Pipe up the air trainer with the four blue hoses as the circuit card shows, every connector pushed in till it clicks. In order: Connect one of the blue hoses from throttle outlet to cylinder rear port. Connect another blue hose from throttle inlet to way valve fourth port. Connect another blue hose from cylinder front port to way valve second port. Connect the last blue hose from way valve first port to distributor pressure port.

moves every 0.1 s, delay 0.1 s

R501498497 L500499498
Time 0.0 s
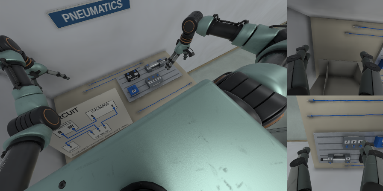C564 R551626369500600500415500447126t500425646i512574647m488574647e610559315 L367627328500600500585500553126t500575645i512426647m488426647e408592263

hold
hold
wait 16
R501497497 L500497498
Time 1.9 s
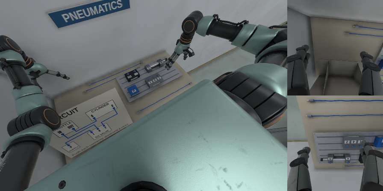C564 R551626369500600500415500447126t500425646i512574647m488574647e610559315 L367627328500600500585500553126t500575645i512426647m488426647e408592263

R501491497e500492500 L500492498e499491501
R501483497e500484500 L500484499e499482501
R502477497e500477500 L499477498e499477501
R502473496e500473501 L500474498e499476501
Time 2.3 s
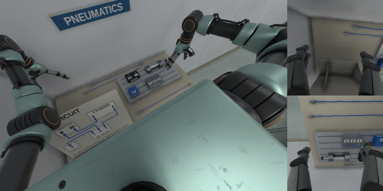C564 R551626369500600500415500447126t500425646i512574647m488574647e610560315 L367626328500600500585500553126t500575645i512426647m488426647e408593263

R501473497e500475501 L500474498e499476501
R501477497e500479500 L500477498e499477501
R502478497e500480500 L500479498e499477501
R502478497e500480500 L500479498e499477501
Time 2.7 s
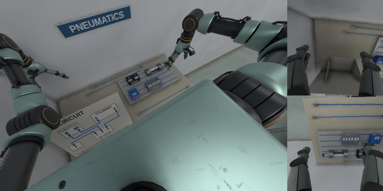C564 R551625369500600500415500447126t500425646i512574647m488574647e610558315 L367625328500600500585500553126t500575645i512426647m488426647e407592263

R501478497e500481500 L500479498e500477501
R501478497e500481500 L500479498e499477501
R501477497e500480500 L500478498e499477501
R502480496e500484499 L500481498e500479501
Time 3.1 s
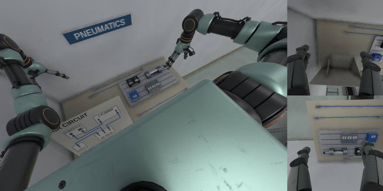C564 R551625369500600500415500447126t500425646i512574647m488574647e610558315 L367625328500600500585500553126t500575645i512426647m488426647e407592263

R502486497e500493498 L500487498e500482500
hold
R501498497
L499499499
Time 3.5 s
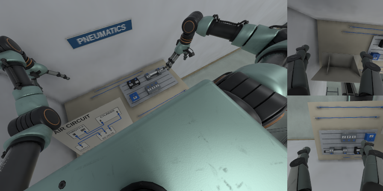C564 R551627369500600500415500447126t500425646i512574647m488574647e610559315 L367627328500600500585500553126t500575645i512426647m488426647e408592263

hold
hold
R496502492498504503500t500505500i500495500m500495500 L499503497505503505500t500495500i500505500m500505500
R490507488495508505500t500512500i500488500m500488500 L499507495509507511500t500488500i500512500m500512500
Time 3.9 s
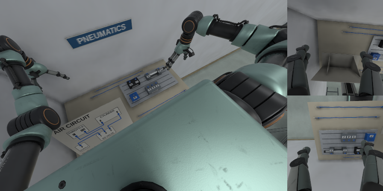C564 R550627368498600498414498449126t500426646i512572647m488572647e610560314 L367627328497600503586501552126t500574646i512427647m488427647e409594261

R485511485492510507500i500489500m500489500 L502508491512509514500t500488500i500512500m500512500
R481514483490512509500t500510499i500490499m500490499 L504507488514511516500t500490500i500511500m500511500
R479515483489514509500t500507500i500490500m500490500 L506505483514512517500t500493500i500511500m500511500
R477516483488514508500t500506500i500489500m500489500 L509504478514512517500t500495500i500511500m500511500
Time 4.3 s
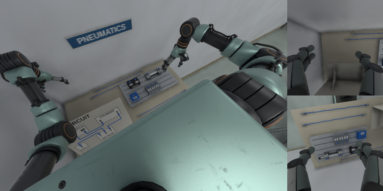C564 R542634362484598485408480467101t500440646i512558647m488558647e606579312 L368631324476594524591513539101t500560646i512442647m488442647e419613249

R476516484488513508500t500506500i500488500m500488500 L511501475514512517500t500495500i500511500m500511500
R474516485488514508500t500506500i500489499m500489499 L512499472513513517500t500494499i500511498m500511498
R474516485488514507500t500507500i500489494m500489494 L513497470512513518500t500492500i500511494m500511494
R474516486487513507500t500508499i500488488m500488488 L514496469512513518500t500492499i500512488m500512488
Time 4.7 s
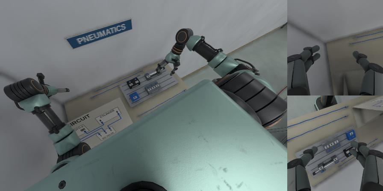C564 R532640356471592474406467489083t500446646i512546646m488546646e600592311 L372630315461580546592529526082t500554646i512455646m488455646e429625234

R475516487487513507500t500509498i500487485m500487485 L515496470512512518500t500491499i500513486m500513486
R473517486487513507500t500509495i500489489m500489489 L516495470511512519500t500491495i500511490m500511490
R473516486487513506500t500509492i500491495m500491495 L517494472511511520500t500491492i500510495m500510495
R474516487487512506500t500510488i500497499m500497499 L517495473511510520500t500490488i500509498m500509498
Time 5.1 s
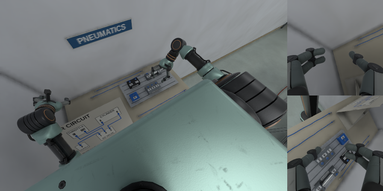C564 R520648351455581463411458515056t500457642i512530631m488530631e592605307 L379628303452558566584551517055t500543643i512470632m488470632e442633209

R477514489489511505500t500511489i500497500m500497500 L517496475510509517500t500489488i500506499m500506499
R482510492492508504500t500509492 L514497480508508514500t500490492i500506500m500506500
R490505495495504502500t500506498i500499500m500499500 L508498488505505508500t500493496i500505500m500505500
Rt500500503i500495498m500495498 Lt500494499
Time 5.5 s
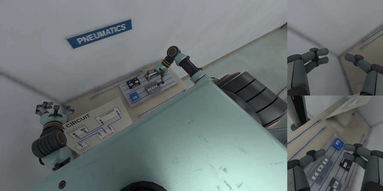C564 R510653347444572458417456534039t500470630i512526631m488526631e585613304 L386626294449537578572568514034t500530630i512478631m488478631e452630185

Rt500494503i500499500m500499500 Lt500495500
R500499500t500503498
Rt500504497i500502501m500502501 Lt500495499i500502499m500502499
Lt500497500i500501500m500501500
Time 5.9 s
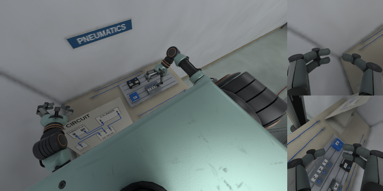C564 R510654347444571458417456535037t500471630i512525631m488525631e584613303 L386626293450536579572568515025t500524629i512481631m488481631e453630181

R501498497 L500499496t500498499i500502499m500502499
R500497497 L500498496t500500501i500499500m500499500
Lt500498500
hold
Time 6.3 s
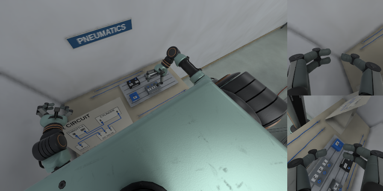C564 R510653346444572458417456535036t500473630i512526631m488525631e584613303 L386625293450536579572568515022t500522629i512482630m488482630e452629181

L500500499
Lt500499500
B501499500
B504493500
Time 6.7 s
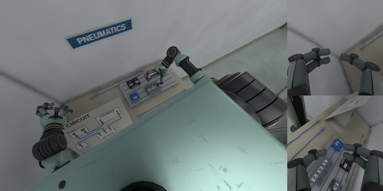C564 R510653346444572458417456535036t500473630i512526631m488526631e584613303 L386626293450536579572568515021t500520629i512481630m488481630e452629181

B509484499
B516474498
R504502504 B521465498
B526456497
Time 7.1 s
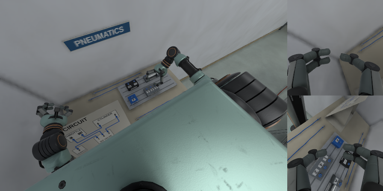C564 R511652347444572458417456534036t500473630i512526631m488526631e585613306 L387626294450536579572568515021t500520629i512481630m488481630e454630183

B529451497
B532447497
B533445497
B533445497
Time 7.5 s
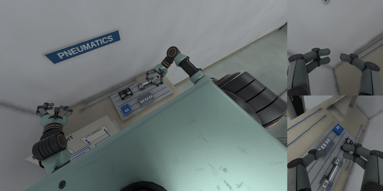C564 R510653346444571458417456535036t500473630i512526631m488526631e584613303 L386626293450536579572568515021t500520629i512481630m488481630e452629181

B532447497
B529451497
L500499498 B525457497
R499497496501501500500 B521463497
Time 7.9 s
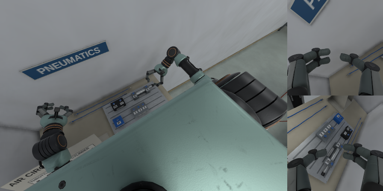C564 R510653346444571458417456535036t500473630i512526631m488526631e583613299 L386626292450536579571568514021t500520629i512481630m488481630e451629177

R498497495 B517472498
B511482499
B505492500
hold
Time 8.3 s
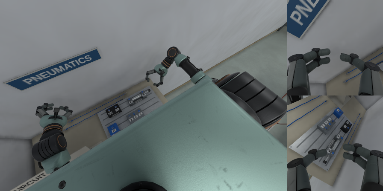C565 R510653345444571458418456535036t500473630i512526631m488526631e584613301 L386625292450536579571568515021t500520629i512481630m488481630e450629178

hold
hold
hold
hold
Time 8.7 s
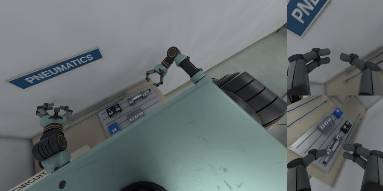C564 R510653347444572459417456535036t500473630i512526631m488526631e586613304 L386626293450536579572568515021t500520629i512481630m488481630e453629181

hold
hold
hold
hold
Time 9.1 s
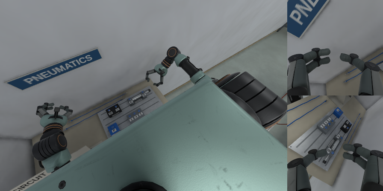C564 R510653346444572458418456535036t500473630i512526631m488526631e585613303 L386626293450536579572568515021t500520629i512481630m488481630e452629180

L494514491498502503500
L488531485494505506500
L484542481488506503500
L481548479482506499500
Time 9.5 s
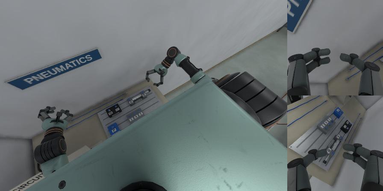C564 R510653346444572459418456535036t500473630i512526631m488526631e585613303 L382638288453542578569573503021t500520629i512481630m488481630e439625170

L481545480478505496500
L482541480475504495500
L483536479474504494500
L485530479474504493500
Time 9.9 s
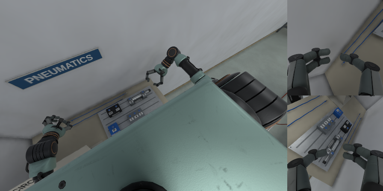C564 R510653346444572459418456535036t500473630i512526631m488526631e585613303 L374657279462570561573563473021t500520629i512481630m488481630e423621169

L485524479474504492500
L485521478475505492500
L484517480476507491500
L480514482476508491500
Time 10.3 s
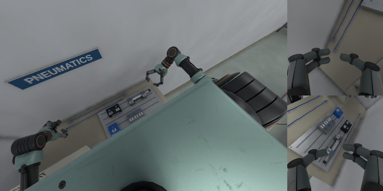C564 R510653346444572459418456535036t500473630i512526631m488526631e585613303 L368667270473589536576542450021t500520629i512481630m488481630e415621174

L470517488477510492500
L463523496480511493500
L462530506484510497500
L466536512488509501500
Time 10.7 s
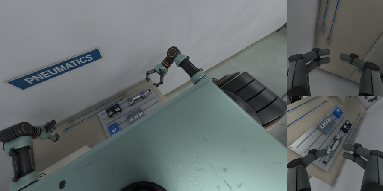C564 R510653346444572459417456535036t500473630i512526631m488526631e585613303 L355676266488599508570514430021t500520629i512481630m488481630e406622192

L474542515491510504500
L482545516492511506500
L490544513494510506500
L497541509497508505500
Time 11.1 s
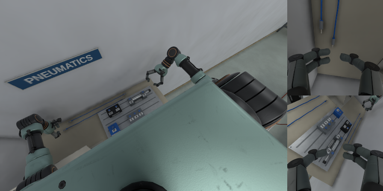C564 R510653346444572459417456535036t500473630i512526631m488526631e586613303 L344696272485599496558506419021t500520629i512481630m488481630e406622214

L501527504499505503500
L501510501500502502500
hold
hold
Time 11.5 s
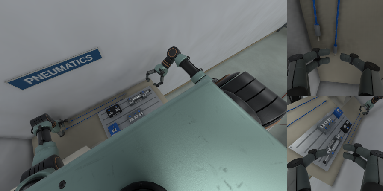C564 R510653346444572459418456535036t500473630i512526631m488526631e586613302 L344705274481598495552506415021t500520629i512481630m488481630e407621223

hold
hold
L500500500
L500500501
hold
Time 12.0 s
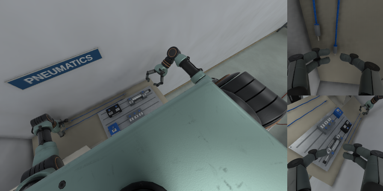C564 R510653346444572459418456535036t500473630i512526631m488526631e586613303 L344705275481598495553506415021t500520629i512481630m488481630e407621223

hold
hold
L501503499
L501508499
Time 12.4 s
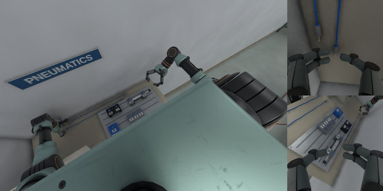C564 R510653346444572459418456535036t500473630i512526631m488526631e586613303 L344705275481598495553506415021t500520629i512481630m488481630e407621223

L501511499
L500512499
L500511500
L501509500
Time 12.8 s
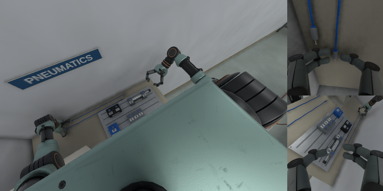C564 R510653346444572459418456535036t500473630i512526631m488526631e586613303 L344711275481598495553506415021t500520629i512481630m488481630e406619227

L501505499
L501501498i500500501
hold
Lt500501501
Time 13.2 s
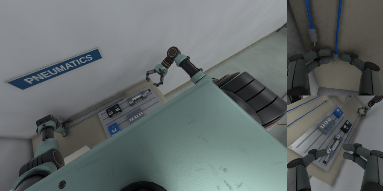C564 R510653346444572459418456535036t500473630i512526631m488526631e585613303 L344712275481598495552506415021t500519629i512482630m488481630e405618229

Lt500497501i500503501m500504500
L502500498500500501500t500496501i500504501
L502500497t500496500m500505500
L502500497501500501500t500496500i500504500m500505500
Li500504500m500505500
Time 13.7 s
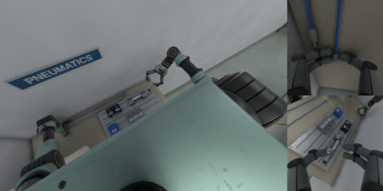C564 R510653346444572459418456535036t500473630i512526631m488526631e585613303 L344712275479598496552508415012t500515629i512486630m488486630e407619227

L501500498501500500500t500497500i500504500m500505500
Lt500497500i500504500m500505500
Lt500502500i500504501m500499500
Lt500502500i500504501m500499500
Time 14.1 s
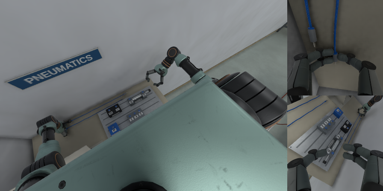C564 R510653346444572459418456535036t500473630i512526631m488526631e585613303 L344712275479598497552508415006t500513630i512490630m488490631e407620226

Lt500501500i500500501m500501500
Lt500495498i500501499m500504499
Lt500492496i500503498m500507497
Lt500489494i500506496m500508495
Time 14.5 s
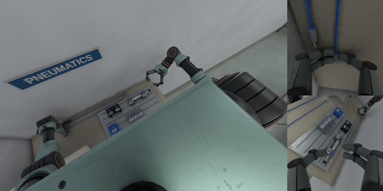C564 R510653346444572459418456535036t500473630i512526631m488526631e585613303 L344712275479598497552509415006t500513629i512491630m488490631e407620226

Lm500508496
hold
L500500499i500507497
L500499499t500492496i500506498
R500499499 L499493499t500491495i500506497
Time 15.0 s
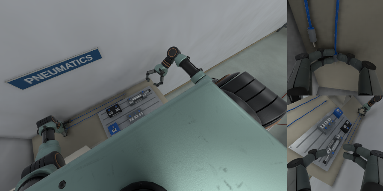C564 R510653346444572459418456535036t500473630i512526631m488526631e585613303 L344712275479598497552508415004t500512629i512491629m488490630e407620226

L497484498501499500500t500492495i500506497
L498469497502497499500t500493497i500505498m500507497
L504458496502497497500
L514453497504497493500t500493496
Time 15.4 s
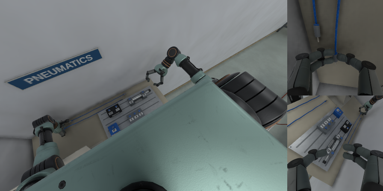C564 R510653346444572459418456535036t500473630i512526631m488526631e586613302 L344705274480598498554509416004t500512629i512491630m488490631e407621221

L523455497506498490500t500491495i500506497m500508496
L530459500507498487500t500490494i500507496m500509495
L535463504508499485500i500508496m500510495
L537467508508499485500
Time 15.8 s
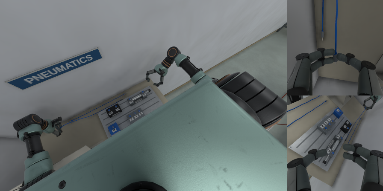C564 R510653346444572459418456535036t500473630i512526631m488526631e585613303 L353686274493600505558508419004t500512630i512491631m488490631e407623209

L537468510508499485500
L537467513509499485500
L534467515509498486500
L532465517509498488500
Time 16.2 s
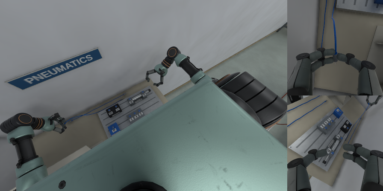C564 R510653346444572459418456535036t500473630i512526631m488526631e585613303 L372670280517597520561506421003t500512630i512492631m488490631e406623202

L531463518508498490500
L531462518508498491500
L531462518508498491500
L531463518508498492500
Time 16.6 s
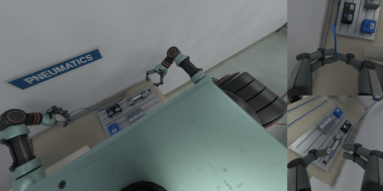C564 R510653346444572459418456535036t500473630i512526631m488526631e585613303 L384656288528591530564506424003t500512630i512492631m488490631e406623203

L531464517508497493500
L532463517508497492500t500491494i500507496m500509495
L533464516509498491500t500492496i500505497m500508496
L534466516509498491500i500506497
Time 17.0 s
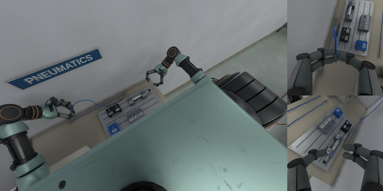C564 R510653346444572459418456535036t500473630i512526631m488526631e585613303 L398640296536583542568508427003t500512630i512492631m488490631e408624206

L536467515509498491500
L537468515510498489500
L537469514510499488500
L536468514510500488500
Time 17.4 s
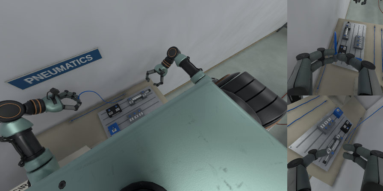C564 R510653346444572459417456535036t500473630i512526631m488526631e585613303 L415623305547569556572507431004t500512630i512492631m488490632e417628213

R498500498499501500500 L534466514509500488500
R489506494495505502500 L531462513509500488500
R478512490489509504500 L527459511508500488500
R468518485484513506500 L521455509507500489500
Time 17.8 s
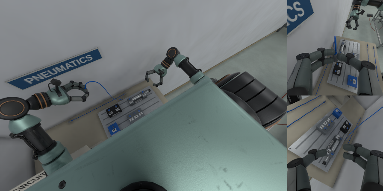C564 R507655345440568457420456542036t500473630i512526631m488526631e581616301 L430607311557551564573504432003t500512630i512492631m488490632e426629222

R462520483482515506500 L516453507506500491500
R460522482481516506500 L513450503505500494500
R460521482481516506500 L509450500503501496500
R461521482480516506500 L507453497502501497500
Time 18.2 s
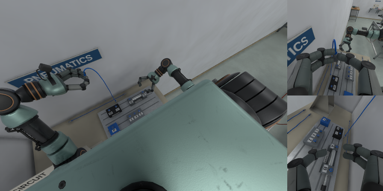C564 R492663339427552456434464566036t500473630i512526631m488526631e572623295 L437589314562540567573501432003t500512630i512492631m488490632e427626231

R461521482480516506500 L505460495501500499500
R460522482481516505500 L502476496
R460521481481515505500 L501491498
R466517483484513504500 L500499498
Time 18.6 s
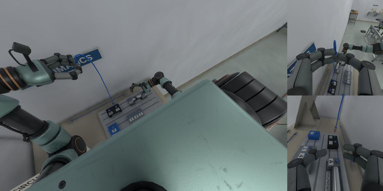C564 R474672331413532462455483588036t500473630i512526631m488526631e559630285 L439573313563538568573500432004t500512630i512492631m488490632e423620242

R473513486487511503500
R484508492492507501500
hold
hold
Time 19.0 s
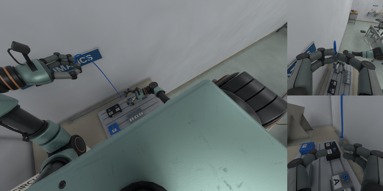C564 R462678326407521471471500596036t500473630i512526631m488526631e551632280 L439573314563538568573500432004t500512630i512492631m488490632e423620242

R502499499
hold
hold
hold
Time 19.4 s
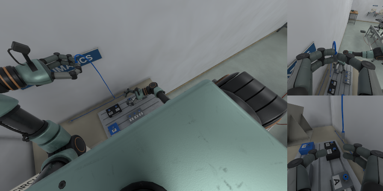C564 R462678326407521471471500596036t500473630i512526631m488526631e551632279 L439573314563538568573500432004t500512630i512492631m488490632e423620242

hold
hold
hold
hold
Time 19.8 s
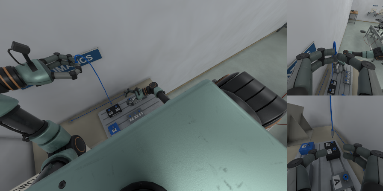C564 R462678326407521471471500596036t500473630i512526631m488526631e551632280 L439573314563538568573500432004t500512630i512492631m488490632e423620242

hold
hold
hold
hold
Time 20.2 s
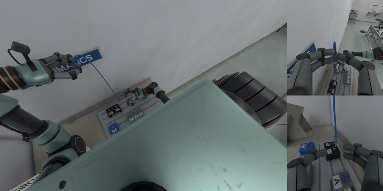C564 R462678326407521471471500596036t500473630i512526631m488526631e551632279 L439573314563538568573500432004t500512630i512492631m488490632e423620242

hold
hold
hold
hold
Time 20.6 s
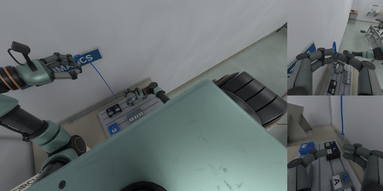C564 R462678326407521471471500596036t500473630i512526631m488526631e551632279 L439573314563538568573500432004t500512630i512492631m488490632e423620242

hold
hold
hold
hold
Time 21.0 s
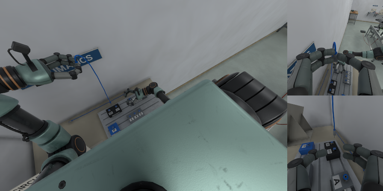C564 R462678326407521471471500596036t500473630i512526631m488526631e551632280 L439573314563538568573500432004t500512630i512492631m488490632e423620242

hold
hold
hold
hold
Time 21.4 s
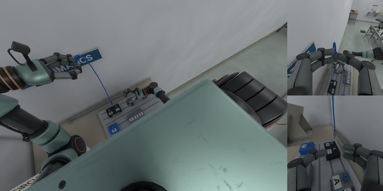C564 R462678326407521471471500596036t500473630i512526631m488526631e551632279 L439573314563538568573500432004t500512630i512492631m488490632e423620242

hold
hold
hold
hold
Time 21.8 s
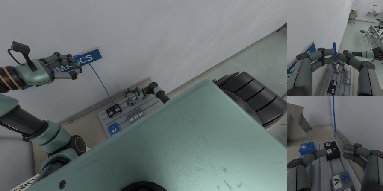C564 R462678326407521471471500596036t500473630i512526631m488526631e551632279 L439573314563538568573500432004t500512630i512492631m488490632e423620242

hold
hold
hold
hold
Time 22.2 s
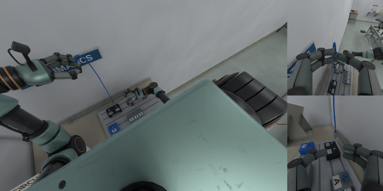C564 R462678326407521471471500596036t500473630i512526631m488526631e551632279 L439573314563538568573500432004t500512630i512492631m488490632e423620242

hold
hold
hold
hold
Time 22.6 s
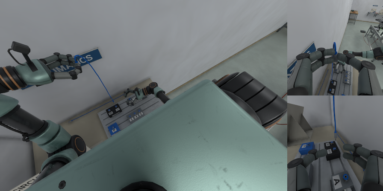C564 R462678326407521471471500596036t500473630i512526631m488526631e551632280 L439573314563538568573500432004t500512630i512492631m488490632e423620242

hold
hold
hold
hold
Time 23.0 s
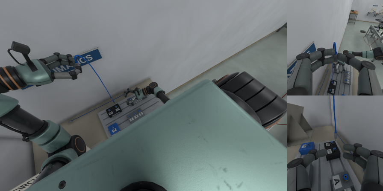C564 R462678326407521471471500596036t500473630i512526631m488526631e551632280 L439573314563538568573500432004t500512630i512492631m488490632e423620242

hold
hold
hold
hold
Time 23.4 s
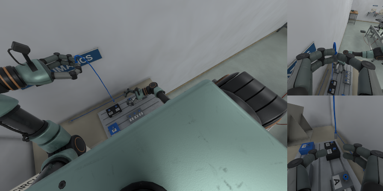C564 R462678326407521471471500596036t500473630i512526631m488526631e551632280 L439573314563538568573500432004t500512630i512492631m488490632e423620242

hold
hold
hold
R491499497500500501500
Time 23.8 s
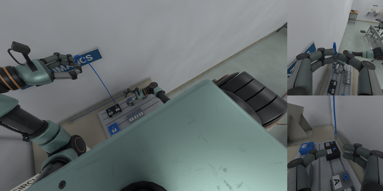C564 R462678326407521471471500596036t500473630i512526631m488526631e551632280 L439573314563538568573500432004t500512630i512492631m488490632e423620242

R482499495499500502500
R476499494 Lt500493496i500505497
R474499493499500501500
R474499491499500501500 Lm500507496
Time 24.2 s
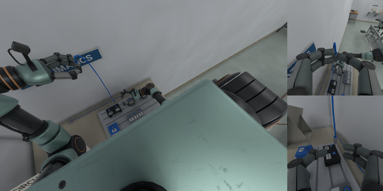C564 R454678325406519471470500596036t500473630i512526631m488526631e546632279 L439573314563538568573500432004t500512630i512492631m488490632e423620242

R474498492
R477499492
R479498493
R488498496
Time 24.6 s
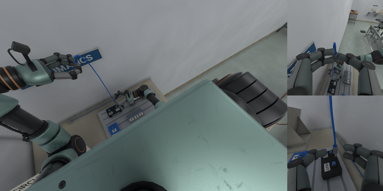C564 R443678321406518471470501595036t500473630i512526631m488526631e538632279 L439573314563538568573500432004t500512630i512492631m488490632e423620242

R497499498
hold
hold
hold
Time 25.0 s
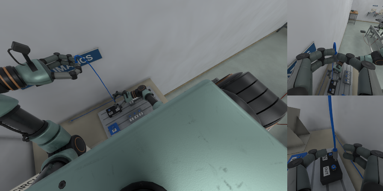C564 R441678321406518471470501596036t500473630i512526631m488526631e535632278 L439573313563538568573500432004t500512630i512492631m488490632e423620242

hold
R501499500
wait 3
R503500500t500505500i500495500m500495500
R505499501500500499500
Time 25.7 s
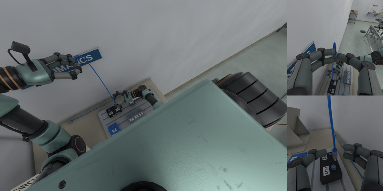C564 R441678321406518471470501596036t500473630i512526631m488526631e535632278 L439573314563538568573500432004t500512630i512492631m488490632e423620242

Ri500495500m500495500
Rt500503500i500495500m500495500
Ri500495500m500495500
Rt500503500i500495500m500495500
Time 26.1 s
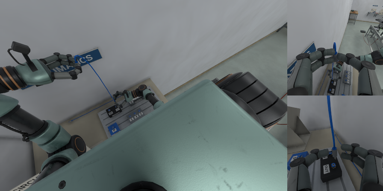C564 R442678321406519471470501596026t500478630i512520631m488520631e536632278 L439573314563538568573500432004t500512630i512492631m488490632e423620242

Rt500503500i500495500m500495500
Rt500504500i500495500m500495500
Rt500504500i500495500m500495500
Rt500504500i500495500m500495500
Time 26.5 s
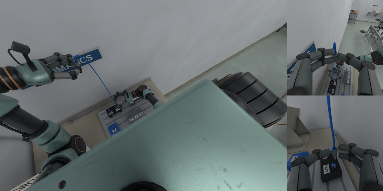C564 R442678321406519471470501596016t500481630i512514631m488514631e536632278 L439573314563538568573500432004t500512630i512492631m488490632e423620242

Rt500504500i500495500m500495500
Rt500505500i500495500m500495500
Rt500500499i500495500m500495500
Rt500502498i500498499m500498499
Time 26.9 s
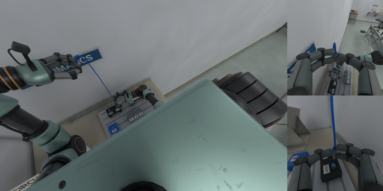C564 R442678321406519471470501596006t500485631i512509631m488509631e536632278 L439573314563538568573500432004t500512630i512492631m488490632e423620242

Rt500506496i500495497m500495497
Rt500510495i500493496m500493496
Rt500510495i500493496m500493496 L500501499
R501495500500500501500i500493496 L498516500502498499500
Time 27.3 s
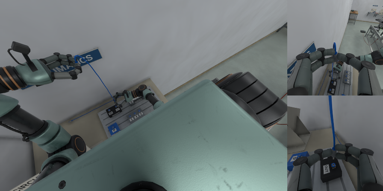C564 R442678321406519471470501596004t500486630i512507631m488508631e536632278 L439573314563538568573500432004t500512630i512492631m488490632e423620241

R501489502t500510495 L495535501504496498500
R502483503501499502500i500493496 L493549500505495498500
R502479503502499503500 L491557500506494498500
R503476505503499503500 L491563500506493498500
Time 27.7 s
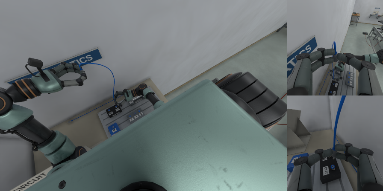C564 R443673323406517470470500595004t500487630i512507631m488508631e538632278 L436590314560532573577502436004t500512630i512492631m488490632e430630221

R505474507503499503500 L492563500506492499500
R505475508503499503500 L492563500505492499500
R505478508503499503500 L493562499505491499500
R504482506502499503500 L494555498505491499500
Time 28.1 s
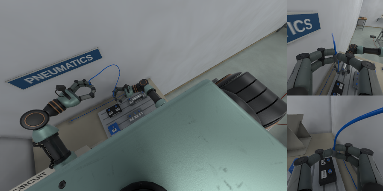C564 R444664326406515470469495595004t500487630i512507631m488508631e540632279 L432614315553525581583505444004t500512630i512492631m488490631e437633206

R503486504501499502500 L495545498504492499500t500492495i500506496m500508496
R502492501 L497526498502495500500t500493496i500505497m500507496
L500509498
R500499499
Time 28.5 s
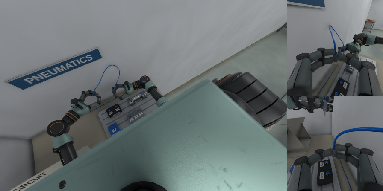C564 R445658328406513469468492594004t500487630i512507631m488508631e541632280 L430634315544520588589507454004t500512630i512492631m488490632e445633196

hold
hold
hold
L501498499
hold
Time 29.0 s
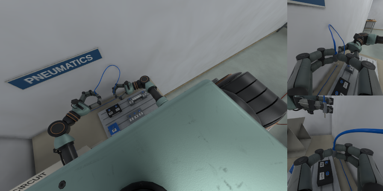C564 R445658328406513469468492594004t500487630i512507631m488508631e541632280 L430634315544520588589507454004t500512630i512492631m488490632e445633196

L501498499
hold
hold
B500499500
B500491499
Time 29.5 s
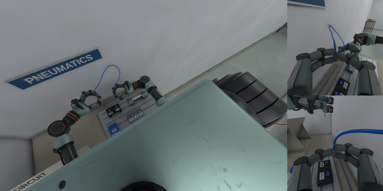C564 R445658328406513469468492594004t500487630i512507631m488508631e541632280 L430634315544520588589507454004t500512630i512492631m488490632e445633196

B501477499
B501466498
R507499504500500501500 B501464498
B501472498
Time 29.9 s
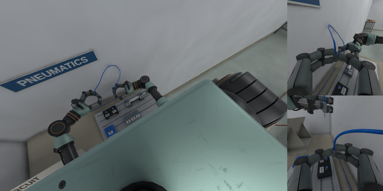C564 R446658328406513469468492594004t500487630i512507631m488508631e541632280 L431634316544520588589506454004t500512630i512492631m488490632e445633196

R501499499 B501487499
hold
hold
hold
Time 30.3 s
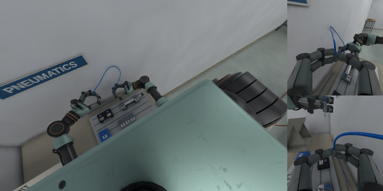C564 R444658327406513469468492594004t500487630i512507631m488508631e539632279 L429633314544520588589507454004t500512630i512492631m488490632e443633194

hold
hold
hold
hold
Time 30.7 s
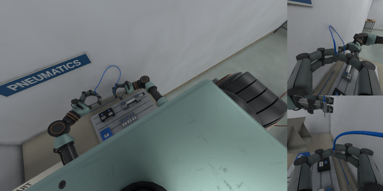C564 R445658328406513469468492594004t500487630i512507631m488508631e541632280 L430634315544520588589507454004t500512630i512492631m488490632e445633196

hold
hold
R499499498
hold
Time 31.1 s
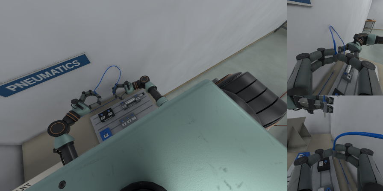C564 R445658328406513469468492594004t500487630i512507631m488508631e541632280 L430634315544520588589507454004t500512630i512492631m488490632e445633196

hold
R504504500501500499500t500510494i500492496m500491495 L497495511499496503500
R505510499502501498500 L488491521497493506500
R506515499502501497500 L472489518493495508500
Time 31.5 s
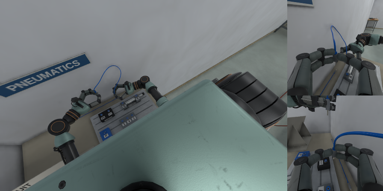C564 R446659328406514469468491594004t500487630i512507631m488508631e541632280 L428632318540522589590509457004t500512630i512492631m488490632e446633198

R507516499502501496500 L461495509491498508500
R507512496503503495500 L480517499500497503500
R508509494503504495500 L510542490510494496500
R508514494502502497500 L524555484513490494500t500492495i500506496m500508496
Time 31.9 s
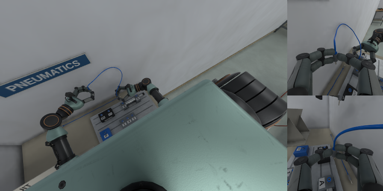C564 R450667327406522474471490595004t500487630i512507631m488508631e546632276 L421640320533525591592512463004t500512630i512492631m488490632e444633199

R508524497502501499500 L522557483510488496500
R505529499501501499500 L516557484505488497500
R502530500 L510559485501488498500t500493496i500505497
R501527499 L505559486499489499500
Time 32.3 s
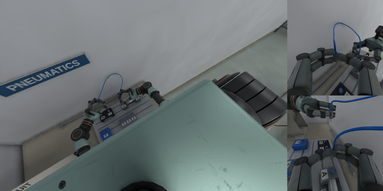C564 R451678327406524475472489595004t500487630i512507631m488508631e542632279 L426665314517515597598510482004t500512630i512492631m488490632e456632193

R502523497 L504557485498491499500
R503516496501501499500 L502545488498494500500
R503511496 L501532491498496501500
R502505497 L500515495t500492495i500506496
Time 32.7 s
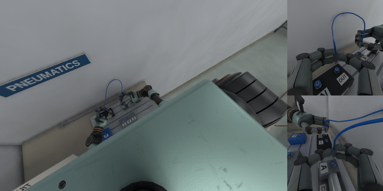C564 R452686326406525476473488596004t500487630i512507631m488508631e542632280 L427684310507517598599509491004t500512630i512492631m488490632e458632194

L500505498
hold
R500499499
hold
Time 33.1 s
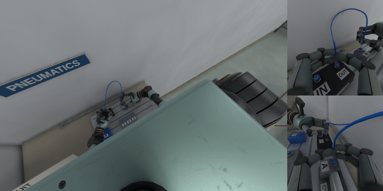C564 R452687326406525476473488596004t500487630i512507631m488508631e542632280 L427687309506518598599509492004t500512630i512492631m488490632e456632195

hold
R503501500500500501500 L503500501
R504503501500500502500 L504502503501500501500
R503503501 L503502503
R501502500 L501501501
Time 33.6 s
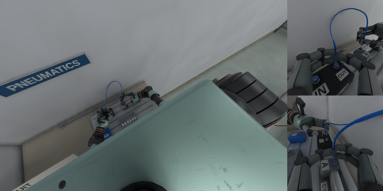C564 R453688326406523476473488596004t500487630i512507631m488508631e542632282 L428688310506517598599510492004t500512630i512492631m488490632e457632197

R500502499 L500502499
R500503499 L500504498
R500504499 L500505498
R500505499 L500505499
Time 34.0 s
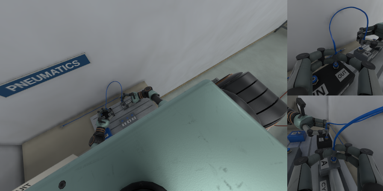C564 R453689326406523476473488596004t500487630i512507631m488508631e541632283 L428689310506517598599510492004t500512630i512492631m488490632e456632197

R501504499
L501503499
Lt500491494i500507496m500509495
Lt500490494m500510495
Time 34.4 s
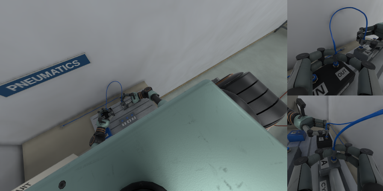C564 R453690326406523476473488596004t500487630i512507631m488508631e540631284 L427690311506517598599511492004t500512630i512492631m488490631e455632199

R501503500t500512493i500490495m500489494 Lt500488492i500509494m500511493
R501507499t500518488i500486491m500485490 L500507499t500483487i500514491m500516490
R501511499t500520486i500484489m500483489 L500512499t500481486i500516490m500518489
R501512499 L500513499
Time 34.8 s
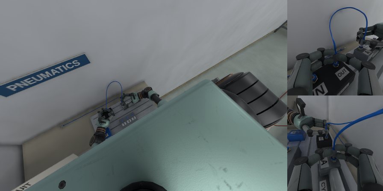C564 R453691326406523476473488596004t500487630i512507631m488508631e539631285 L427691311506517598599511492003t500512630i512492631m488490631e455632199

R501514499 L500515498t500481486
R502513500 Li500516489
hold
R501506500 L500506498
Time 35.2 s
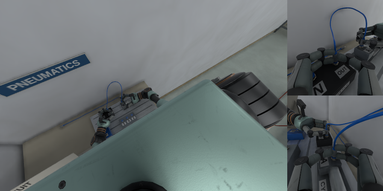C564 R452693327405522476473487595003t500487630i512507631m488508631e537631288 L427693312506515599599511492003t500511630i512492631m488490631e452633202

R501502500 L500503498
R501501500500500499500 L500502499
hold
hold
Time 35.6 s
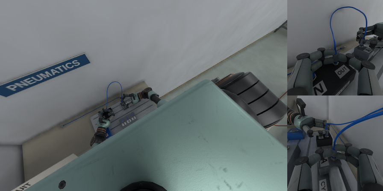C564 R452693326406523476473487595003t500487630i512507631m488508631e539631285 L428693311506517598599511492003t500511630i512492631m488490632e454632200

Ri500484490 Li500515490
Rt500512492i500492494m500491493 Lt500493501i500503503m500505502
Rt500499497i500507498m500506497 Lt500525516i500469517m500471516
Rt500487500i500517500m500513499 L500502499t500553516i500446516m500449516
Rt500484500i500518500m500516499 L500501502t500559510i500449511m500448510
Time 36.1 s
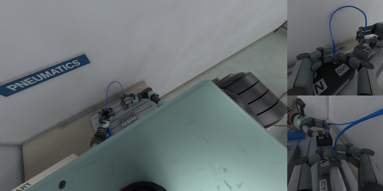C564 R453693326406523476473487595007t500487629i512510630m488511630e539631286 L428693310506517598599511492025t500521640i512479643m488479643e454632200

Rt500486502i500515501m500515501 Lt500537501i500468500m500468500
Rt500494501i500507501m500508501 Lt500515498i500484498m500483498
Rt500499500i500502500 Lt500503499i500492498
hold
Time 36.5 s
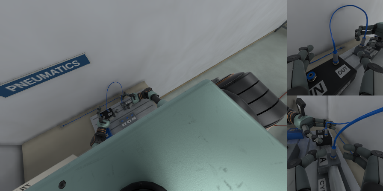C564 R453693326406523476473488595037t500472630i512526631m488526631e539631285 L428693310506517598599510492117t500569646i512435647m488435647e454632199

hold
hold
L500499500
hold
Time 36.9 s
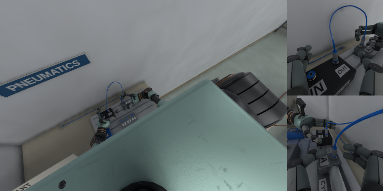C564 R453693326406523476473488595037t500473629i512526631m488526631e539631285 L428693310506517598599510492120t500569645i512432647m488432647e454632199

R501498499 L501498498
L501497498
R504498499 L500495497
R506497501 L500492495
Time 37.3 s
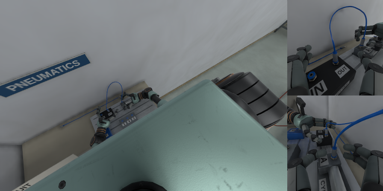C564 R454693326406523476473487595037t500473629i512526631m488526631e540631285 L428692310506517598599510492120t500569645i512432647m488432647e455632198

R511496502 L500487493
R515496502 L500482491
R519495503 L500478488
R521494504 L500473487501501500500
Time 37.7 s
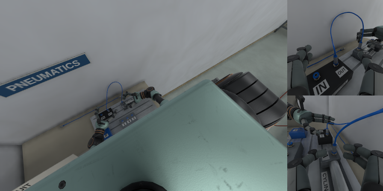C564 R460691328406523476473487595036t500473629i512526631m488526631e545631284 L427685306506517598599511492120t500569645i512432647m488432647e458631191

R517495504 L503461491501504501500
R513496504 L506451498501509503500
R513496503 L508450507498513506500
R514494503499500500500 L508454514494516509500
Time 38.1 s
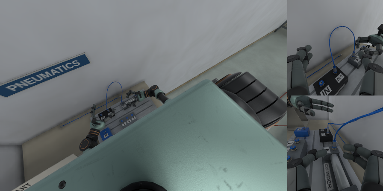C564 R465690330406523476473487595036t500473629i512526631m488526631e548631284 L429668305515518597597514482120t500569645i512432647m488432647e460629186

R512491503 L501467515489514511500
R511489503499499500500 L492477513484511512500
R509487502 L480488507479506512500
R505485501499499501500 L469495501477501512500
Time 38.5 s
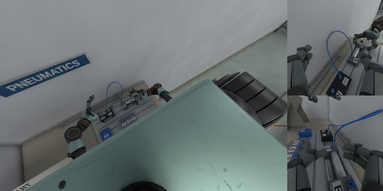C564 R471686331406523475472489595036t500473629i512526631m488526631e554631284 L428656311528540587589523461120t500569645i512432647m488432647e456631191

R503483500498499501500 L459499495476496512500
R500484499498499500500 L455504489476494511500
R499484499498500500500 L452509482476496510500
R499483499498500500500 L453516476477500508500
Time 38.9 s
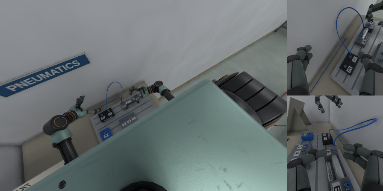C564 R472679331406522473471491595036t500473629i512526631m488526631e557631283 L410657308515572568587523456120t500569645i512432647m488432647e443633200

R500483499 L455521471480504505500
R501484499498499500500 L459525468483508501500
R502483499 L461526465485511499500
R502483499499500500500 L462524464487511498500
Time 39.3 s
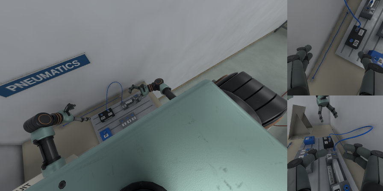C564 R472672332406522472470494595036t500473629i512526631m488526631e560630282 L391668294515589543582513444120t500569645i512432647m488432647e423630201

R504483499499501500500 L459522463490511499500
R505484500498500500500 L458520465492510500500
R505485500 L456519469492508503500
R505485500499500500500 L455520474491507507500
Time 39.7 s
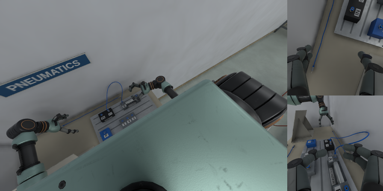C564 R473665332407522472471497596036t500473629i512526631m488526631e564630281 L373678279522594526572503430120t500569645i512432647m488432647e408623198

R505485500498500500500 L453521479489508512500
R503486499 L455522485488508516500
R503488499499500501500 L459523491486508520500
R503490500499500500500 L466525497485508521500
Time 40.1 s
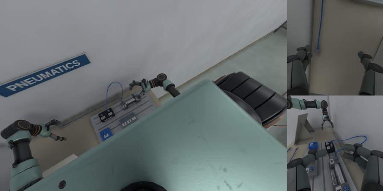C564 R475658332407521472471499596036t500473629i512526631m488526631e569629281 L349690269502600505561503421120t500569645i512432647m488432647e402620209

R502491500499500500500 L478528502488508517500
R501493500 L489530504491507512500
R501495499 L497519503496504507500
hold
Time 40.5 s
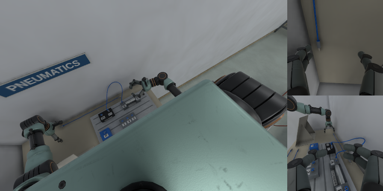C564 R475656332407521471471500596036t500473629i512526631m488526631e570628281 L342701269485599492553501415120t500569645i512432647m488432647e404620219

hold
L501499500500500501500
hold
R500500500
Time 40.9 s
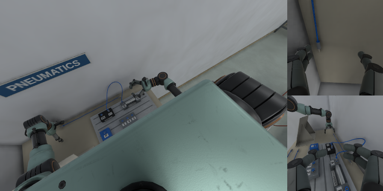C564 R475656332407521471471500596036t500473629i512526631m488526631e570628281 L342701270483598492553502415120t500569645i512432647m488432647e405620220

hold
hold
hold
L502499499
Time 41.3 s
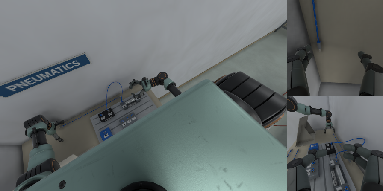C564 R475656332407521471471500596036t500473629i512526631m488526631e570628281 L342701270483598492553502415120t500569645i512432647m488432647e405620220

hold
hold
L500499500
hold
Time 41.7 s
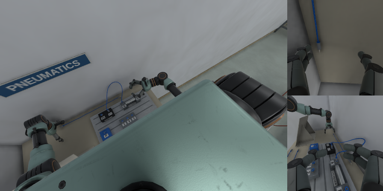C564 R475656332407521471471500596036t500473629i512526631m488526631e570628281 L342701270483598492553502415120t500569645i512432647m488432647e405620220

L501503500
L502509501
L503513501
L502514501
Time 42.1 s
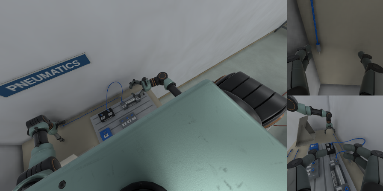C564 R475656332407521471471500596036t500473629i512526631m488526631e570628281 L342705270483598491553502415120t500569645i512432647m488432647e405620223

L501511499
L502505497
L504500494
L506499489
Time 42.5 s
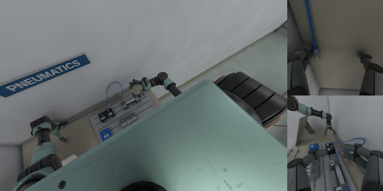C564 R475656332407521471471500596036t500473629i512526631m488526631e570628281 L343708270483598492553502415120t500569645i512432646m488432647e405619224

L508499486
L508499486
L508499487
L508499487
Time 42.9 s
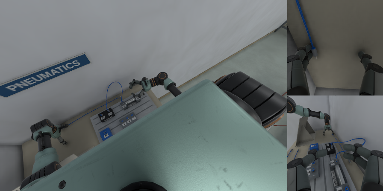C564 R475656332407521471471500596036t500473629i512526631m488526631e570628281 L346708265483598492552502415120t500569645i512432646m488432647e408623217

L508499488
L509500487
L507500488
hold
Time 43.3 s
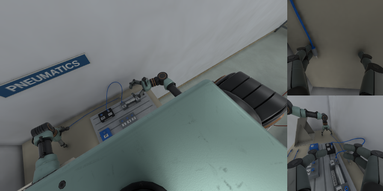C564 R475656332407521471471500596036t500473629i512526631m488526631e569628281 L349708260483598492553502415120t500569645i512432646m488432647e410625210

L500497498
L498493501
L497490502
L497488502
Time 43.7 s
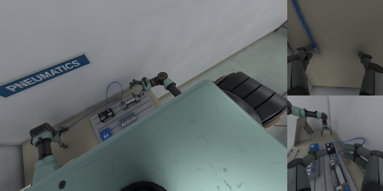C564 R475656332406521471471500596036t500473629i512526631m488526631e569628281 L349706260483598492553502415120t500569645i512432646m488432647e410625208

L497490502
hold
hold
hold
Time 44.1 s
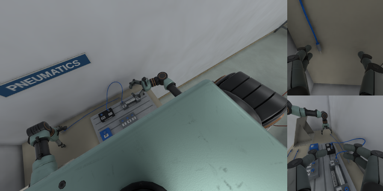C564 R475656332407521471471500596036t500473629i512526631m488526631e570628281 L348703261483598492553502415120t500569645i512432646m488432647e410625208

L500499501t500491500i500509500m500507499
L500499502t500487500i500512500m500511499
L499499502i500512500m500511500
L499500501500499500500t500493500i500512500m500512500
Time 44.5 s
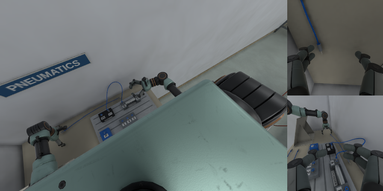C564 R475656332407521471471500596036t500473629i512526631m488526631e570628281 L348703262483598492553502415099t500558646i512443646m488442646e410625209

L499500502t500496500i500512500m500512500
L500499502t500496500i500512498m500512500
L499499502500499501500t500495500i500512492m500512494
L499500502t500493500i500513487m500512489
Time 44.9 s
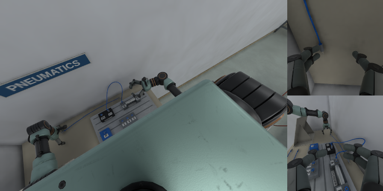C564 R475656332407521471471500596036t500473629i512526631m488526631e570628281 L347703263483598491554502416078t500553646i512458644m488456646e409624211

L499500503501498500500t500491498i500512487m500513485
L498499503501498500500t500490494i500511491m500511489
L498499503t500490491i500510496m500510494
L498500502500498501500t500490488i500509499m500510498
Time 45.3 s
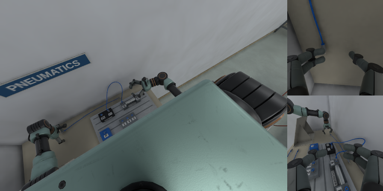C564 R475656332407521471471500596036t500473629i512526631m488526631e570628281 L346703264483598492556503417054t500542642i512471631m488470632e409624212

L498500502t500489489i500505500m500505500
L499499503501498500500t500491493i500505500m500505500
L499499504501498500500t500493497i500504500m500505500
L498500503501498500500t500494499
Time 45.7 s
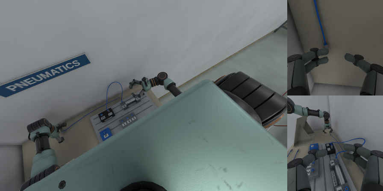C564 R475656332407521471471500596036t500473629i512526631m488526631e570628281 L346704266483598492558503419034t500530630i512479631m488478631e408623215

L498500503500498501500t500495500
L498499503500498501500m500500499
L499499503t500495499i500503499m500502499
L499500503501498500500t500497500i500501500m500501500
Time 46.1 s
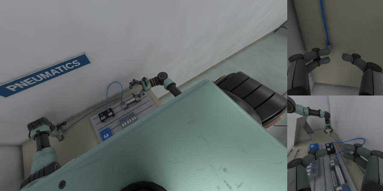C564 R475656332407521471471500596036t500473629i512526631m488526631e570628281 L344704267482598492560504420025t500523630i512481631m488481630e407622217

L499500503t500497499i500502499m500502500
L498499503501498501500t500494498i500504498m500505499
L498499503t500498500i500499500m500499500
L499500503500498500500t500500501
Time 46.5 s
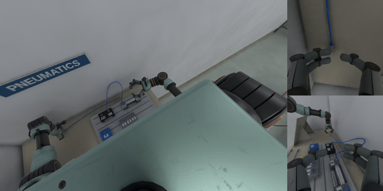C564 R475656332407521471471500596036t500473629i512526631m488526631e570628281 L343704269482598492562505422017t500519628i512484629m488484630e407622219

L499500502m500497501
L499499502500499500500
L499499502
L499499502501499501500
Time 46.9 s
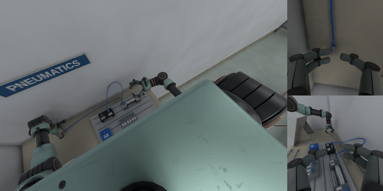C564 R475656332407521471471500596036t500473629i512526631m488526631e570628281 L343704270482598492564505423021t500520630i512482630m488482630e406621221

L499499502
L499499501500499500500
L499499501
L499500501
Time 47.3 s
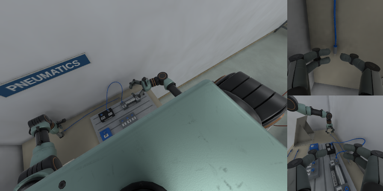C564 R475656332407521471471500596036t500473629i512526631m488526631e570628281 L342705272482598492565506424021t500520630i512482630m488482631e405620223

L500504500
L501508500
L501511500
L501512499
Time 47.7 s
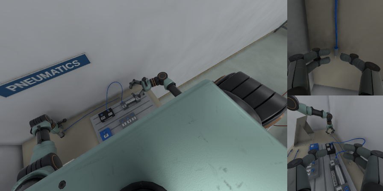C564 R475656332407521471471500596036t500473629i512526631m488526631e570628281 L342708272482598492565506424021t500520630i512482630m488482631e405618226

L501512499
L500510500
L501505499
hold
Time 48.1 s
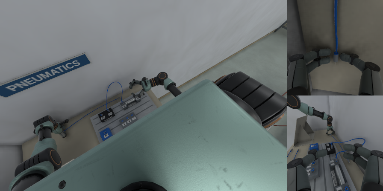C564 R475656332407521471471500596036t500473629i512526631m488526631e570628281 L341712272482598492565506424021t500520629i512482630m488482631e404617229

Li500499501
hold
Lt500495500i500503501m500504500
L501500497501499501500i500504501m500505500
L501499496m500505500
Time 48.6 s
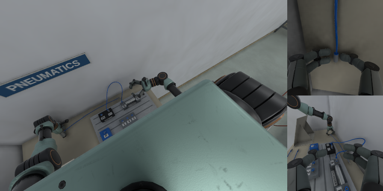C564 R475656332407521471471500596036t500473629i512526631m488526631e569628281 L341712272482598492565506424017t500517629i512483630m488483631e404617229

L501499496501499501500t500497501i500504501m500505500
Lt500497500i500504500m500505500
Lt500497500i500505500m500505500
Lt500497500i500505500m500502500
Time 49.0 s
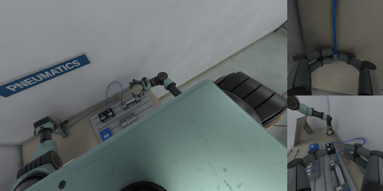C564 R475656332407521471471500596036t500473629i512526631m488526631e570628281 L342712272481598493566508425007t500513629i512488630m488489631e405618227

Lt500502500i500504501m500499500
Lt500499499i500501500m500502499
L501500498t500496498i500502499m500505498
Lt500495498
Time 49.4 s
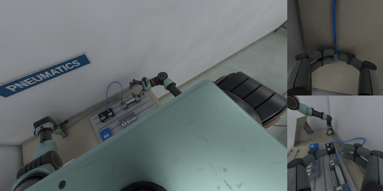C564 R475656332407521471471500596036t500473629i512526631m488526631e570628281 L342712271481598493566508425006t500513629i512490630m488490631e405618227

Lt500496498
Li500502499
Lt500496498i500503499
Lm500505498
Lt500495497i500504498
L500498499
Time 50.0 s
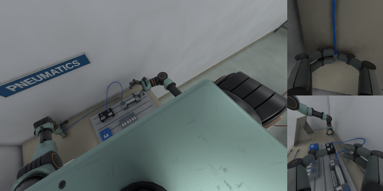C564 R475656332407521471471500596036t500473629i512526631m488526631e570628281 L342712271481598493566508425005t500512629i512490630m488490631e405618227

L499492499t500494497m500506497
L497483498501499500500
L500470496502498498500t500493496i500505498m500507497
L505458494503497496500
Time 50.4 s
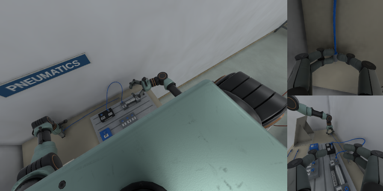C564 R475656332407521471471500596036t500473629i512526631m488526631e570628281 L341709271481598494566508426005t500512629i512491630m488490631e405619224

L515453494505498492500t500492495i500506497m500508496
L525455495507500487500
L533459498508501484500t500490494i500507496m500509495
L538462502509502482500
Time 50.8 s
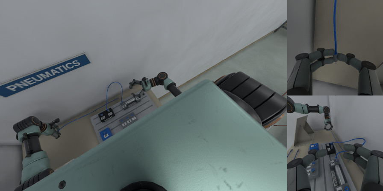C564 R475656332407521471471500596036t500473629i512526631m488526631e570628281 L349688269495600502569505428004t500512629i512491630m488490631e404622207

L539465507509503482500
L538465510510503482500
L536464513510502484500
L534461515510502485500
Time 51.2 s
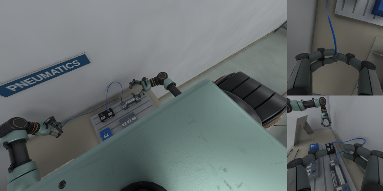C564 R475656332407521471471500596036t500473629i512526631m488526631e570628281 L366673273520597516566498425004t500512629i512491630m488490631e401620199

L531461517509502487500
L530460519509501489500
L529459520509500491500
L529458520509500492500
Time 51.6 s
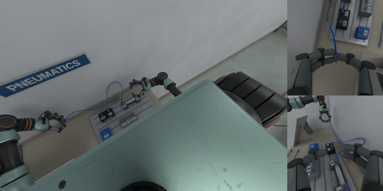C564 R475656332407521471471500596036t500473629i512526631m488526631e570628281 L380656282536589528565498424004t500512629i512491630m488490631e400619198

L529459519508500493500
L529459520508500493500
L529460519508500493500
L530459519508500493500t500493495i500505497m500507496
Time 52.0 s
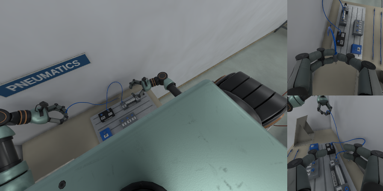C564 R475656332407521471471500596036t500473629i512526631m488526631e570628281 L391640290544582537565500424004t500512629i512491630m488490631e400619201

L530461519507500493500
L531462519507500493500t500493496
L532463519508501492500
L533463519508501491500
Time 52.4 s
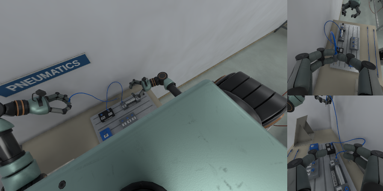C564 R475656332407521471471500596036t500473629i512526631m488526631e570628281 L404622299552572546565502424004t500512629i512491630m488490631e402621209

L533464519507502491500
L534463520507503491500
L533463520507503490500
L532462519507504490500
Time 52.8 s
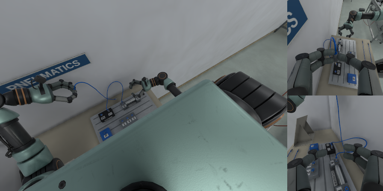C564 R475656332407521471471500596036t500473629i512526631m488526631e570628281 L419606308562560551563502422004t500512629i512491630m488490631e409622222

L528460516506504491500
L525457515505504492500
L523454513504504493500
L520452510504504494500
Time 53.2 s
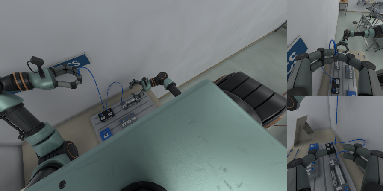C564 R475656332407521471471500596036t500473629i512526631m488526631e569628281 L432588316572546552558501419004t500512629i512491630m488490631e417620238

L516450506503504495500
L513449502502503496500
L509451499501502498500
R499499498 L506456496
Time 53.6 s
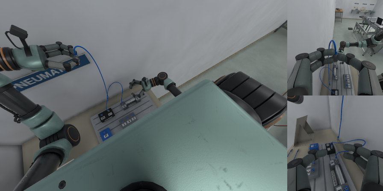C564 R475656332406521471471500596036t500473629i512526631m488526631e569628281 L440564319578538549553500416004t500512629i512491630m488490631e417607256

R492503496 L503474496
R483508493
R478510492
R478510492
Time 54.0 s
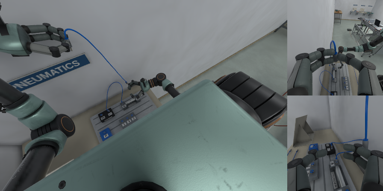C564 R471658330406521471471500596036t500473629i512526631m488526631e565630279 L441555319578538549553500415004t500512629i512491630m488490631e415603259

R487507495
R497502498
hold
hold
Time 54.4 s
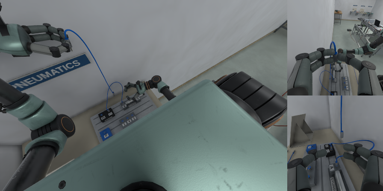C564 R466661329407521471471500596036t500473629i512526630m488526631e560631278 L441555319579538549553500415004t500512629i512491630m488490631e416603259

hold
L500499498
hold
L499499497
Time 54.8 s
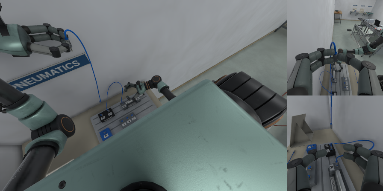C564 R466661329407521471471500596036t500473629i512526630m488526631e559631278 L441555319579538549553500415004t500512629i512491630m488490631e416603259

hold
hold
hold
hold
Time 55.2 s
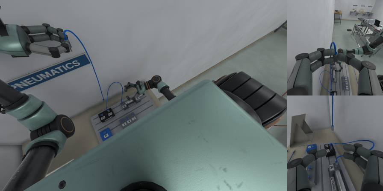C564 R466661329407521471471500596036t500473629i512526630m488526631e560631278 L441555318579538549553500415004t500512629i512491630m488490631e415603259

R500499499
hold
hold
hold
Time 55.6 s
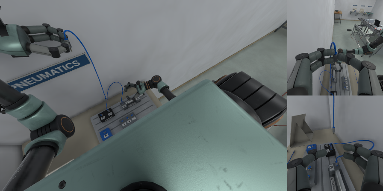C564 R466661329407521471471500596036t500473629i512526630m488526631e560631278 L441555318579538549553500415004t500512629i512491630m488490631e415603259

hold
hold
hold
hold
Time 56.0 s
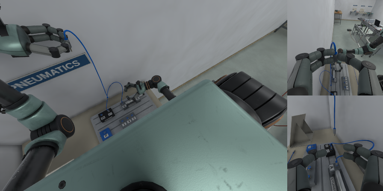C564 R466661329407521471471500596036t500473629i512526630m488526631e559631278 L441555318579538549553500415004t500512629i512491630m488490631e415603259

hold
hold
hold
hold
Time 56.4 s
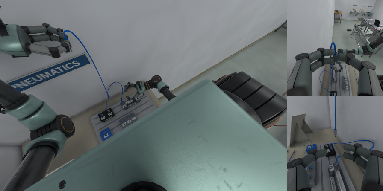C564 R466661329407521471471500596036t500473629i512526630m488526631e560631278 L441555318579538549553500415004t500512629i512491630m488490631e415603259

hold
hold
hold
hold
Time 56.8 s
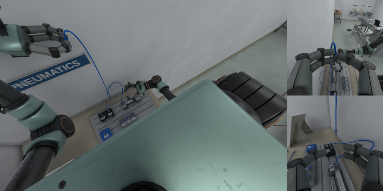C564 R466661329407521471471500596036t500473629i512526630m488526631e559631278 L441555318579538549553500415004t500512629i512491630m488490631e415603259

hold
hold
hold
hold
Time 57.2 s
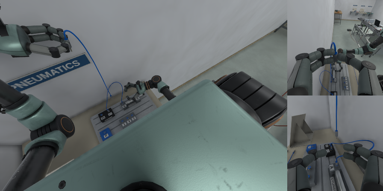C564 R466661329407521471471500596036t500473629i512526630m488526631e560631278 L441555318579538549553500415004t500512629i512491630m488490631e415603259

hold
hold
hold
hold
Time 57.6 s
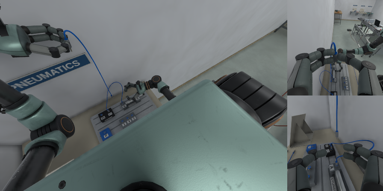C564 R466661329407521471471500596036t500473629i512526630m488526631e560631278 L441555318579538549553500415004t500512629i512491630m488490631e415603259

hold
hold
hold
hold
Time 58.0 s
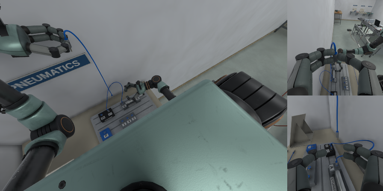C564 R466661329407521471471500596036t500473629i512526630m488526631e560631278 L441555318579538549553500415004t500512629i512491630m488490631e415603259

hold
hold
hold
hold
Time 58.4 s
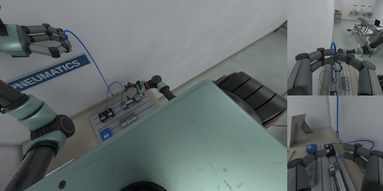C564 R466661329407521471471500596036t500473629i512526630m488526631e560631278 L441555318579538549553500415004t500512629i512491630m488490631e415603259

hold
hold
hold
hold
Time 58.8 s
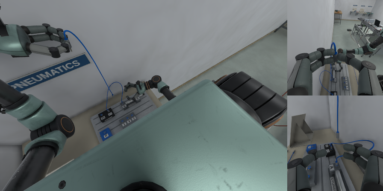C564 R466661329407521471471500596036t500473629i512526630m488526631e560631278 L441555318579538549553500415004t500512629i512491630m488490631e415603259

hold
hold
hold
hold
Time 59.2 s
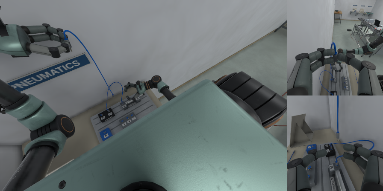C564 R466661329407521471471500596036t500473629i512526630m488526631e560631278 L441555318579538549553500415004t500512629i512491630m488490631e415603259

hold
R490499499
R480499498499500501500
R475499497499500502500 Lm500507497
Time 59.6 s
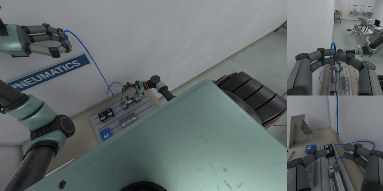C564 R462661329406520471471500596036t500473629i512526630m488526631e557631278 L441555318579538549553500415004t500512629i512491630m488490631e415603259

R473499496499500502500 Li500504498
R473499494
R473498493
R476498493500500500500
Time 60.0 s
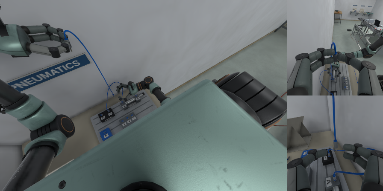C564 R449661326406518471471501596036t500473629i512526630m488526631e545632277 L441555318579538549553500415004t500512630i512491631m488490631e416603259

R478498493
R488498495
R496499498500500500500
hold
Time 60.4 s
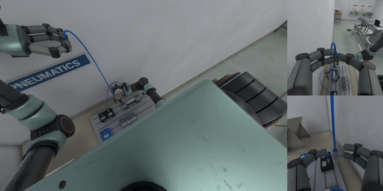C564 R443660325406518471470501596036t500473629i512526630m488526631e540632276 L441555318579538549553500415004t500512630i512491631m488490631e416603259

hold
hold
hold
hold
L501499499
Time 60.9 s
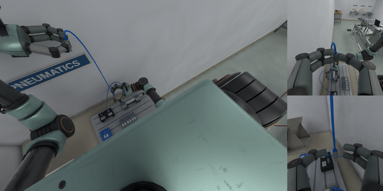C564 R443660325406518471470501596036t500473629i512526630m488526631e540632276 L441555318579538549553500415004t500512630i512491631m488490631e416603259

R501499499
hold
hold
hold
R502499500t500506500i500496500m500495500
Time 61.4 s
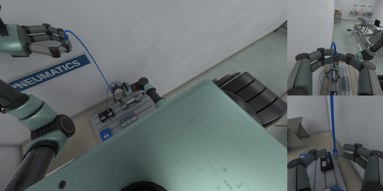C564 R443660325406518471470501596036t500473629i512526630m488526631e540632276 L441555318579538549553500415004t500512630i512491631m488490631e416603259

R504499501t500507500i500495500
R505499501i500495500m500495500
R505499501501500500500i500495500m500495500
Ri500495500m500495500
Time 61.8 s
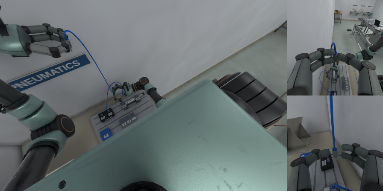C564 R445660326406518471470501596025t500479630i512521630m488521631e541632277 L441555318579538549553500415004t500512630i512491631m488490631e416603259

Rt500501500i500495500m500495500
Rt500502500i500495500m500495500
Rt500503500i500495500m500495500
Rt500504500i500495500m500495500
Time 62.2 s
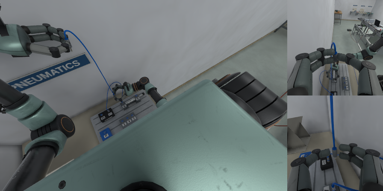C564 R445660326406518471470500596017t500481630i512515630m488515631e541632277 L441555318579538549553500415004t500512630i512491631m488490631e416603259

Rt500504500i500495500m500495500
Rt500504500i500495500m500495500
Rt500504500i500495500m500495500
Rt500504500i500495500m500494500
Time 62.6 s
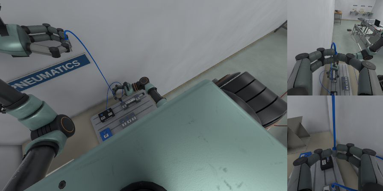C564 R445660326406518471470500596008t500485630i512510631m488510631e541632277 L441555318579538549553500415004t500512630i512491631m488490631e416603259

Rt500499499i500495500m500499499
Rt500502498i500498499m500498498
Rt500506496i500496497m500495496
Rt500510495i500494496m500493496
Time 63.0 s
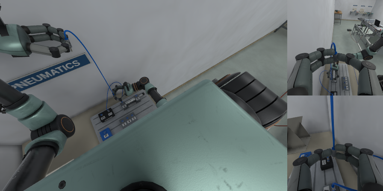C564 R445660326406518471470500596006t500485630i512507631m488508631e541632277 L441555318579538549553500415004t500512630i512491631m488490631e416603259

Rt500508496i500495497m500494497
hold
hold
hold
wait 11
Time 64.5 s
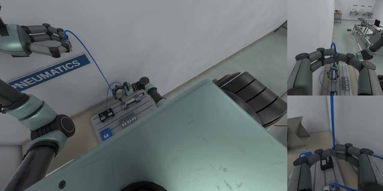C564 R445660326406518471470500596005t500486630i512507631m488508631e541632277 L441555318579538549553500415004t500512630i512491631m488490631e416603259

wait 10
R506497494501501499500 L502518494504497500500
R514494490502502499500 L500537489506493500500
R523493488502503499500 L492543486505485502500i500505497
R529492490503504498500 L482541486503477505500
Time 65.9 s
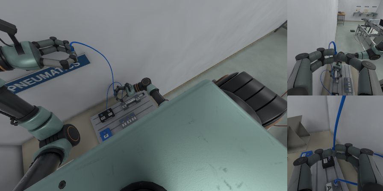C564 R449659323406520473473499596005t500486630i512507631m488508631e545633273 L440565316574535557560504420004t500512630i512491631m488490631e419611251

R533493493503504498500 L475537486503473505500
R535495496502503498500 L473533488505474505500
R535496497502502498500 L476533493510478505500
R534497497502501499500t500508496m500493497 L481535497515483503500
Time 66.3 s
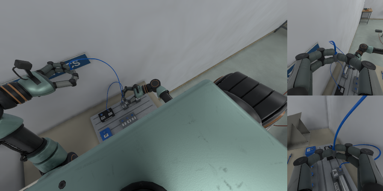C564 R466657322405525480478495597005t500486630i512507631m488508631e564631268 L427584312540532586587517453004t500512630i512491630m488490631e422628218

R533498494502501499500 L488542503518490500500t500492496m500508496
R531500488502502498500 L494550507519494496500t500491495i500506497
R521504478501503499500 L493558507517492494500t500492496
R507507471501504501500 L490559504513489494500t500493496i500505497m500507496
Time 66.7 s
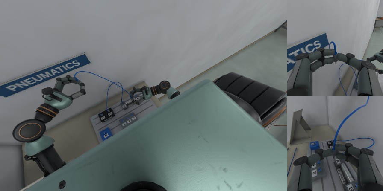C564 R477657318406528482480494598005t500486630i512507631m488509632e577627266 L423602314531510595592523468004t500512630i512491631m488490631e434632198

R495509468502505501500 L487560500508487494500t500492495i500506497m500508496
R487510468502506501500 L486561496504485494500t500493496i500505497m500507496
R483513471502507501500 L489559493500485495500
R482517475502508500500 L492559491498486497500
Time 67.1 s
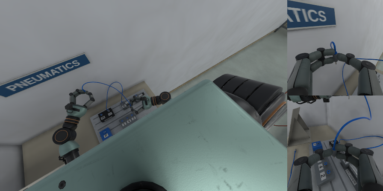C564 R473662304404526493490491599005t500486630i512507631m488509632e573625245 L417632314508498600598516492004t500512630i512491631m488490631e454631189

R482522480502508499500 L495560488496487497500
R484525484502506499500 L497558487494488497500
R488529487501505500500 L499559486492488498500
R491531490500503500500 L502559485492489498500
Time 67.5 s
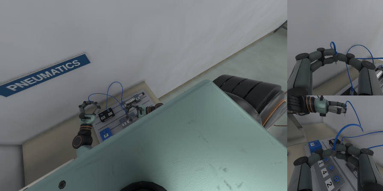C564 R467672297404527503499488599005t500486630i512507631m488509632e562624235 L414655310492505600599512508004t500512630i512491631m488490631e459630187

R495530494500502499500 L504558485492491498500
R498527497 L504555486492492498500
R500519499500501499500 L502544489493494499500
R501512499 L499531493495496500500
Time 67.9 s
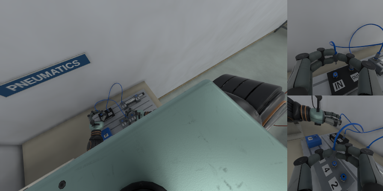C564 R465685295404528505502488599005t500486630i512507631m488509632e557625235 L415681303479517596598510520004t500512630i512491631m488490631e463629188

R501506499 L499517497
hold
hold
hold
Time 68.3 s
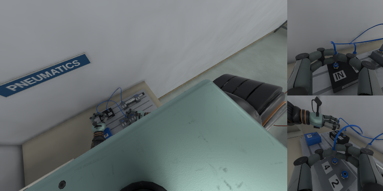C564 R465687295404528506503488599005t500486630i512507631m488509632e557626236 L415687302476520595597511522004t500512630i512491631m488490631e462630190

hold
hold
hold
L500499501
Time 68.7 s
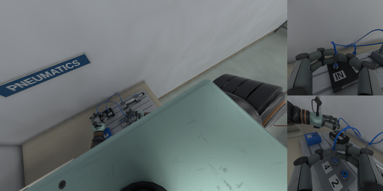C564 R465687295404528506503488599005t500486630i512507631m488509632e556626236 L415687302476520595597511522004t500512630i512491631m488490631e462630190

hold
hold
hold
hold
R501503502499501498500 L500503500501500501500
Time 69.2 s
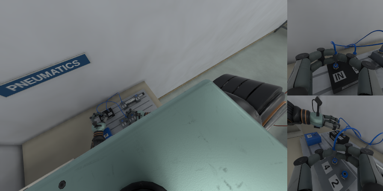C564 R465687295404528506503488599005t500486630i512507631m488509632e556626236 L415687302476520595597511522004t500512630i512491631m488490631e462630190

R502505504497501496500 L499506501502500502500
R501504503 L499504501502500502500
R500502501 L500502500
R500502499 L500502500
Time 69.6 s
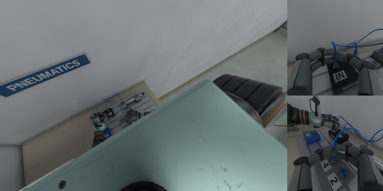C564 R465689296405532506503491600005t500486630i512507631m488509632e556626237 L415688303476517596597512522004t500512630i512491631m488490631e461631192

R501503499 L500504499
R501505499 L500505499
R501506500 L500505500
R501505500t500509495i500494496m500492495 L500505499t500492495i500506497m500508496
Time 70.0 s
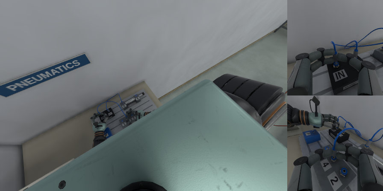C564 R465690296405532506503491600005t500486630i512507631m488508632e556627238 L414690303476517596597512522004t500512630i512491631m488491631e459631193

Rt500510494i500493496m500491495 L500504499t500491494i500507496
Rt500511494i500492496 Lt500490494m500509495
hold
R500502500t500513492i500491494m500489493 L501504499t500488492i500509494m500511494
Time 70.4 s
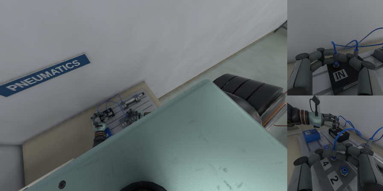C564 R465691296405531506503491600005t500486630i512507631m488508632e556627238 L414690303476516596597513522004t500512630i512491631m488490631e459631194

R500506500t500518487i500486490m500484489 L501508499t500483488i500514491m500515491
R500510500t500520485i500484489m500482488 L500512499t500481486i500515490m500517489
R501513500 L500513499
R501515501 L500515498
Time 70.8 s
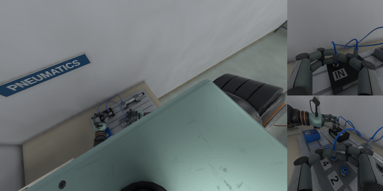C564 R465692296405531506503490599004t500487630i512507631m488509632e555627240 L414692304476516596597513522003t500511630i512491631m488490631e458631195

R500512501 L500515498
hold
R501507501 L499507499
R501504501 L499503499
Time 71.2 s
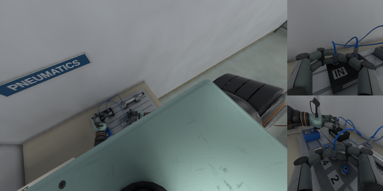C564 R464693297405530506503490599004t500487630i512507631m488509631e554628241 L414693305476515596597513522003t500511630i512491631m488490631e456632198

R501503501
L500503499
hold
hold
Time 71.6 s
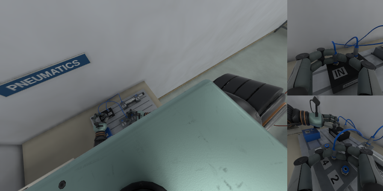C564 R465693296405531506503491600004t500487630i512507631m488509632e555627239 L414693303476516596597512522003t500511630i512491631m488490631e458632195

Rt500518487i500487491m500484490 Lt500484487i500514491m500516490
Rt500509493i500496495m500494494 L500502499t500493494i500505496m500506495
Rt500498498i500508499m500506498 Lt500505499i500494499m500495498
Rt500494500i500512500m500510499 Lt500509501i500490500m500491499
Rt500493500i500512500m500511500 Lt500509501i500489500m500490500
Rt500494501i500508501m500507501 Li500493501m500494501
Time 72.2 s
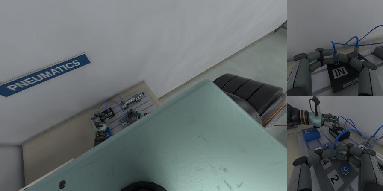C564 R465694296405532506503491600011t500485629i512512630m488512630e556627239 L415693303476517596597512522011t500515629i512487630m488487630e458631195

R500499499t500498500i500503500m500502500 Lt500502500i500498501
Ri500500501
Ri500499500 Lt500499500i500501500
L500499499
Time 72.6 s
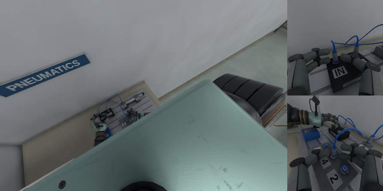C564 R465694296405532506503491600022t500480629i512520631m488519630e555627239 L415693303476517596597512522022t500520630i512481631m488481630e458631195

R501498500
L500499500
R502498499 L501498498
R504497499 L502497495
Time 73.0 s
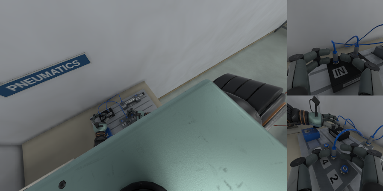C564 R465693296405532506503491600022t500480629i512519631m488519630e556627239 L415693303476517596597512522021t500520630i512481631m488481630e458631194

R508495499 L503497491
R512492499 L503497487
R517491498 L504496483
R520490498 L506494480
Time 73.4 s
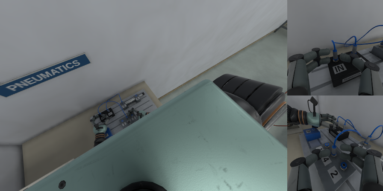C564 R470691295405532506503491600022t500480629i512519631m488519630e561626237 L416692298476517596597512522021t500520630i512481631m488481630e461630189

R523489498 L512496480499503501500
R524490498500501499500 L521498485497509502500
R525494496501500496500 L528501494495514503500
R525499492502499493500 L529504504493517504500
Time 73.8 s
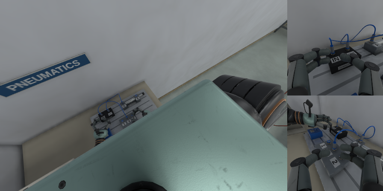C564 R478687295406533506503491599022t500480629i512519631m488519630e568623236 L421691292482519596598514516021t500520630i512481631m488481630e463628183

R522505489503498490500 L527504504491517505500
R516510489504498487500 L524501493488515505500
R512513490504498487500 L521495476486511506500
R511514490504498487500 L516486461485508507500
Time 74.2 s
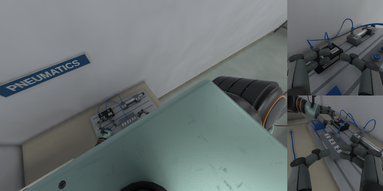C564 R488690290413548506498485599022t500480629i512519631m488519630e575618230 L434692290504534594597522487021t500520630i512481631m488481630e467625177

R513514490504498487500 L511475455485506508500
R514513490504498487500 L504463458487505509500
R515513489504497487500 L493457476489505509500
R517512489503497486500 L481456501492506509500
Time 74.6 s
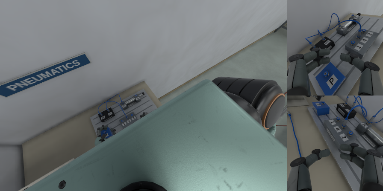C564 R494696286423564506492480598022t500480629i512519631m488519630e575615227 L438679272507554584592530473021t500520630i512481631m488481630e472614161

R517512490502497487500 L472464524494507507500
R515512490502497487500 L467477541497507505500
R512510491503498489500 L468486547499506503500
R510508493503499491500 L471489545499505502500
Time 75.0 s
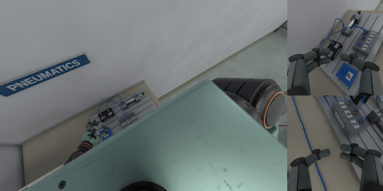C564 R501701282435576506484479596022t500480629i512519631m488519630e574613223 L428667281508561579586536463021t500520630i512481631m488481630e462621167

R507505496502499494500 L480492532499504501500
R503502498 L492495514
hold
hold
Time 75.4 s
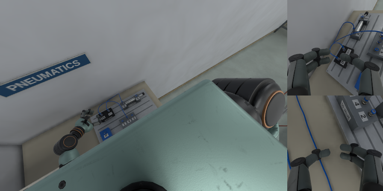C564 R505704280442581508481477595022t500480629i512519631m488519630e573611219 L420663294512562578583537458021t500520630i512481631m488481630e452629179

hold
L500500500
hold
R499501501 L499501501
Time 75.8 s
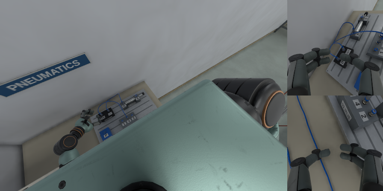C564 R505704280442581508481477595022t500480629i512519631m488519630e573611220 L419663294512562578583537458021t500520630i512481631m488481630e452629180

hold
L500500500
hold
hold
B498500500
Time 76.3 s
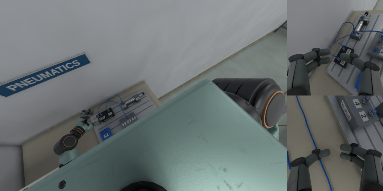C564 R504704280442581508481477595022t500480629i512519631m488519630e572612220 L419664294512562578583537458021t500520630i512481631m488481630e452629180

B492499500
B483499499
B473499499
L504497495501500501500 B465499499
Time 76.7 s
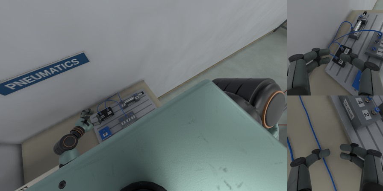C564 R505704279442581507481478596022t500480629i512519631m488519630e574611218 L420664293512562577583537458021t500520630i512481631m488481630e453629178

L503498495 B457498499
B450498499
B444497499
B440497499
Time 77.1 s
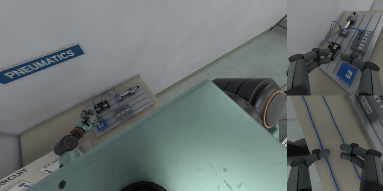C564 R505704280442581507481477595022t500480629i512519631m488519630e571611222 L420664294512562578583538458021t500520630i512481631m488481630e451629181

B436498498
B433498498
B431497499
R501499498500500500500 B432497499
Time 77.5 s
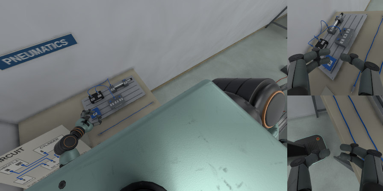C564 R505704280442581507481478595022t500480629i512519631m488519630e573612220 L419664294512562578583538458021t500520630i512481631m488481630e453629180

B432497498
B436497498
B437497499
B443498499
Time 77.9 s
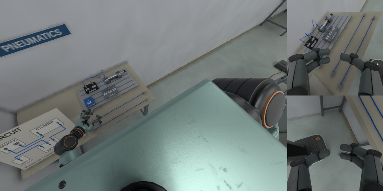C564 R504704280442581507481478596022t500480629i512519631m488519630e572611220 L419664294511561578583538458021t500520630i512481631m488481630e452629180

B450498499
R498500502 B455498499
B463499499
B471499499
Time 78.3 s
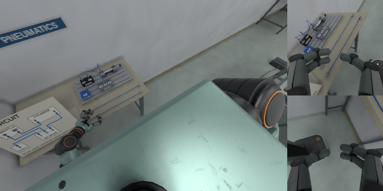C564 R504704280442581508481477595022t500480629i512519631m488519630e571612223 L419664294511561578583538458021t500520630i512481631m488481630e451629182

B479499499
B488499500
hold
hold
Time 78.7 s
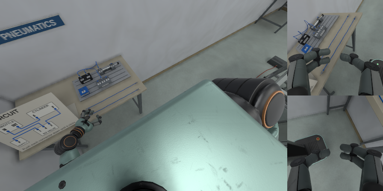C564 R504704281442581508481477595022t500480629i512519631m488519630e572612221 L419664295511561578583538458021t500520630i512481631m488481630e451629181

R495501519500499496500 L491508504495501502500 B500500500
R492501536501497493500 L484514505490503505500
R490501549501496491500 L478520506486504508500
R490501555501496490500 L474524508483505510500
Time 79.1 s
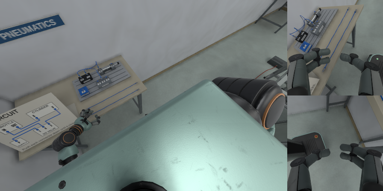C564 R502705293449586506475479594022t500480629i512519631m488519630e569619229 L413670295510572569578537450021t500520630i512481631m488481630e448631187

R489499559501496490500 L473526510481505510500
R489499559501497489500 L472526510481504509500
R489499558501497488500 L473525509481504509500
R488499556501497488500 L474524507481504509500
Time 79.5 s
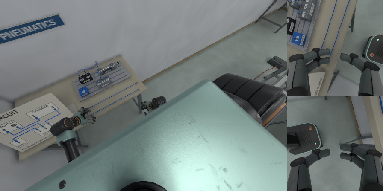C564 R498705315461592505468481593022t500480629i512519631m488519630e563628245 L402681298504587549570533437021t500520630i512481631m488481630e443633200

R488497556501497487500 L475521506481504509500
R488496555502498486500 L476519505482504509500
R487494556503498484500 L476518504481504509500
R485492554503498482500 L477517504481505509500
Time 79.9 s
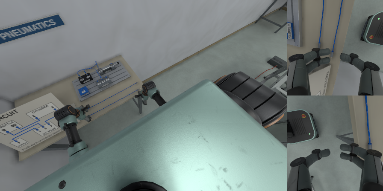C564 R492704344484599506460488591022t500480629i512519631m488519630e543633273 L389692300493598518561519423021t500520630i512481631m488481630e436631222

R483489552504498481500 L479518504483505509500
R483491549505498481500 L481520502484505508500
R486501537505498485500 L487522500488504506500
R491512520504498490500 L494523499494502503500
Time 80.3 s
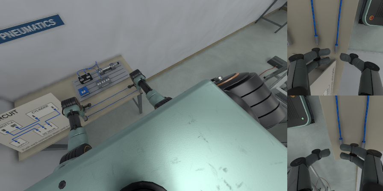C564 R486703364510599512455494589022t500480629i512519631m488519630e524625293 L381701301482598496554506416021t500520630i512481631m488481630e431625236

R497510507 L500515497498501502500
R500502501501499499500
hold
R501499498
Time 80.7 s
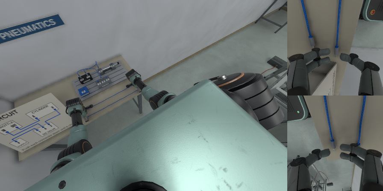C564 R485705367514598514453494588022t500480629i512519631m488519630e520623297 L381705301481598494553506415021t500520630i512481631m488481630e430624238

L500499500
hold
hold
R501499498 L500498498
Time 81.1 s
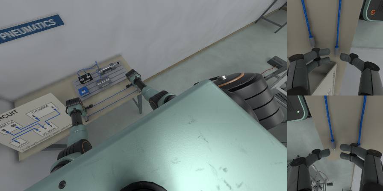C564 R485705367514598514453494588022t500480629i512519631m488519630e520623296 L381705301481598494553506415021t500520630i512481631m488481630e430624238

hold
hold
hold
hold
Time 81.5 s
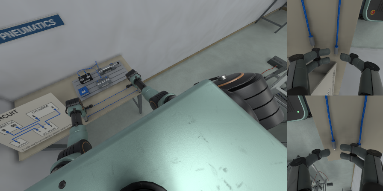C564 R485705367514598514453494588022t500480629i512519631m488519630e520623296 L381705301481598494553506415021t500520630i512481631m488481630e430624238

R499503499500497500500 L500503499
R499507497500495500500 L500508498501499500500
R500510497500496500500 L500511498
R500511498501497500500 L500511499
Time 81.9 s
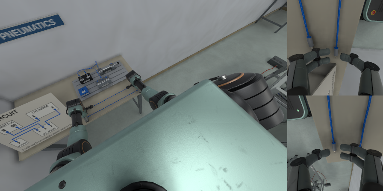C564 R485708366514598514449495586022t500480629i512519631m488519630e520623296 L381708300481598495554506416021t500520630i512481631m488481630e430624238

R501511499 L501511499
R501509498 L501509499
R501504499500500501500 L501505499
hold
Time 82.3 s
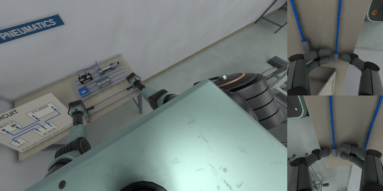C564 R484712366513598515448494585021t500480629i512518630m488519630e519622298 L380712300481598495554506416021t500519629i512482630m488481630e428622240

hold
Rt500503501i500497501m500496501 L501501498t500497500i500504500m500504500
R500500499501500500500t500504500i500496500m500495500 L502500498501500500500t500496500m500505500
Rm500495500 L502500498501500501500
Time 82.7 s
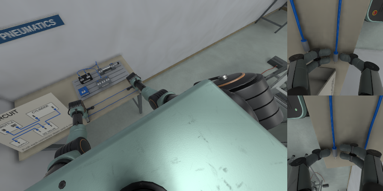C564 R484712366513598515448493585019t500482629i512517630m488517631e519622298 L380712301481598495554507416018t500518629i512483630m488483630e428622240

R501500498501500501500t500504500i500496500m500495499 L501500498501500501500t500497500i500504501m500505500
Ri500496501m500495500 Lt500497500i500504501m500505500
Rt500503501i500496501m500495500 Li500504501m500505500
Rt500503500i500496500m500495500 Lt500497500i500504500m500505500
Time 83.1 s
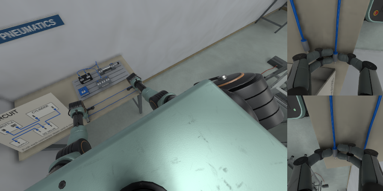C564 R484712366512598517448492585009t500486629i512513630m488511631e520623297 L381712300480598497554508416009t500514629i512488630m488488631e429623239

Rt500498500i500495500m500501500 Lt500501500i500504500m500499500
Li500504501m500499500
Rt500502499i500499500m500498499 Lt500498499i500501500m500503499
Rt500505498m500496498 Lt500494497i500503498m500506497
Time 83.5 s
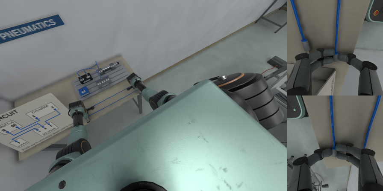C564 R484712366512598517448492585008t500485629i512509630m488511631e520623297 L381712300480598497554508416007t500515629i512491630m488489631e429623239

Lt500490495i500505497m500509496
Rm500497499 Lt500490495i500506497
Ri500499500 Lm500508496
Li500507497
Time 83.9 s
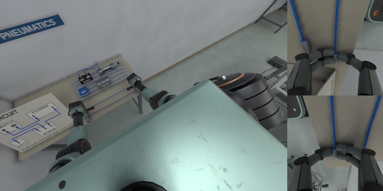C564 R484712366512598517448492585006t500487629i512510630m488510630e520623297 L381712300480598497554508416005t500512629i512491630m488491630e429623239

R501499498m500496499 L501499499m500509496
R500495498 L502493500
R497487499 L503485502501500500500
R493473500497499504500t500504498i500497498m500496498 L507470504505501499500t500493496i500505497m500507496
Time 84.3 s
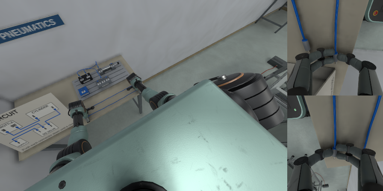C564 R484710366512598517448492585006t500487629i512510631m488509631e520623295 L381709301480598497554509416004t500512629i512491630m488491631e430624237

R491463499494499507500 L512459504508503497500
R489462500491498511500t500505497i500496498m500495497 L516458501513505495500t500492496
R487465501488496515500 L519461499517507494500t500491495i500506497m500508496
R484463502489493517500t500506497i500496498m500494497 L521462495520509495500i500507496m500509495
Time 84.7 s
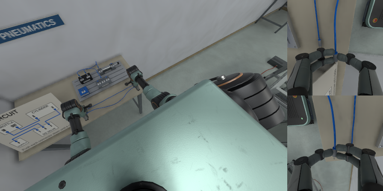C564 R478695366495600504446494584005t500487629i512509630m488509631e524624298 L388692302487598517549521415004t500512629i512491630m488491631e437630225

R482459502491491518500 L522458492523510496500t500490494
R483455498496491515500t500507496i500495497 L524454486523510498500
R485451490502492510500t500508496m500493496 L526450481522509500500
R491451484506494506500 L526451479519508502500
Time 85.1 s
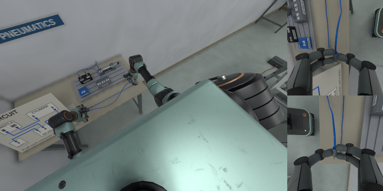C564 R471678365476597495438488577005t500487629i512509630m488509631e527623300 L397675299493589545539544419004t500512629i512491630m488491631e442633207

R495448482509496503500t500509495i500494497m500492496 L527450478519507503500
R497454484508497503500 L525455482517506502500
R497460488504495505500t500510494i500493496m500491495 L523461486515506501500
R498475494501496505500 L516474493511505501500
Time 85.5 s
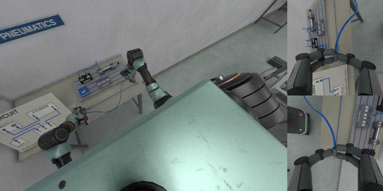C564 R468657359469595505434475571005t500487629i512509630m488509631e526627293 L408654292496574568529566430004t500512629i512491630m488491631e447631187

R499490499500498502500 L507489498
Lt500491495i500506497m500508496
L501499500t500493496i500505497
Lm500507496
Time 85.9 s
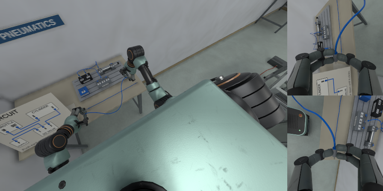C564 R467653358466594504433473569005t500488629i512509630m488509631e526626293 L410650290497569572527570434004t500512629i512491630m488491631e447629179

hold
hold
hold
R502498499 L501500498
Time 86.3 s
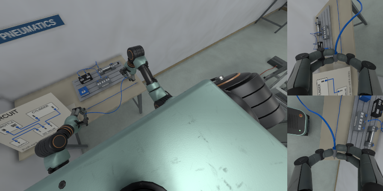C564 R468653358466594504433473569005t500488629i512509630m488509631e527626293 L411650290497569573527570434004t500512630i512491630m488491631e448629180

hold
hold
hold
B502499499
L501499499 B509496496
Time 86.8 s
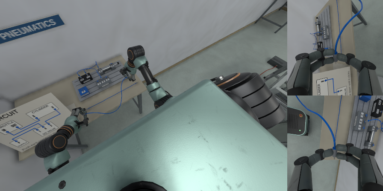C564 R468652358466594504433473569005t500488629i512509630m488509631e527627293 L411650290497569572527570434004t500512630i512491630m488491631e448629179

B520492492
B530488488
B539484484
B547480481
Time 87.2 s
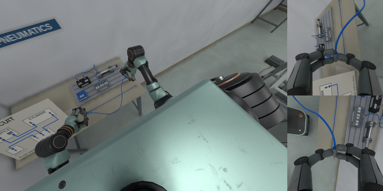C564 R468652359466594505433473569005t500488629i512509630m488509631e527627295 L411650291497568573527571434004t500512630i512491630m488491631e447629181

B553478478
B557476476
B559475476
B561475475
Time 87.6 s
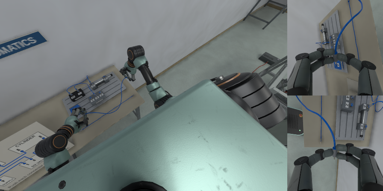C564 R468652358466594504433473569005t500488629i512509630m488509631e527626293 L411650290498569573527570434004t500512630i512491630m488491631e448629180

B558476475
B557476476
B552478479
B546481481
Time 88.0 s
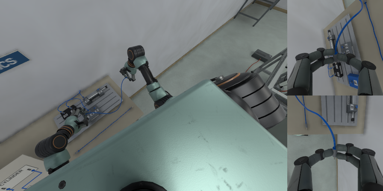C564 R468652358466594504433473569005t500488629i512509630m488509631e527626289 L411650290497569572527570434004t500512630i512491630m488491631e449629175

B537485484
R501497495 B530488487
B519492492
B509496496
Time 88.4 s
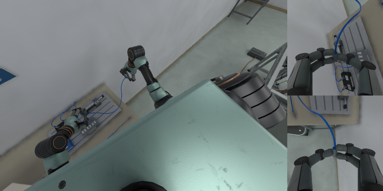C565 R468653357466594504433473569005t500488629i512509630m488509631e527627290 L411650289497569572527570434004t500512630i512491630m488491631e449629175

hold
hold
hold
hold
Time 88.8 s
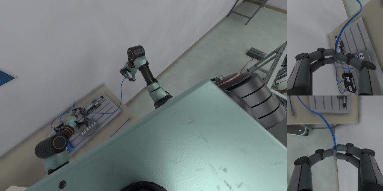C564 R468652358466594504433473569005t500488629i512509630m488509631e527627294 L411650290497569573527570434004t500512630i512491630m488491631e448629180

hold
hold
hold
hold
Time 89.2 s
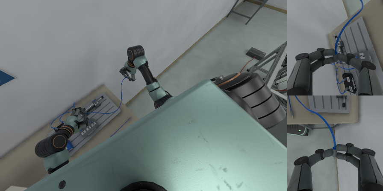C564 R468653358466594504433473569005t500488629i512509630m488509631e527626292 L411650290497569572527570434004t500512630i512491630m488491631e448629179

hold
hold
hold
hold
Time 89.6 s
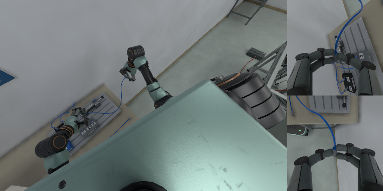C564 R468652358466594504433473569005t500488629i512509630m488509631e527627293 L411650290497569573527570434004t500512630i512491630m488491631e448629179

hold
R497501498499501503500 L494502508505497494500
R493502497498502506500 L488506516509494487500
R489505496497503508500 L485511520511494481500
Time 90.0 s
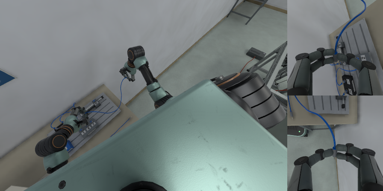C564 R466653358462593503435471570005t500488629i512509630m488509631e527627293 L408651294500564577536571440004t500512630i512491630m488491631e442629179

R486506495497503511500 L483513522513496478500
R484507495496504512500 L481513521513495477500
R485507495496504512500 L480511519512493477500t500492495i500506497m500508496
R485507494496504513500 L479509520512490478500t500491495m500509496
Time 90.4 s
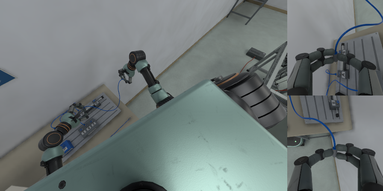C564 R460656356450586501443466575005t500488629i512509630m488509631e530628291 L402656303512549586561565455004t500512629i512491630m488491631e433629181

R486507494496504513500 L479506521511486480500i500507496m500509495
R486507494495504513500 L484505524509483481500
R485507495495505513500 L489504526507482482500
R485507495496505513500 L495504529507482482500
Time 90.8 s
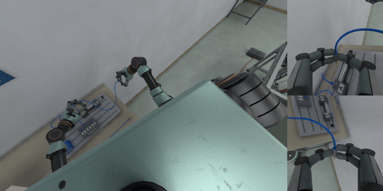C564 R453659354434575499454462580005t500488629i512509630m488509631e533629289 L393659313505532595586548480004t500512630i512491631m488491631e431630189

R485507494496504513500 L500506532508482481500m500509496
R486506494496504512500 L507513534509484481500t500490494m500509495
R487506494496505511500 L512522535509487482500
R490504495497504509500 L513528526506491487500
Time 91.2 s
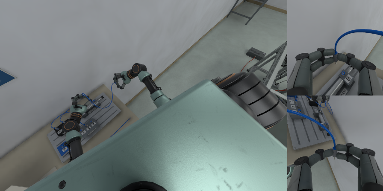C564 R445662351422562499468460586005t500488629i512509630m488509631e534630285 L393664328488521597597521507004t500512630i512491631m488491631e440633203

R493503496498503507500 L510531515504493491500
R496501497 L503532505502494495500
L498533498500494498500t500492495i500506497m500508496
R500498499500500501500 L494529494499493500500t500493496i500505497m500507496
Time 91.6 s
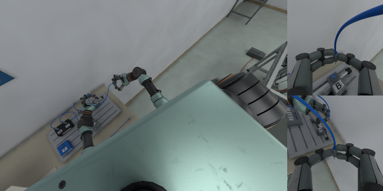C564 R442663350417555501474460588005t500488629i512509630m488509631e534631282 L395680334479518596598509520004t500512630i512491631m488491631e443632216

L492524492499493500500
L495515494499496500500
L498504497
hold
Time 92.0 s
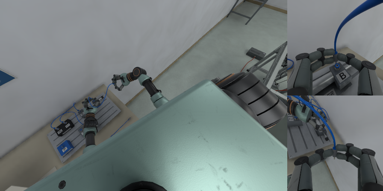C564 R442663350416555500474460588005t500488629i512509630m488509631e534631283 L393687331473519594596509526004t500512630i512491631m488491631e441632219

hold
hold
L501499499
R500499499
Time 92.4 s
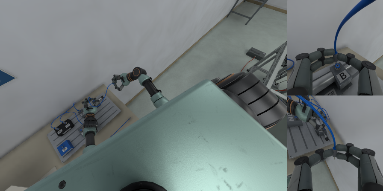C564 R442663350416555500474460588005t500488629i512509630m488509631e534631283 L393687332473519594596509526004t500512630i512491631m488491631e441632219

hold
R500499499
R500499499
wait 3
L503501500500500501500
L504504501501500501500
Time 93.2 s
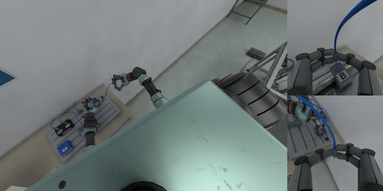C564 R442663350416555500474460588005t500488629i512509630m488509631e534631283 L393687332473519594596509526004t500512630i512491631m488491631e441632219

hold
L501501499
L501502499
L501504499
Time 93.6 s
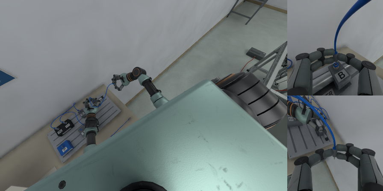C564 R442663350416555500474460588005t500488629i512509630m488509631e534631283 L394689332473518595596510526004t500512630i512491631m488491631e441631220

L501505499
L500504499
L500503499
L501503498t500492495i500506496m500508496
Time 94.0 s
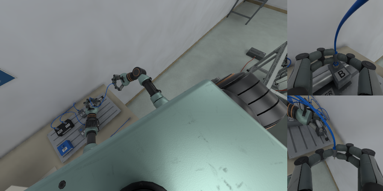C564 R442663350416555500474460588005t500488629i512509630m488509631e533631283 L393690332473517595596510526004t500512630i512491631m488491631e439631222

Lt500491495i500507496m500509496
Lt500490494m500509495
L501503498t500488493i500509495m500511494
L501507498t500483488i500514491m500516490
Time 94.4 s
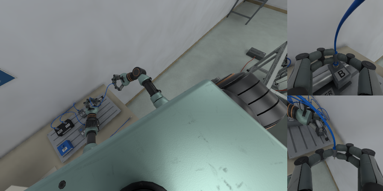C564 R442663351416555500474460588005t500488629i512509630m488509631e533631283 L393690332473517595596510526004t500512630i512491631m488491631e439631222

L501511498t500481486i500515490m500517489
L500512498
L501514497
L501514497
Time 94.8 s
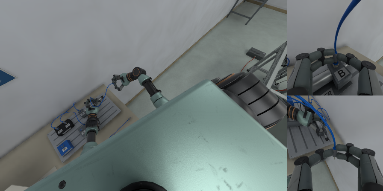C564 R441663351416555501474460588005t500488629i512509630m488509631e533631284 L393692334473516595596510526003t500511629i512491631m488491631e436630227

hold
L501509496
L501506496
L501505496
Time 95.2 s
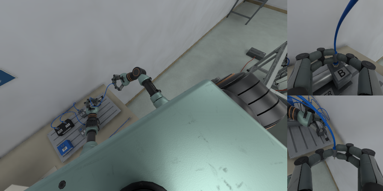C564 R442663351416555500474460588005t500488629i512509630m488509631e533631284 L393692333473517595596510526003t500511629i512491631m488491631e437630225

hold
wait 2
L501506497
L501511497
L501515497
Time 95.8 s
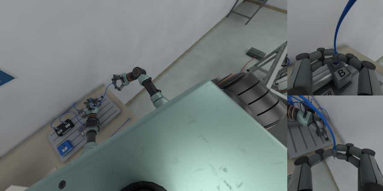C564 R442663351416555500474460588005t500488629i512509630m488509631e533631283 L393692333473517595596510526003t500511629i512491631m488491631e438630225

L501515496
L501514496
L501508497
L501503497
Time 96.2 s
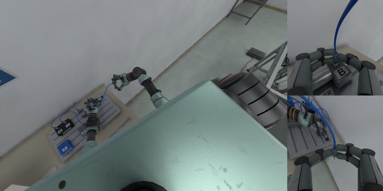C564 R441663351416555501474460588005t500488629i512509630m488509631e532631284 L393693334473516595596510526003t500511629i512491630m488491631e436629228

L501502497
hold
L501502497
hold
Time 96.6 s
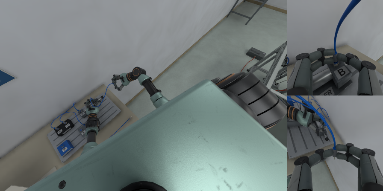C564 R442663351416555500474460588005t500488629i512509630m488509631e533631283 L393693333473517595596510526003t500511629i512491630m488491631e438630224

Li500515490
R500499499 Lt500486490i500511493m500513492
L501501497t500496496i500501497m500503496
Lt500506500i500493500m500493500
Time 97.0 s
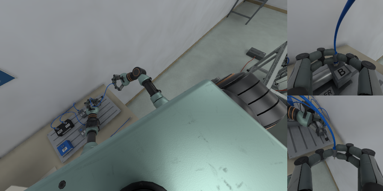C564 R442663350416555500474460588005t500488629i512509630m488509631e533631283 L394693332473517595596510526004t500512629i512491630m488490631e438630224

Lt500508500i500491500m500491500
Lt500508501i500491501m500491501
Lt500504501m500495501
Li500498500m500499500
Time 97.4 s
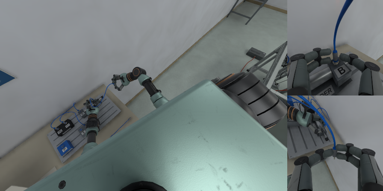C564 R442663350416555500474460588005t500488629i512509630m488509631e534631283 L394693332473518595596510526020t500519629i512483631m488482631e438630224

hold
Lt500499500i500501500
hold
L500498499
hold
L501497499500499498500
L501496500500499495500
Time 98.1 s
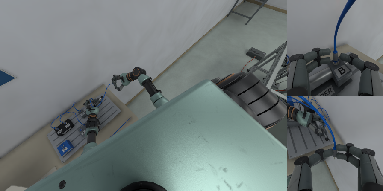C564 R442663350416555500474460588005t500488629i512509630m488509631e534631283 L394693332473518595596509526020t500519630i512482631m488482631e439631223

L501496501500499494500
L500495501500499494500
L500497500500499496500
hold
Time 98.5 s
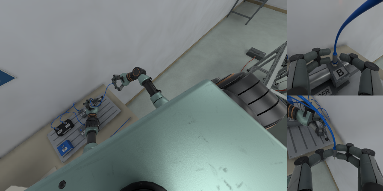C564 R442663350416555500474460588005t500488629i512509630m488509631e534631283 L394692332473520594596502527020t500519630i512482631m488482631e440631222

hold
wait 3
L501499500
hold
hold
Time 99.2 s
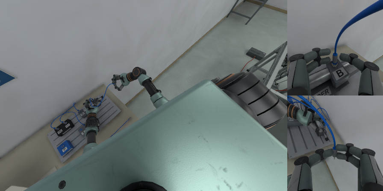C564 R442663350416555500474460588005t500488629i512509630m488509631e534631283 L394692333473521594596500528020t500519630i512482631m488482631e440631222

hold
L500499499500500499500t500495500i500505500m500505500
hold
Li500505500m500505500
Lt500497500i500505500m500505500
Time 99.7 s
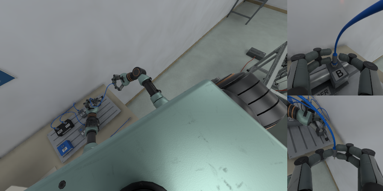C564 R442663350416555500474460588005t500488629i512509630m488509631e534631283 L394692333473521594596499528013t500515630i512485631m488485631e440631222

Lt500497500i500505500m500505500
Lt500502500i500505500m500501500
Li500505500
L501499500i500505500
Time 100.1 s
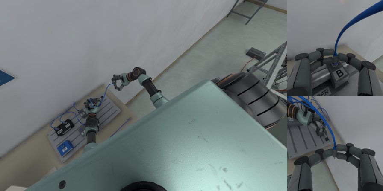C564 R442663350416555500474460588005t500488629i512509630m488509631e534631283 L394692333473521594596500528007t500514630i512491631m488488632e440631222

Li500506499m500500499
Li500506500
Li500506500
Lt500495498i500503498m500503499
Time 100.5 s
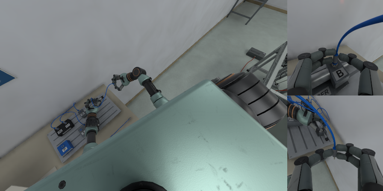C564 R442663350416555500474460588005t500488629i512509630m488509631e534631283 L394692333473521594596499528008t500516630i512495631m488488631e440631222

Lt500487494i500508494m500509496
Lt500481488i500513490m500514492
Lt500483489
Lt500484489i500514491m500514492
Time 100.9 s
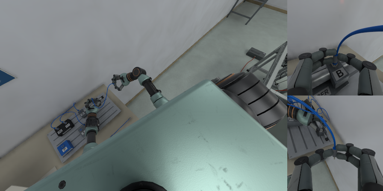C564 R442663350416555500474460588005t500488629i512509630m488509631e534631283 L394692333473521594596500528002t500512629i512496630m488489630e440631222

L501500499t500483488i500516490m500516491
L501502499
L501506499
L501510499
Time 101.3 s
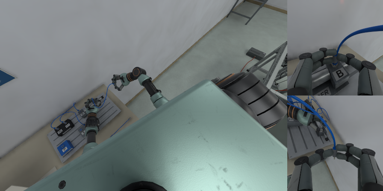C564 R442663350416555500474460588005t500488629i512509630m488509631e534631283 L394692333473521594596500528001t500511628i512496630m488489630e440631223

L501512498
L501512498
L501509498
L501504498
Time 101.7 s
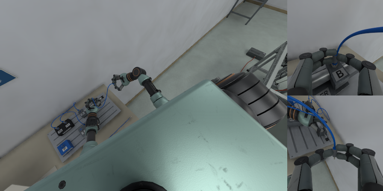C564 R441663351416555501474460588005t500488629i512509630m488509631e532631284 L393692335473519594596500528001t500511628i512496630m488489630e437630226

L501502498
L501502498
hold
hold
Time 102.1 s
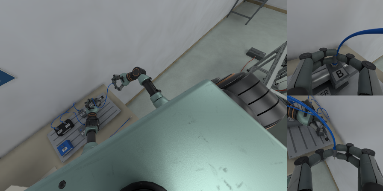C564 R442663351416555500474460588005t500488629i512509630m488509631e533631283 L393692333473521594596500528001t500511628i512496630m488489630e439631224

hold
hold
hold
R499499500499501501500 Lt500485491i500513491m500514492
R498500500498501503500 L501501498t500494496i500502496m500506496
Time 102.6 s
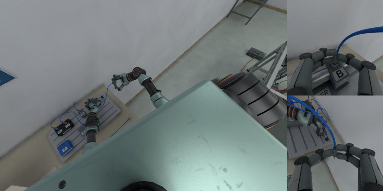C564 R442663351416555501475460588005t500488629i512509630m488509631e533631283 L393692333473521594596500528001t500511628i512496631m488489630e439631224

R497500499497502505500 Lt500505500i500490499m500496499
R497500499497503507500 L501500499t500509502i500486500m500492500
R496500499497504508500 Lt500509503i500487500m500492501
R496499500496504509500 L500498498t500506502i500492501m500494501
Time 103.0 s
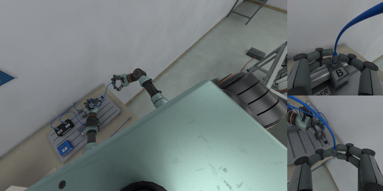C564 R440663350412547501481462591005t500488629i512509630m488509631e534631282 L394692333473521594596500528014t500517629i512486630m488484630e440631223

R496499499495504509500 L501497496t500502500i500497500m500498500
R496499499496505509500 L502496493
R495499498496504508500 L503496489i500501500
R496499498496504507500 L504495484t500499500
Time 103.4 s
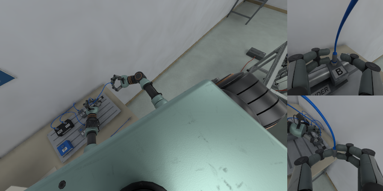C564 R438663351407535505492467594005t500488629i512509630m488509631e535631281 L394692331473521594596500528022t500520629i512481631m488481630e441631221

R497499499497503506500 L506494480
R498500499498502504500 L507492478501501501500
R499499499499502502500 L511480479503503503500
L514465483505504505500
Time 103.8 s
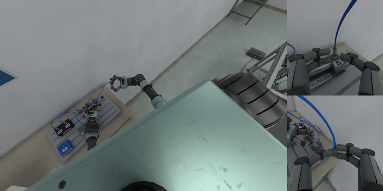C564 R436663351404529507499471596005t500488629i512509630m488509631e535631280 L398687322475519595597501526021t500519629i512481631m488481630e447633208

L509454499506506507500
L500450519507506508500
L484455528507504508500
L469463530505501506500
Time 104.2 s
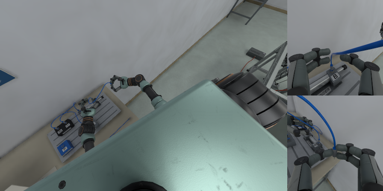C564 R436663351404528508499471596005t500488629i512509630m488509631e534631281 L399669326480509597598508520021t500519629i512482631m488481630e449633205

L458475531504497504500
L457488532503494501500
L469494535501495500500
L487498535499496499500
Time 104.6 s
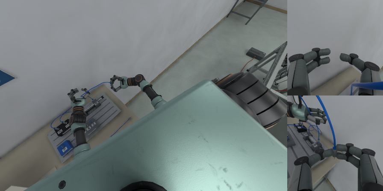C564 R436663351404529508499471596005t500488629i512509630m488509631e535631280 L381660342475503597596512525021t500519629i512482631m488481630e435630222

L497499523
L501499507
hold
hold
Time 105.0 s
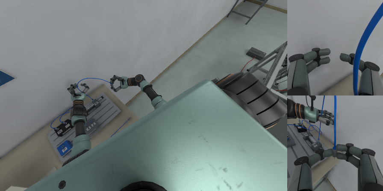C564 R436663350404528508499471596005t500488629i512509630m488509631e535631280 L379660348472504596596511527021t500519629i512482631m488481630e433628227

hold
hold
L501499500
hold
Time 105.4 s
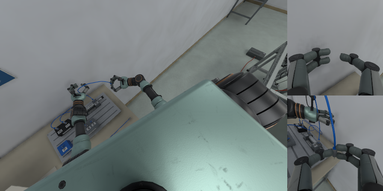C564 R436663350404529508499471596005t500488629i512509630m488509631e535631280 L379660348472504596596511527021t500519629i512482631m488481630e434629228

L503498496t500508500i500492500m500493500
L507498491t500510501i500491500m500491500
L510498485i500492500
L513497482t500504500
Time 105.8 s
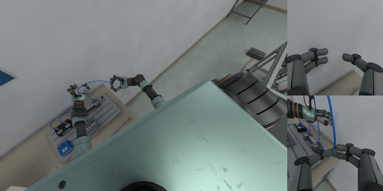C564 R436663350404529508499471596005t500488629i512509630m488509631e535631280 L381660346472504596596511527035t500527630i512475631m488475630e435629226

L514496480
L513496479
L512497479
L512496479
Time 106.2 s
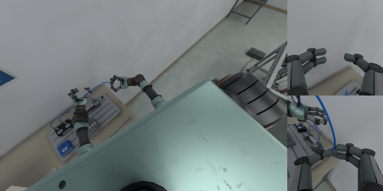C564 R436663351404528508499471596005t500488629i512509630m488509631e535631280 L387659337472504596596511527040t500529630i512472631m488472630e441632217

L512496478
L511496478
L511496478
L510495478
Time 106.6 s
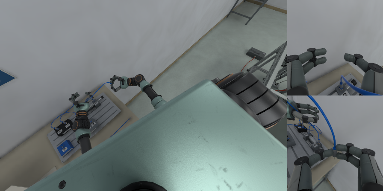C564 R436663351404528508499471596005t500488629i512509630m488509631e535631280 L392658327472504596596511527040t500529630i512472631m488472630e448633206

L509496479
L508496482
L506497486
L503498493
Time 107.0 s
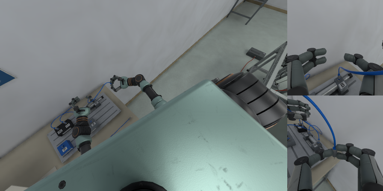C564 R436663351404528508499471596005t500488629i512509630m488509631e534631280 L395656320472504596596511527040t500529630i512472631m488472630e452633199

hold
hold
L502499496500501500500t500502500i500497500m500497500
L503499492499502500500t500507505i500489509m500489510
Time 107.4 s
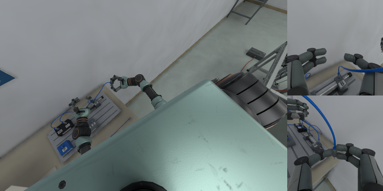C564 R436663351404529508499471596005t500488629i512509630m488509631e534631280 L395656319473504596596511527040t500529630i512472631m488472630e452633198

L504499490498503500500t500513513i500482516m500483516
L505498488497505500500t500518515i500486513m500486513
L506498486496507500500i500492506m500492506
L507499485495508500500i500495502m500495502
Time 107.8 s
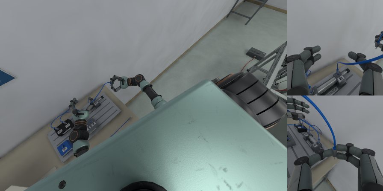C564 R436663351404528508499471596005t500488629i512509630m488509631e534631280 L397656314479508597597512520073t500545643i512455645m488455645e451632193

L506499484495508500500
L506499484495509499500
L507498484494510499500t500500499
L507498484494510500500
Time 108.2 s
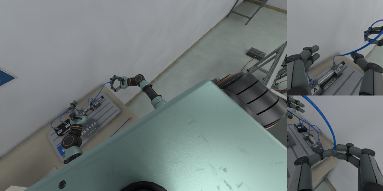C564 R436663351404528508499471596005t500488629i512509630m488509631e534631280 L400656308492516598599512506081t500549646i512451647m488451646e447631185

L506498484494509500500
L506499485495509500500
L507499485496508500500
L507499485496507500500
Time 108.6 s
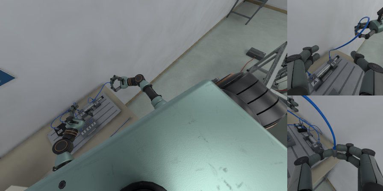C564 R436663351404528508499471596005t500488629i512509630m488509631e535631281 L403656301505525597599512491081t500550645i512451647m488451646e439628177

L508498484497505500500
L508499484498503499500
L508499484
L508499485
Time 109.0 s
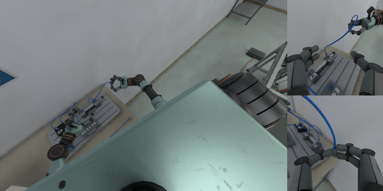C564 R436663351404529508499471596005t500488629i512509630m488509631e535631281 L407656294512529595598511485081t500550645i512451647m488451646e436625170

L507499487
L505499490
L503499494
hold
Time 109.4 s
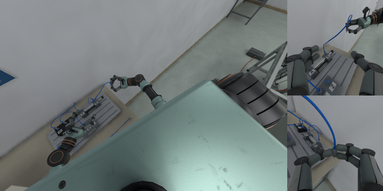C564 R436663351404528508499471596005t500488629i512509630m488509631e534631281 L409656290512529595598511485081t500550645i512451647m488451646e436622164

hold
hold
B498503504
B491512515
B481524529
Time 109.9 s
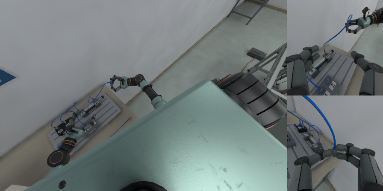C564 R436663350404528508499471596005t500488629i512509630m488509631e535631280 L409656289512529595598511485081t500550645i512451647m488451646e435622164

B472535541
L496498490501500500500 B467542549
R497496493501500500500 B466544552
B469540548
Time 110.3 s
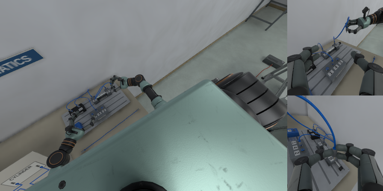C564 R436663350404528507499470596005t500488629i512509630m488509631e537631282 L409656288512529595598511485081t500550645i512451647m488451646e436621167

B474532539
B484520525
R507502507 B493508512
hold
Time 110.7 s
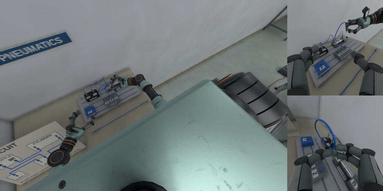C564 R437662353404528508499470595005t500488629i512509630m488509631e536631284 L410656291512528595598511485081t500550645i512451647m488451646e438622168

hold
hold
hold
hold
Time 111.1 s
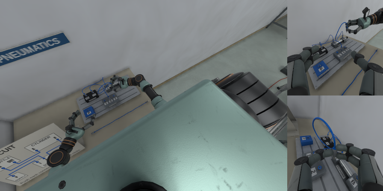C564 R436663350404528507499471596005t500488629i512509630m488509631e534631279 L408656289512529595598511485081t500550645i512451647m488451646e435622162

L501499496
hold
hold
hold
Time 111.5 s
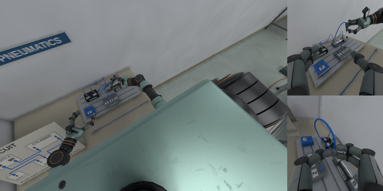C564 R436663351404528508499470595005t500488629i512509630m488509631e535631281 L409656289512529595598511485081t500550645i512451647m488451646e436622164

hold
hold
R516495497500504500500
R533492498500508501500
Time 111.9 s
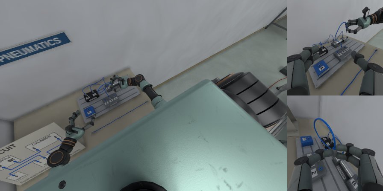C564 R437663351404528508500470596005t500488629i512509630m488509631e535631280 L409656289512529595598511485081t500550645i512451647m488451646e436622164

R547492502499505500500
R555492506497500499500
R558491508496496498500
R557491509495494498500
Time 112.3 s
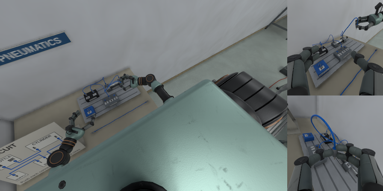C564 R461659353405531511502474596005t500488629i512509630m488509631e557631280 L409656289512529595598511485081t500550645i512451647m488451646e436622164

R549495512494496500500
R537501513492499502500
R503515507494505506500
R470528500496511508500
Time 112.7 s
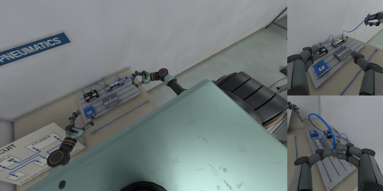C564 R476659358405530506500483599005t500488629i512509630m488509631e570627286 L408656289512529595598511485081t500550645i512451647m488451646e435622164

R452531492497512506500
R448529487498510504500
R450527483498508503500
R452526480498507503500
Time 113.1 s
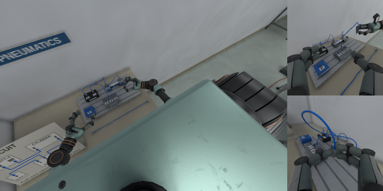C564 R456673355404522520517488598005t500488629i512509630m488509631e552632279 L409656289512529595598511485081t500550645i512451647m488451646e436622164

R454525478498506502500
R458524479499504500500
R470521484499502499500 L501499499
R484516492
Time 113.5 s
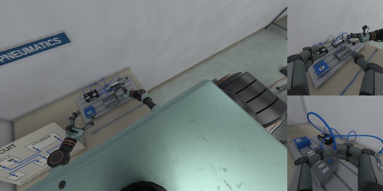C564 R436684346406520526525491596005t500488629i512509630m488509631e533632275 L409656289512529595598511485081t500550645i512451647m488451646e436622164

R494509496
hold
hold
hold
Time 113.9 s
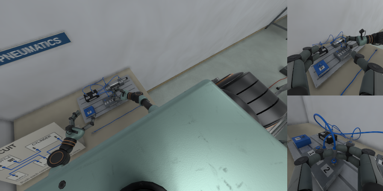C564 R434687344406520527525491596005t500488629i512509630m488509631e529631276 L409656289512529595598511485081t500550645i512451647m488451646e436622164

R501499500
hold
R500500500
R501503499500501501500
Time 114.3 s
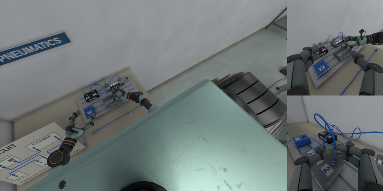C564 R434687345406521526525491596005t500488629i512509630m488509631e529631277 L409656289512529595598511485081t500550645i512451647m488451646e436622164

R501503499
R501502499
R500501499
R501503499
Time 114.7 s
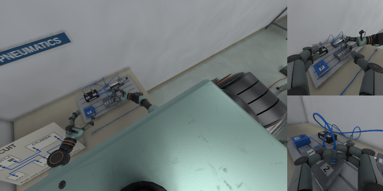C564 R433689345406520527526491596005t500488629i512509630m488509631e528631278 L409656289512529595598511485081t500550645i512451647m488451646e436622164

R501504499
R501505500
R501505500
R502504500
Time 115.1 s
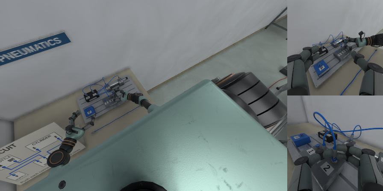C564 R433690345406519527526491596005t500488629i512509630m488509631e527630280 L409656289512529595598511485081t500550645i512451647m488451646e436622164

hold
hold
R502507500t500514491i500489494m500487493
R502512500t500518487i500485491m500484490
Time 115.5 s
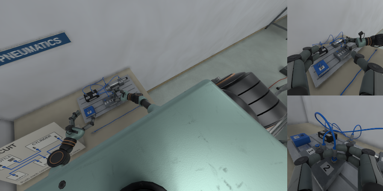C564 R433692345406519527526491596005t500488629i512509630m488509631e526630281 L409656289512529595598511485081t500550645i512451647m488451646e436622164

R502513500m500483490
R503515499t500518487
hold
R503513499499500498500
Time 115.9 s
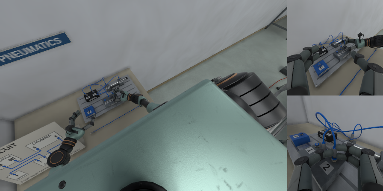C564 R432693346406518527526491596004t500488629i512509630m488509631e524629286 L408656290512528595598511485081t500550645i512451647m488451646e435622165

R503508500
R503504500
hold
R503503499
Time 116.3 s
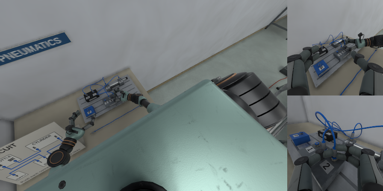C564 R433693345406519527526491596004t500488629i512509630m488509631e525629284 L409656290512529595598511485081t500550645i512451647m488451646e436622165

hold
hold
hold
R502505500
R502509500
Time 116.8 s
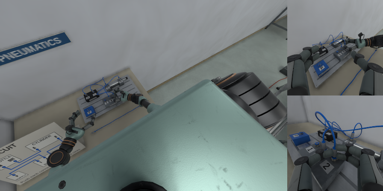C564 R433693345406519527526491596004t500488629i512509630m488509631e526629283 L409656289512529595598511485081t500550645i512451647m488451646e436622164

R503513500
R503514500
R503513500
R503509499
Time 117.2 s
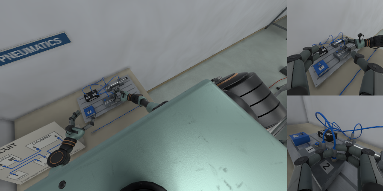C564 R432693346405517527526491596004t500488629i512509630m488509630e523628287 L408656290511528595598511485081t500550645i512451647m488451646e435622166

R503504499
hold
hold
R503503499
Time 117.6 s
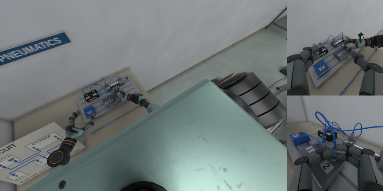C564 R433693345406519527526491596004t500488629i512509630m488509631e526629283 L409656289512529595598511485081t500550645i512451647m488451646e436622164

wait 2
Rt500519487
Rt500513491i500491494m500489493
R502503500t500502497i500501498m500500497
Rt500494500i500508500m500508499
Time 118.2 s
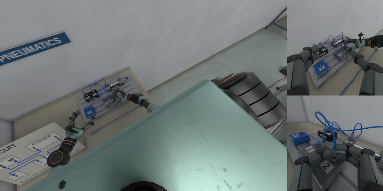C564 R433693345406519527526491596004t500488629i512509630m488509631e526629283 L409656289512529595598511485081t500550645i512451647m488451646e436622164

Rt500493501i500509501m500509500
Rt500492502i500509501m500509501
Rt500496501i500505501m500504501
Rt500499500i500501500
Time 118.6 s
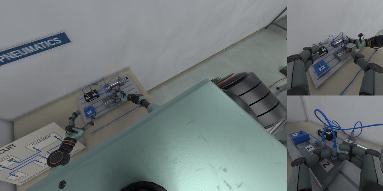C564 R433694344406520527526491596020t500481630i512518630m488518630e526629282 L409656289512529595598511485081t500550645i512451647m488451646e436622164

hold
R502498499
hold
R501498499
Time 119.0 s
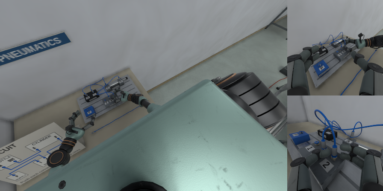C564 R433693345406520527526491596021t500480630i512518631m488518631e526629282 L409656289512529595598511485081t500550645i512451647m488451646e436622164

R501498499
R501497499498500501500
R500496500495501501500
R500495500494502501500
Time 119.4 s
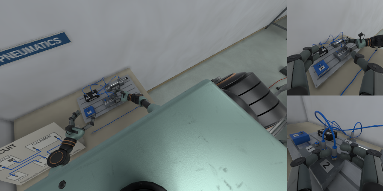C564 R433693344406520527526493596021t500480630i512518631m488518631e527629282 L409656289512529595598511485081t500550645i512451647m488451646e436622164

R500495499495501501500
hold
R501499500499500500500
hold
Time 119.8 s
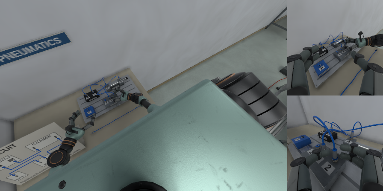C564 R433691345406520527527500596021t500480630i512518631m488518631e527630280 L409656289512529595598511485081t500550645i512451647m488451646e436622164

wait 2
R501499499
Rt500506500i500495500m500495500
R501499498
Ri500495500m500495500
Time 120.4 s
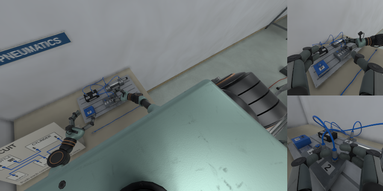C564 R433692344406521527527500596014t500484630i512515631m488515631e527630280 L409656289512529595598511485081t500550645i512451647m488451646e436622164

Rt500503500i500495500m500495500
Rt500503500i500495500m500495500
Rt500498500i500495500m500495500
Ri500495500m500500499
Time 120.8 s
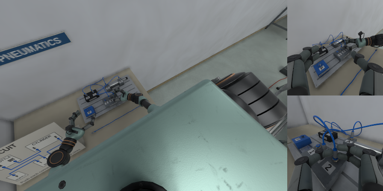C564 R433692344406521527527500596007t500487630i512510631m488511631e527630280 L409656289512529595598511485081t500550645i512451647m488451646e436622164

Ri500495500
R500499499i500495500
Ri500495500
Ri500494500
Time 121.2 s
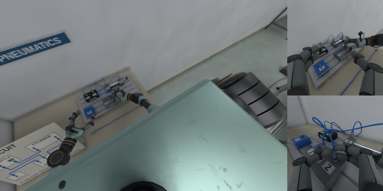C564 R433692344406521527527500596007t500484630i512505631m488512630e527630280 L409656289512529595598511485081t500550645i512451647m488451646e436622164

Rt500502499i500499499
Rt500509496i500494496m500494498
Rt500516490i500489491m500489494
Rt500516491i500488492m500489494
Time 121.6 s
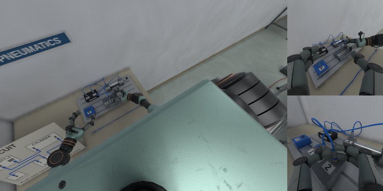C564 R433692344406521527527500596004t500487629i512505631m488510630e527630280 L409656289512529595598511485081t500550645i512451647m488451646e436622164

R501500499t500513492
R501504499t500514491i500488493m500488494
R501508499t500515490i500487492m500487493
R501513499t500516490
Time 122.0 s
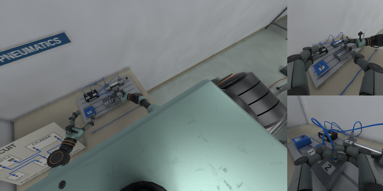C564 R433692345406520527527500596002t500488629i512504630m488511630e526630281 L409656289512529595598511485081t500550645i512451647m488451646e436622164

R501514499t500516489i500486491m500486492
hold
R502510499t500517489
R502505499
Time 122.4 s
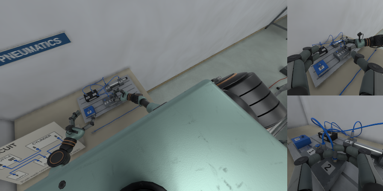C564 R432692346406519527527500596002t500488629i512503630m488511630e524629285 L408656290511528595598511485081t500550645i512451647m488451646e435622165

R502503499t500518488i500485490m500485492
R501502499
hold
hold
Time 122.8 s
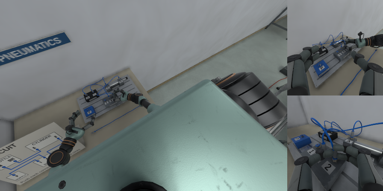C564 R433692345406520527527500596002t500488629i512503630m488511630e526630281 L409656289512529595598511485081t500550645i512451647m488451646e436622164

R501502499m500484491 L502503500498501503500t500496500i500504500m500505500
Rt500512492i500492494m500489494 L502508499495502506500t500490493i500512491m500512490
Rt500501498i500505498m500500498 L501511496493504508500t500489490i500512490m500512489
R501501499t500492502i500514500m500507500 L501512493492506509500t500491490i500513486m500513486
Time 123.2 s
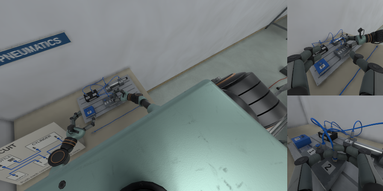C564 R433692345406520527527500596002t500488629i512504630m488511630e526630281 L409659289512534593597516482066t500543642i512460643m488460642e436622165

Rt500491502i500515500m500508500 L499512489491508509500t500489489i500511490m500511491
R502499499t500491502i500513501m500508501 L497511485491509509500t500491493i500511494m500511495
R503497499t500496500i500506501m500504501 L497509481491511507500i500510498m500510498
R507497498t500500499i500501500 L499507480491512505500t500497499i500505500m500505500
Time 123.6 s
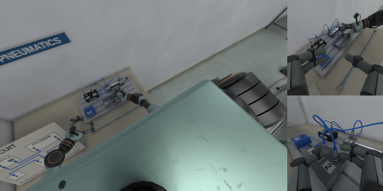C564 R433692344406521527527500596023t500479630i512519630m488519630e527630280 L409664283518548586591525467039t500530630i512473631m488474631e432620162

R512496496i500499500 L499506480491512505500t500497500i500505500m500505500
R516495495 L498506482492512505500t500494500i500505500m500504500
R520495494m500499500 L497508484492512506500t500494500i500504500
R524494494501500500500 L497511486492512507500
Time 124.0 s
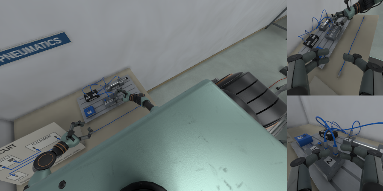C564 R439691343406521527527500596022t500480629i512519630m488519631e531631276 L408668275529560575581527448028t500525630i512480631m488480631e421615160

R536494490502498497500 L497514488492511509500t500496500
R547494488504496492500 L496516491492509510500t500501500i500501500m500501500
R552496489506493486500 L496518493492507511500t500497498i500504498m500504498
R552497493508490481500 L495520495491506512500t500500499i500501500m500501500
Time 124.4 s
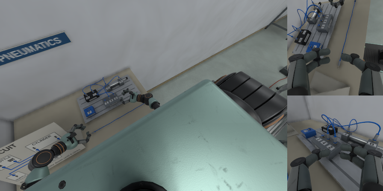C564 R459689338408532523521491597022t500480629i512519630m488518631e550633265 L405677269529574560566530431023t500522629i512482630m488482630e420617163

R551497501508490480500 L495521497491505512500t500496498i500503499m500503499
R554496508507489478500 L494521499490504512500t500499501i500498501m500498501
R555494511504489479500 L493521499489503511500
R555491511502489479500 L493520500489502512500
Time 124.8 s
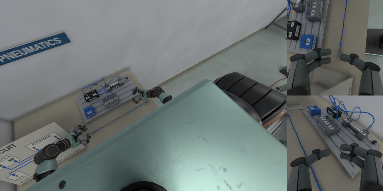C564 R482688340420558513500478598022t500480629i512519630m488518631e568630268 L402686268519586547556530423020t500520629i512482630m488482630e426623171

R551493507501488478500 L495518500489501511500
R544498503500488477500 L496516499488500511500
R534505500502489476500 L495514500488500510500
R524511498504490476500 L496513500488499509500
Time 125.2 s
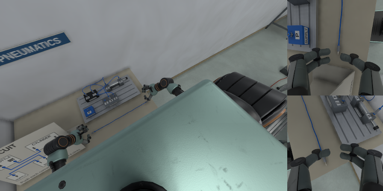C564 R501688342443582502476480595022t500480629i512519630m488518631e578626275 L399694268505595531551524418021t500520629i512482631m488481630e434629181

R515515497506491476500 L498511501488498509500
R508516496507493475500 L500509502488498509500
R503515495508495475500 L501507502488498509500
R499512493507496476500 L502506502488498508500
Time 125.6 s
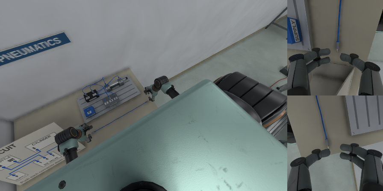C564 R507694341472596505460483590022t500480629i512519630m488518631e570629273 L398698268493599516551517416021t500520629i512482631m488481630e442632190

R495510491506497477500 L505506503488497507500
R493510489505498478500 L506506504489498507500
R491516488503499481500 L506510504491499506500
R491521489502499486500 L505513502495499504500
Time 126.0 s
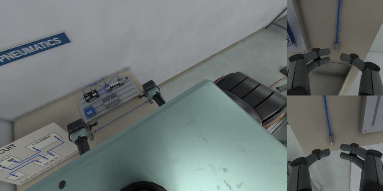C564 R506701337507599513452492588022t500480629i512519630m488518631e544633263 L400702270482598497552507415021t500520629i512482631m488481630e452633205

R493515493501498492500 L503508501
hold
R500500498 L501499499500500500500
hold
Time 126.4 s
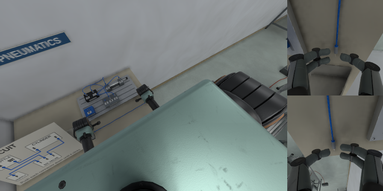C564 R505705336514598514450494587022t500480629i512519630m488518631e539633261 L401705270481598495553506415021t500520629i512482631m488481630e454633207

hold
hold
L499500499
R500500500
hold
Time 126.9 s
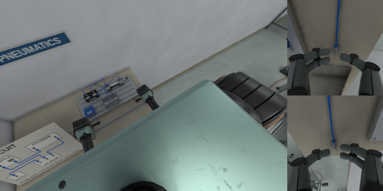C564 R505705335514598514450494587022t500480629i512519630m488518631e539633261 L401705270481598495553506415021t500520629i512482631m488481630e453633207

L500499499
hold
hold
R501503499501499500500 L501504499
R501508498501498500500 L501509499
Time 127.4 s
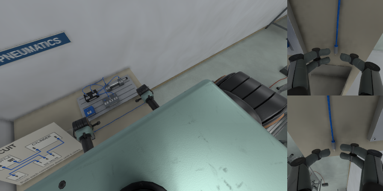C564 R505705336514598514450494587022t500480629i512519630m488518631e539633261 L400705270481598495553506415021t500520629i512482631m488481630e453633207

R500511497 L500512500
R500512498500499500500 L500513500
R500511499 L501512500
R501510499 L501510499
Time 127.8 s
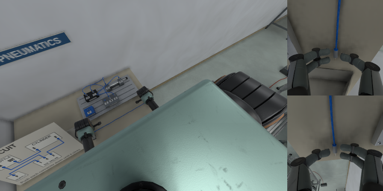C564 R505711335514598515448494585022t500480629i512519630m488518631e539633262 L401711270481598495553506415021t500520629i512482631m488481630e452633208

R501505499 L500505499
R501501499 L501502498
Ri500500501
Li500499501
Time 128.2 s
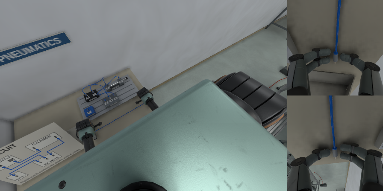C564 R504712335513598515448494585021t500481629i512519630m488518631e538633263 L400712271481598495553506415021t500520629i512482630m488481630e451633208

Rt500503501i500497501m500496500 Lt500496501i500503501m500504500
R501500499500500501500t500504501i500496501m500495500 Lt500495501i500504501m500505500
R500500499501500501500i500496501m500495500 L501501498500500501500
Rt500504500i500496501m500495500 L501500498501500501500t500497500i500504501m500505500
R500500498502500500500i500495500m500495500 Lt500498500i500504501m500505500
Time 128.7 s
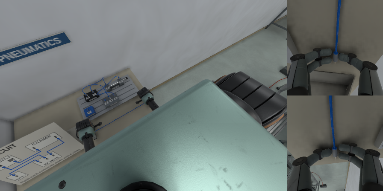C564 R504712335512598516448493585014t500484629i512516630m488514631e539633262 L400712271480598495553507415013t500515629i512485630m488485630e451633208

R501500498t500503500m500495500 L501501499501500501500t500497500i500504500m500505500
Rt500503500i500495500m500495500 Lt500497500i500504501m500505500
Rt500498500i500496501m500500499 Lt500502500i500504501m500499500
Rt500499499i500501500m500499499 Lt500501500i500499501m500501500
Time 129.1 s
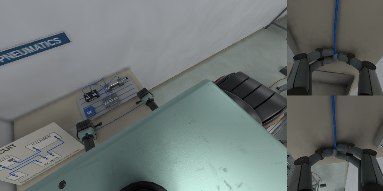C564 R504712335512598518448491585006t500487630i512511630m488510631e539633261 L400712271479598497552509415006t500513629i512489630m488490631e452633207

R501501499t500503498i500498499m500496498 Lt500497498i500502499m500504498
Rt500505498 Lt500495498
Li500502499m500504498
Lt500497499m500503499
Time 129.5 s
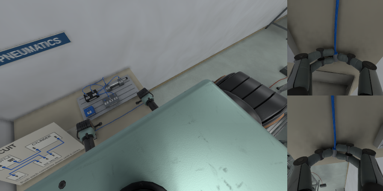C564 R504712335512598518448491585006t500487629i512510630m488509630e539633261 L400712271479598497552509415006t500513629i512490630m488490631e452633207

Rm500496498 Lt500497499
Rt500504498i500497499 Lt500496498m500504498
hold
R501499499499500501500t500505498m500495498 L501499498t500495498i500503499m500505498
R499493498499500502500t500506497i500496498m500494497 L502493499500500499500
R497487496499499504500 L503485501502500498500t500494497i500504498m500506497
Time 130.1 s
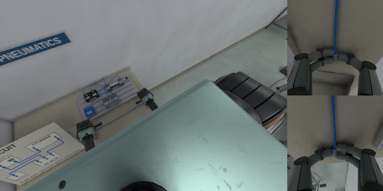C564 R505712335512598517449491585006t500487629i512510630m488509631e540633261 L400712270479598497552509415005t500513629i512490630m488490631e452633207

R497485492496496512500t500507496i500495498m500493497 L504478500509500492500t500493496i500505498
R497485488493494520500 L505475497515501485500m500507497
R497485486492494524500t500508495i500494497m500492496 L506478496518502482500
R496485486492494526500 L508482497520502481500t500492495i500506497m500508496
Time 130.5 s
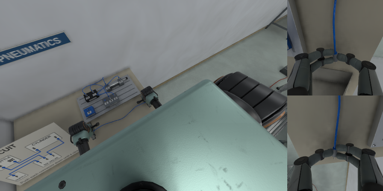C564 R503707332494599511446487583005t500487629i512509630m488509631e548633259 L402704270491599509553512416005t500512629i512490630m488490631e450633199

R495482486493495527500t500510494i500493496m500491495 L509481500520501480500t500491495i500507497
R496477487492496528500 L509478502520500479500i500507496m500509495
R497472488492498528500 L509475505521497479500t500490494
R498467489492501527500 L509473508520494480500i500507496
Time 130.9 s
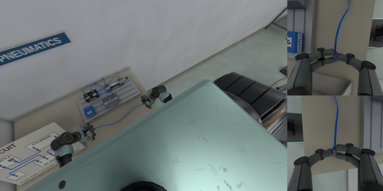C564 R500699326456590498447476581005t500487629i512509630m488509631e568630262 L407696272519591537557520420004t500512629i512491630m488490631e435629182

R499461490490505526500 L508475514520490482500
R500458493490508525500 L508480522521487485500
R500459497489511524500 L512490535520483490500
R498464499489515521500 L517500546519481493500
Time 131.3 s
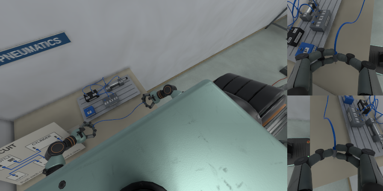C564 R498682322426567492463469588005t500487629i512509630m488509631e587622265 L410685279533568565573526436004t500512629i512491630m488490631e430626174

R492480499493520514500 L522506552516483494500
R485495497496524506500 L523507554514486493500
R480505498501523500500t500509495i500494497m500492496 L513503551515489487500
R478510502505520495500t500507496i500495497m500493496 L500500546516491482500
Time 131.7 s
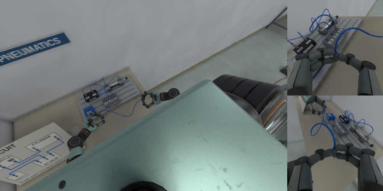C564 R494673321414550509496475597005t500487629i512509630m488509631e591618257 L418686301520546587589529464004t500512629i512491630m488490631e446631188

R479511510505518495500 L489501547514493483500
R482509516502517498500t500508495i500494497m500492496 L484503550511494486500t500491495i500506497m500509496
R493505517497510503500t500508496i500495497 L491503546506496491500i500507496m500509495
R505501514494503508500t500507496m500493496 L502503538502498496500t500490494m500510495
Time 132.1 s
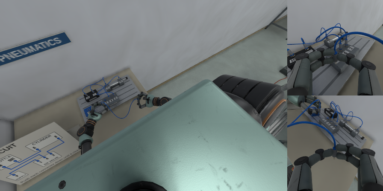C564 R486677327422552535521469593005t500487629i512509630m488509631e575624244 L416686324518522596597512479004t500512629i512491630m488490631e442633210

R510499508495500506500 L507501521
L505499506500500500500
R501498497500500501500 Lt500491495m500509496
L498499496t500493496i500505497m500507496
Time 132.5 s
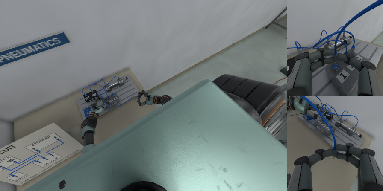C564 R487677329420549534526477594005t500487630i512509630m488509631e577624247 L416687333517519597598509481004t500512630i512491630m488490631e439631219

hold
hold
hold
R502499500
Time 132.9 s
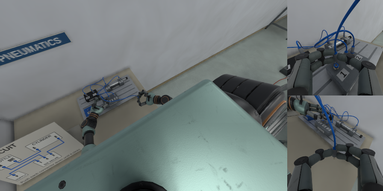C564 R487677330419549534526477594005t500487630i512509630m488509631e578624248 L417687334517519597598509481004t500512630i512491630m488491631e440631220

L501499500
hold
hold
hold
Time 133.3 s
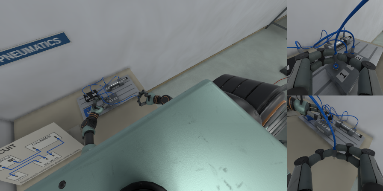C564 R487677330419548534526477594005t500487630i512509630m488509631e578624248 L416687334517519597598509481004t500512630i512491630m488491631e439631220

hold
hold
R501499499
hold
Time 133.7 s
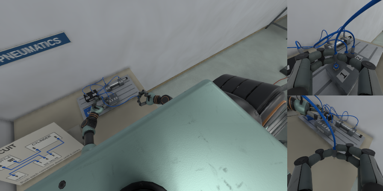C564 R487677330419548534526477594005t500487630i512509630m488509631e578624248 L416687334517519597598509481004t500512630i512491630m488491631e439631220

hold
L501501498500500502500
L501502498499501503500
L501502498
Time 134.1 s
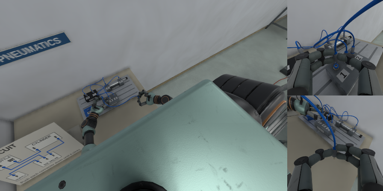C564 R488677330419548534526477594005t500487630i512509630m488509631e578624248 L416688334517520597598510481004t500512630i512491630m488491631e439631220

L500501499500500501500
L500502499
L501503499
L501505499
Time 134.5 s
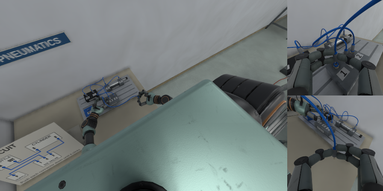C564 R488677330419548534526477594005t500487630i512509630m488509631e578624248 L417689334517521596597512481004t500512630i512491630m488491631e439631221

L500505499
Lt500492495i500506497m500508496
Lt500491495m500509496
Lt500490494i500507496m500509495
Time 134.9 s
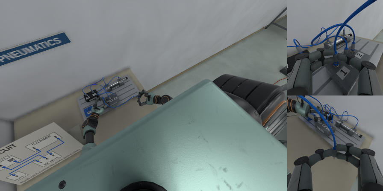C564 R487677330419548534526477594005t500487630i512509630m488509631e578624248 L416690334517520596597512481004t500512630i512491630m488490631e438631223

Li500508496m500510495
L500503498t500488493i500509495m500511494
L500508498t500483487i500514491m500516490
L500513498t500481486i500515490m500517489
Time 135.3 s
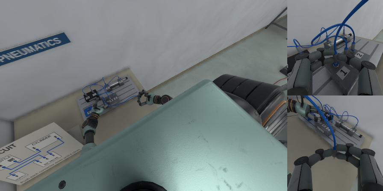C564 R487677330419548534526477594005t500487630i512509630m488509631e578624248 L416690334517520596597512480004t500512630i512491631m488490631e438631223

L500515498
L500518497
L500518496m500517490
L500516496
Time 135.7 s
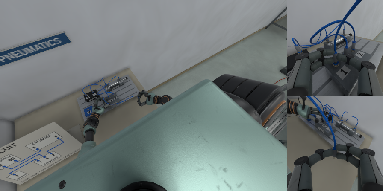C564 R487677331419548534526477594005t500487630i512509630m488509631e577624250 L416692336517518597597512481003t500511629i512491630m488491630e434629229

L500509497
L500504497
hold
L500503497
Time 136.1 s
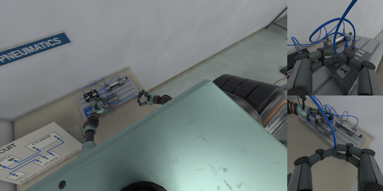C564 R487677330419548534526477594005t500487630i512509630m488509631e577624249 L416693335517520597597512481003t500511629i512491630m488491631e436630226

hold
hold
L500504497
L500505497
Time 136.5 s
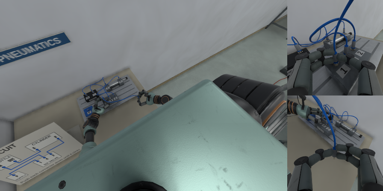C564 R487677330419548534526477594005t500487630i512509630m488509631e578624248 L416693334517520597597512481003t500511629i512491630m488491631e436630225

L500509497
L500513497
L500514497
L500513497
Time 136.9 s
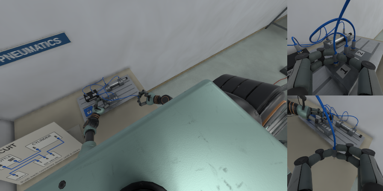C564 R487677331419548534526477594005t500487630i512509630m488509631e577624249 L416693335517519597597512481003t500511629i512491630m488491630e435629228

L500508497
L500504497
L500503497
hold
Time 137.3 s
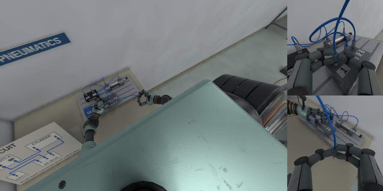C564 R487677330419548534526477594005t500487630i512509630m488509631e578624248 L416693334517520596597512480003t500511629i512491630m488491631e436630225

hold
Lt500482487
Lt500488491i500509494m500511493
L501502497t500499497i500499498m500500497
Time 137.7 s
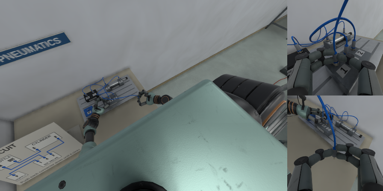C564 R487677330419548534526477594005t500487630i512509630m488509631e578624248 L416693334517520597597512481003t500511629i512491630m488491631e436630225

Lt500507500i500491500m500492499
Lt500509501i500491501m500491500
L500501498t500509501i500491501m500490501
Lt500504501i500495501m500496501
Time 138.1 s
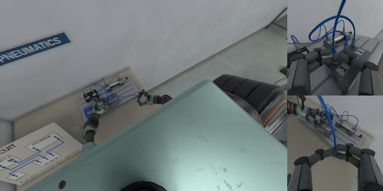C564 R488677330419549534526477594005t500487630i512509630m488509631e578624248 L417694334517521596597512481017t500518629i512483630m488484630e437630224

Li500499500
Lt500499500
hold
L500498499
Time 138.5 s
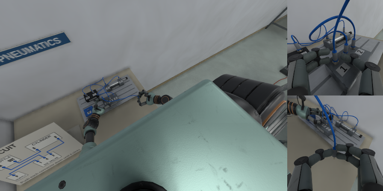C564 R488677330419548534526477594005t500487630i512509630m488509631e578624248 L417694334517521596597512481022t500520629i512481631m488481631e437630224

hold
L500498499
L500497496
L500497493
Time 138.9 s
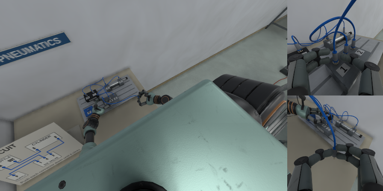C564 R488677330419549534526477594005t500487630i512509630m488509631e578624248 L417693334517521596597512480021t500520629i512481631m488481631e437630224

L499497488
L497495484
L497495480
L496493477
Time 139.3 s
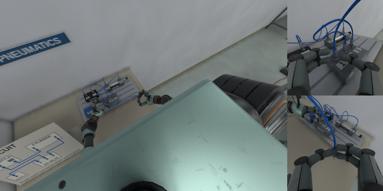C564 R488677330419548534526477594005t500487630i512509630m488509631e578624248 L416692328517521596597512480021t500520629i512481631m488481631e438632218

L492485469502500500500
L489476466503501501500
L489463481505503502500
L489452500507504502500
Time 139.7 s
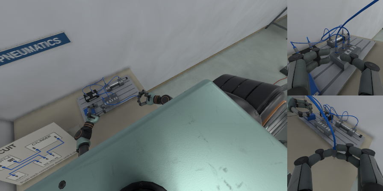C564 R487677330419548534526477594005t500487630i512509630m488509631e578624248 L412684316518519597597513480021t500520629i512481631m488481631e440633204

L491448512507503502500
L492447514506503503500
L492448508506503503500
L491447502507502502500
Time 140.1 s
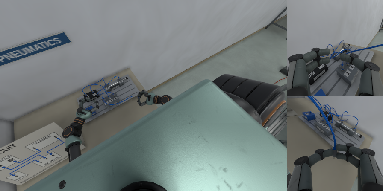C564 R488677330419549534526478594005t500487630i512509630m488509631e578624248 L407658320523509597595520476021t500520629i512481631m488481631e436632199

L495449505507502502500
L500452515506502503500
L504460531505501502500
L508470543
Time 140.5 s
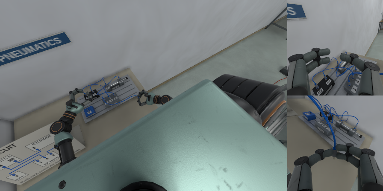C564 R488677330419548534526477594005t500487630i512509630m488509631e578624249 L406639326525503597594525475021t500520629i512481631m488481631e434632201

L510478543501501500500
L510482537
L507489520
L503496504
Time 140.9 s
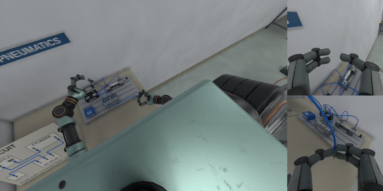C564 R487677330419549534526478594005t500487630i512509630m488509631e578624248 L410630343526501597593525475021t500520629i512481631m488481631e437632217

hold
hold
hold
hold
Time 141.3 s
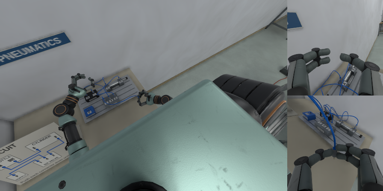C564 R488677330419548534526477594005t500487630i512509630m488509631e578624248 L410630343526501597593525475021t500520629i512481631m488481631e438631219

B500503501
B500511505
B499523511
B499535517
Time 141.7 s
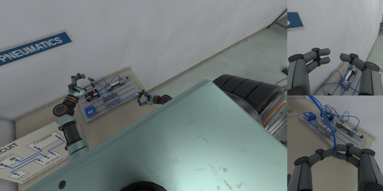C564 R487678329419548534526478594005t500487630i512509630m488509631e577624247 L410630343526502597593526475021t500520629i512481631m488481631e436631219

B499544522
B498552526
B498560529
B498562530
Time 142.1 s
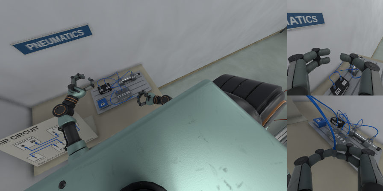C564 R487677329419548534526478594005t500487630i512509630m488509631e580624248 L410630343525501597593525475021t500520629i512481631m488481631e440631221

B498562531
B497563531
B497561530
B498554527
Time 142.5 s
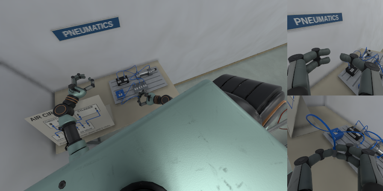C564 R488677330419548534526478594005t500487630i512509630m488509631e581624249 L410630343526501597593526475021t500520629i512481631m488481631e440631221

B499546523
L503499501 B499538518
B499527513
B500515508
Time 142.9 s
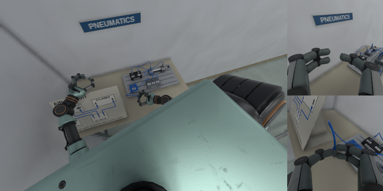C564 R489677330420549534526477594005t500487630i512509630m488509631e580624249 L411631344526501597593525475021t500520629i512481631m488481631e440631220

hold
hold
hold
hold
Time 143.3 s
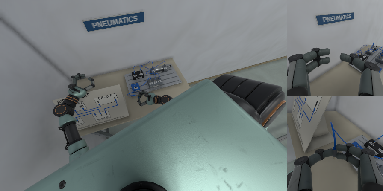C564 R488677330419549534526477594005t500487630i512509630m488509631e578624248 L410630343526501597593526475021t500520629i512481631m488481631e437631219

hold
hold
hold
hold
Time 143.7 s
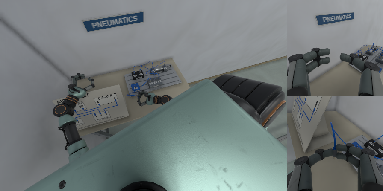C564 R488677330419549534526477594005t500487630i512509630m488509631e578624248 L410630343526501597593525475021t500520629i512481631m488481631e438631219

hold
R496497513500503504500
R490496527501506509500
R486498535502508512500m500493497
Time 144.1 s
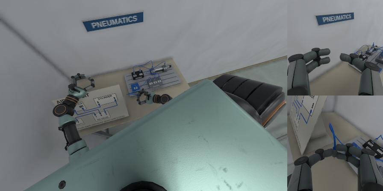C564 R486677334418545537530478593005t500487630i512509630m488509631e577625250 L410630343526501597593526475021t500520629i512481631m488481631e437631219

R485499538503510513500
R485493541502512511500
R486485544500512509500t500508495m500492496
R487484544499511508500t500509495i500494497
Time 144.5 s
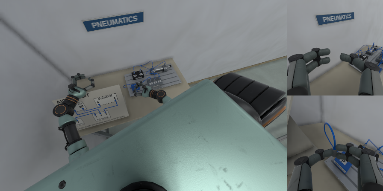C564 R479673355419528552550484585005t500487630i512509630m488509631e565630261 L410630343526501597593525475021t500520629i512481631m488481631e438631219

R488490540499510507500t500507496i500495497m500493496
R491505528499507505500t500508495m500492496
R495521516499504504500t500507496m500493496
R500527507501503502500
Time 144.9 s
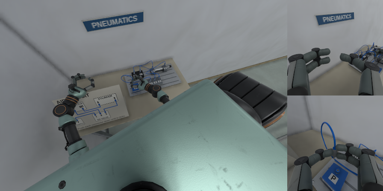C564 R475675369423522560559490580005t500487630i512509630m488509631e557632270 L410630343526501597593525475021t500520629i512481631m488481631e438631219

R504527503502504501500
R507524501501505500500
R507519502501505499500
R505511501
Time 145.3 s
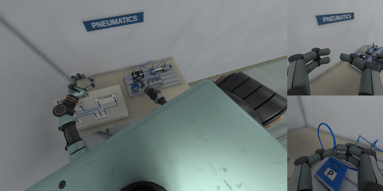C564 R477685370426520565564489576005t500487630i512509630m488509631e553633272 L410630343526501597593525475021t500520629i512481631m488481631e438631219

hold
hold
hold
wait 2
R500498498
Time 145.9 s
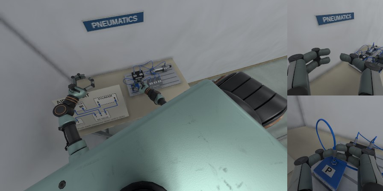C564 R477687371428521566565489575005t500487630i512509630m488509631e552633273 L410630343526501597593525475021t500520629i512481631m488481631e438631219

R499498498
hold
hold
hold
R501502500501500501500
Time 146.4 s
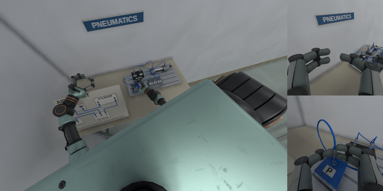C564 R477687370428521566565489575005t500487630i512509630m488509631e552633273 L410630343526501597593525475021t500520629i512481631m488481631e438631219

R501505501
R501503501
R501501500
R501502499
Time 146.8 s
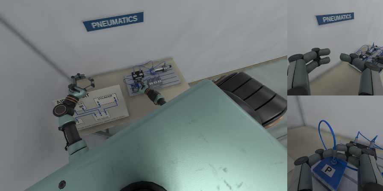C564 R477689371427519566565489575005t500487630i512509630m488509631e551633274 L410630343526501597593525475021t500520629i512481631m488481631e438631219

R500504499
R500505499
R500505499
R501504499
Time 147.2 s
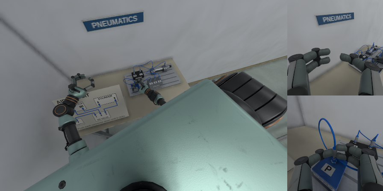C564 R477690371427519566565489575005t500487630i512509630m488509631e550633275 L410630343526501597593525475021t500520629i512481631m488481631e438631219

R501503499500500500500t500508495i500494497m500492496
Rt500509495m500491496
Rt500510494i500493496
Rt500511494i500492496m500490495
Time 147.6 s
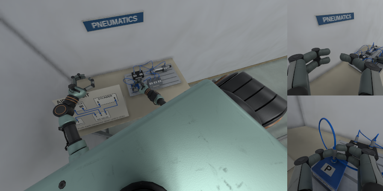C564 R477691371427518566565489575005t500487630i512509631m488509631e550633276 L410630343526501597593525475021t500520629i512481631m488481631e438631219

R502506498t500516489i500488492m500486491
R502511498t500519486i500485490m500483489
R501513499
R502516498
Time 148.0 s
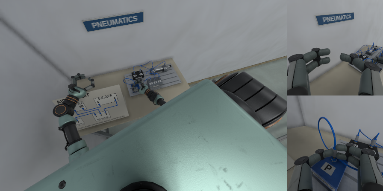C564 R477692372427518566565489575004t500488630i512509631m488509631e549632278 L410630343526501597593525475021t500520629i512481631m488481631e438631219

R503516498
R503515498
R502509498
R502504498
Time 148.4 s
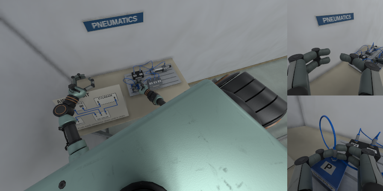C564 R476693373427517566565488575004t500488629i512509630m488509631e547632281 L410630344526501597593526475021t500520629i512481631m488481631e437631221

R502503498
hold
R502502498
hold
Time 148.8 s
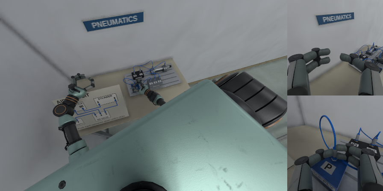C564 R477693371427518566565488575004t500488629i512509630m488509631e549632278 L410630343526501597593525475021t500520629i512481631m488481631e438631219

hold
R502503499
hold
R502507498
R502511498
R502513498
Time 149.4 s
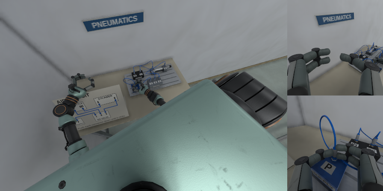C564 R477693372427518566565488575004t500488629i512509630m488509631e548632278 L410630343526501597593526475021t500520629i512481631m488481631e438631219

hold
R502509498
R502504498
R502503498
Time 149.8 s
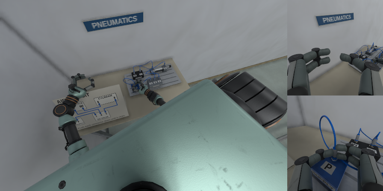C564 R476693372427517566565488575004t500488629i512509630m488509631e547632280 L410630344526501597593526475021t500520629i512481631m488481631e437631220

hold
R502502498
hold
hold
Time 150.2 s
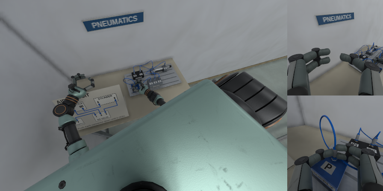C564 R477693371427519566565488575004t500488629i512509630m488509631e549632278 L410630343526501597593525475021t500520629i512481631m488481631e438631219

hold
Rt500515490i500489493m500487492
Rt500504496i500499497m500497496
Rt500495500i500507500m500507499
Rt500493501i500509501m500509500
Rt500492502i500509501m500509501
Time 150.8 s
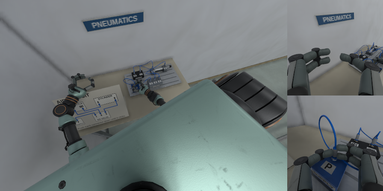C564 R477693371427519566565488575009t500486629i512512630m488512630e549632277 L410630343526501597593525475021t500520629i512481631m488481631e438631219

Rt500495501m500505501
Rt500498500i500502500
Rt500500499i500499500
R501498499
Ri500499500
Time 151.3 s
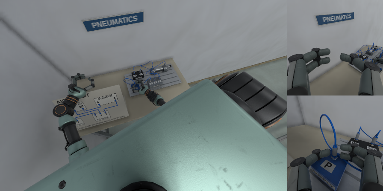C564 R477693371427519566565489575021t500480629i512519631m488518631e549632277 L410630343526501597593525475021t500520629i512481631m488481631e438631219

R501498499
hold
R500497499498500501500
R499495499495501503500
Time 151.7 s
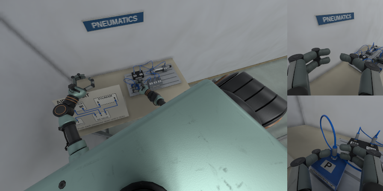C564 R477693371427519566565489575021t500481629i512518631m488518631e549632277 L410630343526501597593525475021t500520629i512481631m488481631e438631219

R499495500494502504500
R500496499494502504500
R500497499496501503500
hold
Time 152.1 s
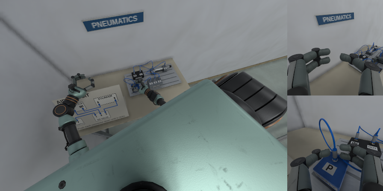C564 R477692371428521566567498574021t500481629i512518631m488518631e550633275 L410630343526501597593525475021t500520629i512481631m488481631e438631219

hold
hold
Rt500505500i500495500m500495500
R500500500500499500500
Ri500495500m500495500
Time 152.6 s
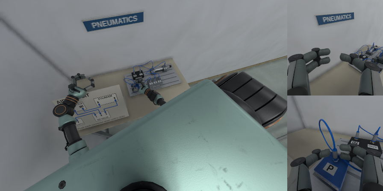C564 R477691371428521566567500574019t500481629i512517631m488518631e550633275 L410630343526501597593525475021t500520629i512481631m488481631e438631219

Rt500503500i500495500m500495500
Rt500503500i500495500m500495500
Rt500498500i500495500m500495500
Ri500495500m500500499
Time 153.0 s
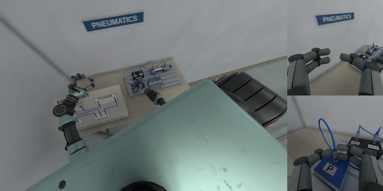C564 R477692371427521565567500575008t500486629i512511631m488512631e550632276 L410630343526501597593525475021t500520629i512481631m488481631e438631219

Ri500495500m500500499
Ri500495500
Ri500495500
Ri500495500
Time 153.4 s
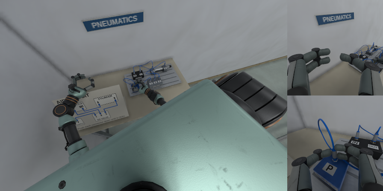C564 R477692371427521565567500575008t500483629i512506631m488511631e550632276 L410630343526501597593525475021t500520629i512481631m488481631e438631219

Rt500505498i500497498m500497499
Rt500512494i500492494m500492496
Rt500518489i500487490m500487492
Rt500515491i500489492m500489493
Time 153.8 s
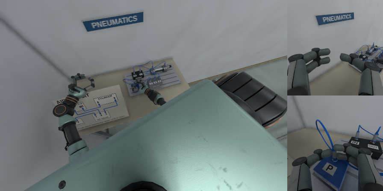C564 R477692371427521565567500575003t500486628i512504630m488510630e550632276 L410630343526501597593525475021t500520629i512481631m488481631e438631219

R500501499t500514492i500489493m500488494
R500504499t500515491i500488492m500487493
R500509499t500517489i500486491m500485492
R500513499500500500500t500518488i500485490m500484491
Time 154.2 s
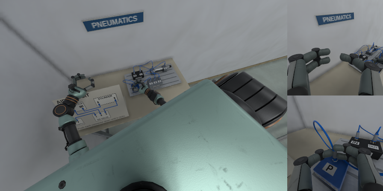C564 R477692372427520565567500575002t500487628i512503630m488510630e549632277 L410630343526501597593526475021t500520629i512481631m488481631e437631219

R500513499
R500511499
R501507499
R501503499
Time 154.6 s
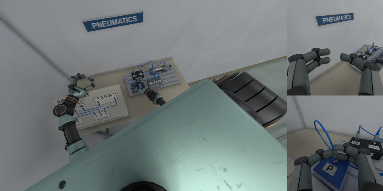C564 R476692373427519565566500575001t500488628i512503630m488510630e547632280 L410630344526501597593526475021t500520629i512481631m488481631e437631221

R501502499
hold
hold
hold
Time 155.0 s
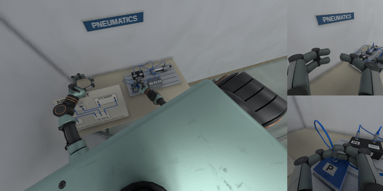C564 R477692372427520565566500575001t500488628i512503630m488510631e549632277 L410630343526501597593525475021t500520629i512481631m488481631e437631219

Rt500510493i500494495m500491494
R500502499t500496498i500510499m500505498
Rt500486502i500516500m500514500
Rt500484504i500521501m500516501
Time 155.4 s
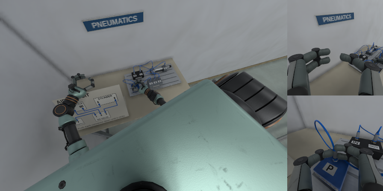C564 R477692372427520565566500575006t500487627i512508629m488512629e549632277 L410630343526501597593526475021t500520629i512481631m488481631e437631219

Rt500486504i500518501
R501498499t500494501i500510500m500506500
Rt500499500i500503500m500502500
Rt500501499
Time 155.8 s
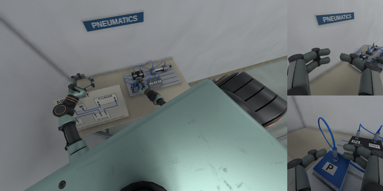C564 R477693371427521565567500575038t500472631i512526630m488526631e549632277 L410630343526501597593525475021t500520629i512481631m488481631e438631219

hold
Rt500501499
R500498500
hold
hold
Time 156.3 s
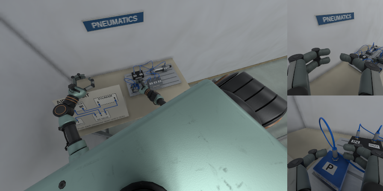C564 R477693371427521565567500575036t500473630i512526631m488526630e549632277 L410630343526501597593525475021t500520629i512481631m488481631e438631219

R501498498
R503497497
R505497495
R508496492
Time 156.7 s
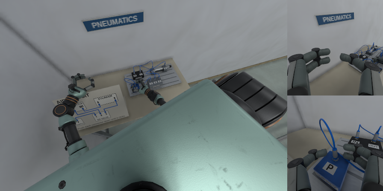C564 R477692371427521565567500575036t500473630i512526631m488526630e550632276 L410630343526501597593525475021t500520629i512481631m488481631e438631219

R511496489
R515495486
R518493484
R524488479502498502500
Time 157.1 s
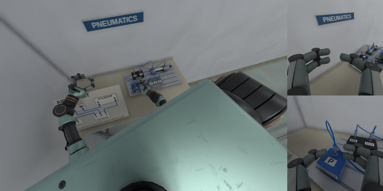C564 R482691367427521565567500575036t500473630i512526631m488526630e555632271 L410630343526501597593525475021t500520629i512481631m488481631e438631219

R527481477504495504500
R520472484506489507500
R511465492508484509500
R508459495509482510500
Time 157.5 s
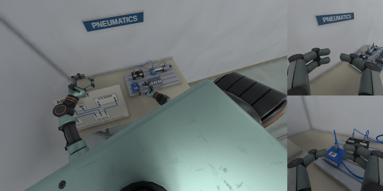C564 R491683359421513559560500580036t500473630i512526631m488526630e568630266 L410630343526501597593526475021t500520629i512481631m488481631e437631219

R509457494509483510500
R509461493508485508500
R506470493506488506500
R503483495503493504500
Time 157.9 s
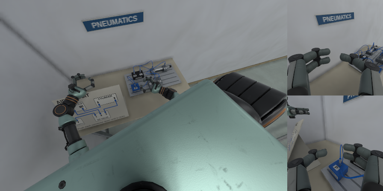C564 R495665356408496538538495592036t500473630i512526631m488526630e578626271 L410630343526501597593525475021t500520629i512481631m488481631e437631219

hold
hold
hold
R500499499
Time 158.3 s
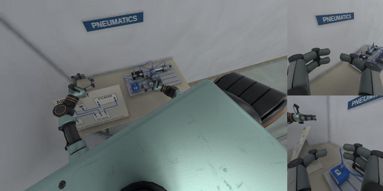C564 R495661355406492532533494594036t500473630i512526631m488526630e579625273 L410630343526501597593525475021t500520629i512481631m488481631e437631219

hold
hold
hold
hold
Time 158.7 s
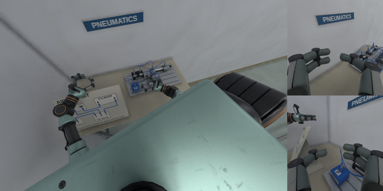C564 R496661355406492532533494594036t500473630i512526631m488526630e579625273 L410630343526501597593526475021t500520629i512481631m488481631e437631219

hold
hold
hold
hold
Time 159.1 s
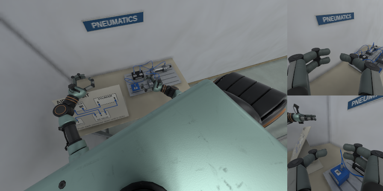C564 R496661355406492532533494594036t500473630i512526631m488526630e580625273 L410630343526501597593525475021t500520629i512481631m488481631e437631219

hold
hold
hold
hold
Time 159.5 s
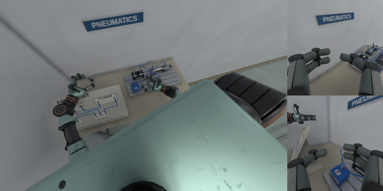C564 R496661355406492532533494594036t500473630i512526631m488526630e580625273 L410630343526501597593525475021t500520629i512481631m488481631e437631219

done
